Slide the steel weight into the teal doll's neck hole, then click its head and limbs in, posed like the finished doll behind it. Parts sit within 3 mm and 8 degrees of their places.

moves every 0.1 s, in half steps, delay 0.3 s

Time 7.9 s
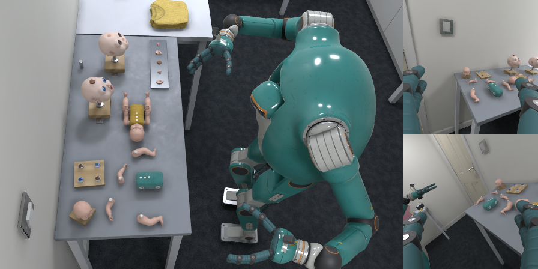C557 R541765485463507407417542537126t500425646i512574647m488574647e628785566 L558756336405508530530496595126t500575645i512426647m488426647e665787359

hold
B502500505
B507500518
B514500535
B520500551
B524500562
B526500567
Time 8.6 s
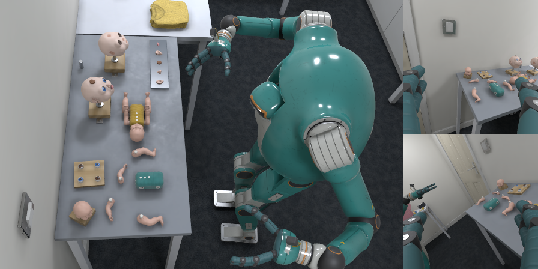C557 R538765482466507406415541534126t500425646i512574647m488574647e624785566 L561756334404508527527496596126t500575645i512426647m488426647e665787360

B525500566
B523500560
B519500549
B514500535
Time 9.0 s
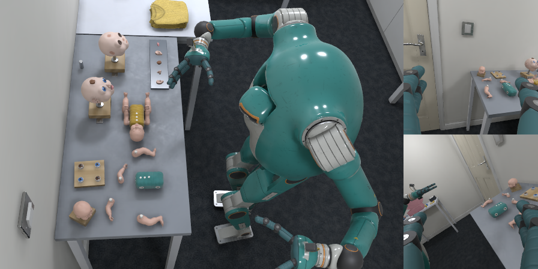C557 R523765467484507402411541517126t500425646i512574647m488574647e594785566 L572756325401508509508496600126t500575645i512426647m488426647e670787370

B507500518
hold
hold
hold
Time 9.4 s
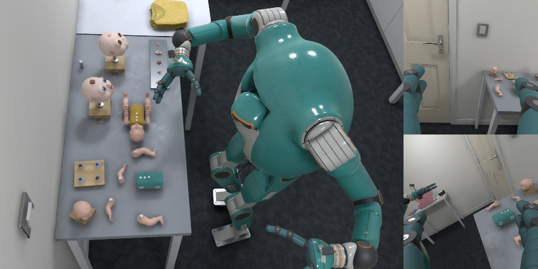C557 R513765454498507400409542505126t500425646i512574647m488574647e568785561 L581756320400508495495496600126t500575645i512426647m488426647e673787379

hold
hold
hold
hold
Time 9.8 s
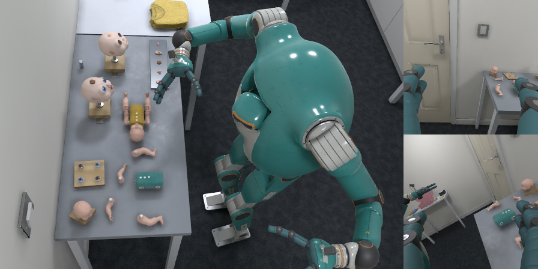C557 R514765454497507400409541505126t500425646i512574647m488574647e567785560 L582756320400508495495496600126t500575645i512426647m488426647e673787379

hold
R497502497502500499500
R493504492504498501500
R488508487511496501500
R480514481515494502500e454490491
R472516477520494503500e443490483
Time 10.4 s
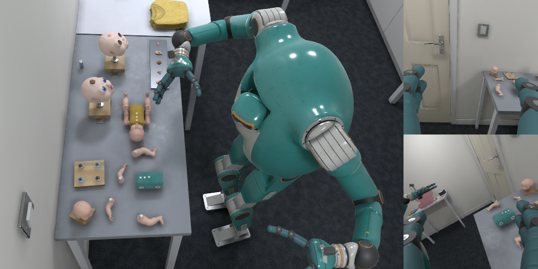C557 R513765453497508400409542506126t500425646i512574647m488574647e567785560 L582756320400508495495496600126t500575645i512426647m488426647e673787379

R463518473524496505500e432480482
R455518474529498506500e422468483
R445516476533500507500e417460480
R438514479536504508500
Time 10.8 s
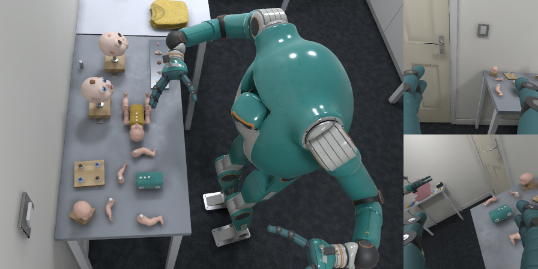C557 R510768450501516401409540506126t500425646i512574647m488574647e557783558 L582756320400508495495496600126t500575645i512426647m488426647e673787379

R428506483536508510500
R422502491537514512500
R416494499535518513500
R416484504531520514500e438434481
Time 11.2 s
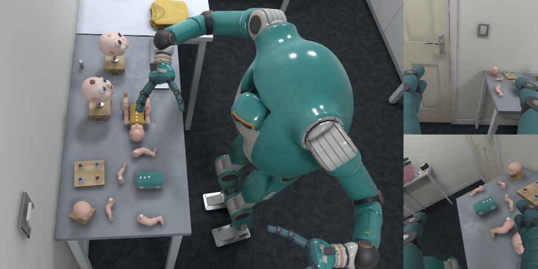C557 R500772445501537407407534513126t500425646i512574647m488574647e540775554 L582756320400508495495496600126t500575645i512426647m488426647e673787379

R419476507527520515500e445432483
R426472511523520516500e456438484
R435470513520520513500e466448485
R448470513516518512500e475458486
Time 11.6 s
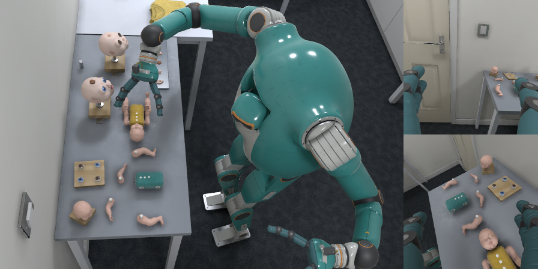C557 R480771444485561422407519532126t500425646i512574647m488574647e525763549 L582756320400508495495496600126t500575645i512426647m488426647e673787379

R461476509511514509500e483468492
R475486507506508507500
hold
R498498501
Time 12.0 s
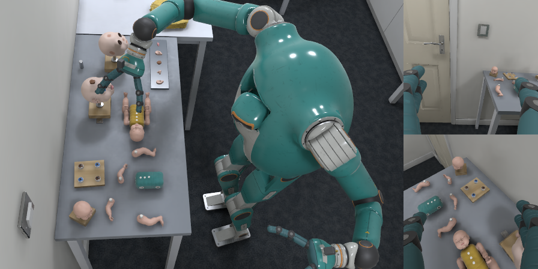C557 R466765447469570436412504547126t500425646i512574647m488574647e517751546 L582756320400508495495496600126t500575645i512426647m488426647e673787379

hold
hold
R490500515512492505500t500506500i500494500m500494500 L467506516511510501500t500494500i500506500m500506500
R480500533522484510500t500512500i500488500m500488500 L436514531524520503500t500488500i500512500m500512500
R474500541527480513500 L421516537528524504500t500488500i500512500m500512500
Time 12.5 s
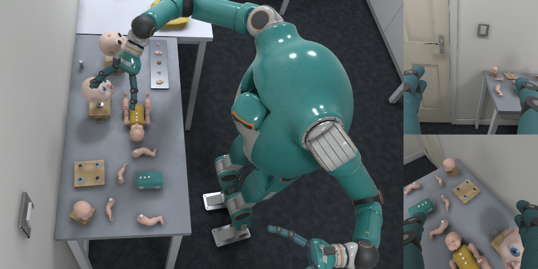C557 R463764448465571439413500550126t500425646i512574647m488574647e516749546 L582756320400508495495496600126t500575645i512426647m488426647e673787379

R476504540529480512500t500510499i500490499m500490499 L423516537528524502500t500490500i500511500m500511500
R477502542527480515500t500507500i500489500m500489500 L423516537526526503500t500493500i500511500m500511500
R477502542527480515500t500506500i500489500m500489500 L423518537526526503500t500495500i500511500m500511500
R476504540529480512500t500505500i500488500m500488500 L422516539528526502500t500495500i500511500m500511500
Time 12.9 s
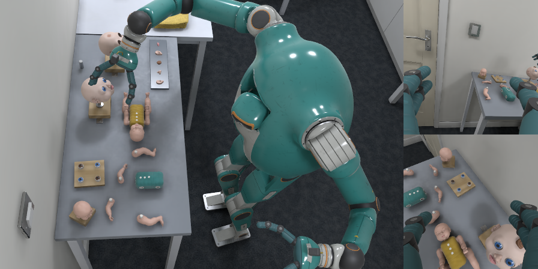C557 R459764453466576445409488541111t500435646i512563647m488563647e515745546 L571758326400505508507483598111t500565646i512436647m488436647e669790374

R476506540528478511500t500506500i500489500m500489500 L423514543527526500500t500494500i500509500m500509500
R476508540528478511500t500507500i500488500m500488500 L423510551524526497500t500493500i500504500m500504500
R478510540528478509500t500508500i500488500m500488500 L428508561521528494500t500492500i500504500m500504500
R478514540527476507500t500509500i500488500m500488500 L430504568519530492500t500499500
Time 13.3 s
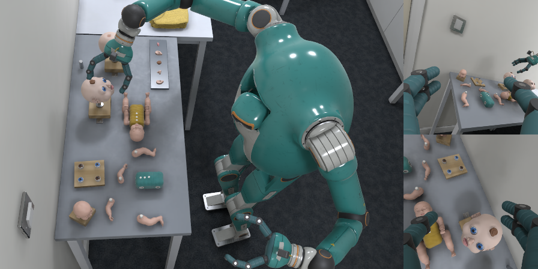C557 R454765462465583456407472523091t500443646i512551647m488551647e515740547 L554761335404500527525464590092t500557646i512449647m488449647e659794365

R476516540527476507500t500509500i500488500m500488500 L432502574516532491500t500489500i500513499m500513499
R476516540527476507500t500509500i500488500m500488500 L433500576516532489500t500497500i500501500m500501500
R476516540527478507500t500509500i500495500m500495500 L433500576515532487500t500498500i500499500m500499500
R476518540526476505500t500511500i500495500m500495500 L435500577513530488500t500501499
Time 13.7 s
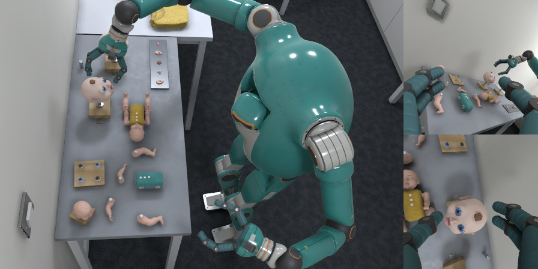C557 R450767471466588468407464500069t500451646i512538647m488538647e514736547 L539763348412497546542449575079t500550646i512454647m488454647e648796356

R476518540528476504500t500512500i500496500m500496500 L439500582511530486500i500497500m500497500
R476520540528476502500i500499500m500499500 L446502587506530484500
R478522538525476501500t500508498i500491498m500491498 L453502589503532480500
R476524540525474499500t500504500i500499500m500499500 L459504589498530480500
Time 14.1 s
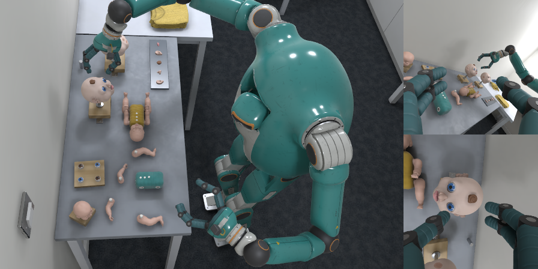C557 R444771480466592480411462476049t500462646i512528647m488528647e513734546 L524763365425497566553437557073t500547646i512456647m488456647e632797348

R476526540527474498500t500507498i500494499m500494499 L464506590496530478500
R476526540527474498500t500501501i500503501m500503501 L468506591496530478500
R478526538527474498500 L470506590493528477500
R478526540527474498500 L475512584489524476500e414478498
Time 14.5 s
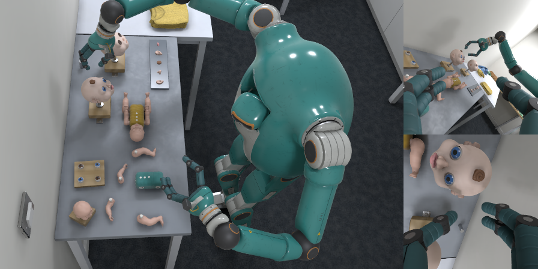C557 R439776489468594492418468453033t500473645i512522646m488522646e512733544 L514764385442504581555429543074t500546645i512455647m488455647e615795342

R476528540526476497500 L479518579485522477500
R476532540526476495500 L485524571481520476500
R476536538525474493500 L491526563478518475500
R476538540525474493500 L494528558476516476500
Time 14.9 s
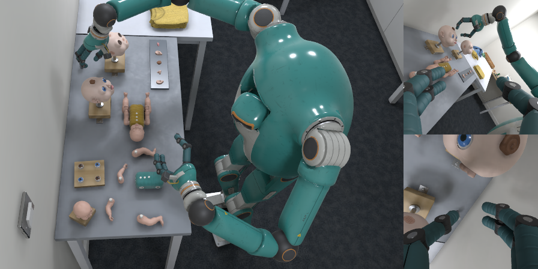C557 R434781498470595505429481433034t500474646i512525647m488525647e511733542 L508766404462517591551422536074t500546645i512455647m488455647e596790339

R476538540524474491500 L493530556475514478500
R478540540524474491500 L494530550473512479500
R476540538524476491500 L493532542471510479500
R476540540526476490500 L493534527469506480500
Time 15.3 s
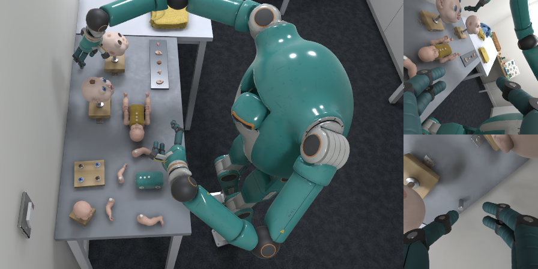C557 R429789507473595517442498419034t500474646i512525647m488525647e509734537 L507772419479536591542419542074t500546645i512455647m488455647e581783340

R477536536524476491500 L492536515468502482500
R488522522515484496500 L490536503466498485500
L493536498466496485500
R501500502500500500500 L493536496467496487500
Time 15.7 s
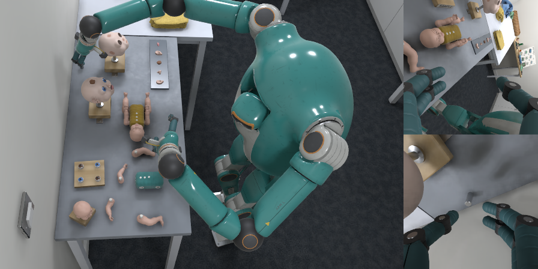C557 R424797516475592530459518411034t500474646i512525647m488525647e506737531 L506780427493557582533424555074t500546645i512455647m488455647e567776342

L492536494465496487500e466474518
L487532485466492489500
L484526475464490492500
L481520464465488494500
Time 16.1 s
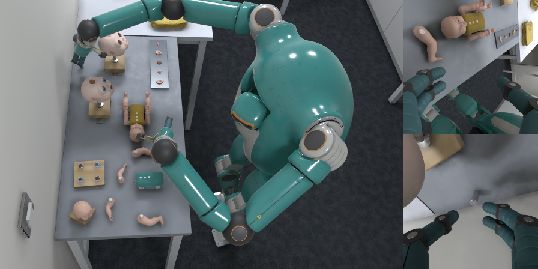C557 R423800519475591534465525409034t500474646i512525647m488525647e506738528 L504787427498573568525434571074t500546645i512455647m488455647e559769344

L478514454466486497500
L477512448466484499500
L476510447466482499500
L477510448468482499500
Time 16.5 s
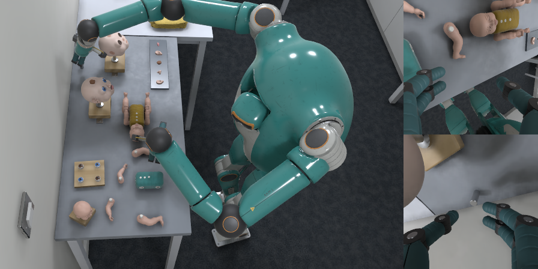C557 R423800519476591534465524409034t500474646i512525647m488525647e505738528 L501795421501590544515456589074t500546645i512455647m488455647e553763347

L476510447468484499500
L476510445466484499500
L477510448469484501500
L485506471480490502500
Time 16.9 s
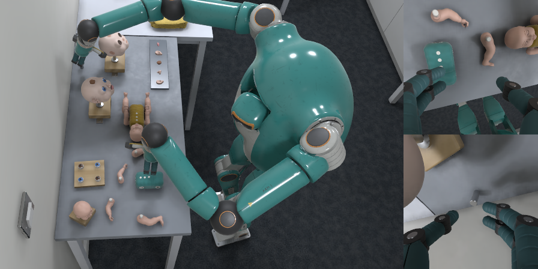C557 R423800519476591534465524409034t500474646i512525647m488525647e506738528 L496797409498598521502479598074t500546645i512455647m488455647e550756347

L495502491
hold
hold
hold
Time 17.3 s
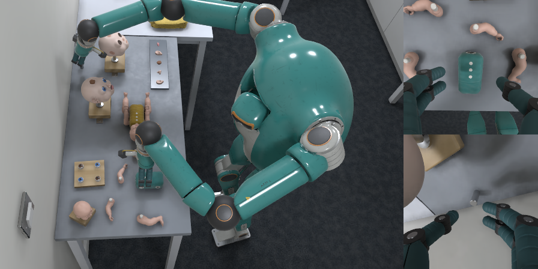C557 R423800519476591534465524409034t500474646i512525647m488525647e506738528 L491799399496600500492500600074t500546645i512455647m488455647e547751348

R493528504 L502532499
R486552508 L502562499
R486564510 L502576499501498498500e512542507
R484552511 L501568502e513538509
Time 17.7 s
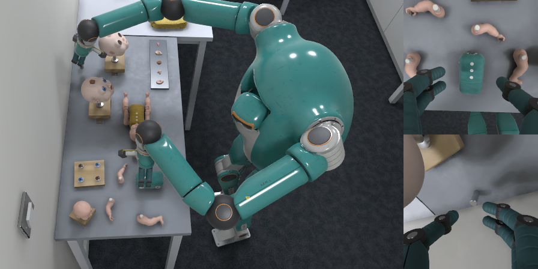C557 R422801519475591534465524409034t500474646i512525647m488525647e506738528 L491799399496600500492500600074t500546645i512455647m488455647e547751348

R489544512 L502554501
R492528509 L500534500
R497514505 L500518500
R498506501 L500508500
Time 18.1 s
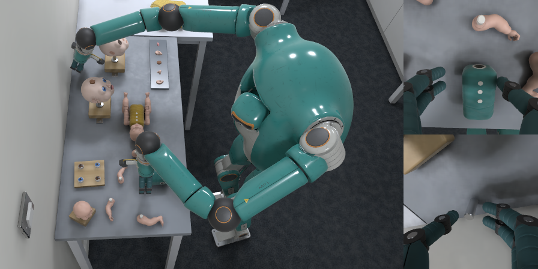C557 R419813521476591534465524410034t500474646i512525647m488525647e505744521 L492815399497600500491500600074t500546645i512455647m488455647e549759349

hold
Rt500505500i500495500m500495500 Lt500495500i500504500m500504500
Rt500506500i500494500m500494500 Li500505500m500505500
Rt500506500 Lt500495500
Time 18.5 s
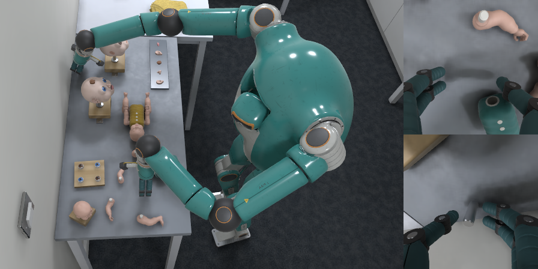C557 R419816522476591534465524410034t500474646i512525647m488525647e504746517 L492818399497600500491500600074t500546645i512455647m488455647e550760350

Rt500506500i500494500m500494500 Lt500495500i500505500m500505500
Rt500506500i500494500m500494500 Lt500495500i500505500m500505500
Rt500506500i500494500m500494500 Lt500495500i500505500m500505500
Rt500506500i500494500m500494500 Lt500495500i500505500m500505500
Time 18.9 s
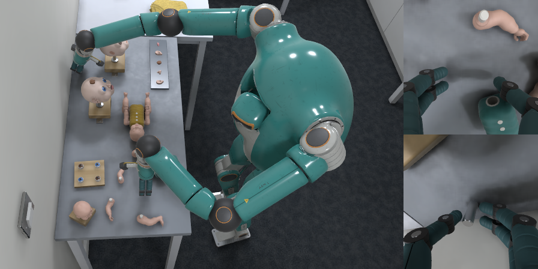C557 R419816522476591534465524409023t500479646i512520647m488520647e504746517 L492818399497600500491500600065t500542645i512460647m488460647e550761350

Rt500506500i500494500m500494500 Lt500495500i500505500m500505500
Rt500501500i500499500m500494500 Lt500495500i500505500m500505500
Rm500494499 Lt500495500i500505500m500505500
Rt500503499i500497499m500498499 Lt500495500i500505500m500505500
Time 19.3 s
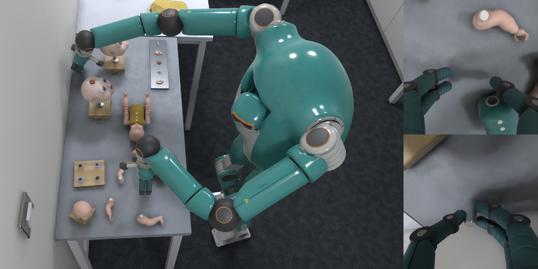C557 R419816522476591534465524409011t500486646i512514647m488513647e504746517 L492818399497600500491500600054t500536645i512465647m488465647e550761350

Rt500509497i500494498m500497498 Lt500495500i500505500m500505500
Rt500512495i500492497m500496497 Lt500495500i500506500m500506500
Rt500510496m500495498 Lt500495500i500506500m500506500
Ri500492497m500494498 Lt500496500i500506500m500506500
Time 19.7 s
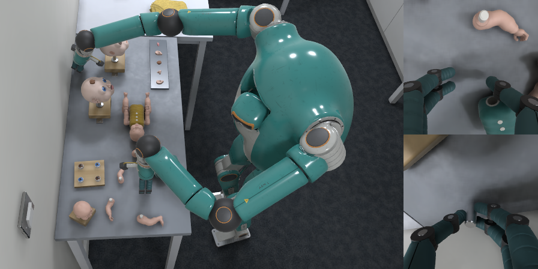C557 R419816522476591534465524409008t500486646i512513647m488510647e504746517 L492818399497600500491500600043t500530645i512470647m488470647e550761350

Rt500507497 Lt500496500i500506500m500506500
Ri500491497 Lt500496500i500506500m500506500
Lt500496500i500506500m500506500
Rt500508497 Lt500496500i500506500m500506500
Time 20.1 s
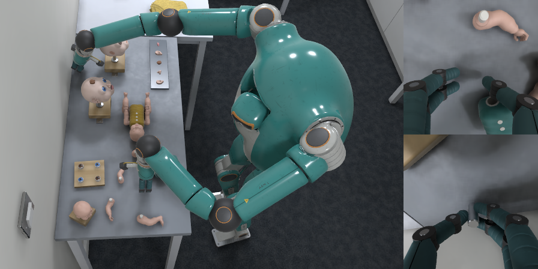C557 R419816522476591534465524410004t500489645i512512647m488510646e504746517 L492818399497600500491500600031t500525645i512477647m488477647e550760350

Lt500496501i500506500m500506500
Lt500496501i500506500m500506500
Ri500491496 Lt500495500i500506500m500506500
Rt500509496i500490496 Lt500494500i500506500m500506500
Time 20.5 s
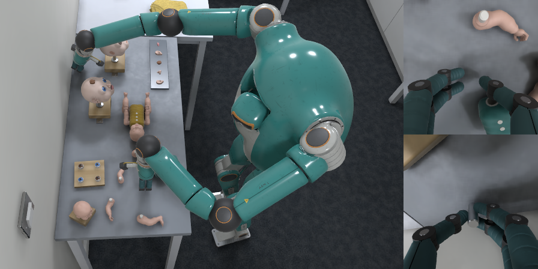C557 R419816522476591534465524410004t500489645i512512647m488509646e504746517 L492818399497600500491500600020t500520645i512484647m488484647e550760350

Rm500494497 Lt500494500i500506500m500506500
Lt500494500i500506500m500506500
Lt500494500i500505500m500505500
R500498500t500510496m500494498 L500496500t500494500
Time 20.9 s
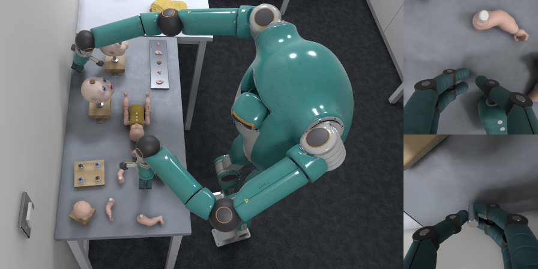C557 R419816522476591534465524409004t500489645i512512647m488509646e504746517 L492818399497600500491500600007t500514646i512490647m488490647e550760350

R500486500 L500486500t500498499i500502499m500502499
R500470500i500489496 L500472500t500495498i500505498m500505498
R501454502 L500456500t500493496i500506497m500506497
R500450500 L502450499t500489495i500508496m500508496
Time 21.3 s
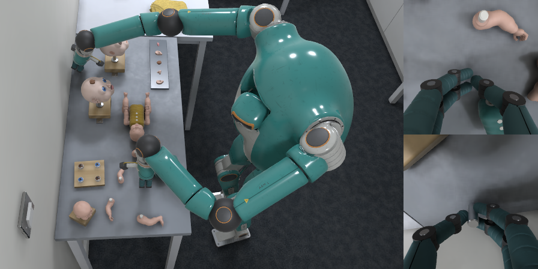C557 R419816522476591534465524409004t500489645i512512647m488509646e504746517 L492817399497600500491500600000t500508646i512495647m488495647e550760350

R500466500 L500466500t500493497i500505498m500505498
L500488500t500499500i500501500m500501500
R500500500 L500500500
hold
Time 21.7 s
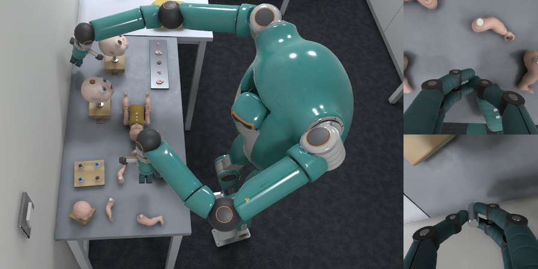C557 R418806522475591534465524409004t500489645i512512647m488509646e504742521 L492808399497600500491500600000t500505644i512498646m488498646e549757349

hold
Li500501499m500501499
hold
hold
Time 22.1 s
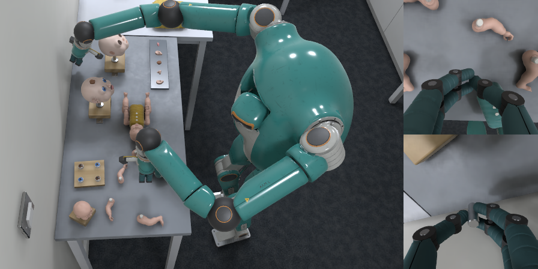C557 R419806522476591534465524409004t500489645i512512647m488509646e504741522 L492808399497600500491500600000t500506645i512497646m488497646e548756349

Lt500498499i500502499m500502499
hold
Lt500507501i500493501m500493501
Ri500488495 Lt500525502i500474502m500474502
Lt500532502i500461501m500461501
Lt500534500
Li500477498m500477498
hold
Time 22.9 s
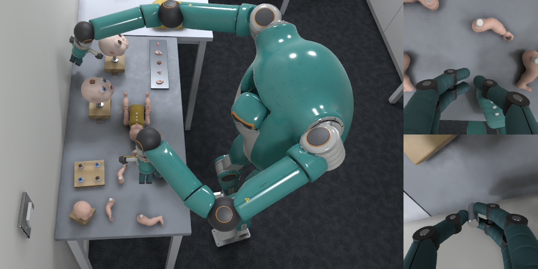C557 R419806522476591534465524409004t500489645i512512647m488509646e504741522 L492808399497600500491500600017t500519647i512485648m488485648e548756349

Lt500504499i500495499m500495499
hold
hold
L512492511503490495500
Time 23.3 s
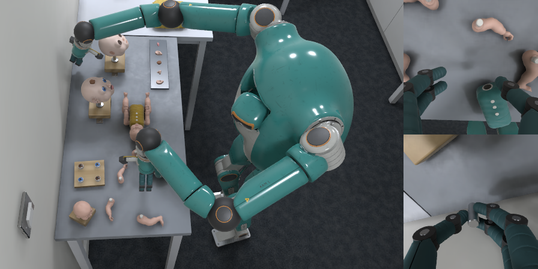C557 R419806522476591534465524409004t500489645i512512647m488509646e504741522 L492808399497600500491500600072t500546646i512456647m488456647e548756349

L521484521504478491500
L526480526505474488500
L526482526504474486500
L527482528504474486500e489486505
L527480528504474486500e488472501
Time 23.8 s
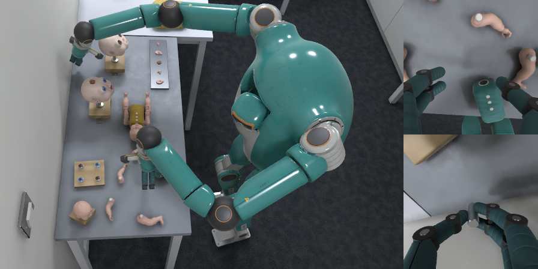C557 R419806522476591534465524409004t500489645i512512647m488509646e504741522 L494806401500600501484499599074t500546646i512455646m488455646e548756349

L526480526504474484500e487470500
L524482524502474485500e488474503
L515492514502484491500e494486502
hold
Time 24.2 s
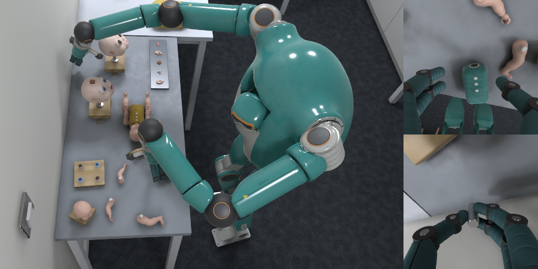C557 R419806522476591534465524410004t500489645i512512647m488509646e504741522 L500802407509599505465498594074t500546646i512455646m488455646e546753351

L502500499
hold
L500506500
L502530501
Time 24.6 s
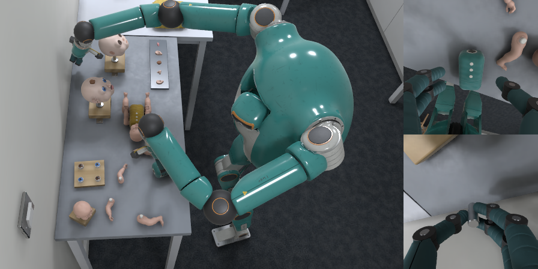C557 R418806522475591534465524409004t500489645i512512647m488509646e504741521 L503800410514599508454500589074t500546646i512455646m488455646e545750351

L507556502499500498500
Rt500509497i500487494 L509568504
L509566504
L507552502
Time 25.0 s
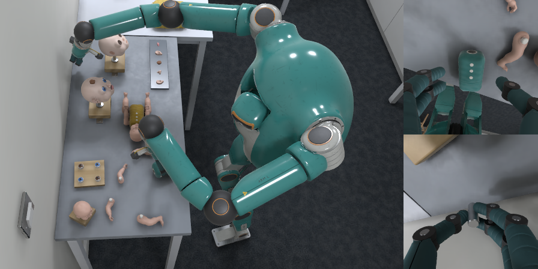C557 R419806522476591534465524409004t500489645i512512647m488509646e504741521 L504802411515599508454500589074t500546646i512455646m488455646e545751351

L505534503500498500500
L502518501
hold
hold
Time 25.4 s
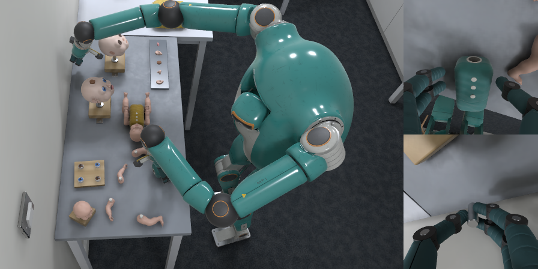C557 R419806522476591534465524409004t500489646i512511647m488509646e504741521 L506816411516598508454500589074t500546646i512455646m488455646e547757352

Lt500496500i500504500m500504500
Lt500495500i500505500m500505500
Li500505500m500505500
Lt500495500i500505500m500505500
Lt500495500i500505500m500505500
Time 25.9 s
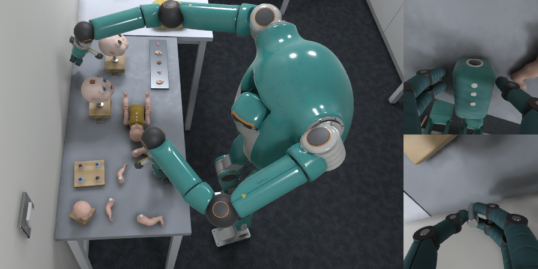C557 R419806522476591534465524409004t500489646i512511647m488509646e504741521 L506818411516598508453500588071t500544646i512457646m488457646e548759352

Lt500495500i500505500m500505500
Lt500495500i500505500m500505500
Lt500495500i500505500m500505500
Lt500495500i500505500m500505500
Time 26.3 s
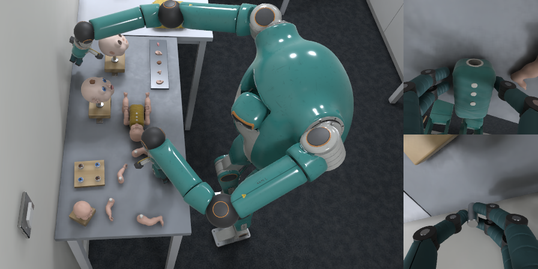C557 R419806522476591534465524409004t500489646i512511647m488509646e504741521 L506818411516598508453500588059t500539646i512462646m488462646e548759352

Lt500499500i500501500m500505500
Lt500499500m500501500
Lt500485496i500510498m500509498
Lt500472491i500521495m500519495
Lt500463485i500528492m500527492
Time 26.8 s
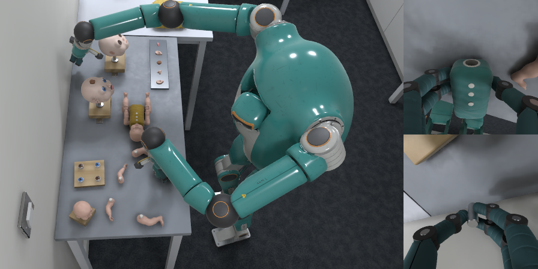C557 R419806522476591534465524409004t500489646i512511647m488509646e504741521 L506818411516598508453500588052t500535646i512466647m488467647e548759352

L500498500t500465486i500528492m500527492
L500486500i500529491m500529491
L500470500
L500454500
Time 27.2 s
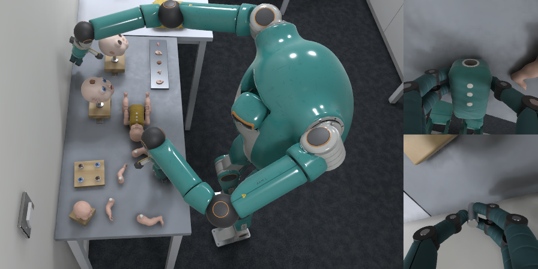C557 R419806522476591534465524409004t500489646i512511647m488509646e504741521 L506818411516598508453500588048t500532645i512467646m488468646e548759352

L500448500
L500464500
hold
hold
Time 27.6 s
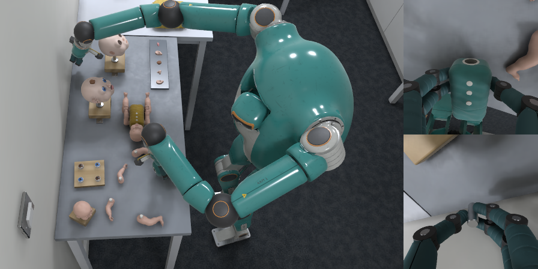C557 R419806522476591534465524409004t500489646i512511647m488509646e504741521 L506811411515598508453500588047t500532645i512468646m488468646e547756351

hold
R514468477495488497500e504476534 L488504501503510512500
R530436452490478493500e508460556 L476510503507518523500
R540420443489476491500e509456552 L472510504508520529500
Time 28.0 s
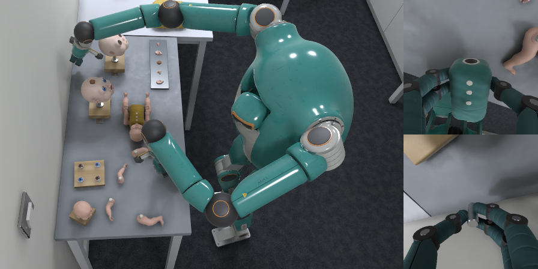C557 R419806522476591534465524409004t500489646i512511647m488509646e504741521 L506808411516598508453500588047t500532645i512469646m488468646e546754351

R539426441488476489500 L474512503508520529500
R537424439486476489500 L471508502506522529500
R535424442486474489500t500510495m500495498 L471504502505522530500
R537428439487474491500 L474500503505520530500
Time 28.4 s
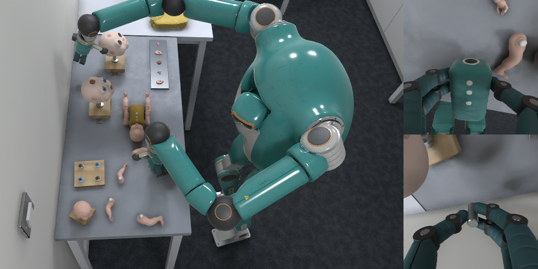C557 R425794512476594525480520404004t500489646i512511647m488509646e506735530 L501810412501599512465489593047t500532645i512469646m488468646e548755349

R540432436485472492500 L476498503505520530500
R543440433483470492500 L475496501502520529500
R543444431484470494500 L476492503500520529500
R544450429484470494500 L478490502501520531500
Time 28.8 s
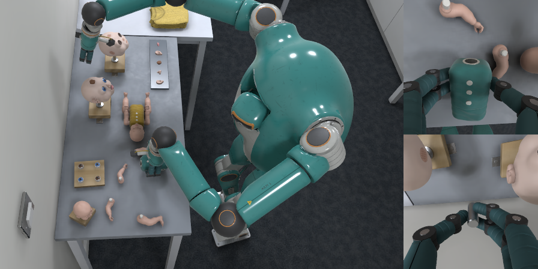C557 R433778499478597511500511401004t500489645i512511647m488509646e507728534 L494810413481597517484480597047t500532645i512469646m488468646e551756345

R544452429484470494500 L480488502501520531500
R544458429482468497500e499486498 L480484502498520530500
R544462429482468497500e499490498 L480482502496520530500
R544470431483470499500 L484480503496520530500
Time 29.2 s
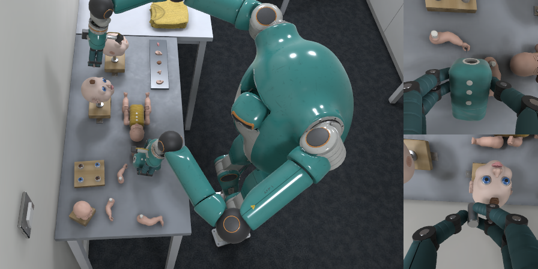C557 R442766484482598495522499403004t500489645i512511647m488509646e507724536 L489809413463590522503478597047t500532645i512469646m488468646e554757341

R544478429484470501500 L486480502496518528500
R544480429482470501500 L485476500494518531500
R546482428480468502500 L488474501494518531500
R544490429480470504500 L490474501492518531500
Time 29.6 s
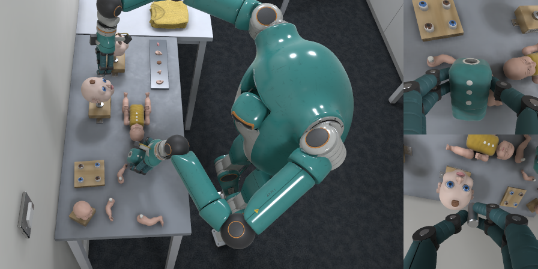C557 R452759468485597479544487411004t500489645i512511647m488509646e507723535 L485805414448581526522483596047t500532645i512469646m488468646e557757338

R544496429481470506500 L492472502492518531500
R546508428481470506500 L494472502490518530500
R546516428481470506500 L494468502490516530500
R544524431481472508500e499532490 L497466503490516530500t500466487i500526493m500530490
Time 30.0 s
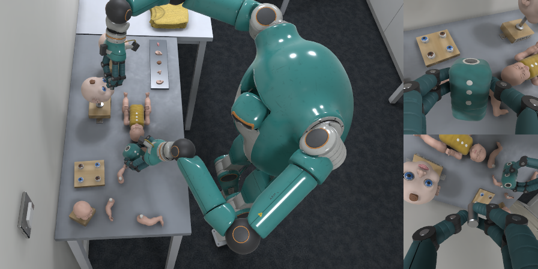C557 R461756452489592463563478426004t500489645i512511647m488509646e506725534 L482799415435569531538495592047t500532645i512469646m488468646e560757334

R544528431479472508500e499534490 L501466502490514530500
R544530431479472508500 L502466501488514531500
R541528434481474508500 L503466503488514531500e530540497
R525516457487484506500 L503462503489516532500e551588517
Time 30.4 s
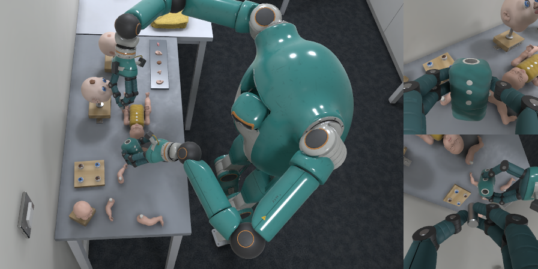C557 R471759437494586449579473445004t500489645i512511647m488509646e506732531 L480792415425556535548511587047t500532645i512469646m488468646e564757332

R510506485 L504468501488514531500e560606533
R502500499 L503480497491506519500e541570526
Le516526512
R499500502500500500500
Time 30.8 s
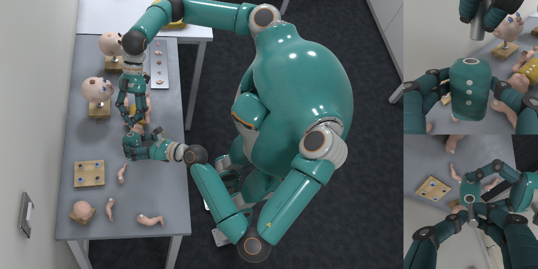C557 R478764425499580439587471460004t500489645i512511647m488509646e505739528 L481784416418541540553530579047t500532645i512469646m488468646e570766332

hold
R499500498
R500508492
R500514485
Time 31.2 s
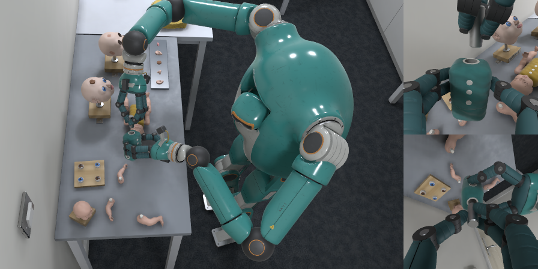C557 R478764426499579439587471461004t500489645i512511647m488509646e506739528 L481782416416537540552535578047t500532645i512469646m488468646e575775335

R499510490
R499504496
hold
hold
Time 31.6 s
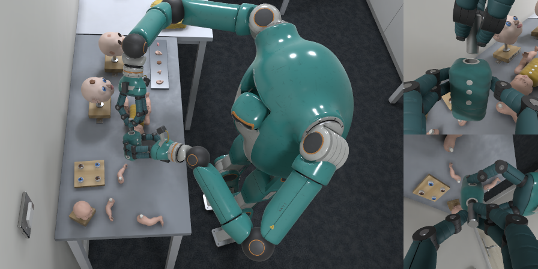C557 R478766424499579439587471461004t500489645i512511647m488509646e505740527 L481782416416537540552535578047t500532645i512469646m488468646e575775335

R501504498498500501500
R502510493
R502512493
R500512494
R501512496
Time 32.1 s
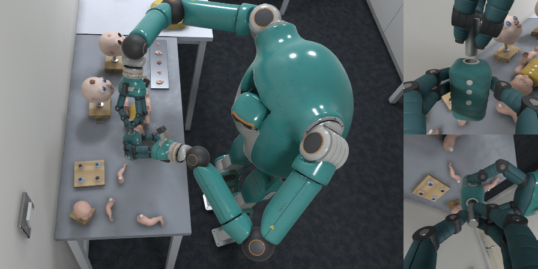C557 R478766423498579439587471461004t500489645i512511647m488509646e505741526 L481782416416537540552535578047t500532645i512469646m488468646e575775335

R501512496
hold
R499502498
R500500500501500502500
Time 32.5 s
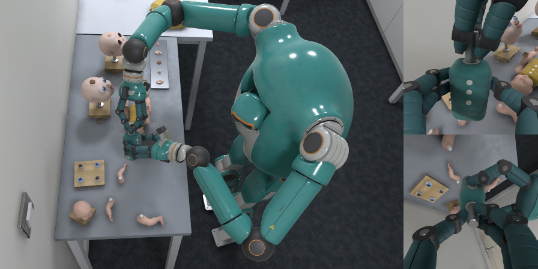C557 R478768422498579439587471461004t500489645i512511647m488509646e506742525 L481782416416537540552535578047t500532645i512469646m488468646e575775335

hold
hold
Rt500507498i500490496m500497499
Rt500502499i500497499m500499500
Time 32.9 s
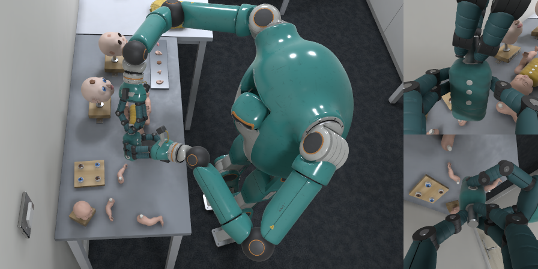C557 R478770421498579439587471461004t500489645i512511647m488509646e506743525 L481782416416538540552535578047t500532645i512469646m488468646e575775335

Rt500499500i500501500m500501500
Rt500498500i500502500m500502500
Rt500497500i500504500m500504500
Rt500496500i500505500m500505500
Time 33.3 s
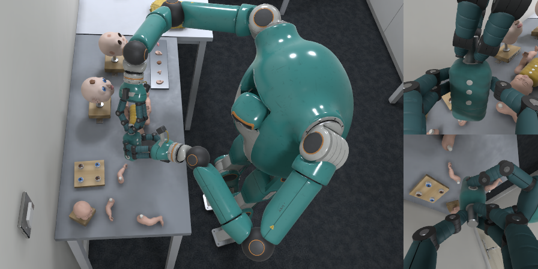C557 R478770422498579439588472461005t500488646i512511647m488509647e506743525 L481782416416538540552535578047t500532645i512469646m488468646e575775335

Rt500489499i500513500m500514500
Ri500513500m500511500
Rt500493500i500509500
Ri500502500
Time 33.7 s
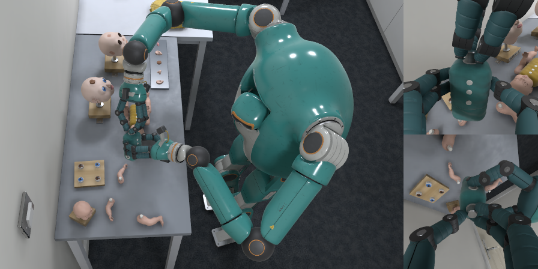C557 R478770422498579439588472461013t500484646i512515646m488513647e506743525 L481782416416537540552535578047t500532645i512469646m488468646e575775335

Ri500498500
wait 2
B500502500
B501506500
R501500498 B502512499
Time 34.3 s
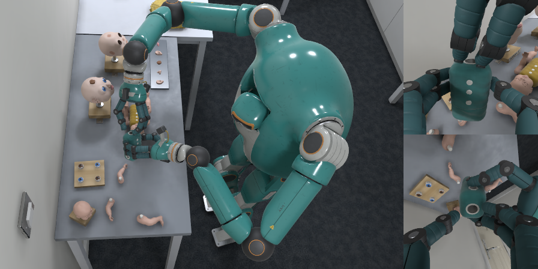C557 R478770422498579439588472461031t500476646i512524646m488523647e506743525 L481782416416537540552535578047t500532645i512469646m488468646e575775335

B503519499
B504524499
B505529499
B506533499
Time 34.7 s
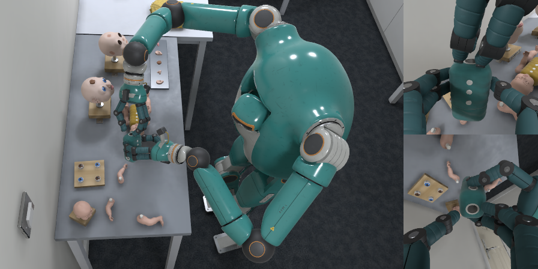C557 R479770420498579439588472461030t500476646i512523646m488523647e506743523 L481782414416538540552535578047t500532645i512469646m488468646e575775333

B506535499
B507535498
R500500500 B506534498
B506533499
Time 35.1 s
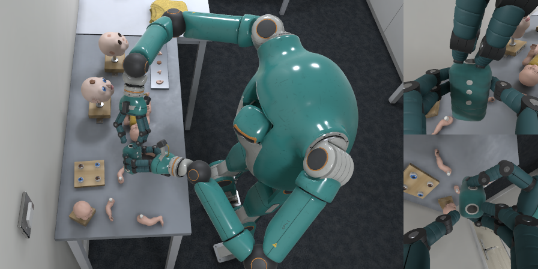C557 R480770409498579439587472460030t500476646i512523646m488523647e507743511 L482782404416538540553535578047t500532645i512469646m488468646e576775321

B505530499
B505526499
B504521499
B503515499
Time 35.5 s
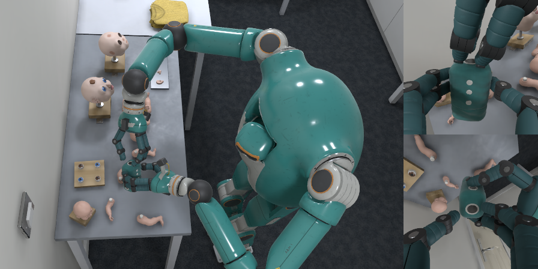C557 R481770393497579439587472460030t500476646i512523646m488523647e509743496 L483782387417538540553535577047t500532645i512469646m488468646e577775306

B501509500
hold
hold
Lt500466488m500531489
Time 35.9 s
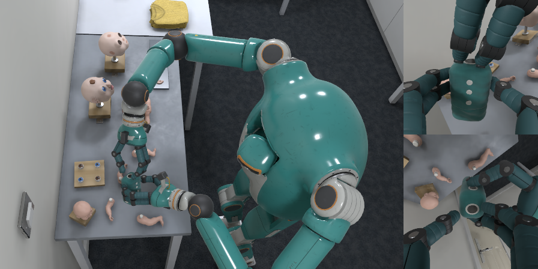C557 R481770383497579439587472460030t500476646i512523646m488523647e509743487 L484782378417537541553535577047t500532645i512469646m488468646e577775296

hold
hold
hold
hold
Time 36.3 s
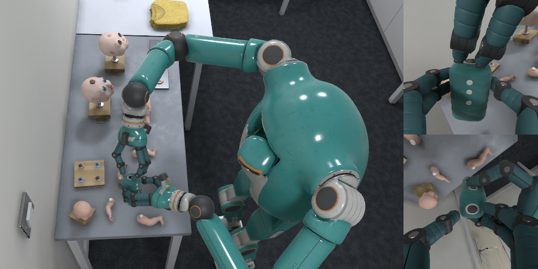C557 R481770383497579439587472460030t500476646i512523646m488523647e510743486 L484782377417537541553535577047t500532645i512469646m488468646e577775295

R499470519 L507510502502504487500
R496448535t500496500i500504500m500504500 L514522504502508472500
R479468527500506508500t500488500i500513500m500513500 L516526506503510466500
R460516507501512512500t500480500i500521500m500520500 L516530506502510464500
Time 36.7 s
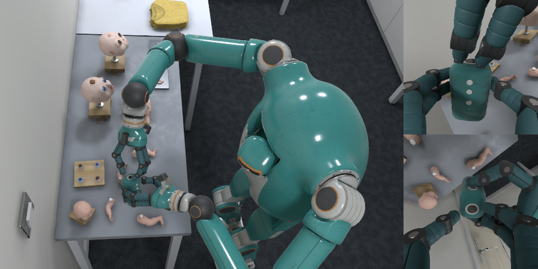C557 R481770383497579439587472460030t500476646i512523646m488523647e510743486 L484782377417537541553535577047t500532645i512469646m488468646e577775295

R449550488501516516500t500481500i500520500m500519500 L516528504503510466500
R445568474499516519500i500513500m500513500 L516526504501508466500
R445576470499518519500 L516528506500508465500
R445576470501518518500 L516524506501508466500
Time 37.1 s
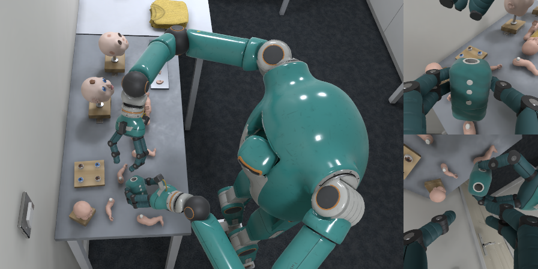C557 R477765388491579439587476456050t500466646i512533647m488533647e510740490 L488788378430554546564520574047t500532645i512469646m488468646e573767292

R444576471502518520500 L511514503500504479500
R445576468500518521500
R445576468500516521500 L500500500
R448572473499516519500
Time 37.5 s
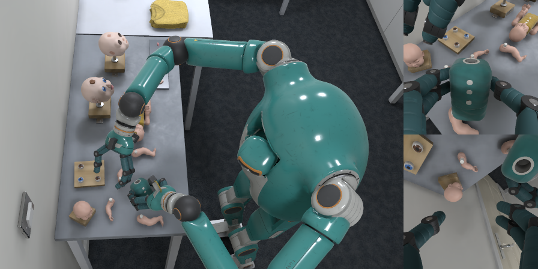C557 R464780382473577442583487445075t500453646i512545647m488545647e510747484 L491794379448569551571502570046t500532645i512469646m488468646e568761292

R468544484
R490516493499504504500
hold
hold
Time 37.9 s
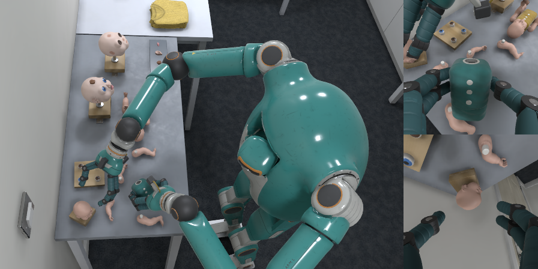C557 R452796376456572446577499436075t500453646i512545647m488545647e511756475 L492795379451571551571500570046t500532645i512469646m488468646e567760292

R490520488
R480538475
R478542469
R480534475
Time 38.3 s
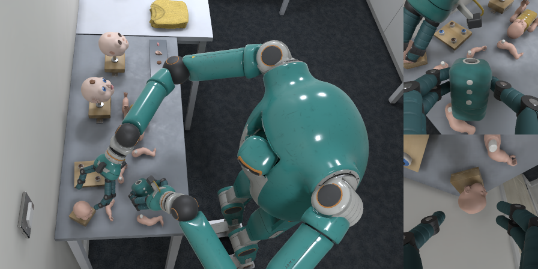C557 R451798375454571447575500434075t500453646i512545647m488545647e512757473 L492795380450571551571500570046t500532645i512469646m488468646e567760292

R484526482
R490518486
R493510492
hold
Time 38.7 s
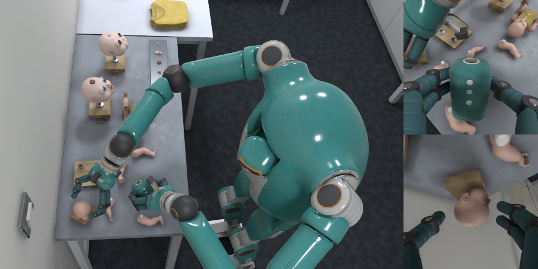C557 R447806369454571447575500434075t500453646i512545647m488545647e512760465 L492795379451571551571500570046t500532645i512469646m488468646e567760292

hold
Rt500504500i500496500m500496500
Rt500505500i500495500m500495500
hold
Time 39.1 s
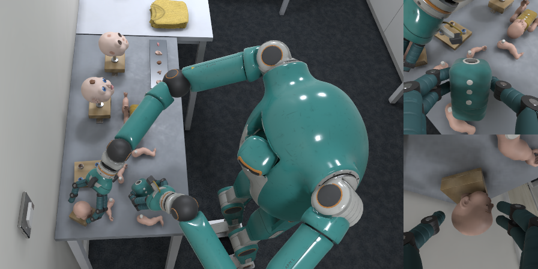C557 R445808367454571447575500434075t500453646i512545647m488545647e512760462 L492795380451571551571500570046t500532645i512469646m488468646e567760292

Rt500504500i500495500m500495500
Rt500504500i500495500m500495500
Rt500505500i500495500m500495500
Rt500505500i500495500m500495500
Rt500505500i500495500m500495500
Rt500505500i500499500m500495500
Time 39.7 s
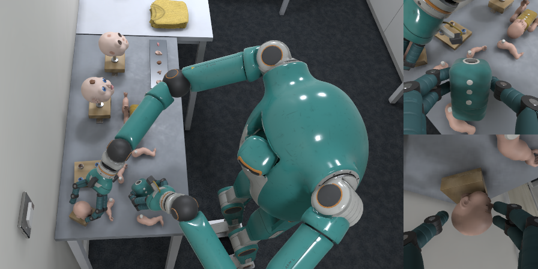C557 R445808368454571447575500434063t500459646i512539647m488539647e512760462 L492795380451571551571500570046t500532645i512469646m488468646e567760292

Rt500501500i500501500m500495500
Rm500495500
Rm500494500
Rm500494500
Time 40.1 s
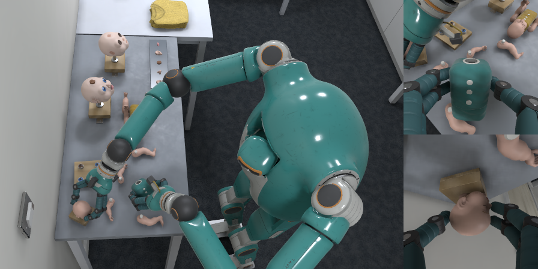C557 R445808368454571447575500434054t500464646i512536647m488534647e512760462 L492795380451571551571500570046t500532645i512469646m488468646e567760292

Rt500501500i500499500m500499500
Rt500515496i500489498m500490497
Rt500529491i500479495m500481494
R502498499t500537485i500472492m500473490
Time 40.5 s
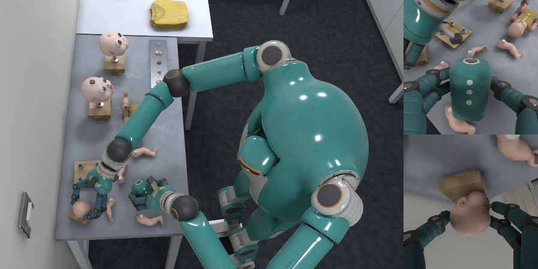C557 R445808368454571447575500434053t500463646i512537647m488529647e512760462 L492795380451571551571500570046t500532645i512469646m488468646e567760292

R501486498
R500470500t500535486i500471492m500471490
R498454501
R500448500
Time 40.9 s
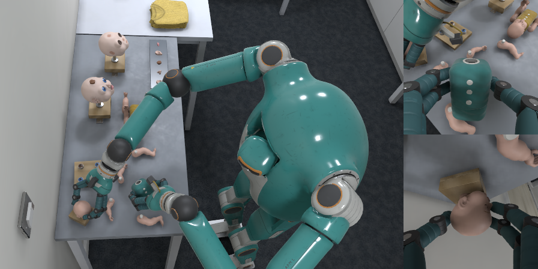C557 R445808367454571447575500434047t500467645i512535646m488528646e512760462 L492795380451571551571500570046t500532645i512469646m488468646e567760292

R500462500
hold
hold
hold
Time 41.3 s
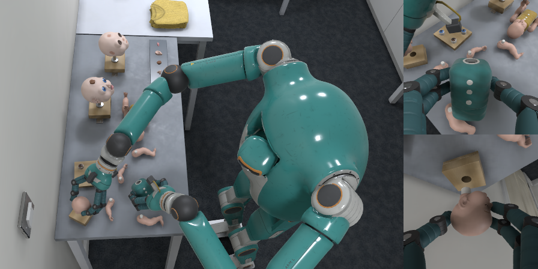C557 R445799367454571447575500434047t500468644i512535646m488528646e511757463 L492795380450571551571500570046t500532645i512469646m488468646e567760292

R527468500494500487500 L498492480506488505500
R557436502486502473500 L494488458509476510500
R570418505484504467500 L493486448510470514500
R572422504486502465500 L492486450510468514500
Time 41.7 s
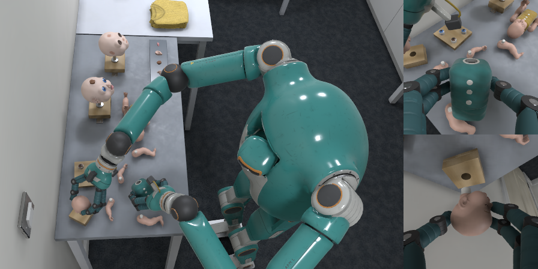C557 R446798367455571447575499434047t500468644i512535646m488528646e510756463 L492795379450570550571500570046t500532645i512469646m488468646e568760292

R571422502485502463500 L490486451511468516500
R570424503487502462500 L491488455508470514500
R570422505487502464500 L496492472505482509500
R568426503490502465500
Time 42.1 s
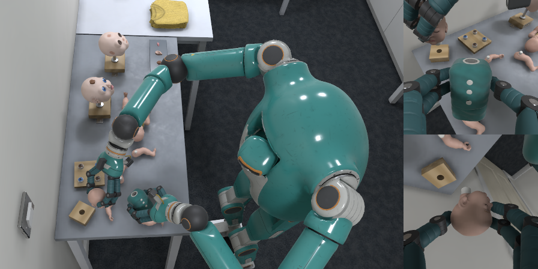C557 R461781368471574439571474434047t500468644i512535646m488528646e509752470 L490792368433561542553500585046t500532645i512469646m488468646e576765288

R542454502493502477500
R515484500
L500502500500498500500
hold
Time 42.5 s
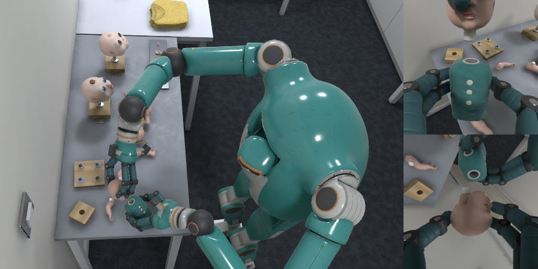C557 R475766369488574433560452436047t500468644i512535646m488528646e508748474 L489790363426556537544500590046t500532645i512469646m488468646e582769288

L500498500500500500500
Lt500467488m500531488
hold
hold
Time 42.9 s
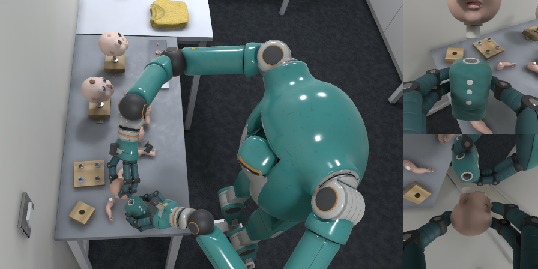C557 R476765369489573433559451436047t500468644i512535646m488528646e508748474 L489790363425556536543500590046t500532645i512469646m488468646e582770288

R506508498502502499500
R513514494
R514518492502504501500
R513518494502504501500
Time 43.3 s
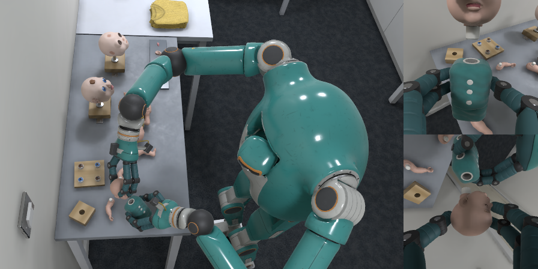C557 R476766368489573433559451436047t500468644i512535646m488528646e508748474 L488790363425556536543500590046t500532645i512469646m488468646e582769288

R510512497
R504504499
hold
hold
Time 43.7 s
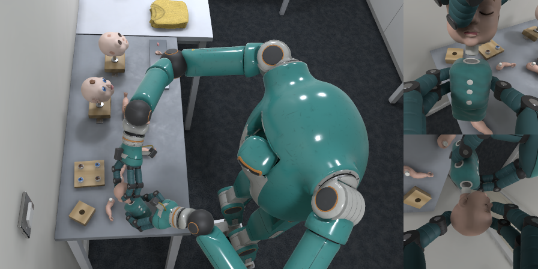C557 R479770367487575435558452434047t500468644i512535646m488528646e509749473 L488790363425556536543500590046t500532645i512469646m488468646e582769288

R499502498501498498500
R501506496500498494500
R503510497e499498498
R507512496
R506508498
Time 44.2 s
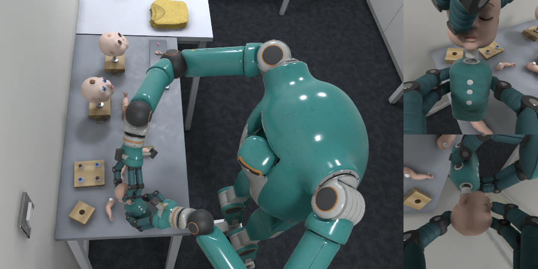C557 R479770367488575435558452434047t500468644i512535646m488528646e509750473 L488790363425556536543500590046t500532645i512469646m488468646e582769288

hold
hold
hold
R503506497
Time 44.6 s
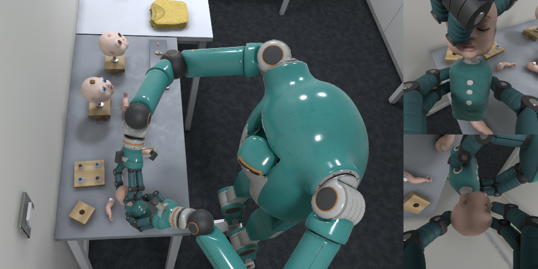C557 R480772366490575435557451434047t500468644i512535646m488528646e509750473 L489790363425556536543500590046t500532645i512469646m488468646e582769288

R507514496
R509518495t500534488m500471489
R508518493
R510520493
R510522493
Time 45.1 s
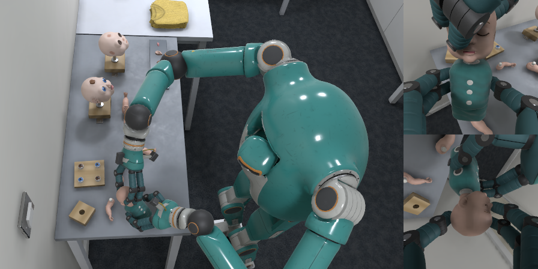C557 R480773366490575435557451434047t500468644i512535646m488528647e509751473 L489791363425556536543500590046t500532645i512469646m488468646e582769288

R507516496
hold
R504504499
R501496502
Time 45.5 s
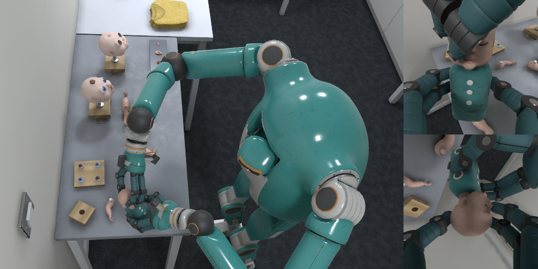C557 R481775365489575435557451434047t500468645i512535646m488528646e509752472 L489792363426557536543500590047t500532645i512469646m488468646e582770288

R497490503
R495488504
hold
R498494501
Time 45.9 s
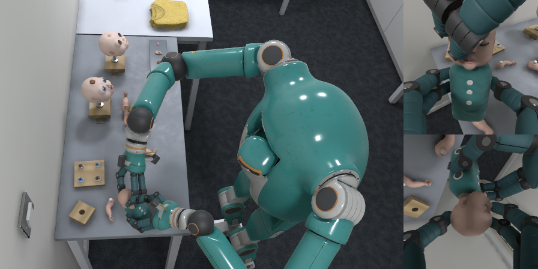C557 R481775365489575435557451434047t500467645i512535646m488528646e509752472 L489791363426557536543500590047t500532645i512469646m488468646e582769288

hold
hold
R500500500
R501502498t500527492i500478495m500478493
Rt500509498i500492499m500492498
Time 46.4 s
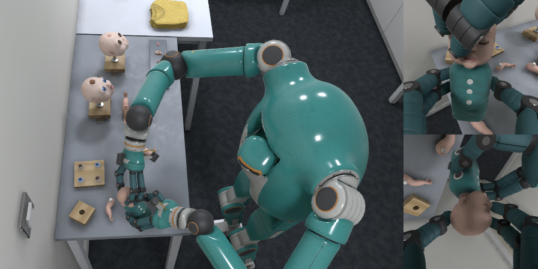C557 R480773366490575435557451434047t500467645i512535646m488528646e509751473 L488790363425556536543500590046t500532645i512469646m488468646e582769288

R502502499500498500500t500499500i500501500m500501500
Rt500498500i500502500m500502500
Rt500498500i500504500m500503500
Rt500497500i500504500m500504500
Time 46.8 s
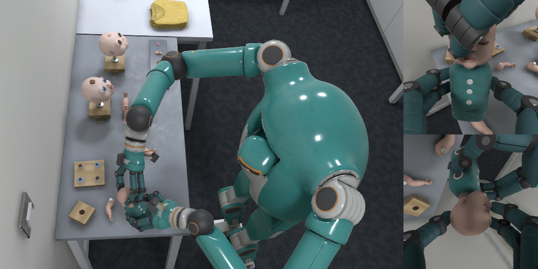C557 R481774366490575435557451434048t500466645i512535646m488528646e509751472 L488790363425556536543500590046t500532645i512469646m488468646e582769288

Rt500488500i500512500m500516500
R500500500t500486500i500509500
Rt500491500i500506500
Rt500498500i500501500
hold
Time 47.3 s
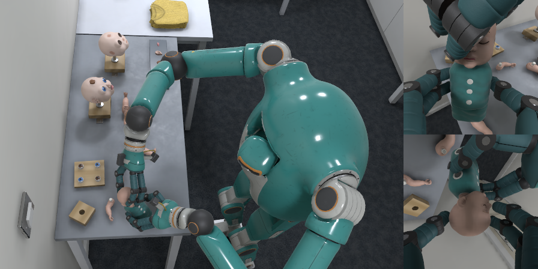C557 R481774366490575435557451435059t500461645i512540646m488534647e509751473 L489790363425556536543500590046t500532645i512469646m488468646e582769288

hold
R500472521
R498448544499502498500t500497500i500504500m500504500
R500458565498506494500t500488500i500512500m500513500
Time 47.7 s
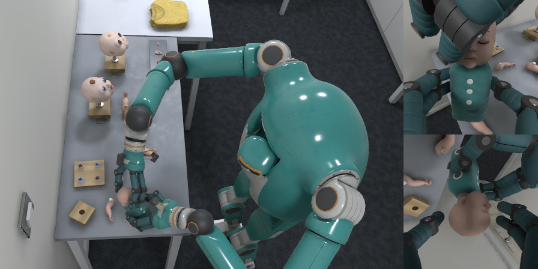C557 R481774366490575435557451435076t500452645i512546646m488545647e509751472 L488790363425556536544500590046t500532645i512469646m488468646e582769288

R505490576498508486500t500481500i500520500m500521500 L503500503499500498500
R508520583496512480500t500477501i500520501m500520501 L510508514498496486500
R508540585495514476500t500484501m500514501 L517512528497492474500
R510552585495514476500i500510499m500510499 L521516536494490466500
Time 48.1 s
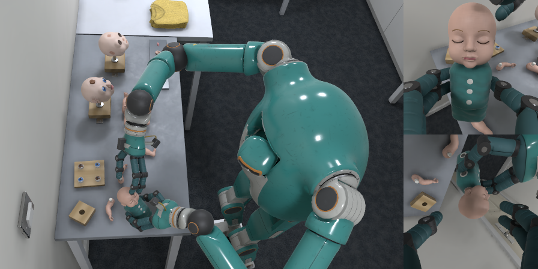C557 R481767376491575434554448434089t500447645i512553647m488552647e509748479 L489790363425556536544500590046t500532645i512469646m488468646e582769288

R508548579496520472500t500496499 L521516536494490464500
R506528548495542456500 L520516532492490467500
R503510516497566438500i500502500m500502500 L520518532492490467500
R500502500498576430500 L520518532492488467500
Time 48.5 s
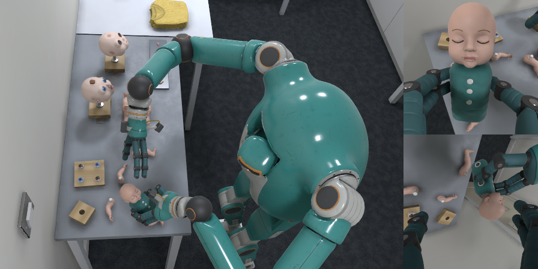C557 R483775394496574432537438431126t500427646i512571647m488571647e516754496 L492793369436571530538495592046t500532645i512470646m488468646e575769292

R500500500499578425500 L520516534492488467500
R500500500499580425500 L521516536490488467500
R500500500498580428500 L521516536490488467500
R500500500498580428500e501498502 L520518534489486468500
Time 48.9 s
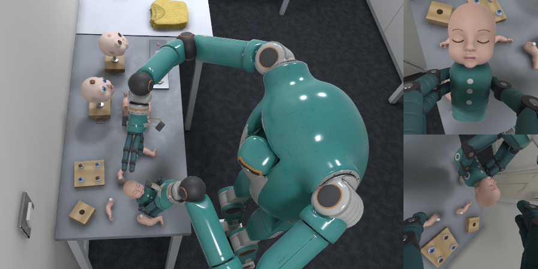C557 R483778398498573432473434430126t500425645i512574646m488575647e520756501 L497798375453586521528492596046t500532645i512470646m488468646e564767301

R502502506498576430500 L518518532489486470500
R503518532498554449500 L518518534489486470500
R507536560497528468500 L521520536489486468500e465486558
R509544574497516476500 L521518536487488468500e462474555
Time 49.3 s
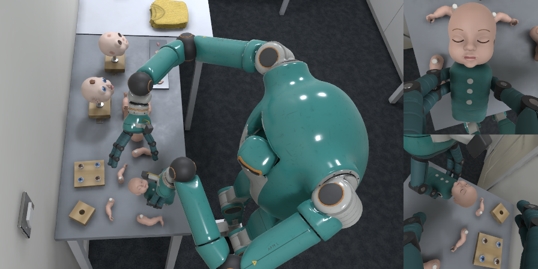C557 R483778398498573432412466466126t500425645i512574647m488574647e520757500 L502802383474596510517494598046t500532645i512470646m488468646e554765312

R510544576498514478500 L518520532486488473500e465468550
R510546576498512478500 L513538523490490480500t500466488i500524494m500531488e479480535
R508542571498512480500 L508554512495494489500t500474492i500518496m500524492
R505528544500508487500 L504552505498498494500t500491498i500506499m500509498
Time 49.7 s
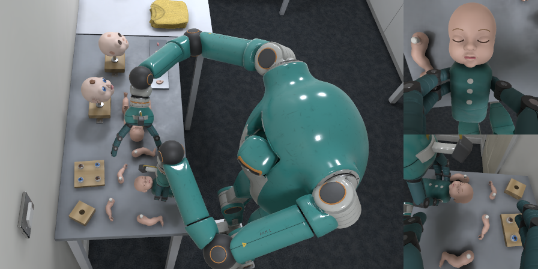C557 R485785411501572431401490488126t500425645i512574647m488574647e526759509 L507806390496600500506501600046t500532645i512470646m488468646e546762325

R502510514501502496500 L501536502t500501500i500499500m500499500
L498516501t500502500i500498500m500498500
R499500498 Lt500503500i500497500m500497500
R500500500500500500500 Lt500503500i500496500m500496500
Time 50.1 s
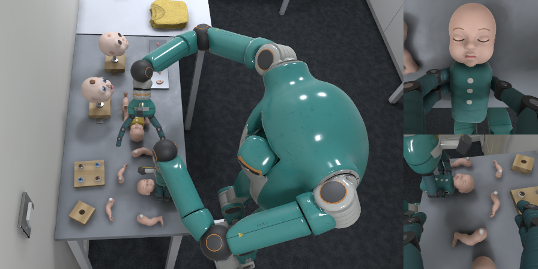C557 R486792423505571430400502495126t500425645i512574647m488574647e535761517 L509817392505600495503504600048t500533645i512469646m488468646e544761331

Lt500511500i500487500m500489500
hold
Li500491500
Lt500503500i500497500m500497500
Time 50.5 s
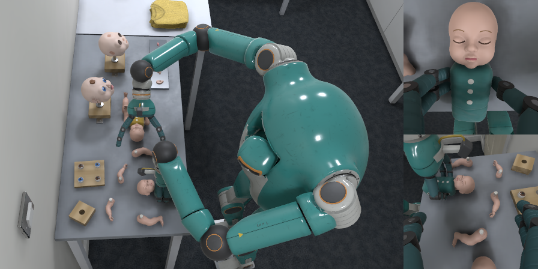C557 R486792422505571430400502495126t500425645i512574647m488574647e535761517 L508818392504600496503504600054t500536645i512466646m488465646e544762331

hold
Rt500495498i500505498m500504498
Rt500486492i500514493m500514493
Rt500478485i500523486m500523486
Rt500478483i500524484m500524484
Rt500484486m500517487
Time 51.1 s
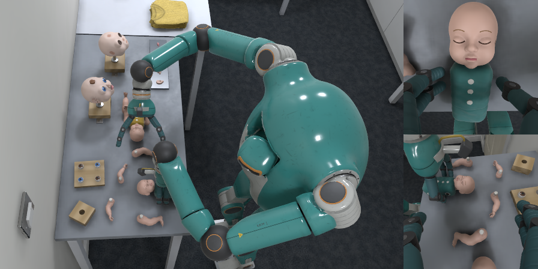C557 R486792422505571430400502495126t500424645i512575646m488575647e535761517 L508818392504600496503504600074t500546645i512455646m488455646e544762331

Rt500492492
Ri500503497
hold
L500494500
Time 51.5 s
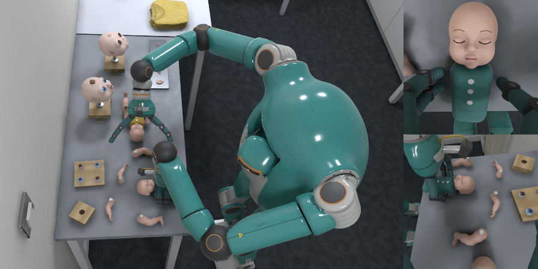C557 R486792422505571430400502495126t500401629i512599632m488599632e535761517 L508818392504600496503504600074t500546645i512455646m488455646e544762331

L501466502
L499436502t500496500i500504500m500505500e479450492
L492420500501502502500t500488500i500512500m500513500e473430487
L483424499504504505500t500488500i500512500e477428486
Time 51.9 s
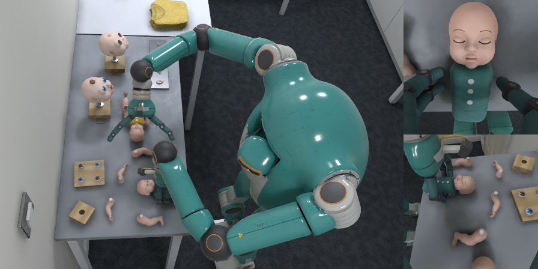C557 R486792422505571430400502495126t500399626i512602629m488602628e535761517 L508817392504600496503504600074t500546645i512455646m488455646e544762331

L463450494507512510500t500488500i500512500m500512500e489450482
R500500500 L444476487509518518500t500497500i500502500m500502500
L435492484512522519500t500486497i500511498m500511498
R503502495 L430492483512522521500t500495500i500505500m500504500
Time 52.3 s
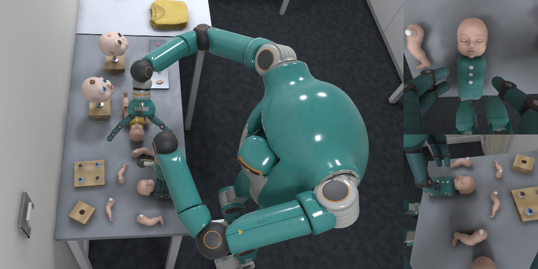C557 R486792422505571430400502495126t500399626i512602629m488602628e535761517 L507803392502600497504503600056t500537646i512463647m488464646e540750328

R523516472t500503503i500498502m500498502 L429492485511522524500t500487497i500510498m500510498
R546532449499500498500t500501502 L432494487509522524500t500502501i500500501m500500501
R556538436t500504503i500497502m500497502 L431494485509522524500m500499501
R558538433t500501500i500499500m500499500 L430494483508522527500
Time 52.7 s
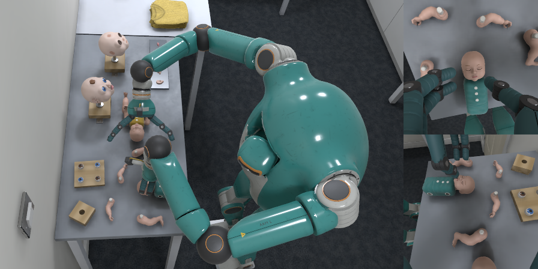C557 R486792422505571430400502495126t500399626i512602629m488602628e535761517 L495799390491599504517497599040t500528645i512471646m488472646e540746324

R558540433499500498500t500503502i500499500m500499500 L433494484508522527500
R554538441t500498499i500501499 L433496486507520525500
R533522463 L432496487505520526500
Rm500501499 L435494485505518526500
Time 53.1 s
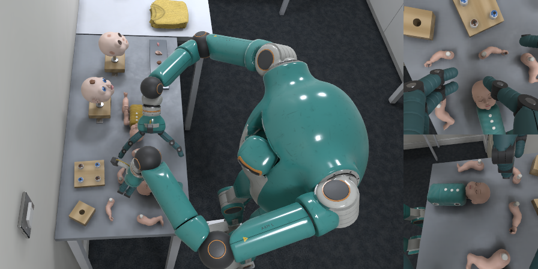C557 R497800410506571430400503495126t500402628i512599631m488599631e535767513 L478798387473595515536495593037t500527645i512473647m488474646e541745320

L460496491503512518500
hold
hold
R500500500
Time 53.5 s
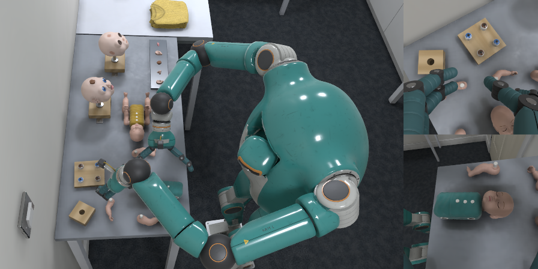C557 R505805401506571430400503495126t500400628i512600630m488599631e535772509 L463796384459588525550499587038t500528645i512473647m488473647e542746319

L500500500
hold
R500510492
R500530479
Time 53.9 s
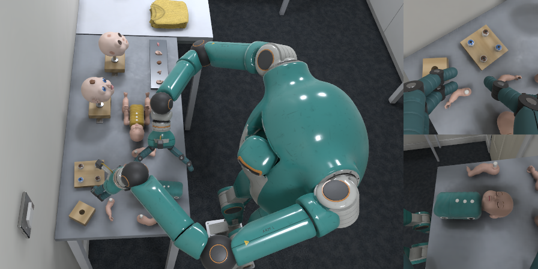C557 R505805401506571430400503495126t500400628i512600630m488598631e535772509 L461796384457586526551500586038t500528645i512473647m488473647e542746319

R501542468501502502500
R503542468
R502536472
R502526479
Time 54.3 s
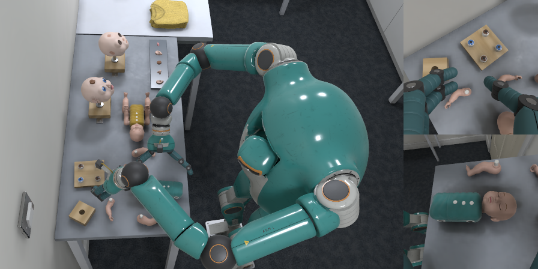C557 R505809399506571430400503495126t500400628i512600630m488598631e535774507 L461796384457587526551500586038t500528645i512473647m488473647e542746319

R500516485
hold
hold
hold
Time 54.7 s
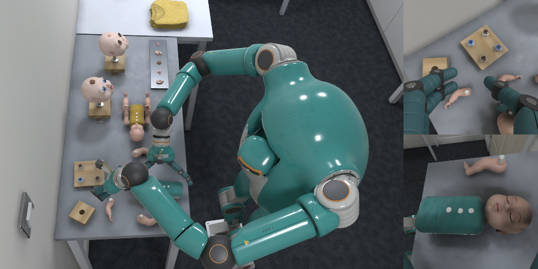C557 R505816393505571430400503495126t500400628i512600630m488598631e535778502 L461796384457587526551500586038t500528645i512473647m488473647e542746319

Rt500505504i500494503m500494503
hold
Rt500506505i500494503m500494503
Rt500505505i500495504m500495504
Rt500505504i500494504m500495504
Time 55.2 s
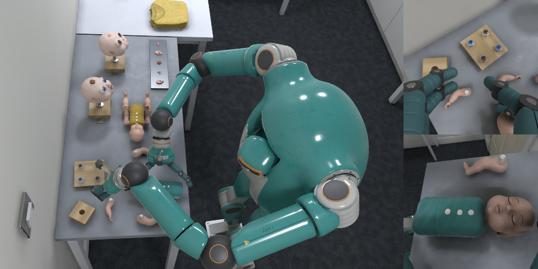C557 R505816393505571430400503495126t500400628i512599631m488597632e535779501 L461796384457587526551500586038t500528645i512473647m488473647e542746319

Rt500506505m500495504
Rt500507505i500494504m500494504
Rt500506505i500495504m500494504
Rt500507504
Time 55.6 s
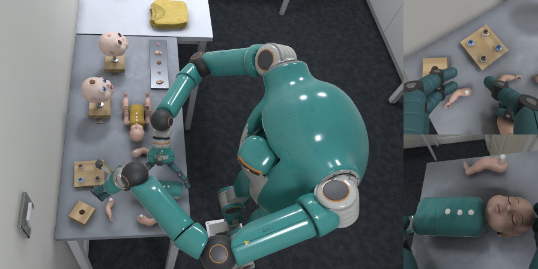C557 R505816393505571430400503495126t500408635i512590637m488589637e535779501 L461796384457587526551500586038t500528645i512473647m488473647e542746319

Rt500502501i500498501m500495503
Rt500507503i500496501m500497501
Rt500516507i500488505m500489505
Rt500530511i500478509m500479508
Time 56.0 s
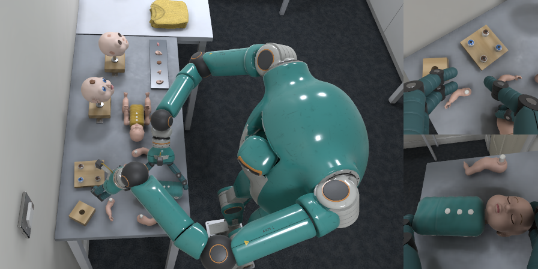C557 R505816393505571430400503495126t500414639i512586640m488585640e535779501 L461796384457587526551500586038t500528645i512473647m488473647e542746319

Rt500539511i500471510m500470509
hold
Ri500471509m500471509
Rt500537510m500471509
hold
Rm500471509
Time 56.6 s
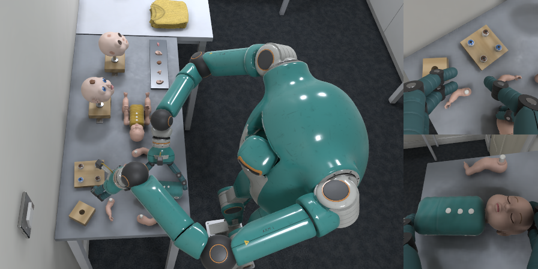C557 R505816393505571430400503495126t500418641i512584640m488583641e535779501 L461796384457587526551500586038t500528645i512473647m488473647e542746319

hold
hold
Ri500472509
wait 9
Rt500536510
hold
Rm500470509
hold
hold
Ri500471509
hold
hold
hold
hold
hold
hold
hold
hold
R500504500t500536510
hold
hold
hold
hold
R500496500
R500484500m500469509
R499464498t500535509
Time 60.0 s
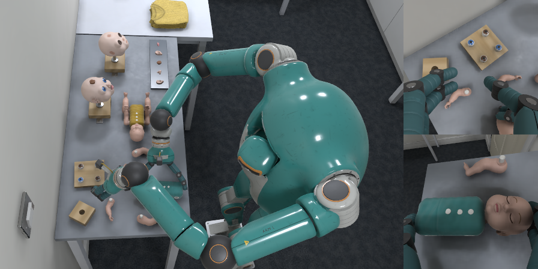C557 R505816393506571430400504496126t500417641i512583641m488582641e535779501 L461796384457587526551500586038t500528645i512473647m488473647e542746319

R498448501
R500454500
R500476500
Ri500473508
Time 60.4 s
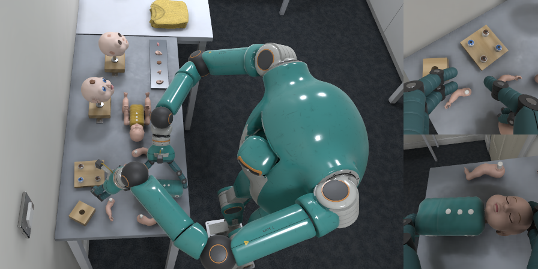C557 R505811392505571430400503496126t500417641i512583641m488582641e534777501 L461796384457586526551500586038t500528645i512473647m488473647e542746319

R500500500m500469509
hold
hold
hold
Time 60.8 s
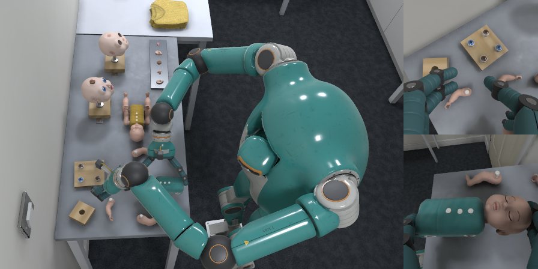C557 R505806393505571430400503496126t500418641i512581641m488582641e533775502 L461796384457587526551500586038t500528645i512473647m488473647e542746319

hold
Ri500474508
hold
Rm500468509
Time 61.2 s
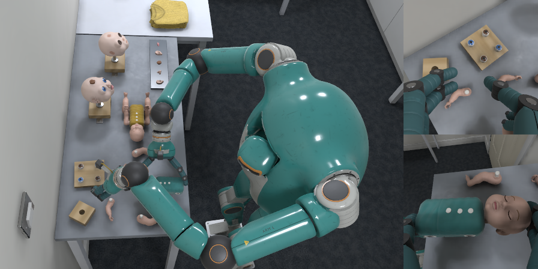C557 R505806393505571430400503495126t500418641i512581641m488582641e532775501 L461796384457586526551500586038t500528645i512473647m488473647e542746319

hold
hold
hold
hold
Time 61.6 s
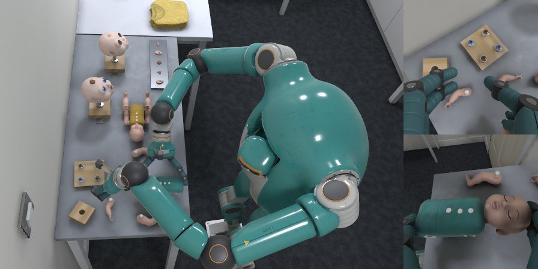C557 R505806393505571430400503495126t500417641i512581641m488582641e532775501 L461796384457587526551500586038t500528645i512473647m488473647e542746319

Rt500535510
hold
Rm500469509
hold
hold
Ri500474508
hold
hold
hold
Rt500536510
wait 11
Ri500475508
hold
hold
hold
L496504499512492499500
R496498501501500502500 L489510499526484497500
R478494504505502511500 L486514496530480495500
R459488510511504522500 L486512496530480495500
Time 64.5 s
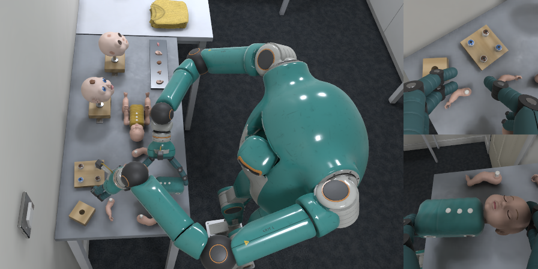C557 R505806393505571430400503495126t500417640i512581641m488581642e532775501 L461796384457587526551500586038t500528645i512473647m488473647e542746319

R450484513514504525500 L487512498530480495500
R448486513514504525500 L487512500532482495500
R447486511514504527500 L487512498531482493500
R453486511515498529500 L486512496531482493500
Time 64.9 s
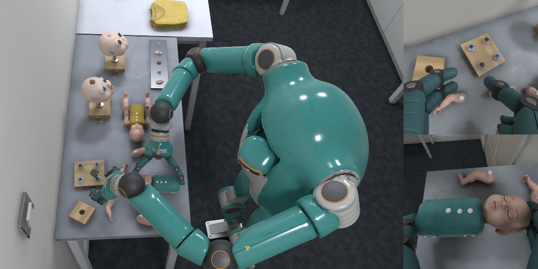C557 R500805394498574433400495497126t500417640i512581641m488581642e531773501 L459798383455582537539481590038t500528645i512473647m488473647e545752317

R471490506516466541500 L485510498531482493500
R490498503518434555500 L487512498531484491500
R498498501520418561500 L487512500530486489500
R500498500522414562500 L487512498530486489500
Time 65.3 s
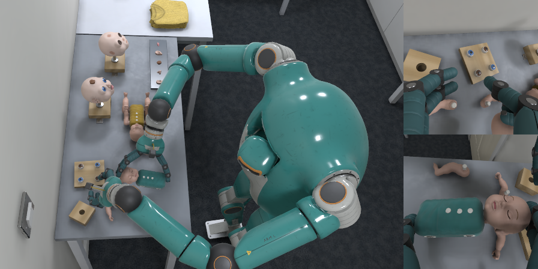C557 R489802396482579441403475497126t500417640i512581641m488581642e527769500 L456801383453574548526459588038t500528645i512473647m488473647e547758317

R500498500522414562500 L487512498530486489500
R501500502520414561500 L487514498532486489500
R501498502520414561500 L485512498532488487500
R501498502520414563500 L487512498532488487500
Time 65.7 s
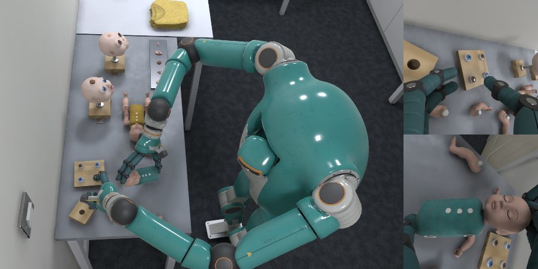C557 R488802397480579442438444445126t500417640i512581641m488581642e523761502 L453803383453566559512439578038t500528645i512473647m488473647e549763319

R502498499520414561500e484458503 L487512500530488487500
R496498501521420558500 L487514498531490485500
R476492505522452546500 L485512498530490483500
R459488510520484532500 L485510498529490485500
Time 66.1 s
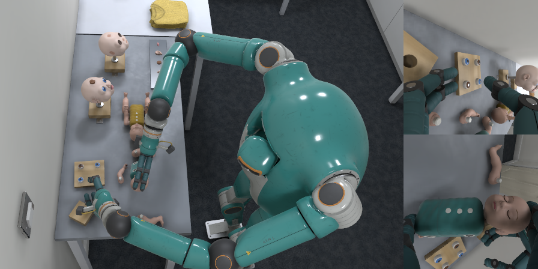C557 R488802397480579442511443419126t500417640i512581641m488581642e520754503 L450806383452555569498422562038t500528645i512473647m488473647e550767323

R451486510518500526500t500537510
R449488511517504524500 L498502501506498498500
R449486511517504524500
R453488511517504522500
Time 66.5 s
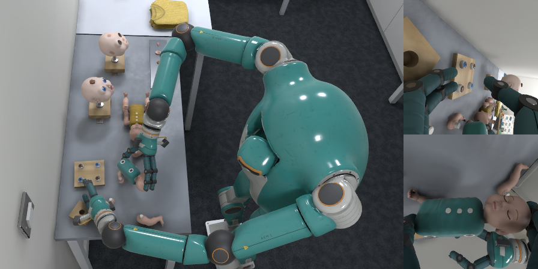C557 R483801398474580446557468425126t500417640i512581641m488581642e517747502 L447808383453544576484411542038t500528645i512473647m488473647e548767330

R471490506510502514500
R488496503
hold
hold
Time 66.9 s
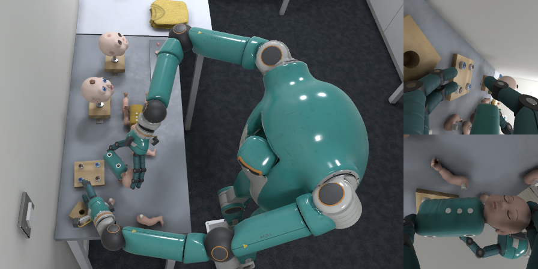C557 R472799400459581458559488420126t500417640i512581641m488581642e514744498 L447808383452543577483410540038t500528645i512473647m488473647e547768331

R502498499
hold
hold
hold
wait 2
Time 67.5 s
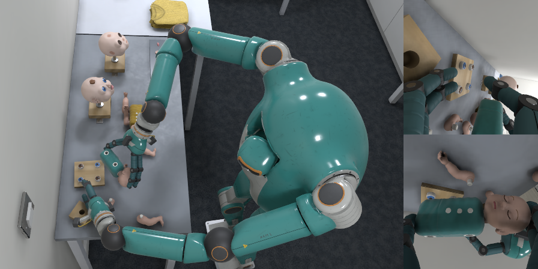C557 R471798401457580459559491420126t500417640i512581641m488581642e514744497 L447808383452543577483410540038t500528645i512473647m488473647e547768331

hold
hold
hold
hold
hold
hold
Ri500476508
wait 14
R502510499
R504520501498500501500
R504526501
R504522501498500501500
R504514501
hold
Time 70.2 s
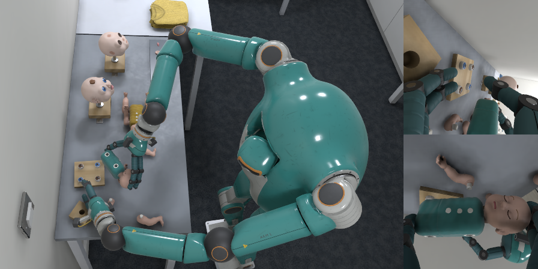C557 R471801401457580458559490420126t500417640i512581641m488581642e514746498 L447808383452543577483410540038t500528645i512473647m488473647e547768331

R500500500
hold
hold
hold
hold
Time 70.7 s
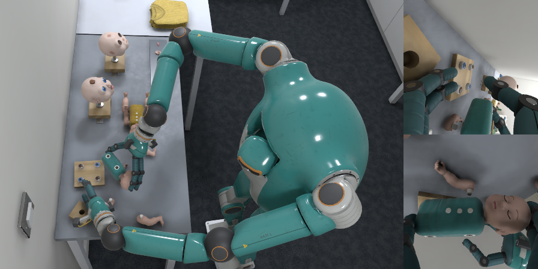C557 R471804401457580458559490420126t500417640i512581641m488581642e515748498 L447808383452543577483410540038t500528645i512473647m488473647e547768331

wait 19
Ri500476508
hold
hold
hold
R502508499498498499500
R501518498
R502522499
R504516499
R504508499
Rt500537510
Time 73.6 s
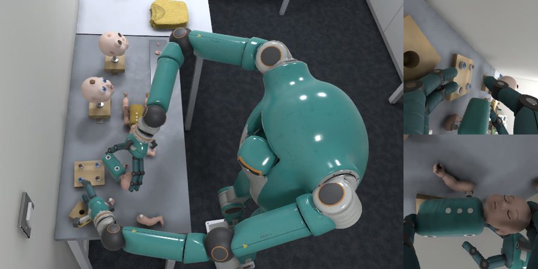C557 R472806401458580457560489421126t500417640i512581641m488581642e516749498 L447808383452543577483410540038t500528645i512473647m488473647e547768331

hold
hold
hold
hold
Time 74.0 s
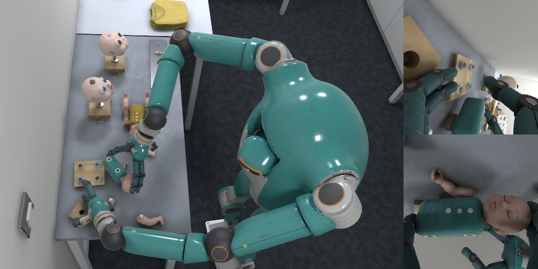C557 R472808400458580457560489421126t500417640i512581641m488581642e516750498 L447808383452543577483410540038t500528645i512473647m488473647e547768331

hold
hold
R500500500
hold
hold
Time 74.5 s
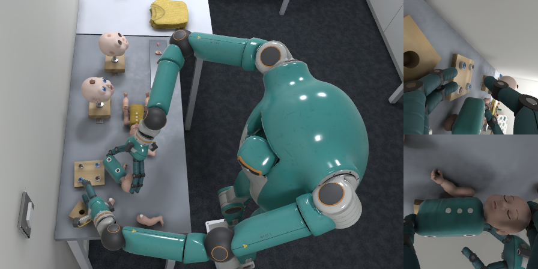C557 R472808400458580457560489421126t500417640i512581641m488581642e516750498 L447808383452543577483410540038t500528645i512473647m488473647e547768331

hold
R500498500
hold
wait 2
Rt500538510
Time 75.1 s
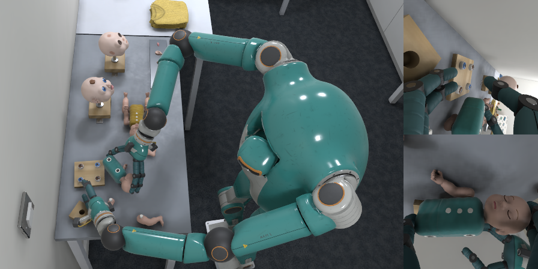C557 R472808400458580457560489421126t500417640i512581641m488581642e516750498 L447808383452543577483410540038t500528645i512473647m488473647e547768331

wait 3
Ri500477508
hold
hold
Ri500476508
hold
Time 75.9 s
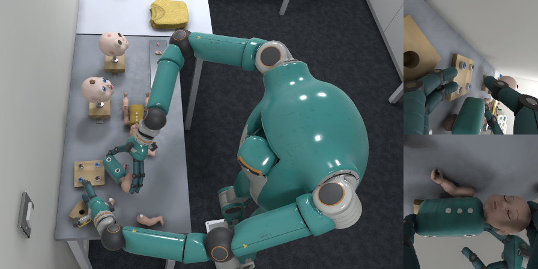C557 R472808400458580457560489421126t500417640i512582641m488581642e516750498 L447808383452543577483410540038t500528645i512473647m488473647e547768331

hold
hold
Rm500469509
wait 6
R500500500
R499506498
R501514498
R501518498
R501520498501500498500t500537510
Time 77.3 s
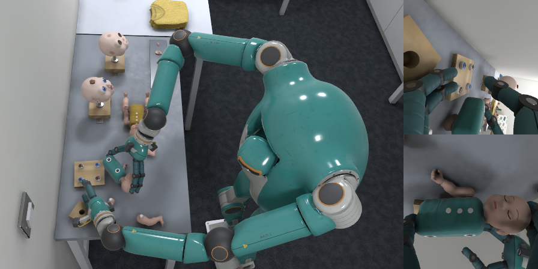C557 R472808400458580457560489421126t500417640i512582641m488581642e516750498 L447808383452543577483410540038t500528645i512473647m488473647e547768331

R502518499
Ri500477508
hold
hold
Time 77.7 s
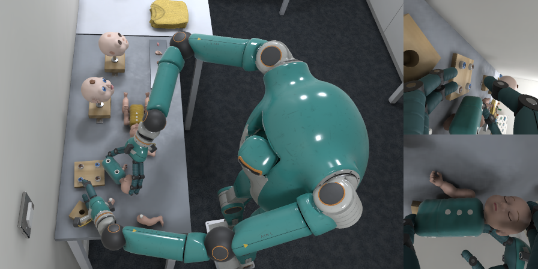C557 R471810400457579457560489421126t500417640i512581641m488581642e516751497 L447808383452543577483410540038t500528645i512473647m488473647e547767331

hold
hold
hold
hold
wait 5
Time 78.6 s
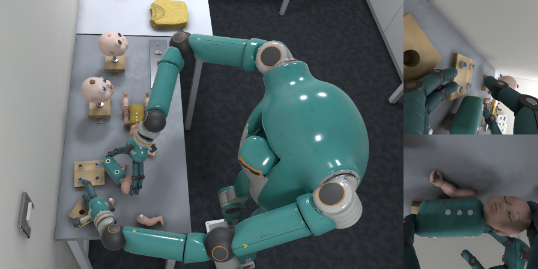C557 R471810400457580457560490421126t500417640i512582641m488582642e516751496 L447808383452543577483410540038t500528645i512473647m488473647e547768331

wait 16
Rm500468509
hold
hold
Rt500538510
hold
R502504501 L505500496496502499500t500503500i500497500m500497500
R506470505 L522494489482506501500
R514436511499494498500 L539490482470510503500m500497500
R528412519502486501500 L547488482466512504500
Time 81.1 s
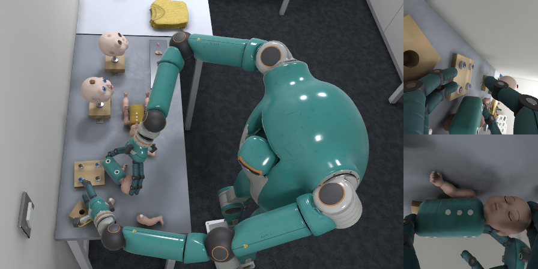C557 R472810400457580457560490421126t500417640i512582641m488582642e516751496 L447808383452543577483410540038t500528645i512473647m488473647e547768331

R548418528506478498500t500537510 L549492484466512504500e522492446
R556422534508474498500 L550494485466514504500
R556422536508472498500 L547494484465514502500
R558424533506472498500 L545494483466514499500
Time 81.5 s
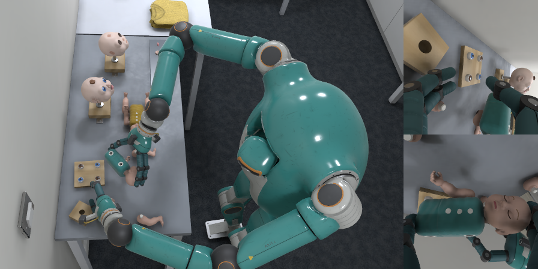C557 R475799402460580456564490424126t500417641i512582641m488581642e515744501 L453806380456556570488419557043t500531645i512470647m488471647e551768320

R550436529504474499500 L545492483466516499500
R528466517 L547494482468518499500
R507490504502496499500 L547494482468518499500
L545494483468518497500
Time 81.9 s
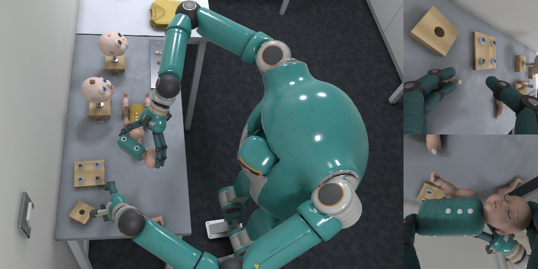C557 R489780410470583453579494439126t500417641i512582641m488581642e519730510 L465805375462573556497438578044t500531645i512470647m488470647e554764310

L545492483468518497500
L546492485469518494500
L546492485469520494500
L545492483469520494500
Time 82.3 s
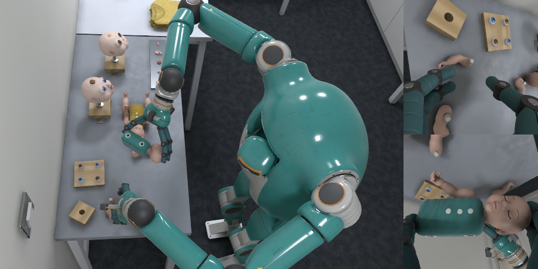C557 R491777411472584453581494442126t500417641i512582641m488582642e521727513 L474804372468584544506455589044t500531645i512470647m488470647e554757304

L545494483471520492500
L545494483472522489500
L545492483472522489500
L545494483472522489500
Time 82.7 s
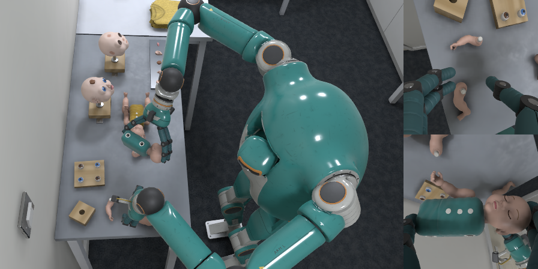C557 R491778411472584453581494442126t500417641i512582641m488582642e521727513 L485801367476594525520479596044t500531645i512470647m488470647e553750301

L537494485474518491500
L521496492
hold
hold
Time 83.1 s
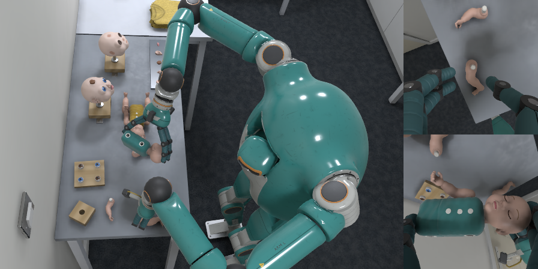C557 R491778411472584453581494442126t500417641i512582641m488582642e521727513 L494800363486599509535497594044t500531645i512470647m488470647e552744301

hold
hold
L501502502
hold
L501502502
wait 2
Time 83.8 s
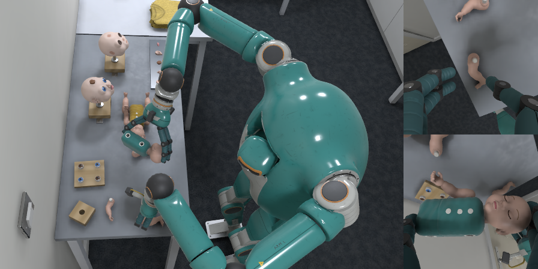C557 R491778411472584453581494442126t500417641i512582641m488582642e521727513 L496800362487599505536500593044t500531645i512470647m488470647e551743301

hold
hold
hold
hold
hold
hold
hold
hold
hold
Rm500467509
Rt500536510
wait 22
L498504501500502500500
L497528503
L497554505
L497566505500502500500
L497560503
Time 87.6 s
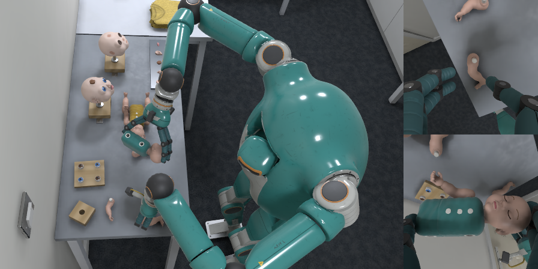C557 R491778411472584453581494442126t500417641i512582641m488581642e521727513 L496800362487599505537500593044t500531645i512470647m488470647e551743302

L497546503
L499536502
L499530502
L498526501
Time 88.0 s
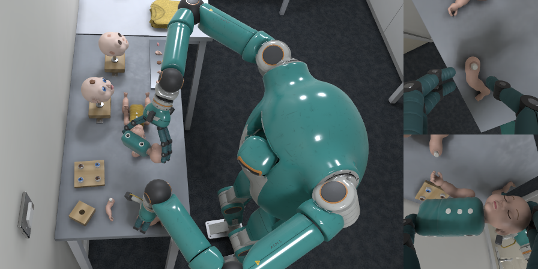C557 R491778411472584453581494442126t500417641i512582641m488581642e521727513 L495812363488599505538500593044t500531645i512470647m488470647e551749304

L499516498
hold
L500500500
Lt500496500i500504500m500504500
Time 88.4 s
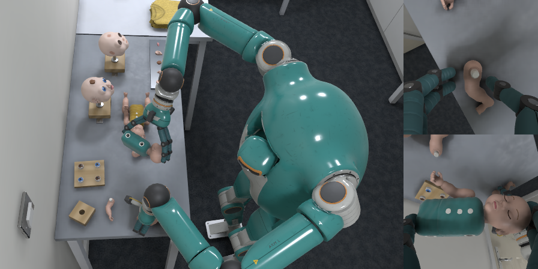C557 R491778411472584453581494442126t500417641i512582641m488581642e521727513 L495819364487599505538500593044t500531645i512470647m488470647e551752305

Li500505500m500505500
Lt500496500i500505500m500505500
Lt500496500i500505500m500505500
Lt500496500i500505500m500505500
Lt500496500i500505500m500505500
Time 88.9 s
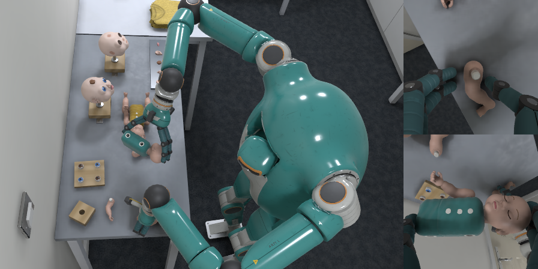C557 R491778411472584453581494442126t500417641i512582641m488581642e521727513 L495820364487599505538500593039t500528645i512473647m488473647e552753305

Lt500496500i500505500m500505500
Lt500496500i500505500m500505500
Lt500496500i500505500m500505500
Lt500501500i500501500m500505500
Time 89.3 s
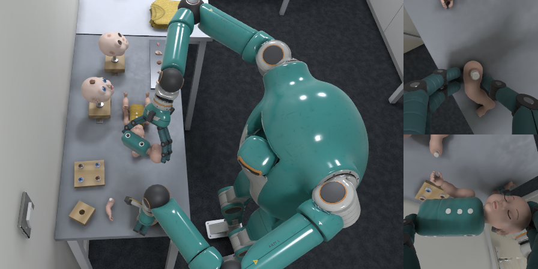C557 R491778411472584453581494442126t500417641i512582641m488581642e521727513 L495820364487599505538500593029t500524645i512478647m488478647e552753305

Lm500505500
Lt500497499i500503499m500502499
Lt500490497i500507498m500504498
Lt500485495i500511496m500507497
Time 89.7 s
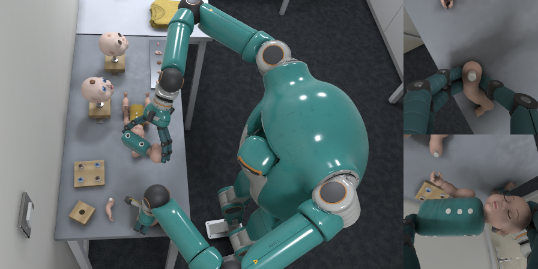C557 R491778411472584453581494442126t500417641i512582641m488581642e521727513 L495820364487599505538500593022t500521645i512481647m488483647e552753305

L500498500m500508497
L500486500m500509497
L500470500
L500454500
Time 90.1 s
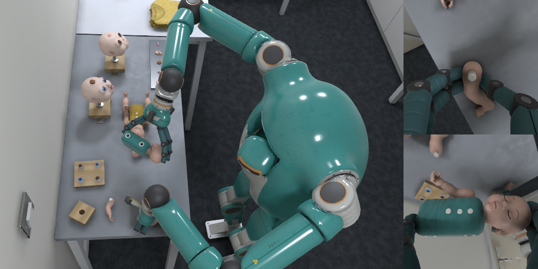C557 R491778411472584453581494442126t500417641i512582641m488581642e521727513 L495820364487599505538500593020t500520645i512482647m488484646e552753305

L500450500
L500464500
hold
hold
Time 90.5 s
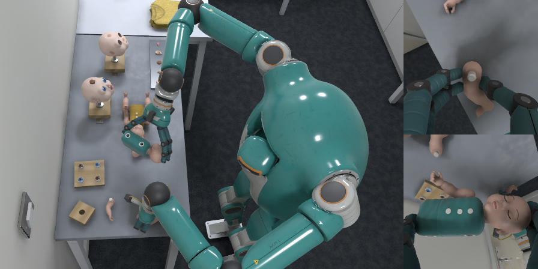C557 R491778411472584453581494442126t500417641i512582641m488581642e521727513 L495814364487599505538500593020t500520645i512482646m488484646e551750304

hold
hold
hold
hold
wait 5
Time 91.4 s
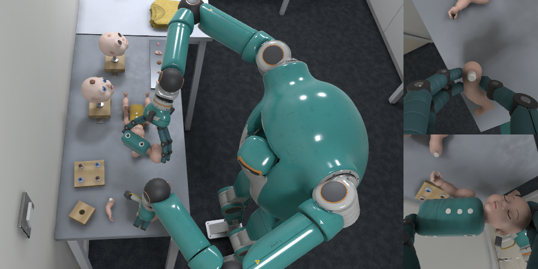C557 R491778411472584453581494442126t500417641i512582641m488581642e521727513 L495810364487599505538500593020t500520645i512482646m488484646e551748304

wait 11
L495500512499490496500
L488502524496478493500
Ri500476508 L486504531495474491500
L486504531495474491500
L488502529495474489500
Rt500536510 L487502527495468491500
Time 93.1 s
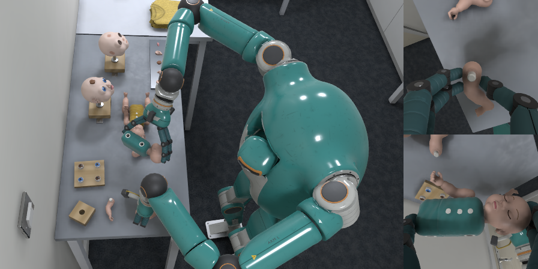C557 R491778411472584453581494442126t500417641i512582641m488581642e521727513 L493810367490599503528500596020t500520645i512482646m488484646e548748307

L490502517499440496500e489512534
Rm500466509 L498500507500410500500e501520516
L500500500503396503500
L500500500503392503500
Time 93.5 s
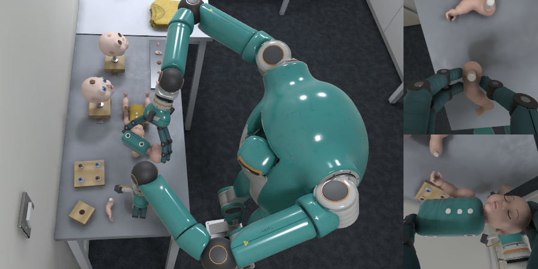C557 R491778411472584453581494442126t500417641i512582641m488581642e521727513 L491811373497600498505502600020t500520645i512482646m488484646e543748318

L500498500503392503500
L500500500503392503500
L500500500503392503500
L500500500502392501500e507526510
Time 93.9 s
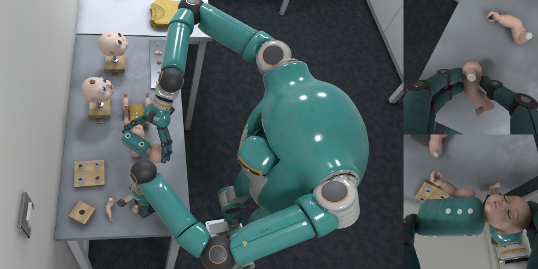C557 R491778411472584453581494442126t500417641i512582641m488581642e521727513 L490811373497600497434500575020t500520645i512482646m488484646e543752320

L500500500505390503500
L501500502502396501500
L494500514498424499500
L486504529494452493500
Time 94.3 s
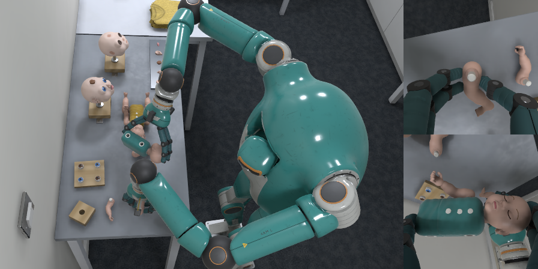C557 R491778411472584453581494442126t500417641i512582641m488581642e521727513 L490811373498600497400498505020t500520645i512482646m488484646e544756322

L483504536491466490500
L483506536489470491500
L488520529492476494500
L491534519495482497500t500491497i500508497m500507497
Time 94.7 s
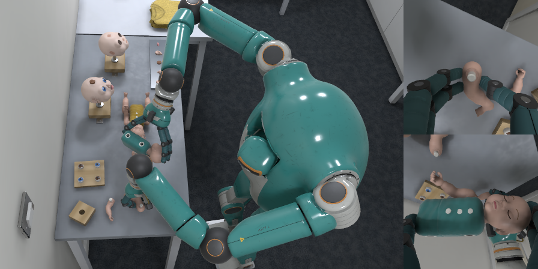C557 R491778411472584453581494442126t500417641i512582641m488581642e521727513 L489811377502600494410499456020t500520645i512482646m488484646e543758328

L495536510498490499500t500497499i500503499m500502499
L497530503t500501500i500499500m500499500
L500518500500500500500t500502500i500498500m500498500
Lt500503500i500497500m500497500
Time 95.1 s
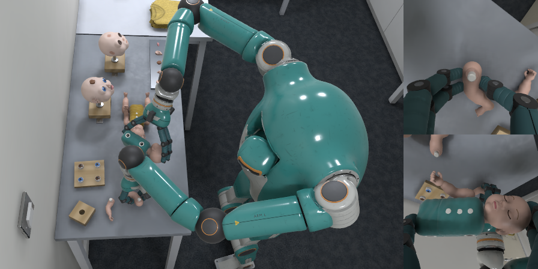C557 R491778411472584453581494442126t500417641i512582641m488581642e521727513 L486816382508599489419500442020t500520645i512482646m488484646e540757341

Lt500504500i500496500m500496500
Lt500510500i500490500m500488500
Lt500507500
hold
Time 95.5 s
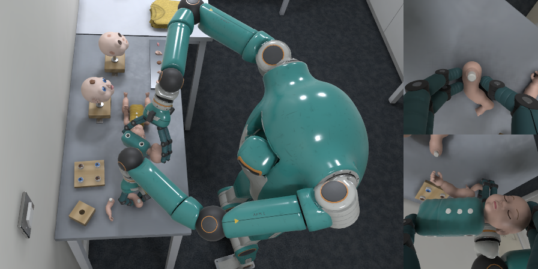C557 R491778411472584453581494442126t500417641i512582641m488581642e521727513 L486820382508599489419500442024t500523645i512480647m488482646e540758343

hold
L499498498
hold
hold
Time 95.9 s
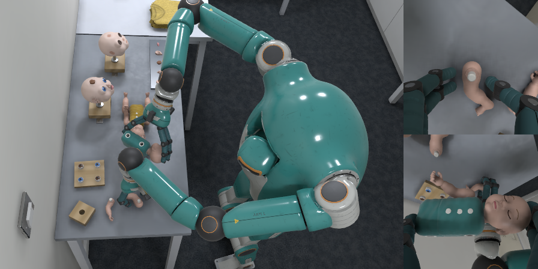C557 R491778411472584453581494442126t500417641i512582641m488581642e521727513 L486819382508599489419500442043t500530645i512471647m488471647e540758343

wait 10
L502494499
L500464500
L498434501
L499426498501506504500
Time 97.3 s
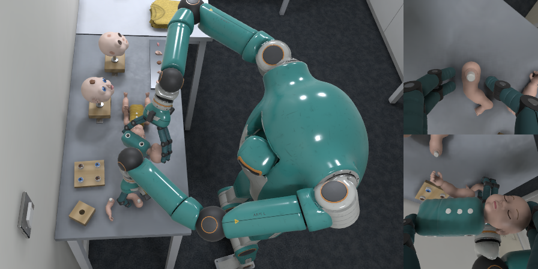C557 R491778411472584453581494442126t500417641i512582641m488581642e521727513 L486819382508599489419500442043t500531645i512470647m488470647e540758342

L502438491504512507500
L503466480509518510500e505490446
L505492474512524513500e516502433
L508506469511528518500
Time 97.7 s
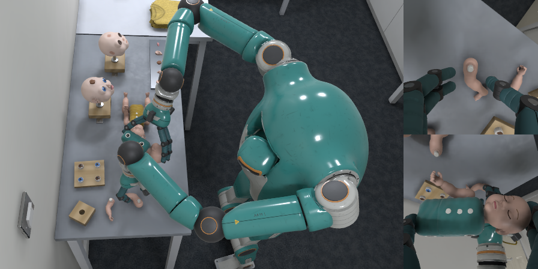C557 R491778411472584453581494442126t500417641i512582641m488581642e521727513 L486808382506599490418499443043t500531645i512470647m488470647e539753340

Rt500535510 L508508469511528518500
L508508469509528518500
L506506469510528520500
L506506469510528520500
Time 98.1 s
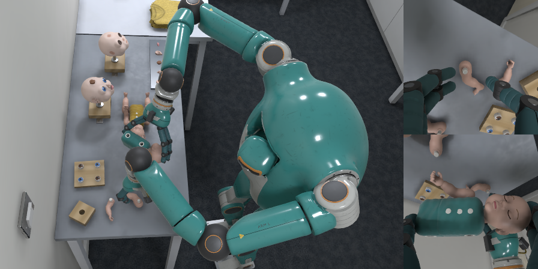C557 R491778411472584453581494442126t500417641i512582641m488581642e521727513 L486804377495600497410494457043t500531645i512470647m488470647e542754326

L506508469508526521500
L506508469506526521500
R503502495 L506508469506526521500
R510516464 L506508469504526522500
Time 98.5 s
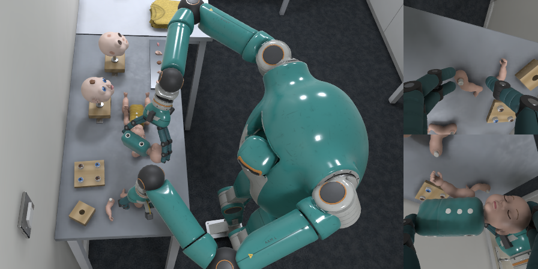C557 R491778411472584453581494442126t500417641i512582641m488581642e521727513 L488806371481598507404483476043t500531645i512470647m488470647e549757313

R519532428498500501500 L508508469504526522500
R524538410499500502500e456542421 L506508469503526524500e552520458
R524540410e461540416 L506506469503526524500e553522462
R524538410499502502500 L508506469501524525500
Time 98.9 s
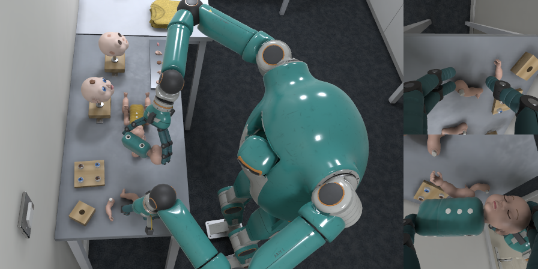C557 R492779408472584453581494442126t500417641i512582641m488581642e519728510 L488807365468594516405469493043t500531645i512470647m488470647e558760301

R526540411 L506506469501524525500
R526540411497500503500 L506508469502524527500
R522536419 L506508471501522525500
R515522450 L505506480500514515500
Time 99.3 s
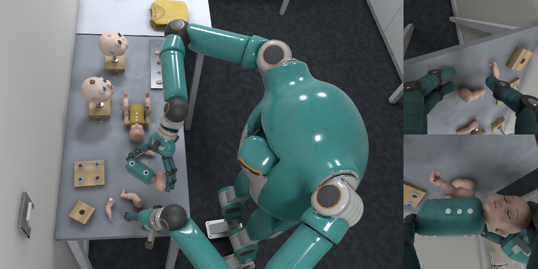C557 R496788389471583452581495442126t500417641i512582641m488581642e510738492 L489809358456586525413453510043t500531645i512470647m488470647e569763293

R505506482 L500500494500504506500
hold
hold
hold
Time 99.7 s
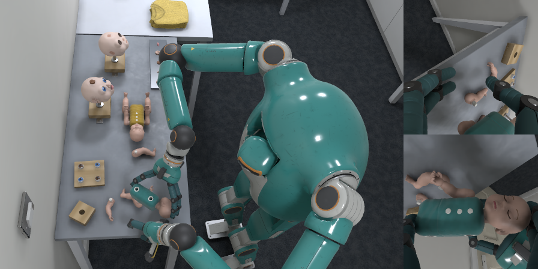C557 R501795373470582451581495442126t500417641i512582641m488581642e508746476 L490810353448579532423440522043t500531645i512470647m488470647e579764286

hold
hold
hold
hold
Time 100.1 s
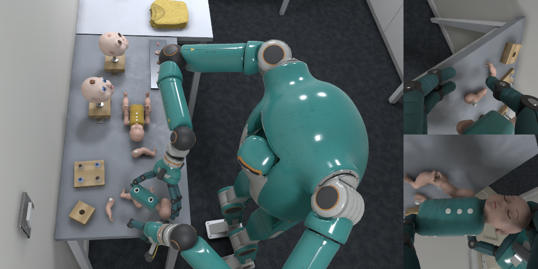C557 R501795372470582451581495442126t500417641i512582641m488581642e508746475 L490810353446578532424439522043t500531645i512470647m488470647e579764286

hold
hold
hold
hold
hold
hold
Ri500477508
Rt500536510
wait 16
R501512504492502507500
R503524510482502511500
R504530513479502512500
R503524510479500512500
R504516505486500508500
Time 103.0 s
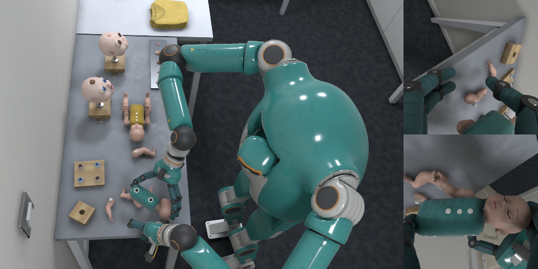C557 R501796372468580449581495441126t500417641i512582641m488581642e509748476 L490810353447578532424439522043t500531645i512470647m488470647e579764286

hold
hold
hold
hold
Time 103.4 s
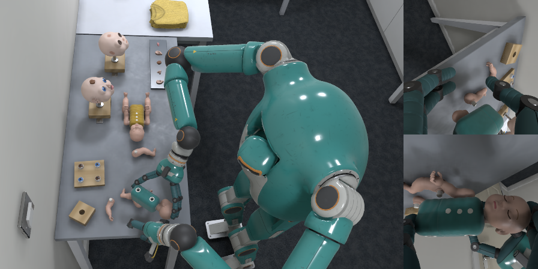C557 R501801375462570440581493441126t500417641i512582641m488581642e513757484 L490810353447578532424439522043t500531645i512470647m488470647e579764286

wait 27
R500508500
R501518498499498502500
R501520498
R499516498
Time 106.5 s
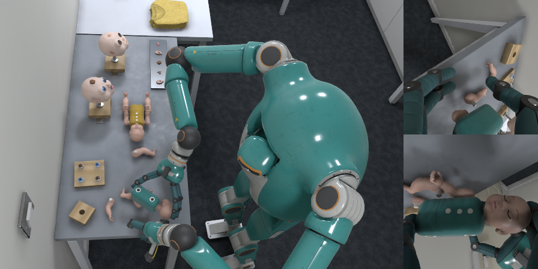C557 R501801374462570439581493441126t500417641i512582641m488581642e514757484 L490810353447578532424439522043t500531645i512470647m488470647e579764286

R500510500
hold
hold
hold
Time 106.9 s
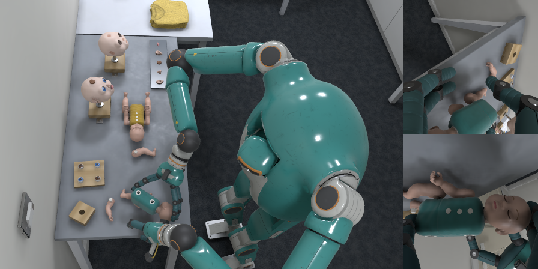C557 R501806374461569439581494442126t500417641i512582641m488581642e515760484 L490810353447578532424439522043t500531645i512470647m488470647e579764286

hold
hold
hold
R500498500
hold
hold
hold
hold
hold
hold
hold
hold
hold
hold
hold
Rm500466509
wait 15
R499506498499500498500
R499512496498500494500
R499516496498500494500
R499520496498500494500
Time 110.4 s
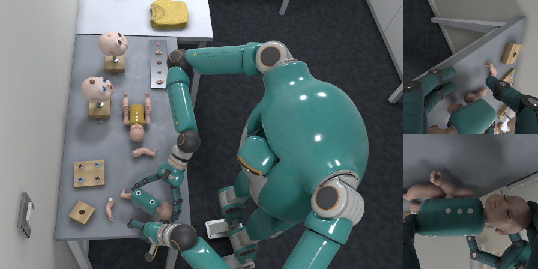C557 R501806374461569439581494442126t500417641i512582641m488581642e515760484 L490810353447578532424439522043t500531645i512470647m488470647e579764286

R498520499498500494500i500478507 L500502500
hold
hold
hold
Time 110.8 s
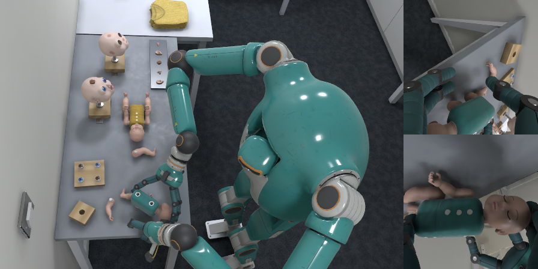C557 R501807373462569438581493442126t500417640i512581641m488581642e515761484 L491810353446578532424439522043t500531645i512470647m488470647e579764286

hold
hold
hold
hold
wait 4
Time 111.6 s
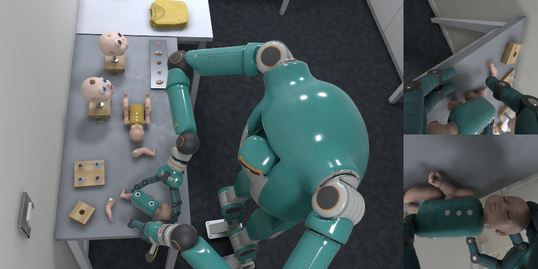C557 R501807373462569438581493442126t500417640i512581641m488581642e515761483 L491810353447578532424439522043t500531645i512470647m488470647e579764286

Ri500479507
hold
hold
hold
hold
hold
Rt500537510
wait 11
Rm500467509
hold
hold
R501510502
R499482504497498490500
R498448507497498488500 L501494502499502498500t500505500i500496500m500496500
R490416515493500483500 L517464508498510492500t500513500i500487500m500487500
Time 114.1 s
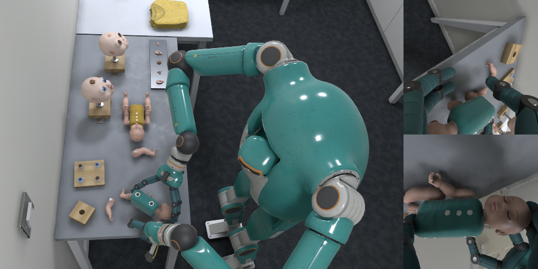C557 R501807373462569438581493442126t500417640i512581641m488581642e515761483 L490810353446578532424439522043t500531645i512470647m488470647e579764286

R485408527493500475500 L536432515496518487500t500521500i500479500m500479500
R480418533495498468500 L545418518493522483500t500526500i500474500m500474500
R477426534494498466500 L543424519490528486500t500528500i500472500m500472500
R475442534496498466500i500479507 L526456511478552504500t500523501i500478500m500478500
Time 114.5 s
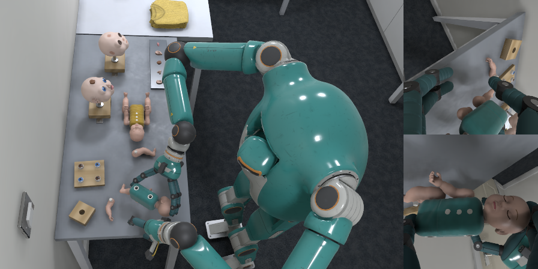C557 R500795376468571437580484442126t500417640i512581641m488581642e512753486 L493805354451580534423442527057t500538645i512464647m488464647e578762285

R475458536496500466500 L509486504467578524500i500485500m500485500
R477472534496500466500 L502500501463590536500i500491499m500490499
R478480533497504461500 L500502500459592539500t500504499
R487490520498532449500e503488510 L500502500459592539500
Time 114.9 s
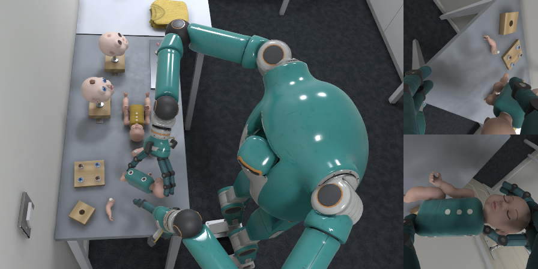C557 R495781383487574434575463444126t500417640i512581641m488581642e512737495 L500792357463585536435448556119t500569646i512433647m488433647e574750283

R496498507500562435500 L500502500459592539500
R502500499502578429500 L500502500460592541500i500499500
R502500499502580429500 L502502499459594539500
R500500500502580429500 L500500500459594539500
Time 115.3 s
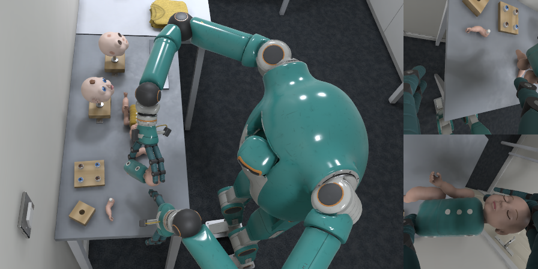C557 R492777388501574432548440436126t500417640i512581641m488581642e513734500 L500792357463586536502462592126t500574646i512427647m488426646e573746282

R501500502502580427500e500488500 L502496501463588536500
R500500500502580427500 L519466509476564517500
R499502502503574430500 L536432515491540496500
R490514515504548443500t500538510 L543418519496528485500
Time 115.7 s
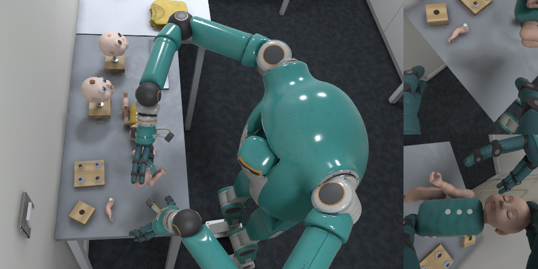C557 R492777388501574432471435429126t500417640i512581641m488581642e513733500 L500792357463586536568498573126t500575645i512426647m488426646e573742281

R481528528504518457500 L543424519497522482500
R477540534502502464500 L526452511499514488500e488466503
R475550536503498466500 L509484504
R477564534504498465500
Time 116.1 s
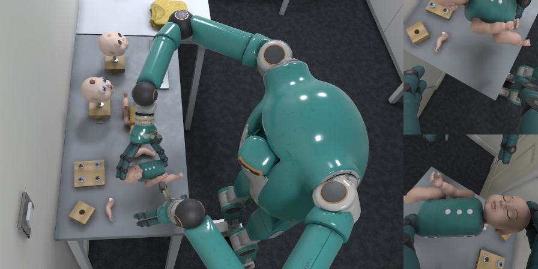C557 R490779390506574433420463452126t500417640i512581641m488581642e513731500 L508778360476589539587502550126t500575645i512426647m488426646e571733281

R477576534505498467500
R478588531504498470500
R481590528505500474500e500546463
R489582518503500482500e500538465 L500500500
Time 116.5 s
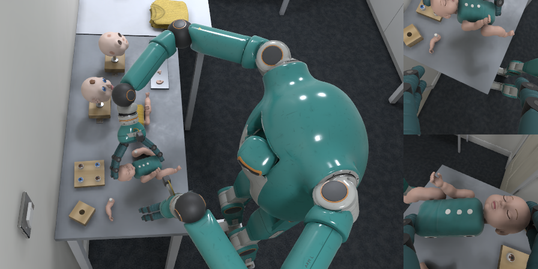C557 R486791398526571435414486450126t500417640i512581641m488581642e513740498 L510774361481590539589498546126t500575645i512426647m488426646e569729281

R495568510502500493500t500528509i500485506m500476508
R501554504t500509504i500495502m500492503
R501532502t500499500i500501500m500501500
R500514500500500500500t500498499i500502499m500502499
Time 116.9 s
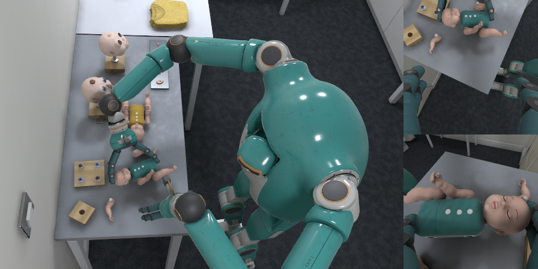C557 R482809403538567437414501450126t500417640i512581641m488581642e513750491 L510773361481590539589499546126t500575645i512426647m488426646e570728281

Rt500496498i500504498m500503498
Rt500496497i500504497m500504497
Rt500487489i500514491m500513491
Rt500490492i500512493m500511493
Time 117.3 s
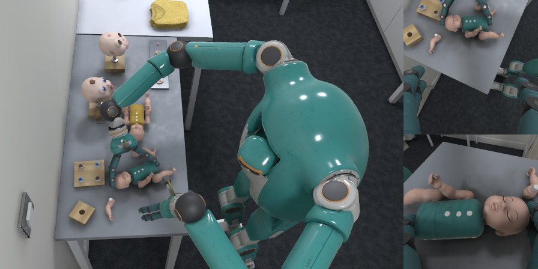C557 R482815403538568437414502450126t500415640i512583641m488583641e514754488 L510774361481590540589498546126t500575645i512426647m488426646e570728281

Rt500493494i500507495m500507495
Rt500499499i500501499
hold
Lt500505498i500495498m500495498
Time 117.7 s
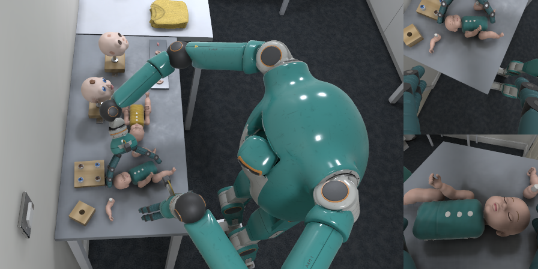C557 R482815403538568437414502450126t500405632i512593634m488593635e514755488 L510774361481590540589498546126t500575645i512426647m488426646e570729281

Lt500515491i500485492m500485492
Lt500523484i500477486m500477486
Lt500522482i500476484m500477484
Lt500515487m500484488
hold
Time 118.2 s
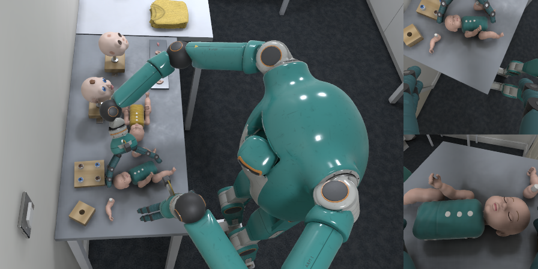C557 R482815403538568437414502450126t500404631i512594633m488594634e514755488 L510774361481590540589498546126t500583641i512418643m488418643e570729281

Li500497497
hold
R497494505 L495504506m500501500
R487468520 L477524530t500497502i500502501m500503502
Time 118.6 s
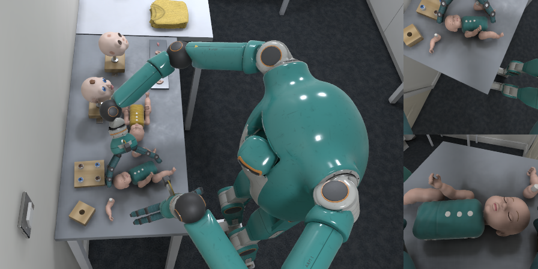C557 R482815403538568437414502450126t500404631i512594633m488594634e514755488 L510774361481590540589498546126t500602626i512398629m488399629e570729281

R477442534t500504504i500495504m500494504 L462542555t500499500i500500499m500501500
R472432531504506499500t500511509i500488509m500488509 L455550567t500496503i500503502m500502501
R472436519506512500500t500512509i500488508m500488509 L453552566500500500500t500500501i500501500m500498499
R471452502511520501500t500514509i500489507m500487508 L454552563i500499500
R469470492515528500500t500514508i500485507m500486507e491460505 L454552563i500499499
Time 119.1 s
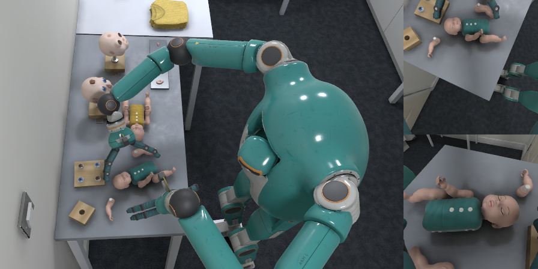C557 R480809407538568437414501450126t500405632i512594634m488593634e514751491 L506778367481590540589498546126t500600627i512400630m488402631e564732286

R466478489516532499500t500512505i500487505m500486504 L454550565500500500500
R464478490517532501500t500509503i500488504m500489503 L454550565
R466478489515532502500t500507501i500490501m500489501 L454550565502500499500
R468478489513532502500t500503500i500487500m500487500 L459546558
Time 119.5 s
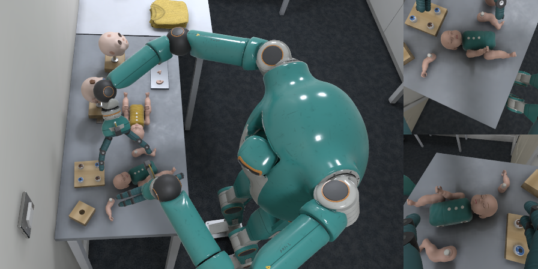C557 R473798408529573438407505463126t500420643i512580643m488578644e512743494 L496790381482590540589498546126t500600627i512400630m488400630e552739299

R468480489511534503500t500503500i500488500m500488500 L475528534
R466478489511534503500t500508500i500488500m500489500 L491508511
R468478489511534501500t500510500i500488500m500488500
R468478489509534502500t500510500i500488500m500488500
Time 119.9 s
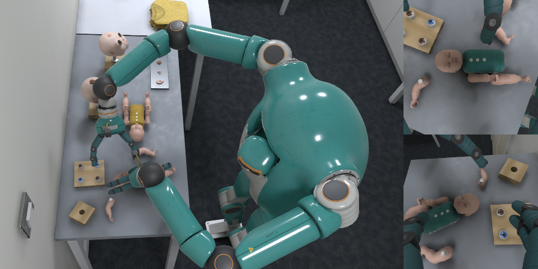C557 R467794407516579441402507484119t500430646i512567647m488566647e511736493 L488799393483590540589496546126t500600628i512402631m488400630e544745313

R468480489509534504500t500509500i500488500m500488500
R466480489507534504500t500509500i500488500m500488500
R467480487506534505500t500509500i500488500m500488500e492466481
R467480487506536505500t500509500i500488500m500488500
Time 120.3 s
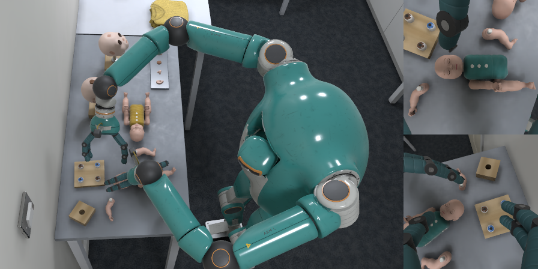C557 R458789404498584446401506512093t500440646i512550647m488549647e509730491 L485801396483590540589497546126t500600628i512402631m488400630e544746315

R467478487506536505500t500510500i500488500m500488500
R470480490504532505500t500510500i500495500m500495500
R482488495501520504500t500510500i500495500m500495500
Rt500511500i500496500
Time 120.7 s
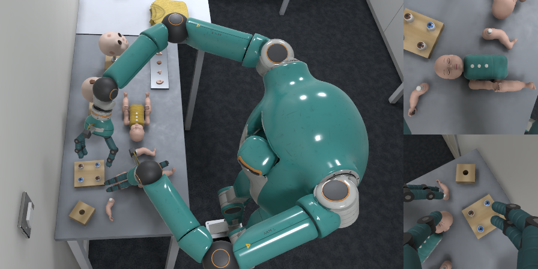C557 R451785402483586452407502537069t500450646i512537647m488536647e508723487 L485802396482590540589497546126t500600628i512402631m488400630e544746315

R498500501t500512500
Rt500504499i500497499m500496499
Rt500514496i500488497m500488497
Rt500503499i500498500m500498500 L499506502500498500500
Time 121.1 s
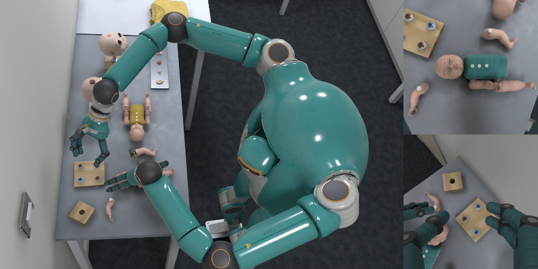C557 R446782400474586457414499551050t500462646i512529647m488529647e507720484 L485801396482590540589497546126t500600628i512402631m488400630e544746315

Rt500513497i500493498m500493498 L496530514
Rt500498502i500506502m500506502 L492552523500496500500
Ri500505501m500505501 L491560528499496502500
Rt500495502 L491556526
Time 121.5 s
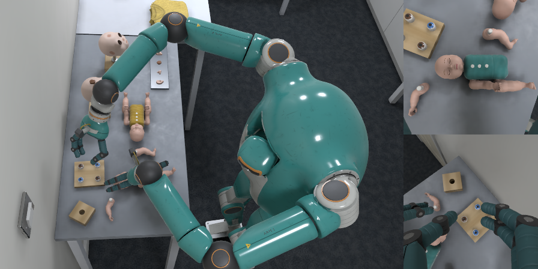C557 R446782400474586457414499551030t500474644i512521645m488521645e507720484 L485802396482590540589497546126t500600628i512402631m488400630e544746315

L491544519
L493530512
L498514507
hold
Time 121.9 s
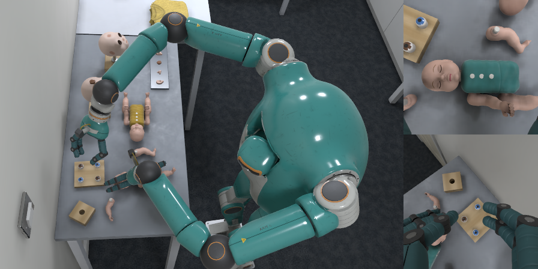C557 R446782400474586457414499551036t500473645i512526646m488526647e507721484 L484813401481590539588498548126t500600628i512402631m488400630e543752321

hold
Lt500495504i500506503m500505503
hold
Lt500493505i500506503
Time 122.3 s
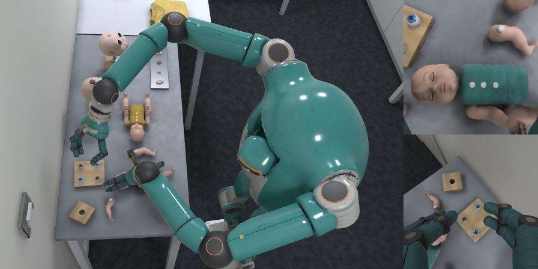C557 R446782400474586457414499551037t500472646i512527646m488527647e507720484 L483817403480590539588498548126t500600628i512402631m488400630e543754324

Lt500495505i500505504m500505503
Lt500495504i500505504m500505502
Lt500496504m500504503
Lt500493505i500506504m500504503
Li500506504m500505504
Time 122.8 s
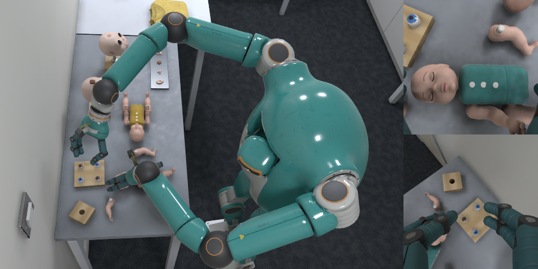C557 R446782400474586457414499551037t500472646i512527646m488527647e507720484 L483817403480590539588498548126t500595632i512408634m488405633e543754324

Lt500493505m500507505
Lt500499501i500505504m500507505
Li500505503m500506504
Li500505503m500507504
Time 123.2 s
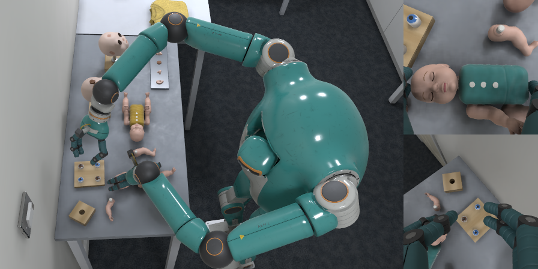C557 R446782400474586457414499551037t500472646i512527646m488527647e507721484 L483817403480590539588498548126t500588638i512414639m488410637e543754324

Li500501500m500504502
Lt500487506i500508503m500507503
Lt500474510i500517506m500516506
Lt500461512i500528508m500527508
Lt500459511i500531509m500530509
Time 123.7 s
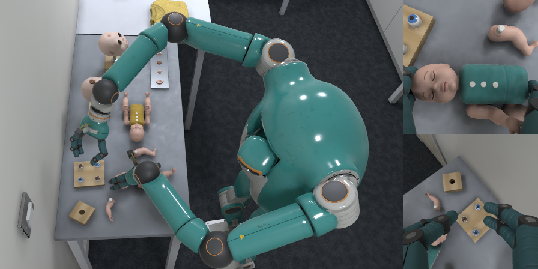C557 R446782400474586457414499551037t500472646i512527646m488527647e507720484 L483817403480590539588498548126t500588638i512419643m488418642e543754324

R500500500 Lm500530509
Li500530508
hold
Li500529508
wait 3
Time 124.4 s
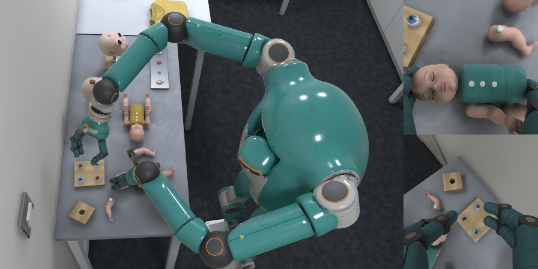C557 R446782400474586457414499551037t500472646i512527646m488527647e507721484 L483817403481590539588498548126t500584640i512422643m488419642e543754324

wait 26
L500500500
L500488500
L498472501
L498452501m500530509
L500448500
L502466499
hold
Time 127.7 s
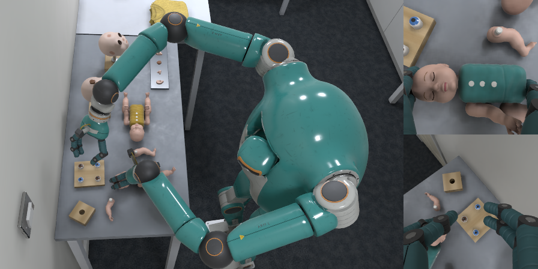C557 R446782400474586457414499551037t500472646i512527646m488527647e507720484 L483814403480590539588498548126t500584640i512422644m488419642e542752323

Li500530508
hold
hold
hold
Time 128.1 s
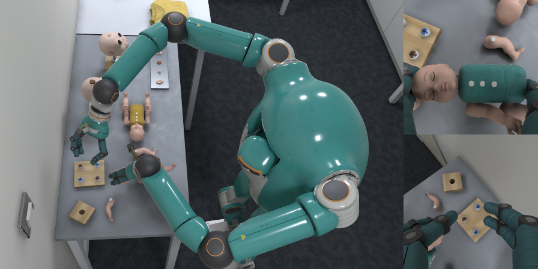C557 R446782400474586457414499551037t500472646i512527646m488527647e507720484 L483807403480590539588498548126t500584640i512421643m488419642e541749322

hold
hold
hold
hold
hold
hold
hold
hold
Lt500461510
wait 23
L504490484496486495500
L507480467491472490500
L509476458490466486500
L509478460490466486500
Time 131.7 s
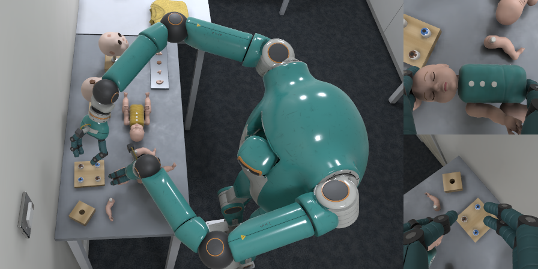C557 R446782400474586457414499551037t500472646i512527646m488527647e507720484 L483807403480590539587498549126t500584640i512421643m488419642e541749322

L507478460490468486500
L508478462490468486500
L507478460488468487500
L509476460488468487500
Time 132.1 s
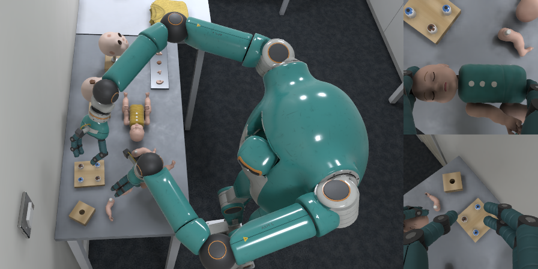C557 R446782400474586457414499551037t500472646i512527646m488527647e507720484 L484803394480594527572495569126t500584640i512421643m488419642e541744319

L509478460490468486500
L507478460490468486500m500531508
L507478460490468486500
L506478463490466486500
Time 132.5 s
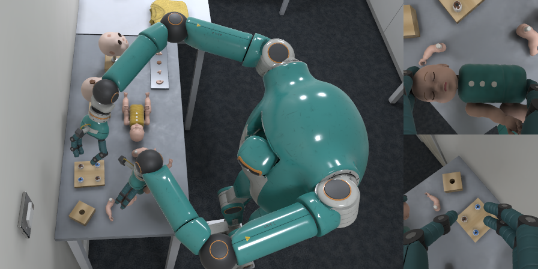C557 R446782400474586457414499551037t500472646i512527646m488527647e507720484 L486798385484598515553496585126t500584640i512421643m488419642e541739317

L504480465492466486500
L505482467496468485500
L504484472497468484500
L501486475499468484500
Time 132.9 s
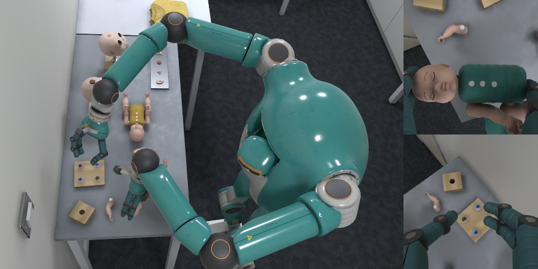C557 R446782400474586457414499551037t500472646i512527646m488527647e507720484 L488794376492600504530498595126t500584640i512422643m488419642e541734316

L502486477501468483500
L502486479501468483500
L502486477501468483500t500461510
L502488477501468483500
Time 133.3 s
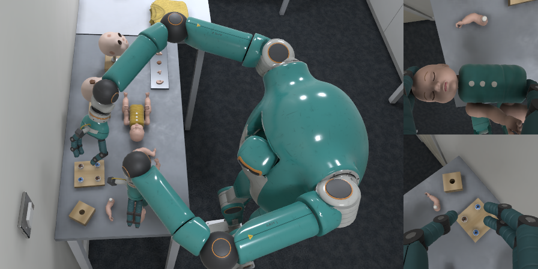C557 R446782400474586457414499551037t500472646i512527646m488527647e507720484 L489791370503600502506497600126t500584640i512422643m488419642e540732316

L502488477501468483500
L502488479501468483500
L502486477500468485500
L502486477500468485500
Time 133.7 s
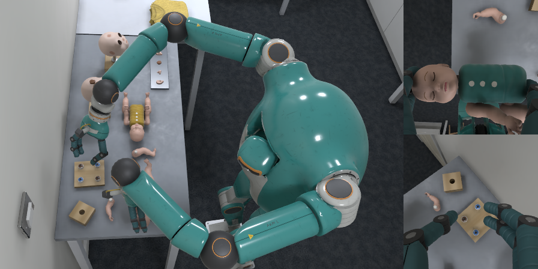C557 R446782400474586457414499551037t500472646i512527646m488527647e507720484 L489789365515599505481497598126t500584640i512422644m488419642e540731317

L502488477504466484500
L503490480506466484500
L501490483506468486500
L500490485509468487500
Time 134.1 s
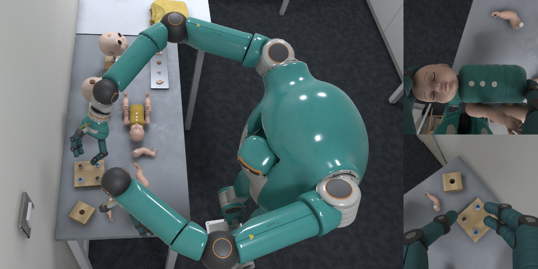C557 R446782400474586457414499551037t500472646i512527646m488527647e507720484 L490786361524597511458500591126t500584640i512422644m488419642e540731316

L500494485511468488500
L500494485514468490500
L499492488512468490500
L500492487511466488500
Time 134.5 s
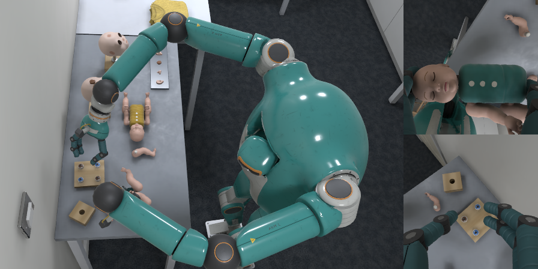C557 R446782400474586457414499551037t500472646i512527646m488527647e507720484 L490784357530593523437501578126t500584640i512422644m488419642e541731314

L501494489514466490500
L500494487514466490500
L500494487514468490500
R505504494502498499500 L500492487512468490500
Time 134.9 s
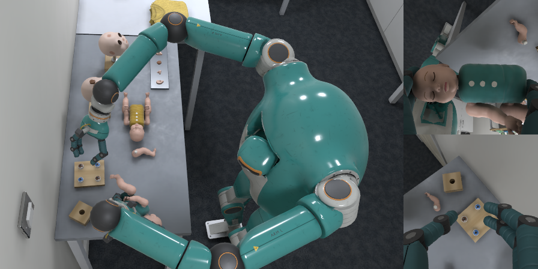C557 R446782400474586457414499551037t500472646i512527646m488527647e507720484 L490783355529588538420501560126t500584640i512422644m488420642e543734310

R523524472507496496500 L501494489512468490500
R545546447514492492500 L501494489514468490500
R558558435518488491500 L500496492514468492500i500530508
R560560433517488493500 L499498496515466496500
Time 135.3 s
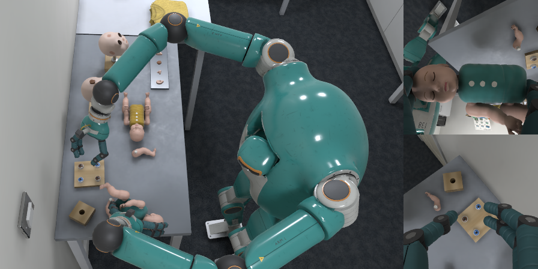C557 R447783400475587458414499550037t500472646i512527646m488527647e507721484 L490782353524582552408503538126t500584640i512422644m488420642e548736304

R558558435517490493500e495516426 L499498502516468499500
R555554440516490491500e497516424 L499500504515468500500
R534532461e501510452 L498500507515468502500
R514514485503496497500 L500504506517466501500
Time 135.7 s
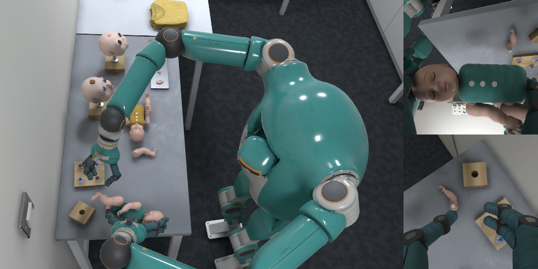C557 R459796386483593467410499543037t500472646i512527646m488527647e505724471 L490781352514574565401505515126t500584640i512422644m488420642e553740297

R500498500500498500500 L498500507517466501500
R501500502 L498504509516468499500
L498504509517468501500e541530478
L498502507515466502500e545530476
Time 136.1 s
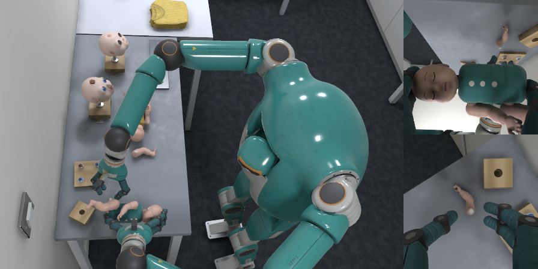C557 R465802379488595472408500540037t500472646i512527646m488527647e504726461 L489782353498567574400504494126t500584640i512422644m488420642e562745290

L500502506515466502500
L498502507517468501500
L498502509517468501500
L498502509515470502500
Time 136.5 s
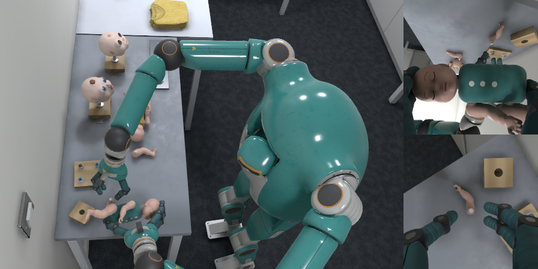C557 R465802379488595472408500539037t500472646i512527646m488527647e504727461 L488782355476558578406506467126t500584640i512422644m488420642e571751285

L502502506509482502500
hold
L500498500
L498498499500500500500
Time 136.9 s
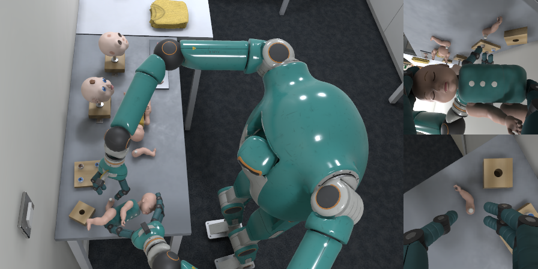C557 R465801379488595472408500539037t500472646i512527646m488527647e504727461 L487783357458548577415510448126t500584640i512422644m488420642e579754281

L500498500
hold
hold
hold
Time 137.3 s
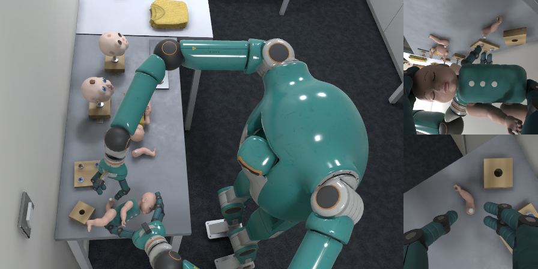C557 R465802379488595472408500539037t500472646i512527646m488527647e504727461 L487783357457548577416510447126t500584640i512422644m488420642e580755281

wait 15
R498524494
R497550488
R498560486
R497550488498500501500
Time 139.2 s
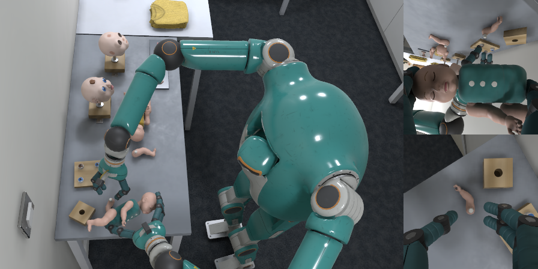C557 R465802379488595472408500539037t500472646i512527646m488527647e504727461 L487783357457548577416510447126t500584640i512422644m488420642e580755281

R498538492
R498530494 L500498500
R499526496
R499524496
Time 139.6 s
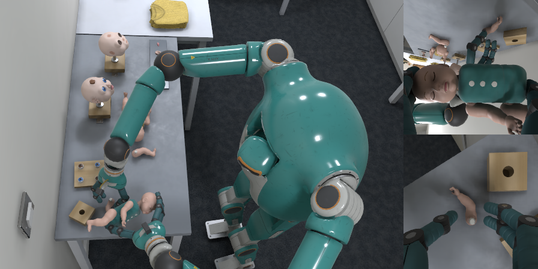C557 R465813377488595471408500539037t500472646i512527646m488527647e505734457 L487783357457548577416510447126t500584640i512422644m488420642e580755281

R499514498
hold
hold
Rt500504500i500496500m500497501
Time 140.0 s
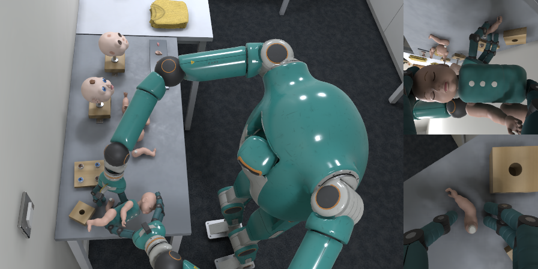C557 R464818376488595471408500539037t500472646i512527646m488526646e506738455 L487783357457548577416510447126t500584640i512422644m488420642e580755281

Rt500505500 Lm500530508
Rt500505500i500495500m500497501
Rt500505500i500495500m500496501
Rt500505500i500496500
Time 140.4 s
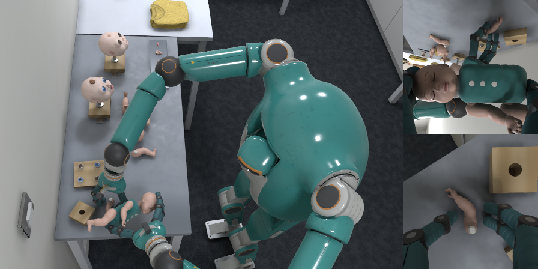C557 R464818376487595471408499539034t500474646i512525646m488525646e506738455 L487783357457548577416510447126t500584640i512422644m488420642e580755281

Rt500505500i500495500m500496500
Rt500505500i500495500m500495500
Rt500505500
Rt500505500i500495500
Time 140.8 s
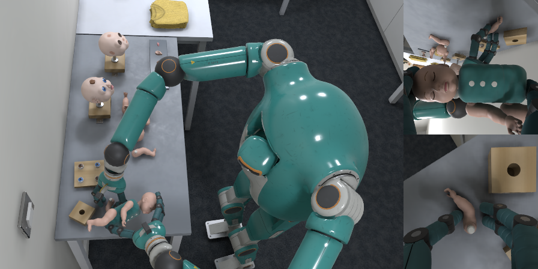C557 R464818376487595472408499539025t500480646i512520646m488524647e506738455 L487783357457548577416510447126t500584640i512422644m488420642e580755281

Rt500505500i500495500m500495500
Rt500505500
Rt500501500i500501500m500495500
Rt500503499i500498499m500498500
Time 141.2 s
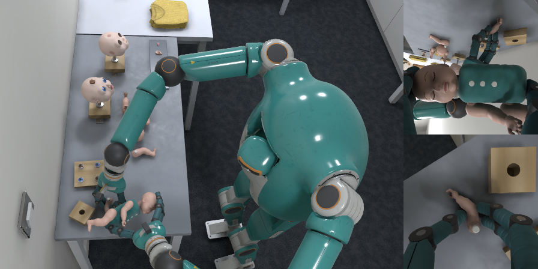C557 R464818376487595472408499539017t500485646i512516646m488523646e506738455 L487783357457548577416510447126t500584640i512422644m488420642e580755281

Rt500505497i500495498m500496499
R504504499i500494498
R504492499t500505498m500495499
R504476499
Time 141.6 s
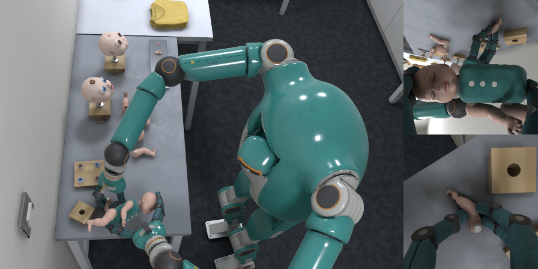C557 R464818376487595471408499539014t500487646i512515647m488522647e506738455 L487783357457548577416510447126t500584640i512422644m488420642e580755281

R499456498e497468505
R500448500t500506498i500495498
R501464502t500507497i500494498m500495499
hold
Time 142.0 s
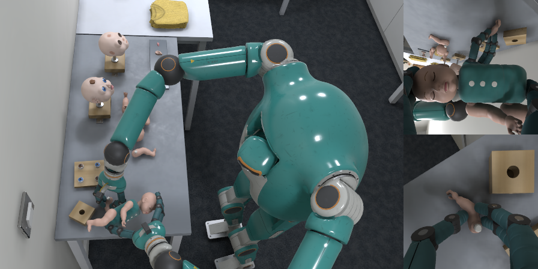C557 R464815376488595471408500539012t500488645i512513646m488521646e505737455 L487783357457548577416510447126t500584640i512422644m488420642e580755281

Rt500508497i500493498m500493498
Rt500509497
Rt500510496i500492498m500492498
Rt500511495i500491497m500491497
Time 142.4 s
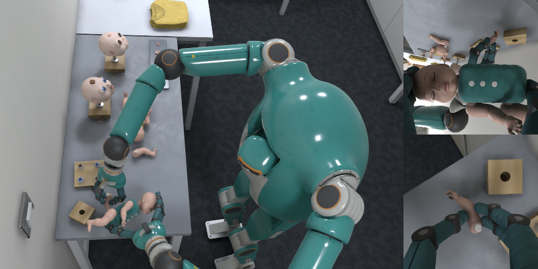C557 R464809376488595471408500539011t500488645i512513646m488521646e505732456 L487783357457548577416510447126t500584640i512422644m488420642e580755281

Rt500508496i500493497m500493498
Rt500508497
hold
hold
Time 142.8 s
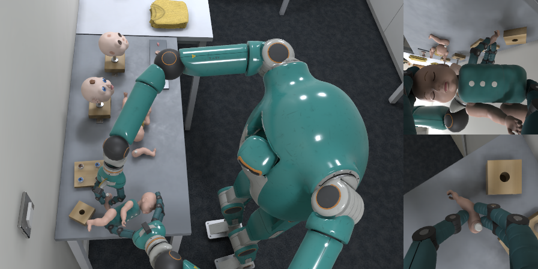C557 R464809376488595471408500539010t500489645i512513647m488521646e505732456 L487783357457548577416510447126t500584640i512422644m488420642e580754281

hold
hold
hold
hold
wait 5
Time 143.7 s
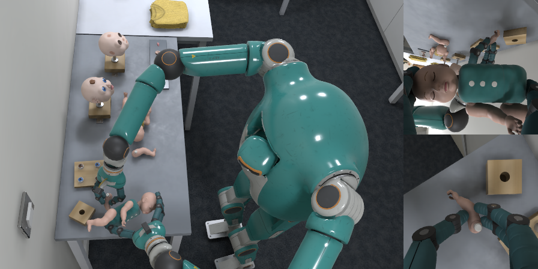C557 R464809376488595471408500539011t500489645i512513646m488520646e505732456 L487783357457548577416510447126t500584640i512422644m488420642e580754281

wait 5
R520502505502512499500
R538506510502526499500
R547506511500532500500
R549506511500532500500
R550504513500532500500e497480511
R545508512500530500500e498484507
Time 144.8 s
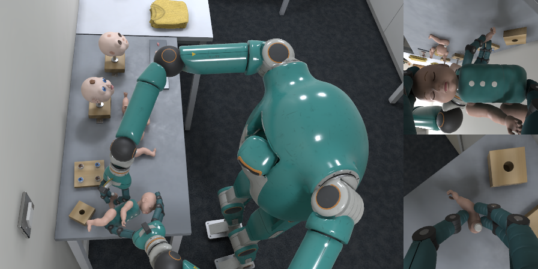C557 R468809377485595473412500547011t500489645i512513646m488520646e505730458 L487783357457548577416510447126t500584640i512422644m488420642e580754281

R534524509499524498500e500502500
R522538504500514500500t500506497i500495498m500495498
R511540503500506500500t500502499i500498499m500498499
R504528501t500499500i500501500m500501500
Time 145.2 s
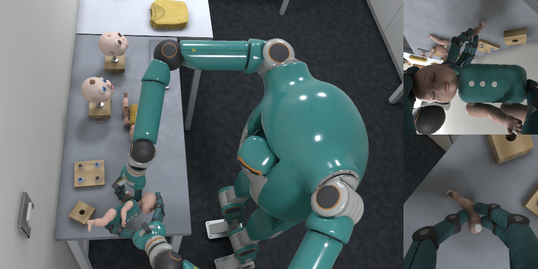C557 R479811380479595477426500568011t500489645i512513646m488520646e504727461 L487783357458548577416510447126t500584640i512422644m488420642e580755281

R500514500t500498500i500502500m500502500
Rt500497500i500504500m500504500
Rt500496500i500505500m500505500
Rt500484500i500514500m500514500
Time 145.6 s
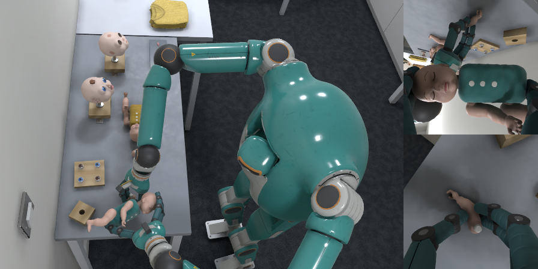C557 R481818380478595478430500571012t500488645i512513646m488521646e505731460 L487783357457548577416510447126t500584640i512422644m488420642e580755281

Rt500486500m500516501
Ri500509500m500517501
Ri500503500m500514501
Rt500499500m500511501
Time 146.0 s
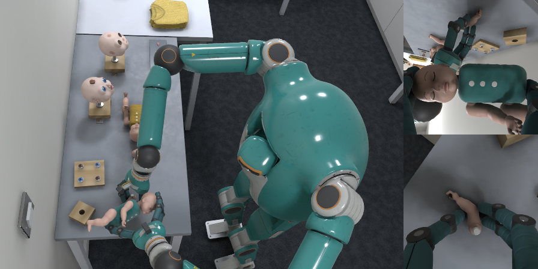C557 R481818380478595478430500571022t500482645i512519646m488523645e505731460 L487783357457548577416510447126t500584640i512422644m488420642e580755281

hold
hold
Rm500505502
Rm500504502
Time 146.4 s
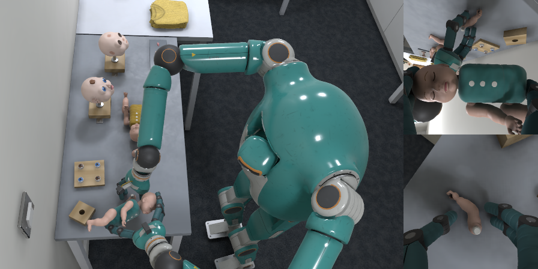C557 R481818380478595478430500571044t500472645i512527646m488538646e505731460 L487783357457548577416510447126t500584640i512422644m488420642e580755281

Rm500503502
Rm500502502
hold
Rm500501501
Rm500501501
R501482502m500500501
R504448505
R505426509495504497500m500496499e498452528
R504432515492508494500m500494499e500456535
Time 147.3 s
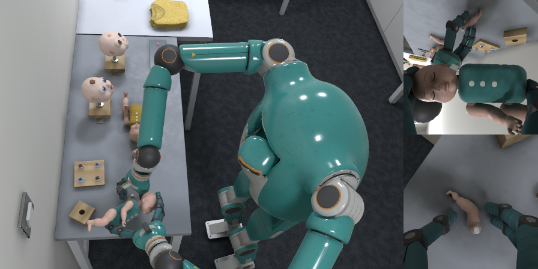C557 R481818380478595479430499571043t500472645i512527646m488537647e505731460 L487783357457548577416510447126t500584640i512422644m488420642e580755281

R501458516486514489500m500492499
R492486517481520485500m500492499
R490506517480522481500
R489508518480522481500
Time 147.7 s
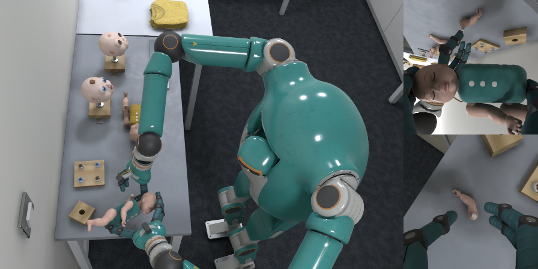C557 R482804382479595475433505574042t500472645i512527646m488534647e504723465 L487783357457548577416510447126t500584640i512422644m488420642e580754281

R490508517480522481500m500499500
R490508517480524481500
R489510518480524481500
R489508518479522479500
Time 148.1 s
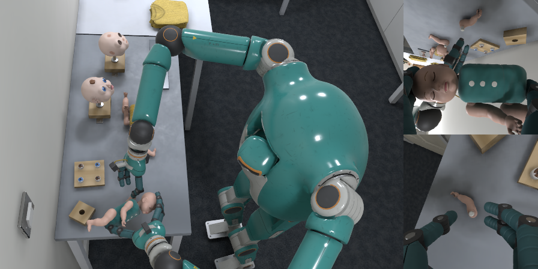C557 R480804386487592464447524581038t500472645i512527646m488527646e505725474 L487783357457548577416510447126t500584640i512422644m488420642e580755281

R490508517481520478500
R490508517483520478500
R490508517483520476500
R490510517482520474500 L500500500
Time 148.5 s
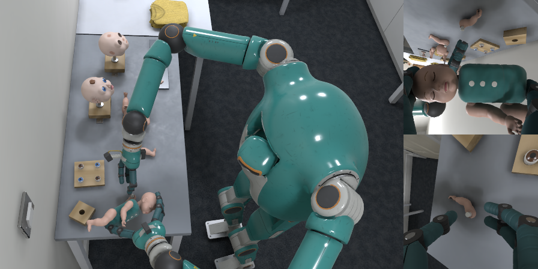C557 R478806389494588452467543584038t500472645i512527646m488527646e507731483 L487783357457548577416510447126t500584640i512422644m488420642e580755281

R490510517484520473500 L495514520
R490510517484518473500 L487536550
R490508517484518473500 L481550570
R490508517486518473500 L481552576
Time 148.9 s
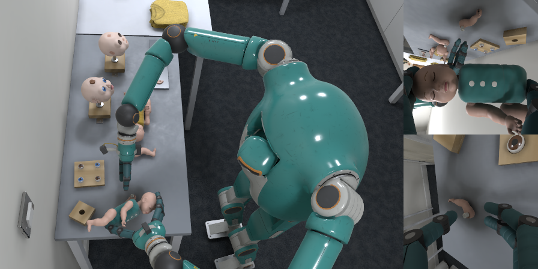C557 R476808393501581442488558581038t500472645i512527646m488527646e509737489 L487783357457548577416510447126t500584640i512422644m488420642e580755281

R490508517486518473500 L480552575
R492510515485516471500 L482552574
R492510515487516470500 L487538556
R490508515487516470500 L493516525
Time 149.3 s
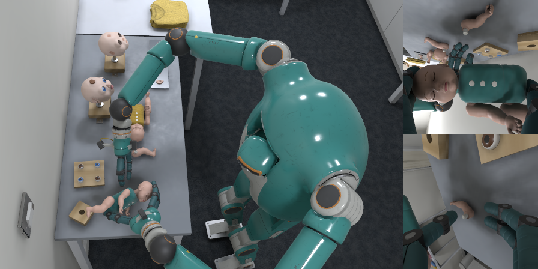C557 R474809396508574433509566575038t500472645i512527646m488527646e512744493 L484792370458548577416510447126t500584640i512422644m488420642e573760288

R493506512489512478500 L499502502
hold
hold
R500500500
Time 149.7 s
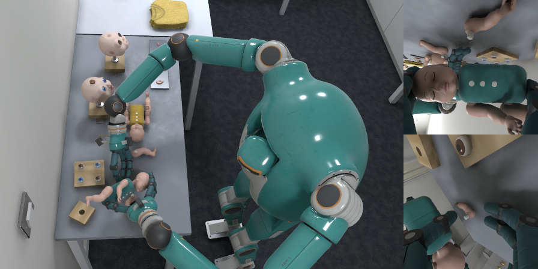C557 R472811399515563424534569564038t500472645i512527646m488527646e514751494 L481800382457548577416510447126t500584640i512422644m488420642e567764295

hold
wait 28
L504512501501500502500
L509526502501502504500
L511534503501502504500
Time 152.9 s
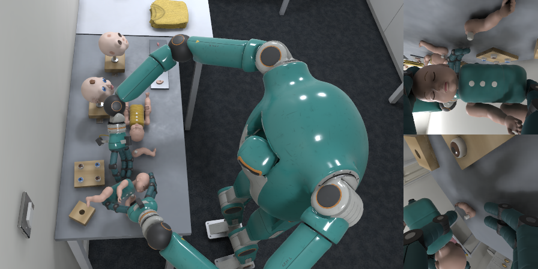C557 R472811400515562423536569563038t500472645i512527646m488527646e515752494 L481800382457548577416510447126t500584640i512422644m488420642e567764295

L511526501501502504500
L507516502
hold
L500500500
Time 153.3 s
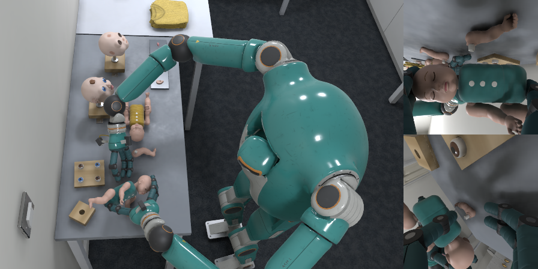C557 R472811400515562423536569563038t500472645i512527646m488527646e515752494 L483806382457547577415509448126t500584640i512422644m488420642e569768296

hold
hold
hold
hold
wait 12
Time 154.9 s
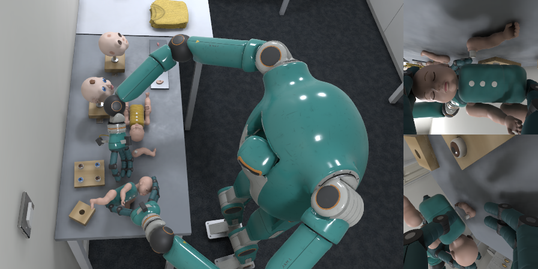C557 R472811400515562423536569563038t500472645i512527646m488527646e515752494 L483807382457546578415508448126t500584640i512422644m488420642e570770296

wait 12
L502506501
L504514501500502500500
L504518501
L502514499
L500508500
hold
L500500500
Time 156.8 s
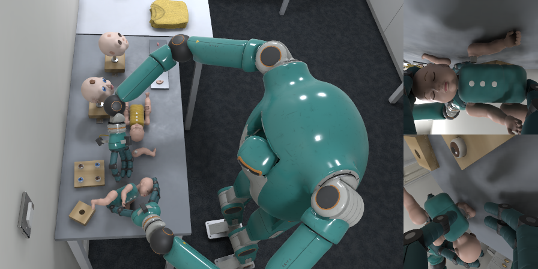C557 R472811400515562423536569563038t500472645i512527646m488527646e515752494 L484809382458546578414508449126t500584640i512422644m488420642e571771297

hold
hold
hold
hold
hold
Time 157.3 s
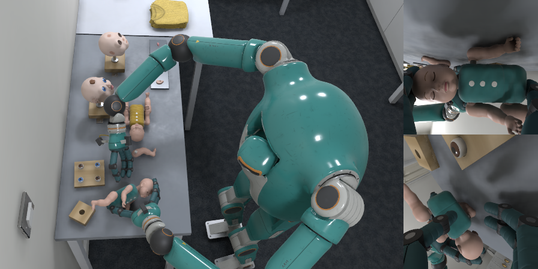C557 R472811400515562423536569563038t500472645i512527646m488527646e515752494 L484811382458546578414508449126t500584640i512422644m488420642e571772298

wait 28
L501504502
L501510502
L501516502
L501514502
L502514501
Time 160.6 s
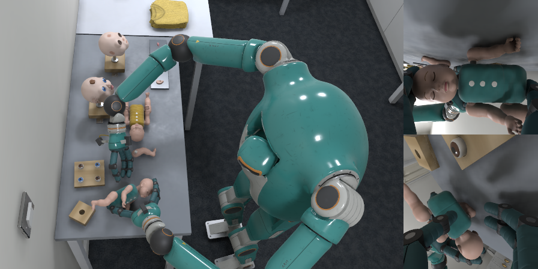C557 R472811400515562423536569563038t500472645i512527646m488527646e515752494 L484811382458546578414508449126t500584640i512422644m488420642e571772298

hold
hold
hold
hold
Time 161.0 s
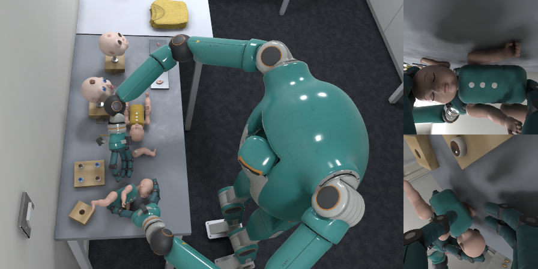C557 R472811400515562423536569563038t500472645i512527646m488527646e515752494 L484813383458546578414508449126t500584640i512422644m488419642e571773299

hold
hold
hold
hold
hold
Lm500530509
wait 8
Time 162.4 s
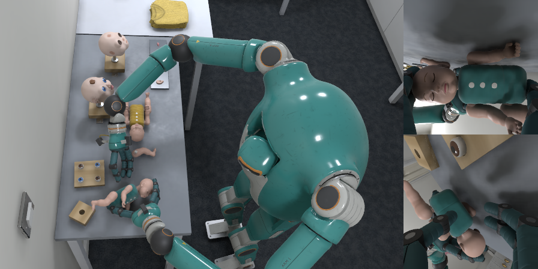C557 R472811400515562423536569563038t500472645i512527646m488527646e515752494 L484813383458546578414508449126t500584640i512422644m488419642e571773298

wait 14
Lm500531509
Rt500498500i500502500m500502500 L502510499
R506486507509498508500t500497500i500503500m500503500e496468514 L503486497499502498500
R515466514518496520500 L507452494499504498500
R520450519522496527500 L513432486498512501500
R525452520523496529500 L522440477498526499500
R525452520523496529500 L529456471498534499500
R525452520523494529500 L526458469496534501500
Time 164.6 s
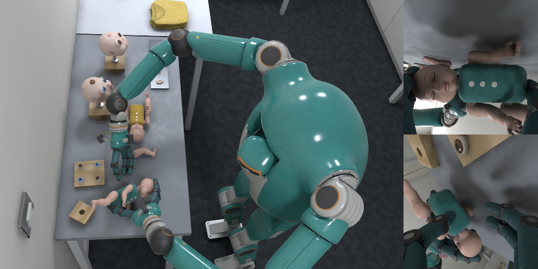C557 R473808401512568428531567568043t500469645i512529646m488529646e514746497 L484809382459547578414508450126t500584640i512422644m488420643e571770296

R525452520523494529500 L529462471496534501500
R523454520523494529500e507428508 L529464471496536501500
R517468514521470536500e505450503 L529464471498536501500
R506486505515436546500e502482499 L529462471498534501500
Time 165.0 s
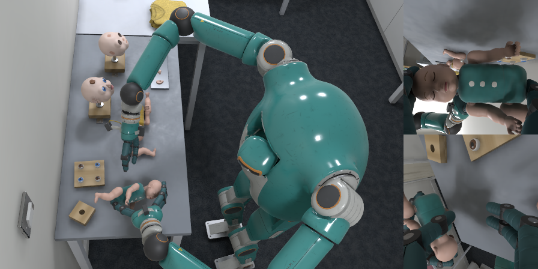C557 R478797406497580440515559579044t500469645i512530646m488530646e515728503 L490798377476549584405507469126t500584640i512422644m488420643e570764293

R501502502515414550500e498500501 L530464473496534501500
R500504500515408552500 L528464473496534501500
R502502499514406554500 L529464471496534501500m500530508
R499498498513406552500 L529462471497534503500
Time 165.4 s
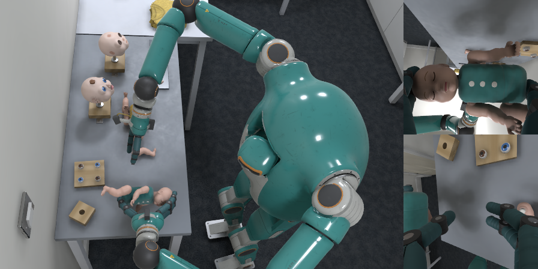C557 R481790409486585450479547586044t500469645i512530646m488530646e516718505 L497790370498550586400506494126t500584640i512422644m488420643e567759292

R500500500513406552500e501498498 L521474479498524501500
R500502500513408552500 L508490491500510500500
R500502500514408554500
R502504499514408554500
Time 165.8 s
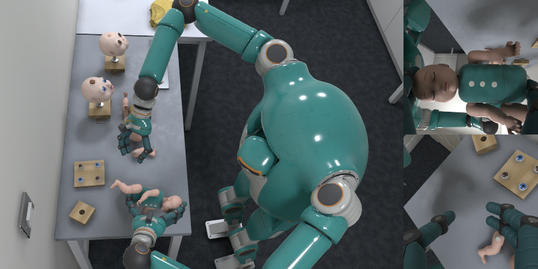C557 R481790409487586450416517552044t500469645i512530646m488530646e516719505 L503782364519553583402505519126t500584640i512422644m488420642e563753292

R500500500514406554500
R500498500514406554500e499496498
R500500500516406554500
R500500500514406554500
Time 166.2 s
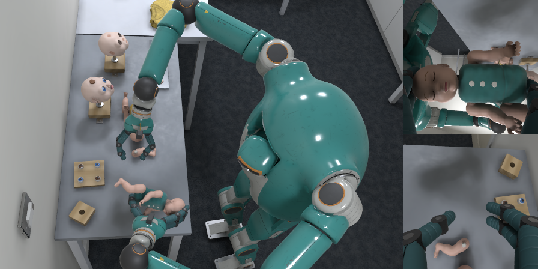C557 R481791409487586450402482495044t500469645i512530646m488530646e516719505 L505781363523553582403505524126t500584640i512422644m488420642e562752293

R500502500514406554500
R501502502514408554500e500498500
R500500500516408554500
R500500500515408552500
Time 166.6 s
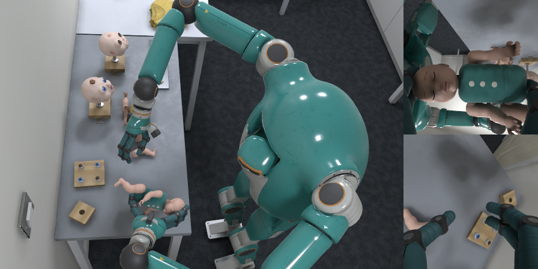C557 R481791409487586450449451429044t500469645i512530646m488530646e516719505 L505781363523553582403505524126t500584640i512422644m488420642e562752293

R500500500513406552500
R501500502514406554500
R500500500514406554500e500496500
R502500499514406554500
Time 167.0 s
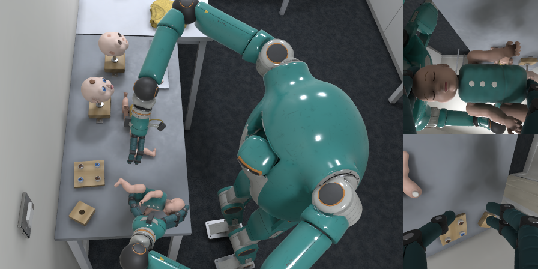C557 R481791409487586450525454415044t500469645i512530646m488530646e516719505 L505781363523553582403505524126t500584640i512422644m488420642e562752293

R500500500514408554500
R500500500514408554500
R500500500514406554500e498498499
R500502500516406554500
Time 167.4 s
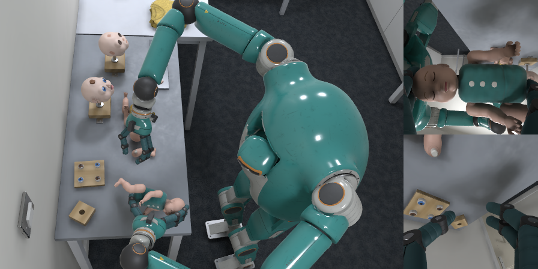C557 R481791409487585450587485452044t500469645i512530646m488530646e516719505 L505781363523553582403505524126t500584640i512422644m488420642e562752293

R500502500516406554500
R502498499514406554500
R508500506519432542500
R516502512523466529500e498478492
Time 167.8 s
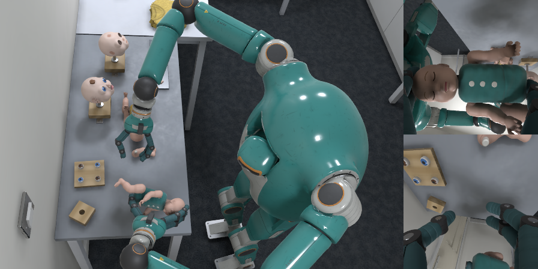C557 R481791409487586450595525518044t500469645i512530646m488530646e516720505 L505781363523553582403505524126t500584640i512422644m488420642e562753292

R519500515526486524500
R522502517527492521500
R522504519526494519500
R522504519526494519500
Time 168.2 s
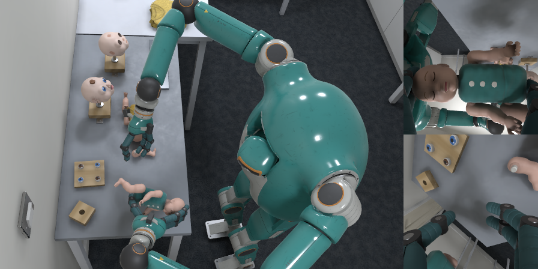C557 R483791410484588455563544564044t500469645i512530646m488530646e515718504 L505781363523553582403505524126t500584640i512422644m488420642e562752292

R520504519529494521500
R522506517528494519500
R522512517528494517500
R522518519530494516500
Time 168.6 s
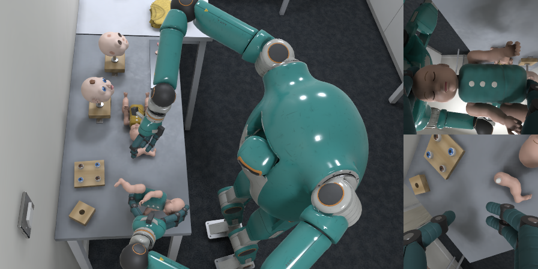C557 R487792414472592472553539575044t500469645i512530646m488530646e514715501 L505781363523553582403505524126t500584640i512422644m488420642e562752292

R522522519532492516500
R522524517533492513500
R522526517533494513500
R522526517531494514500
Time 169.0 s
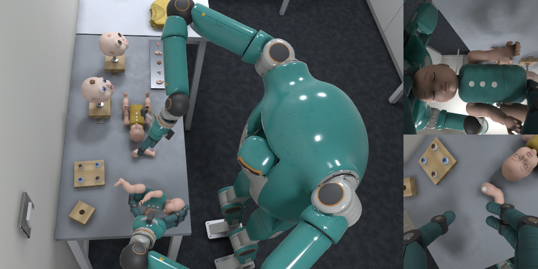C557 R491794418461591488545531584044t500469645i512530646m488530646e511714495 L505781363523553582403505524126t500584640i512422644m488420642e562752292

R522526517531494514500
R522526517531494512500
R514520513523496508500
R506508507
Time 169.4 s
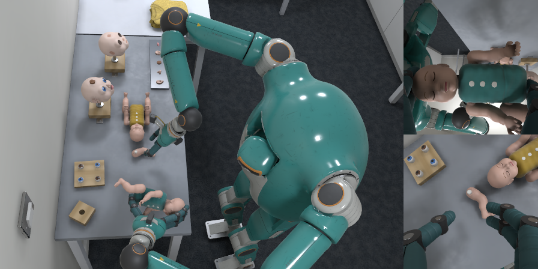C557 R495800423451587509537512592044t500469645i512530646m488530646e507717483 L505781363523553582403505524126t500584640i512422644m488420642e562752292

R501502502502500501500
hold
hold
hold
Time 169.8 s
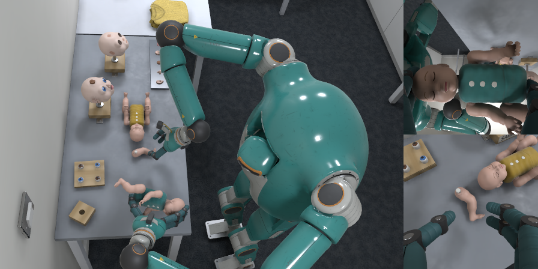C557 R498803426445581521534499594044t500469645i512530646m488530646e505720475 L505781363523553582403505524126t500584640i512422644m488420642e562752292

hold
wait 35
R489520505
R478542511498500501500 Lt500460510
R477550513
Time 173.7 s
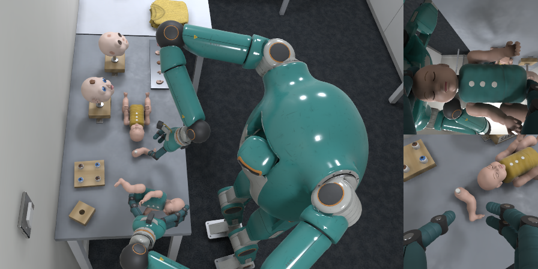C557 R498803426445581521534499594044t500469645i512530646m488530646e505720474 L505781363523553582403505524126t500584640i512422644m488420642e562752292

R478542511
R485534506
R491526505
R493524504
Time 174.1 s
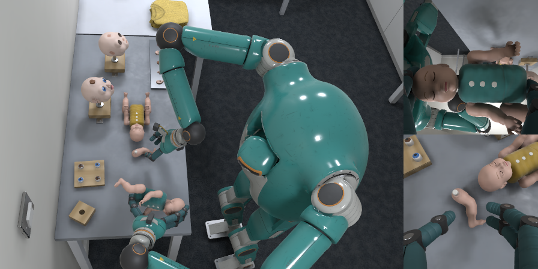C557 R495810427445581520535500594044t500469645i512530646m488530646e505724476 L505781363523553582403505524126t500584640i512422644m488420642e562752292

R492522502
hold
R500504500
Rt500505500i500496500m500496500
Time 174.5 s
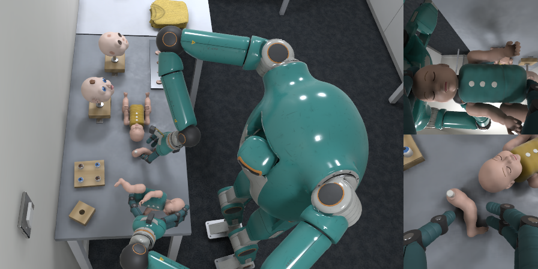C557 R492817429445581520534500594044t500469645i512530646m488530646e505728476 L505781363523553582403505524126t500584640i512422644m488420642e562752292

hold
R500504500t500505500i500496500m500496501
Rt500505500i500496500
Rt500505500i500496500m500496500
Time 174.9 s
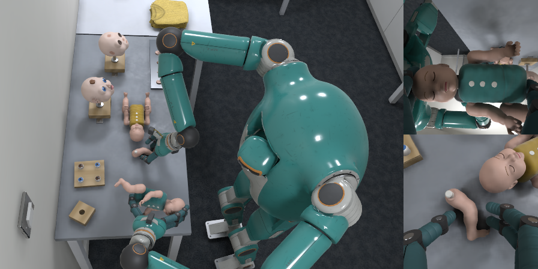C557 R491818429445581520534500594041t500471645i512529646m488530646e505729476 L505781363523553582403505524126t500584640i512422644m488420642e562752292

Rt500505500i500496500m500495500
Rt500505500i500496500
Rt500505500i500496500
Rt500505500i500496500
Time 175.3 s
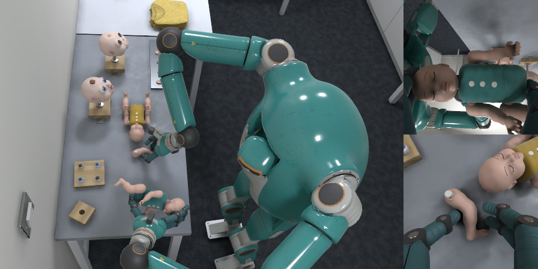C557 R492818429445581521534499594033t500477645i512524646m488529646e505729476 L505781363523553582403505524126t500584640i512422644m488420642e562752292

Rt500505500i500496500 Lm500529508
Rt500505500i500496500
Rt500505500i500496500m500500501
Rt500505500i500496500
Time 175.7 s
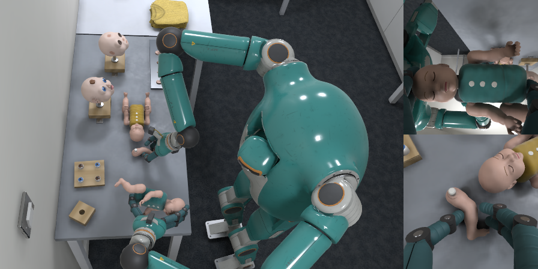C557 R492818429445581521534499594025t500482645i512520646m488529646e505729476 L505781363523553582403505524126t500584640i512422644m488420642e562752292

Rt500505500i500496500
Rt500502499i500498500m500497500
Rt500504498i500496499m500494499
R500498500i500496498
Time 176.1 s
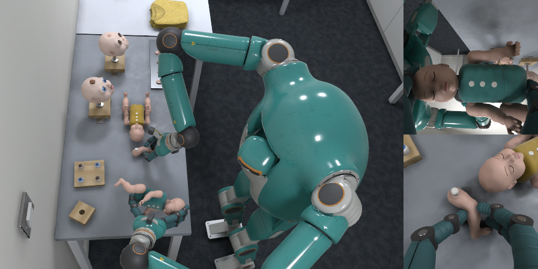C557 R492818429445581521534499594019t500487646i512517647m488529647e505729476 L505781363523553582403505524126t500584640i512422644m488419642e562752292

R500484500t500506498i500494498m500493499
R500464500t500505498
R500448500t500505498
R500456500t500504499i500497500m500497500
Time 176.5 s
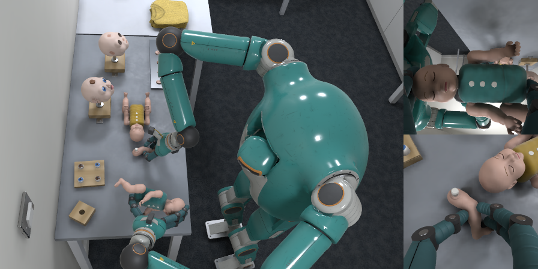C557 R492817429445581520534500594015t500489645i512516646m488526646e505729476 L505781363523553582403505524126t500584640i512422644m488419642e562752292

R500478500t500499502i500500501m500499501
Rt500500502i500498501m500497501
Rt500500502i500497501m500497501
Rm500496500
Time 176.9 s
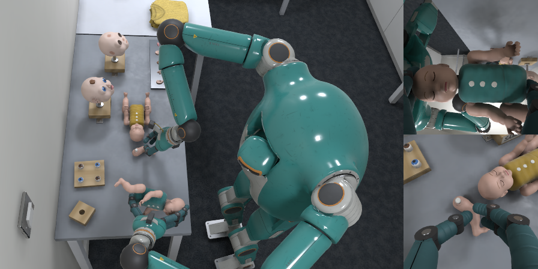C557 R491808429445581520534500594004t500495643i512511645m488522646e506722478 L505780363523553582403505524126t500584640i512422644m488419642e562752292

Ri500496500m500495500
Ri500495500m500495500
R500500500i500496500m500495500 L500500500
Rm500495500
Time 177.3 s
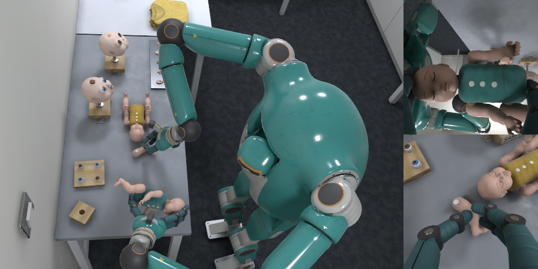C557 R491808429445581520534500594002t500494645i512508647m488519647e506722479 L505781363523553582403505524126t500584640i512422644m488419642e562752292

Rm500495500
Rm500495500
Rm500495500
Rm500495500
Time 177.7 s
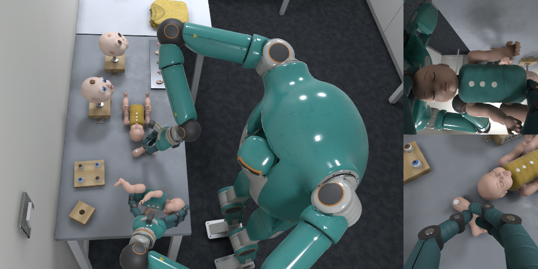C557 R491808429445581520534500594000t500494646i512505647m488513647e506722478 L505781363523553582403505524126t500584640i512422644m488419642e562752292

Rm500495500
Rt500504499i500497499m500498499
Rt500509496i500493497m500495497
Rt500511495i500491496m500494497
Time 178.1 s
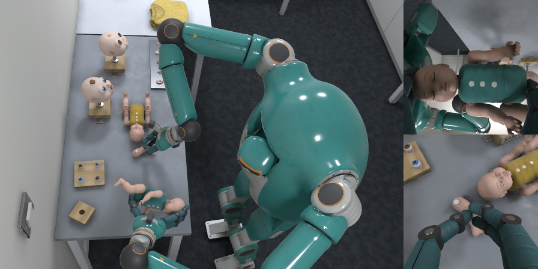C557 R491808429445581520534500594000t500494646i512505647m488508647e506722479 L505781363523553582403505524126t500584640i512422644m488419642e562752292

Rt500504496i500496497m500498498
Rt500489500i500511500m500511501
Rt500477501i500519500m500521501
Rt500476502i500525501m500522501
Rt500480501m500517501
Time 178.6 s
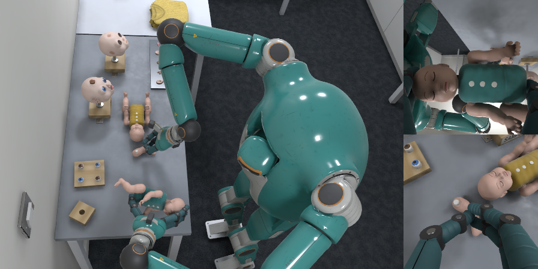C557 R491808429445581520534500594000t500497644i512504646m488505646e506722479 L505781363523553582403505524126t500584640i512422644m488419642e562752292

hold
Ri500505500
Rm500502500
hold
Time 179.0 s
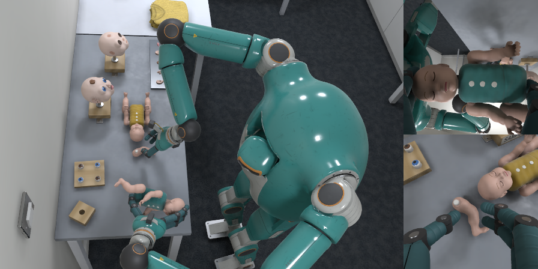C557 R491808429445581520534500594034t500474646i512525647m488526647e506722479 L505781363523553582403505524126t500584640i512422644m488419642e562752292

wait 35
R499504502496498487500
R499510504492494473500
R498512507490494467500
R498512507489494468500
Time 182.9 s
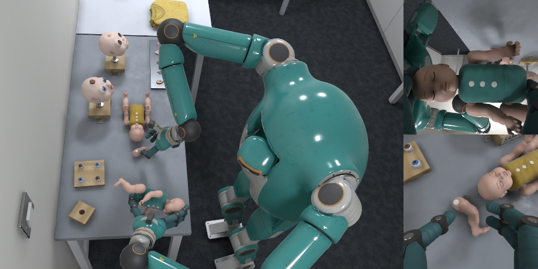C557 R491808429445581520534500594044t500469646i512530647m488530647e506722479 L505781363523553582403505524126t500584640i512422644m488419642e562752292

R497510505488492466500
R499512504490492467500
R499520502493496477500
R497530503494498487500
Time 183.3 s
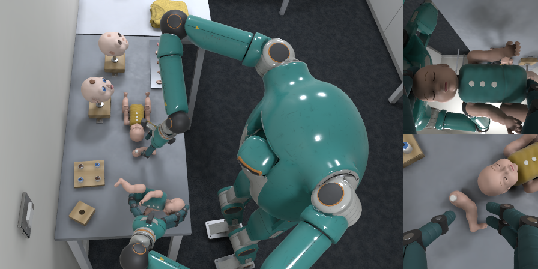C557 R492811430463592512530499595044t500469646i512530647m488530647e508719487 L505781363523553582403505524126t500584640i512422644m488419642e562752292

R496532501496498495500
R496528501
R498516501500500500500
hold
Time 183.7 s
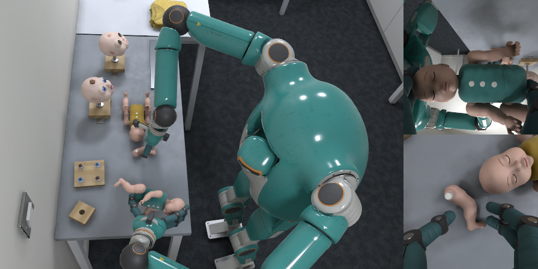C557 R491815430479598506527500596044t500469646i512530647m488530647e509720491 L505781363523553582403505524126t500584640i512422644m488419642e562752292

Rt500505500i500495500m500495500
R500506500500500500500
Rt500505500i500495500
Rt500505500i500495500
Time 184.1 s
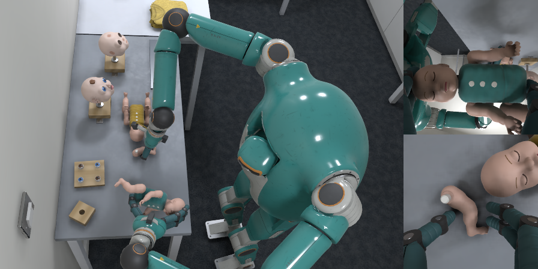C557 R491819430480598505526500597044t500469646i512530647m488530646e509722491 L505781363523553582403505524126t500584640i512422644m488419642e562752292

Rt500505500i500495500
Rt500505500i500495500m500501501
Rt500505500i500495500
Rt500505500i500495500
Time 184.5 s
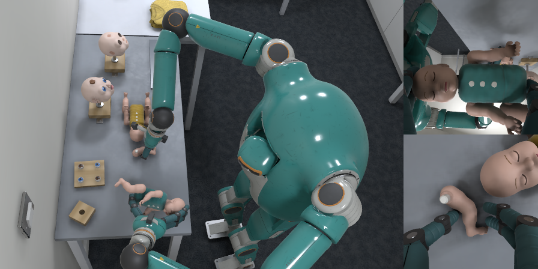C557 R491819430480598506526499597035t500474645i512525647m488529646e509722491 L505781363523553582403505524126t500584640i512422644m488419642e562753292

Rt500505500i500495500
Rt500505500i500495500
Rt500501500i500499500
Rt500506498i500495498m500495500
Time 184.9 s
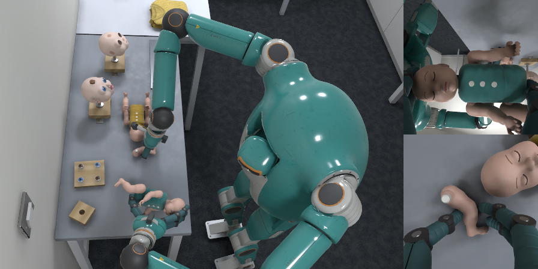C557 R491819430480598506526499597027t500480645i512519647m488530646e509722490 L505781363523553582403505524126t500584640i512422644m488419642e562753292

Rt500511495i500490496m500490498
Rt500515493i500487495m500487497
R500498500i500487495
R500482500t500514495i500483494m500494500
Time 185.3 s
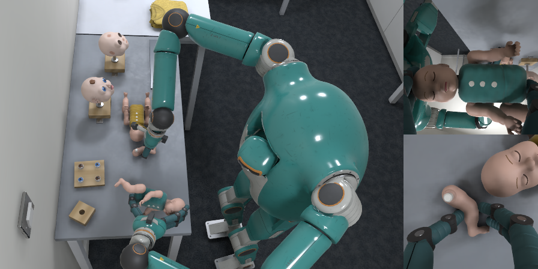C557 R491819430480598506526499597024t500483646i512518647m488530646e509722490 L505781363523553582403505524126t500584640i512422644m488419642e562753292

R500462500t500511496i500483494m500501501
R500448500t500508497i500485495m500503501
R500456500m500502501
R500478500
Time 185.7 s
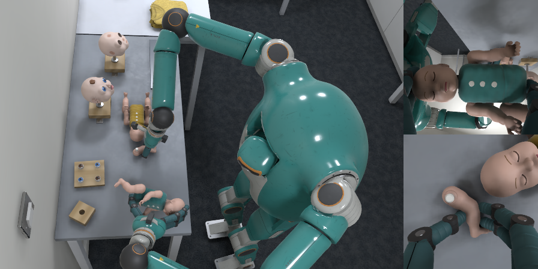C557 R491818430480598506526500597016t500486644i512518647m488521644e509722491 L504781363523553582403505524126t500584640i512422644m488419642e562753292

Rt500504499i500488496m500503501
R500500500t500503499i500489497m500500499
hold
Rt500505498
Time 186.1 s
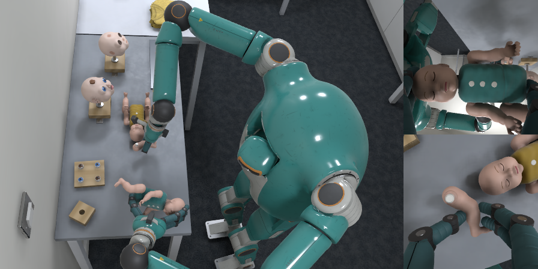C557 R491809430480598505526500597017t500486644i512518647m488523646e510717493 L505781363523553582403505524126t500584640i512422644m488419642e562752292

hold
Ri500491497m500500501
hold
hold
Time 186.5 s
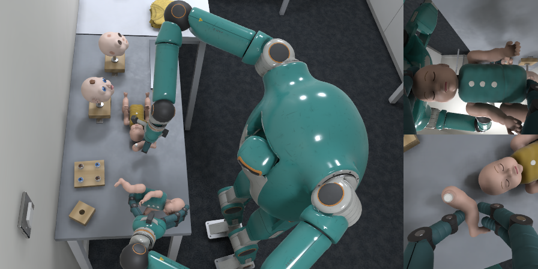C557 R491809430480598505526500597019t500484645i512517647m488523645e510717493 L505781363523553582403505524126t500584640i512422644m488419642e562752292

hold
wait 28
R497500482494510493500
R496502464490518488500
R493504456487522485500
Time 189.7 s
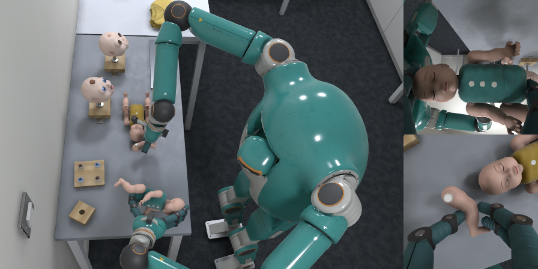C557 R491809430480598505526500597019t500484645i512517647m488523646e510717493 L505781363523553582403505524126t500584640i512422644m488419642e562752292

R493504456487522485500
R493502456487522485500
R494502458488528487500
R497502474491556490500e496508485
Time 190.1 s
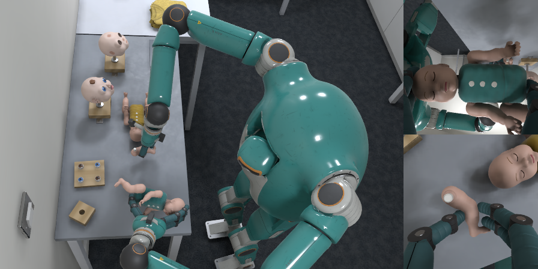C557 R490810424488599501537503593019t500484645i512517647m488523646e509719490 L505781363523553582403505524126t500584640i512422644m488419642e562752292

R498502492494588493500i500490496e498500494
R500500500496604495500
R501500502496608495500t500508497i500488495m500498499
R500498500496608495500t500509497i500487495m500497499
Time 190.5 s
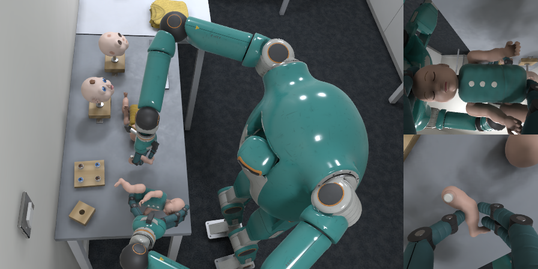C557 R489810416497600495560506579019t500484645i512517647m488523646e507722486 L505781363523553582403505524126t500584640i512422644m488419642e562752292

R500500500496608495500t500511496i500486494m500495498e499500498
R500500500498608494500t500512495i500485494m500495499
R500500500498608494500t500514495i500484493m500495499
R500500500496610495500i500483493
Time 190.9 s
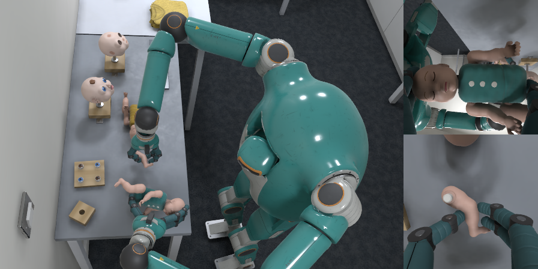C557 R489810416497600494599504514018t500484645i512517647m488522645e507723486 L505781363523553582403505524126t500584640i512422644m488419642e562752292

R500500500496610495500t500515495i500482493m500496499e501500502
R501500502496608495500t500514494
R500498500496608495500
R502500499498608494500
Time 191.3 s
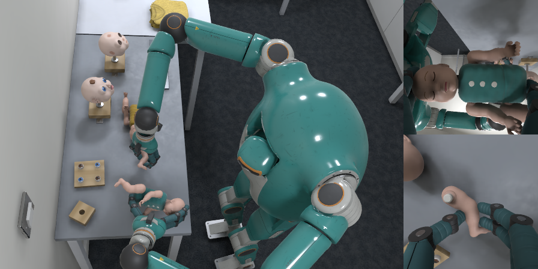C557 R489810416497600495585500447016t500485645i512517647m488519645e507723486 L505781363523553582403505524126t500584640i512422644m488419642e562753292

R500500500498608494500e499500498
R500500500496608495500
R499498496496604495500
R498502478495576489500
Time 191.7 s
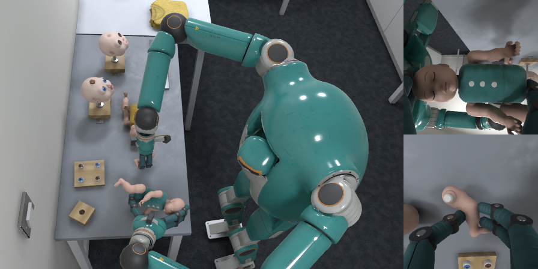C557 R489810416497600495511495401016t500485645i512517647m488519645e507724487 L505781363523553582403505524126t500584640i512422644m488419642e562752292

R494504458492546481500
R491504448490530480500
R491506448490524480500t500509497i500485494m500499500
R494520458493520483500
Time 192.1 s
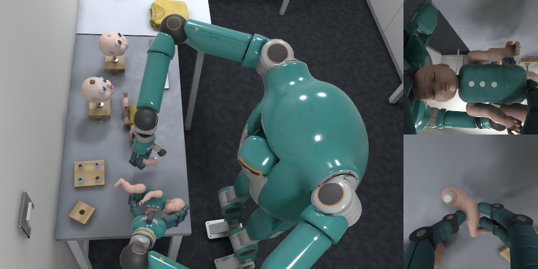C557 R489810414499600493444494417016t500485645i512517647m488519645e507725486 L505781363523553582403505524126t500584640i512422644m488419642e562752292

R497534470494516487500t500507498i500488496e497526470
R497536484t500503499i500496499m500499500e499522482
R498530494t500500499i500501500m500501500
R501520502t500498499i500502500m500502500
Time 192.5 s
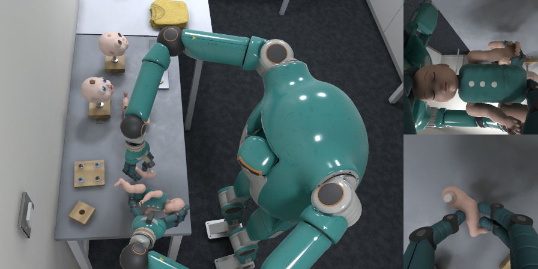C557 R487813404512598486429499430016t500485646i512517647m488520645e506731478 L505781363523553582403505524126t500584640i512422644m488419642e562752292

Rt500497500i500503500m500504500
Rt500496500i500504500m500505500
Rt500485500i500512499m500516501
R501502502t500484500i500510499m500519502
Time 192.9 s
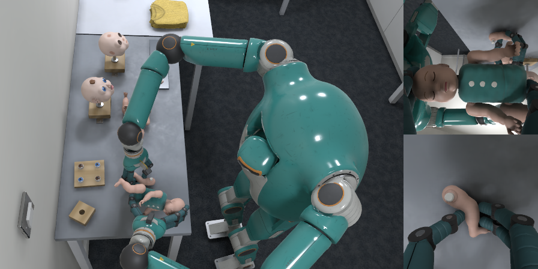C557 R487819401514598484426500433019t500484645i512519647m488520645e506735476 L505781363523553582403505524126t500584640i512422644m488419642e562752292

Rt500484500m500521502
Rt500494500i500503500m500519502
Rt500501500m500516502
Rt500503500m500513501
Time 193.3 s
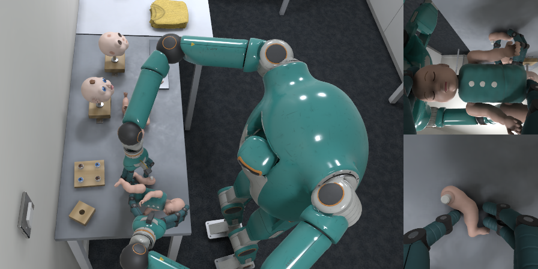C557 R487819401514598484426499433038t500472645i512527647m488528645e506735476 L505781363523553582403505524126t500584640i512422644m488419642e562752292

Rm500510501
Rm500508501
Rm500506502
Rm500505502
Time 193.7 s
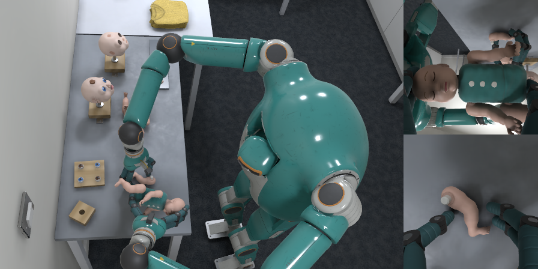C557 R487819401513598484426499433050t500467645i512530647m488539646e506735476 L505781363523553582403505524126t500584640i512422644m488419642e562753292

Rm500504502
Rm500503501
Rm500502501
R499494502m500502501
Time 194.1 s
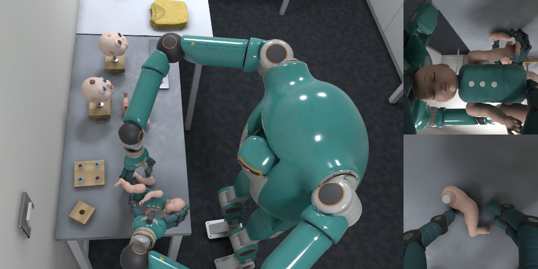C557 R487818401513598484426499433050t500468645i512530647m488541646e506735476 L505781363523553582403505524126t500584640i512422644m488419642e562753292

R499464504m500501501
R497434505m500498500
R496424509497498503500m500492499
R501444516492494507500m500490499
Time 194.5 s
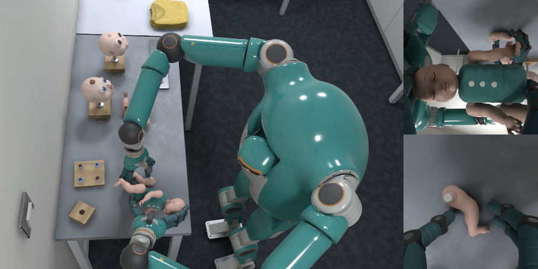C557 R487818401513598484426499433050t500468645i512530647m488542647e506735476 L505781363523553582403505524126t500584640i512422644m488419642e562753292

R509476524486490510500m500490499
R512502528482486516500e518492561
R515512529478484519500
R514512527478484519500
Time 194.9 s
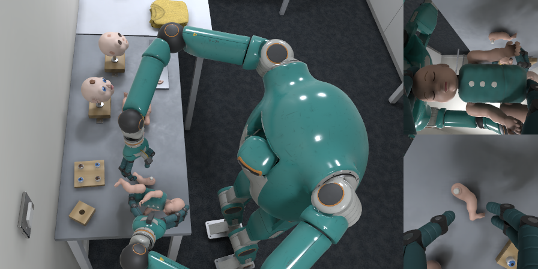C557 R487805404511598481428495431048t500468645i512530647m488536647e506727482 L505781363523553582403505524126t500584640i512422644m488419642e562752292

R516512527480486518500
R513510523484472523500
R508506512492440531500
R503502503500412537500
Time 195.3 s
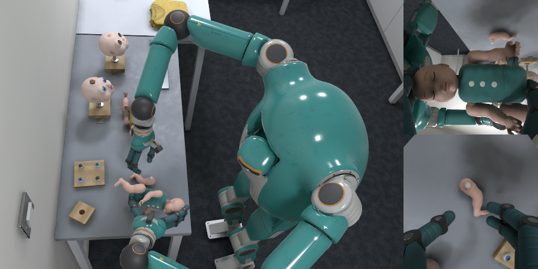C557 R489806409501595468437476426045t500468645i512530647m488530646e511727496 L505781363523553582403505524126t500584640i512422644m488419642e562752292

R500500500504402541500e498492499
R498500501504400541500
R500500500504400543500
R500498500504400543500
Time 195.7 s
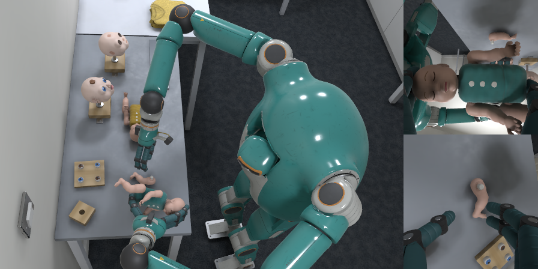C557 R491807412496592461478461411045t500468645i512530647m488530646e514728502 L505781363523553582403505524126t500584640i512422644m488419642e562752292

R500500500506400542500e499492496
R500502500506400542500 L501506512
R500500500504400543500 L506522542
R501502502504402541500e499494498 L509536568
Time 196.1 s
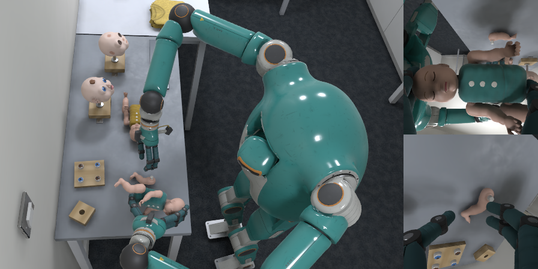C557 R491807412496592460555469422045t500468645i512530647m488530646e514727502 L505781363523553582403505524126t500584640i512422644m488419642e562752292

R501500502504400543500 L508540579
R501500504502414541500 L508540577502500499500
R509510516494446535500 L510542578
R514514527486472529500 L510540578
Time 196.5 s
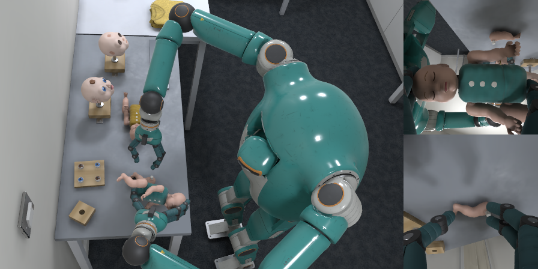C557 R491807412496592461598496481045t500468645i512530647m488530646e514725502 L506785371523553582403505524126t500584640i512422644m488419642e561755295

R518514532481484526500 L510538578
R518512532481486526500 L508534564
R517514530481486526500 L504518536
R516510525484488523500
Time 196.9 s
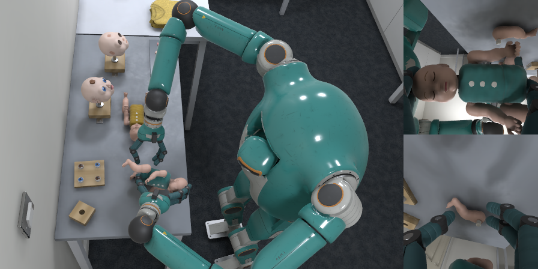C557 R492809415489588455594523523045t500468645i512530647m488530646e517726507 L508794388523552582403505524126t500584640i512422644m488419642e559762302

R510506512491494513500
hold
hold
hold
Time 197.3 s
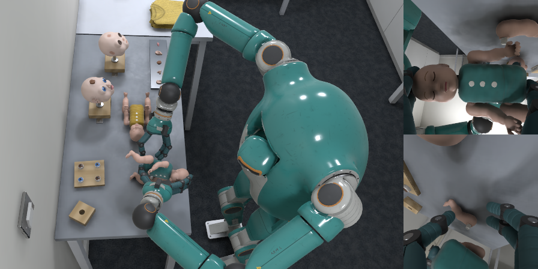C557 R495811421479579442585544528045t500468645i512530647m488530646e526729518 L509799397523552582403505524126t500584640i512422644m488419642e557765307

hold
R501500502
hold
hold
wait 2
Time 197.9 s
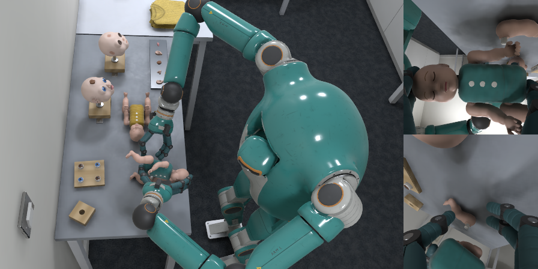C557 R496811421478577441584546528045t500468645i512530647m488530646e527730519 L509798397523552582403505524126t500584640i512422644m488419642e557765307

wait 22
L502510499499502502500
L506522500
L509528502496504501500
L507524502494504502500
L502514501
hold
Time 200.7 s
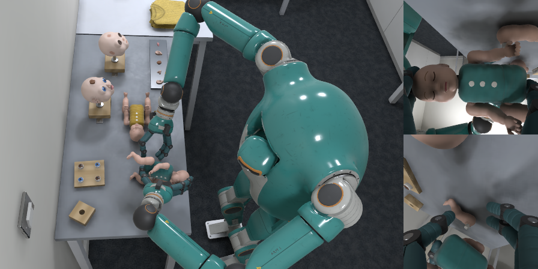C557 R496811421478578441585546528045t500468645i512530647m488530646e527730519 L510802397523553581403505525126t500584640i512422644m488419642e557765307

hold
hold
hold
hold
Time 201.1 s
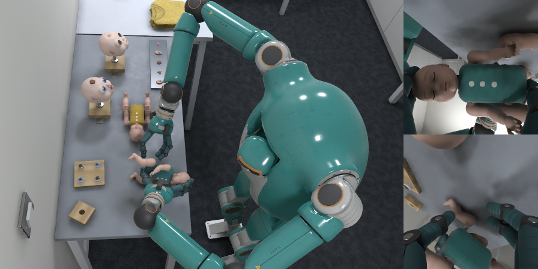C557 R496811421478578441585546528045t500468645i512530647m488530646e527730519 L510805397524555580404505526126t500584640i512422644m488419642e557766308

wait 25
L502506499
L501512498499500498500
L501518498
L501516496
hold
hold
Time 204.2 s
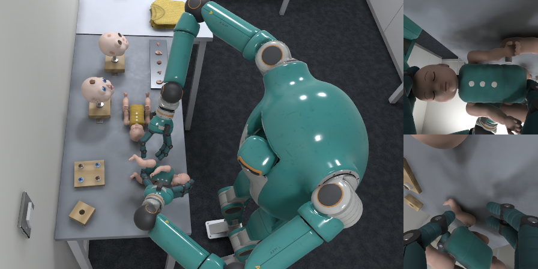C557 R496811421478578441585546528045t500468645i512530647m488530646e527730519 L511806396525555580404505526126t500584640i512422644m488419642e557767308

hold
L500500500
hold
hold
L500498500
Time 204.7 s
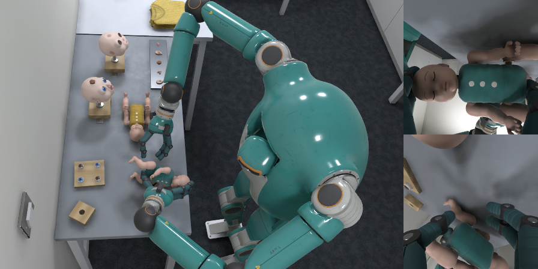C557 R496811421478577441585546528045t500468645i512530647m488530646e527730519 L511808396525555580404506526126t500584640i512422644m488419642e558767308

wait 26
L500500500
L500504500499498498500
L500510500499498496500
L502514499498500494500
L502516499496500495500
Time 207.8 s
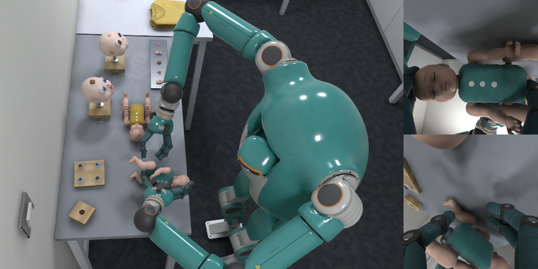C557 R496811421478577441585546528045t500468645i512530647m488530646e527730519 L511808396525555580404506526126t500584640i512422644m488419642e558768308

L502516499t500459511
hold
hold
hold
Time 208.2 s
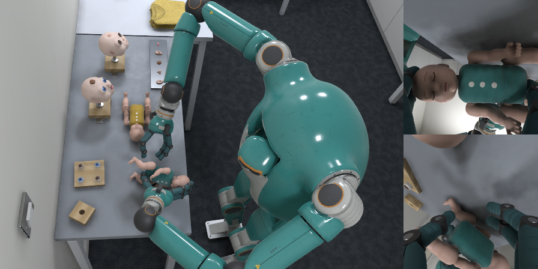C557 R496811421478578441584546528045t500468645i512530647m488530646e527730519 L511810396525555579404507526126t500584640i512422644m488419642e558768309

hold
hold
hold
hold
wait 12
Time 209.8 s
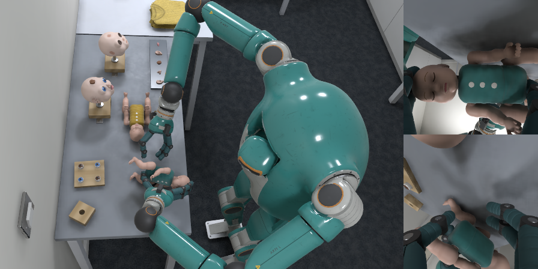C557 R496811421478577441584546528045t500468645i512530647m488530646e527730519 L511810396524555580403506526126t500584640i512422644m488419642e558768309

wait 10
Li500529508
hold
hold
hold
hold
R502462520 L499478498496502493500
R506424542 L497448497492506494500
R511404551 L494448500486514502500
R515410550 L494476502479522508500
R513410550 L492498502478526511500
R510416547 L490500501479526512500
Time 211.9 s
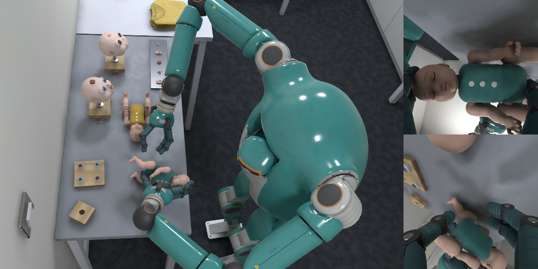C557 R496803426477577441584546528045t500468645i512530647m488530646e530722523 L510805396527557578404508527126t500584640i512422644m488420642e556765308

R506448527 L492502500479526512500
R505484509 L492500500479526512500
L490502501479526514500
L490500501480526516500
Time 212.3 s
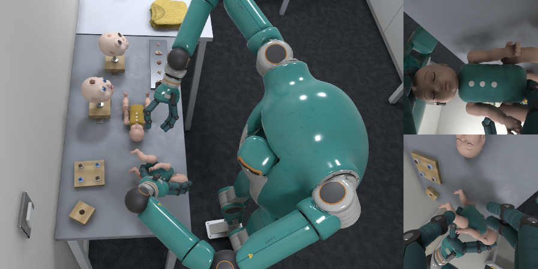C557 R499784437477577441584546528045t500468645i512530647m488530646e545708532 L509802396534570562410506542126t500584640i512422644m488420642e548756314

L492500500480526516500
L492500502482526518500
L492502500483526520500
L494502500483526520500
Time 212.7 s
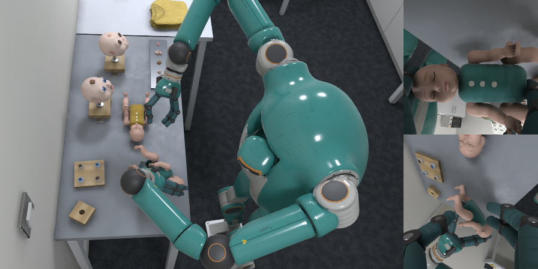C557 R499781438478578441584546528045t500468645i512530647m488530646e547707532 L507803395536582543419505558126t500584640i512422644m488420642e542749321

L494502500483526520500
L492500502485524519500
L494500502485524521500
L494502500488526522500
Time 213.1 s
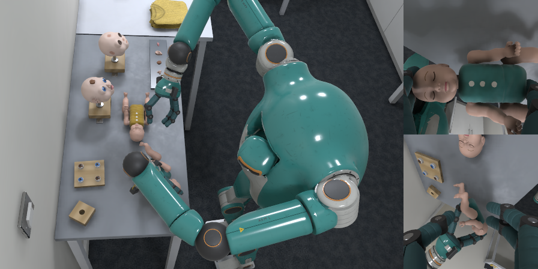C557 R499781438478578441584546528045t500468645i512530647m488530646e547707532 L505804395531592525431504573126t500584640i512422644m488420642e539744327

L494502500488526524500
L494502500490524524500
L494500500490524524500
L493502498490526524500
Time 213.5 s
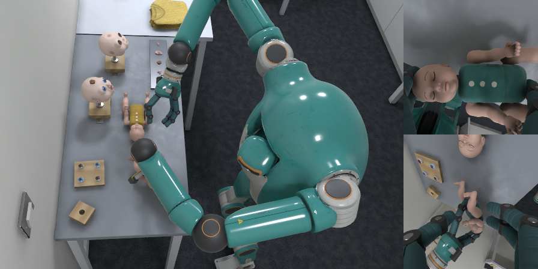C557 R499781438478578441584546528045t500468645i512530647m488530646e546707532 L503804395520598509446503584126t500584640i512422644m488419642e537739330

L496502499493526525500
L495502497493526525500
L493500498495524524500
L495502497495524526500
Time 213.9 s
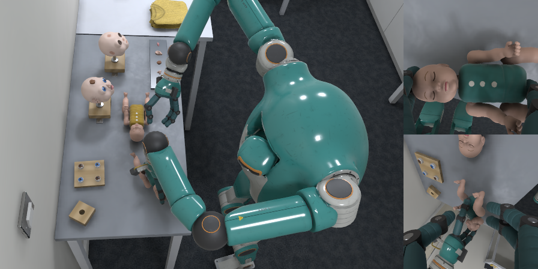C557 R499781438478578441584546528045t500468645i512530647m488530646e546707532 L501805394503600499462502593126t500584640i512422644m488419642e536736330

L495502497497524526500
L495504497499524525500
L493502498499524525500
L495508497499524525500
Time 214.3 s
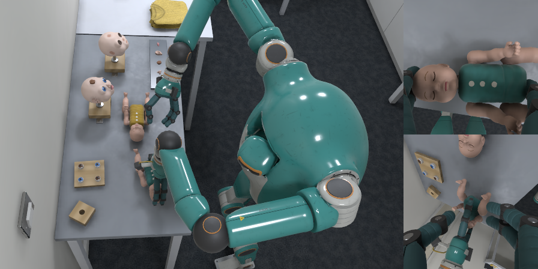C557 R499781438478578441584546528045t500468645i512530647m488530646e546707532 L500806394483599496480501598126t500584640i512422644m488419642e537734328

L498528499499518519500
L499548498499512511500t500470510i500522507m500522507
L500548500500506506500t500490504i500507503m500507503
L498532501t500501500i500499500m500499500
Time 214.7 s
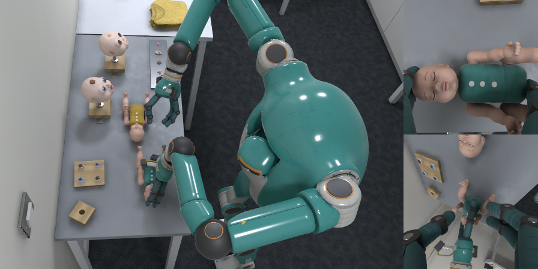C557 R499781438478578441584546528045t500468645i512530647m488530646e546707532 L498807393465594499498500600126t500584640i512422644m488419642e538734324

L500516500t500502499i500498499m500498499
Lt500502498i500497498m500497498
Lt500503497i500496497m500496497
Lt500510491i500487491m500487491
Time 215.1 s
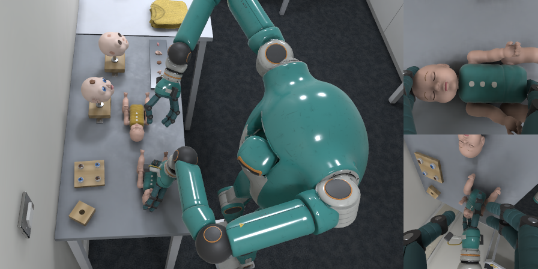C557 R499782438478578441584546528045t500468645i512530647m488530646e546707532 L497816393459591501504501600126t500586639i512421643m488418642e539740323

Lt500508494m500490493
L500500500t500504497i500493495m500495496
L502494499
L510470499t500498501
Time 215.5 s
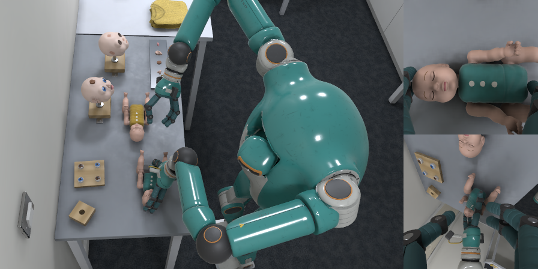C557 R499782438478578441584546528045t500468645i512530647m488530646e546707532 L497816393459591501504500600126t500590636i512416640m488413639e539740323

L519442501
L523422500t500499501
L523416500
L522414498
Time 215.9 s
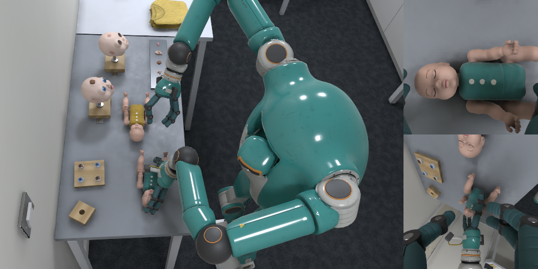C557 R499782438478578441584546528045t500468645i512530647m488530646e546707532 L498815393459591501504500600126t500594633i512408635m488408635e539739323

L520420498
L513448500
L504482501
hold
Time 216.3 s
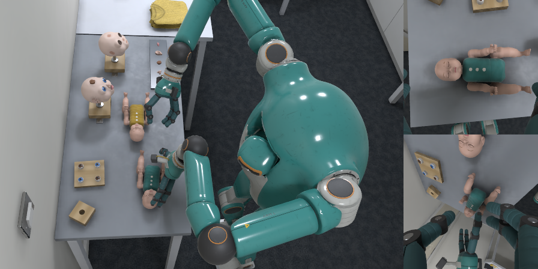C557 R499782438478578441584546528045t500468645i512530647m488530646e546707532 L503796393459591501504500600126t500593634i512409635m488408635e539728320

hold
hold
hold
hold
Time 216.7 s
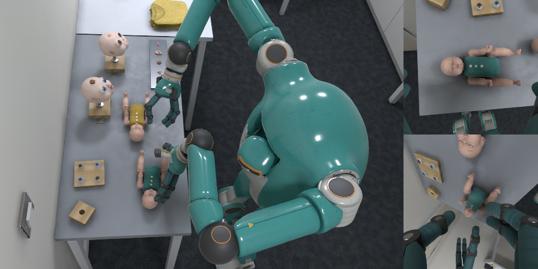C557 R499782438478578441584546528045t500468645i512530647m488530646e546707532 L505790393459591501503500600126t500593634i512409635m488408635e539724319

hold
hold
hold
hold
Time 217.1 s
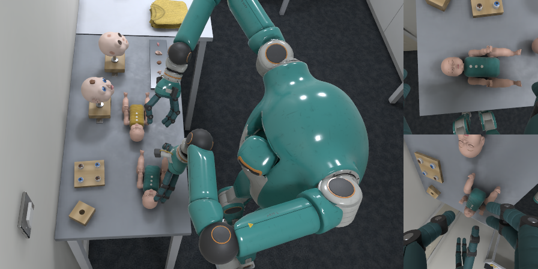C557 R499782438478578441584546528045t500468645i512530647m488530646e546707532 L505790393459591501503500600126t500593634i512409635m488408635e539724319

hold
hold
hold
hold
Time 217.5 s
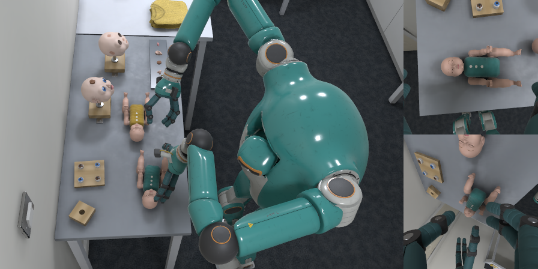C557 R499782438478578441584546528045t500468645i512530647m488530646e546707532 L505790393459591501503500600126t500593634i512409635m488408635e539724319

done
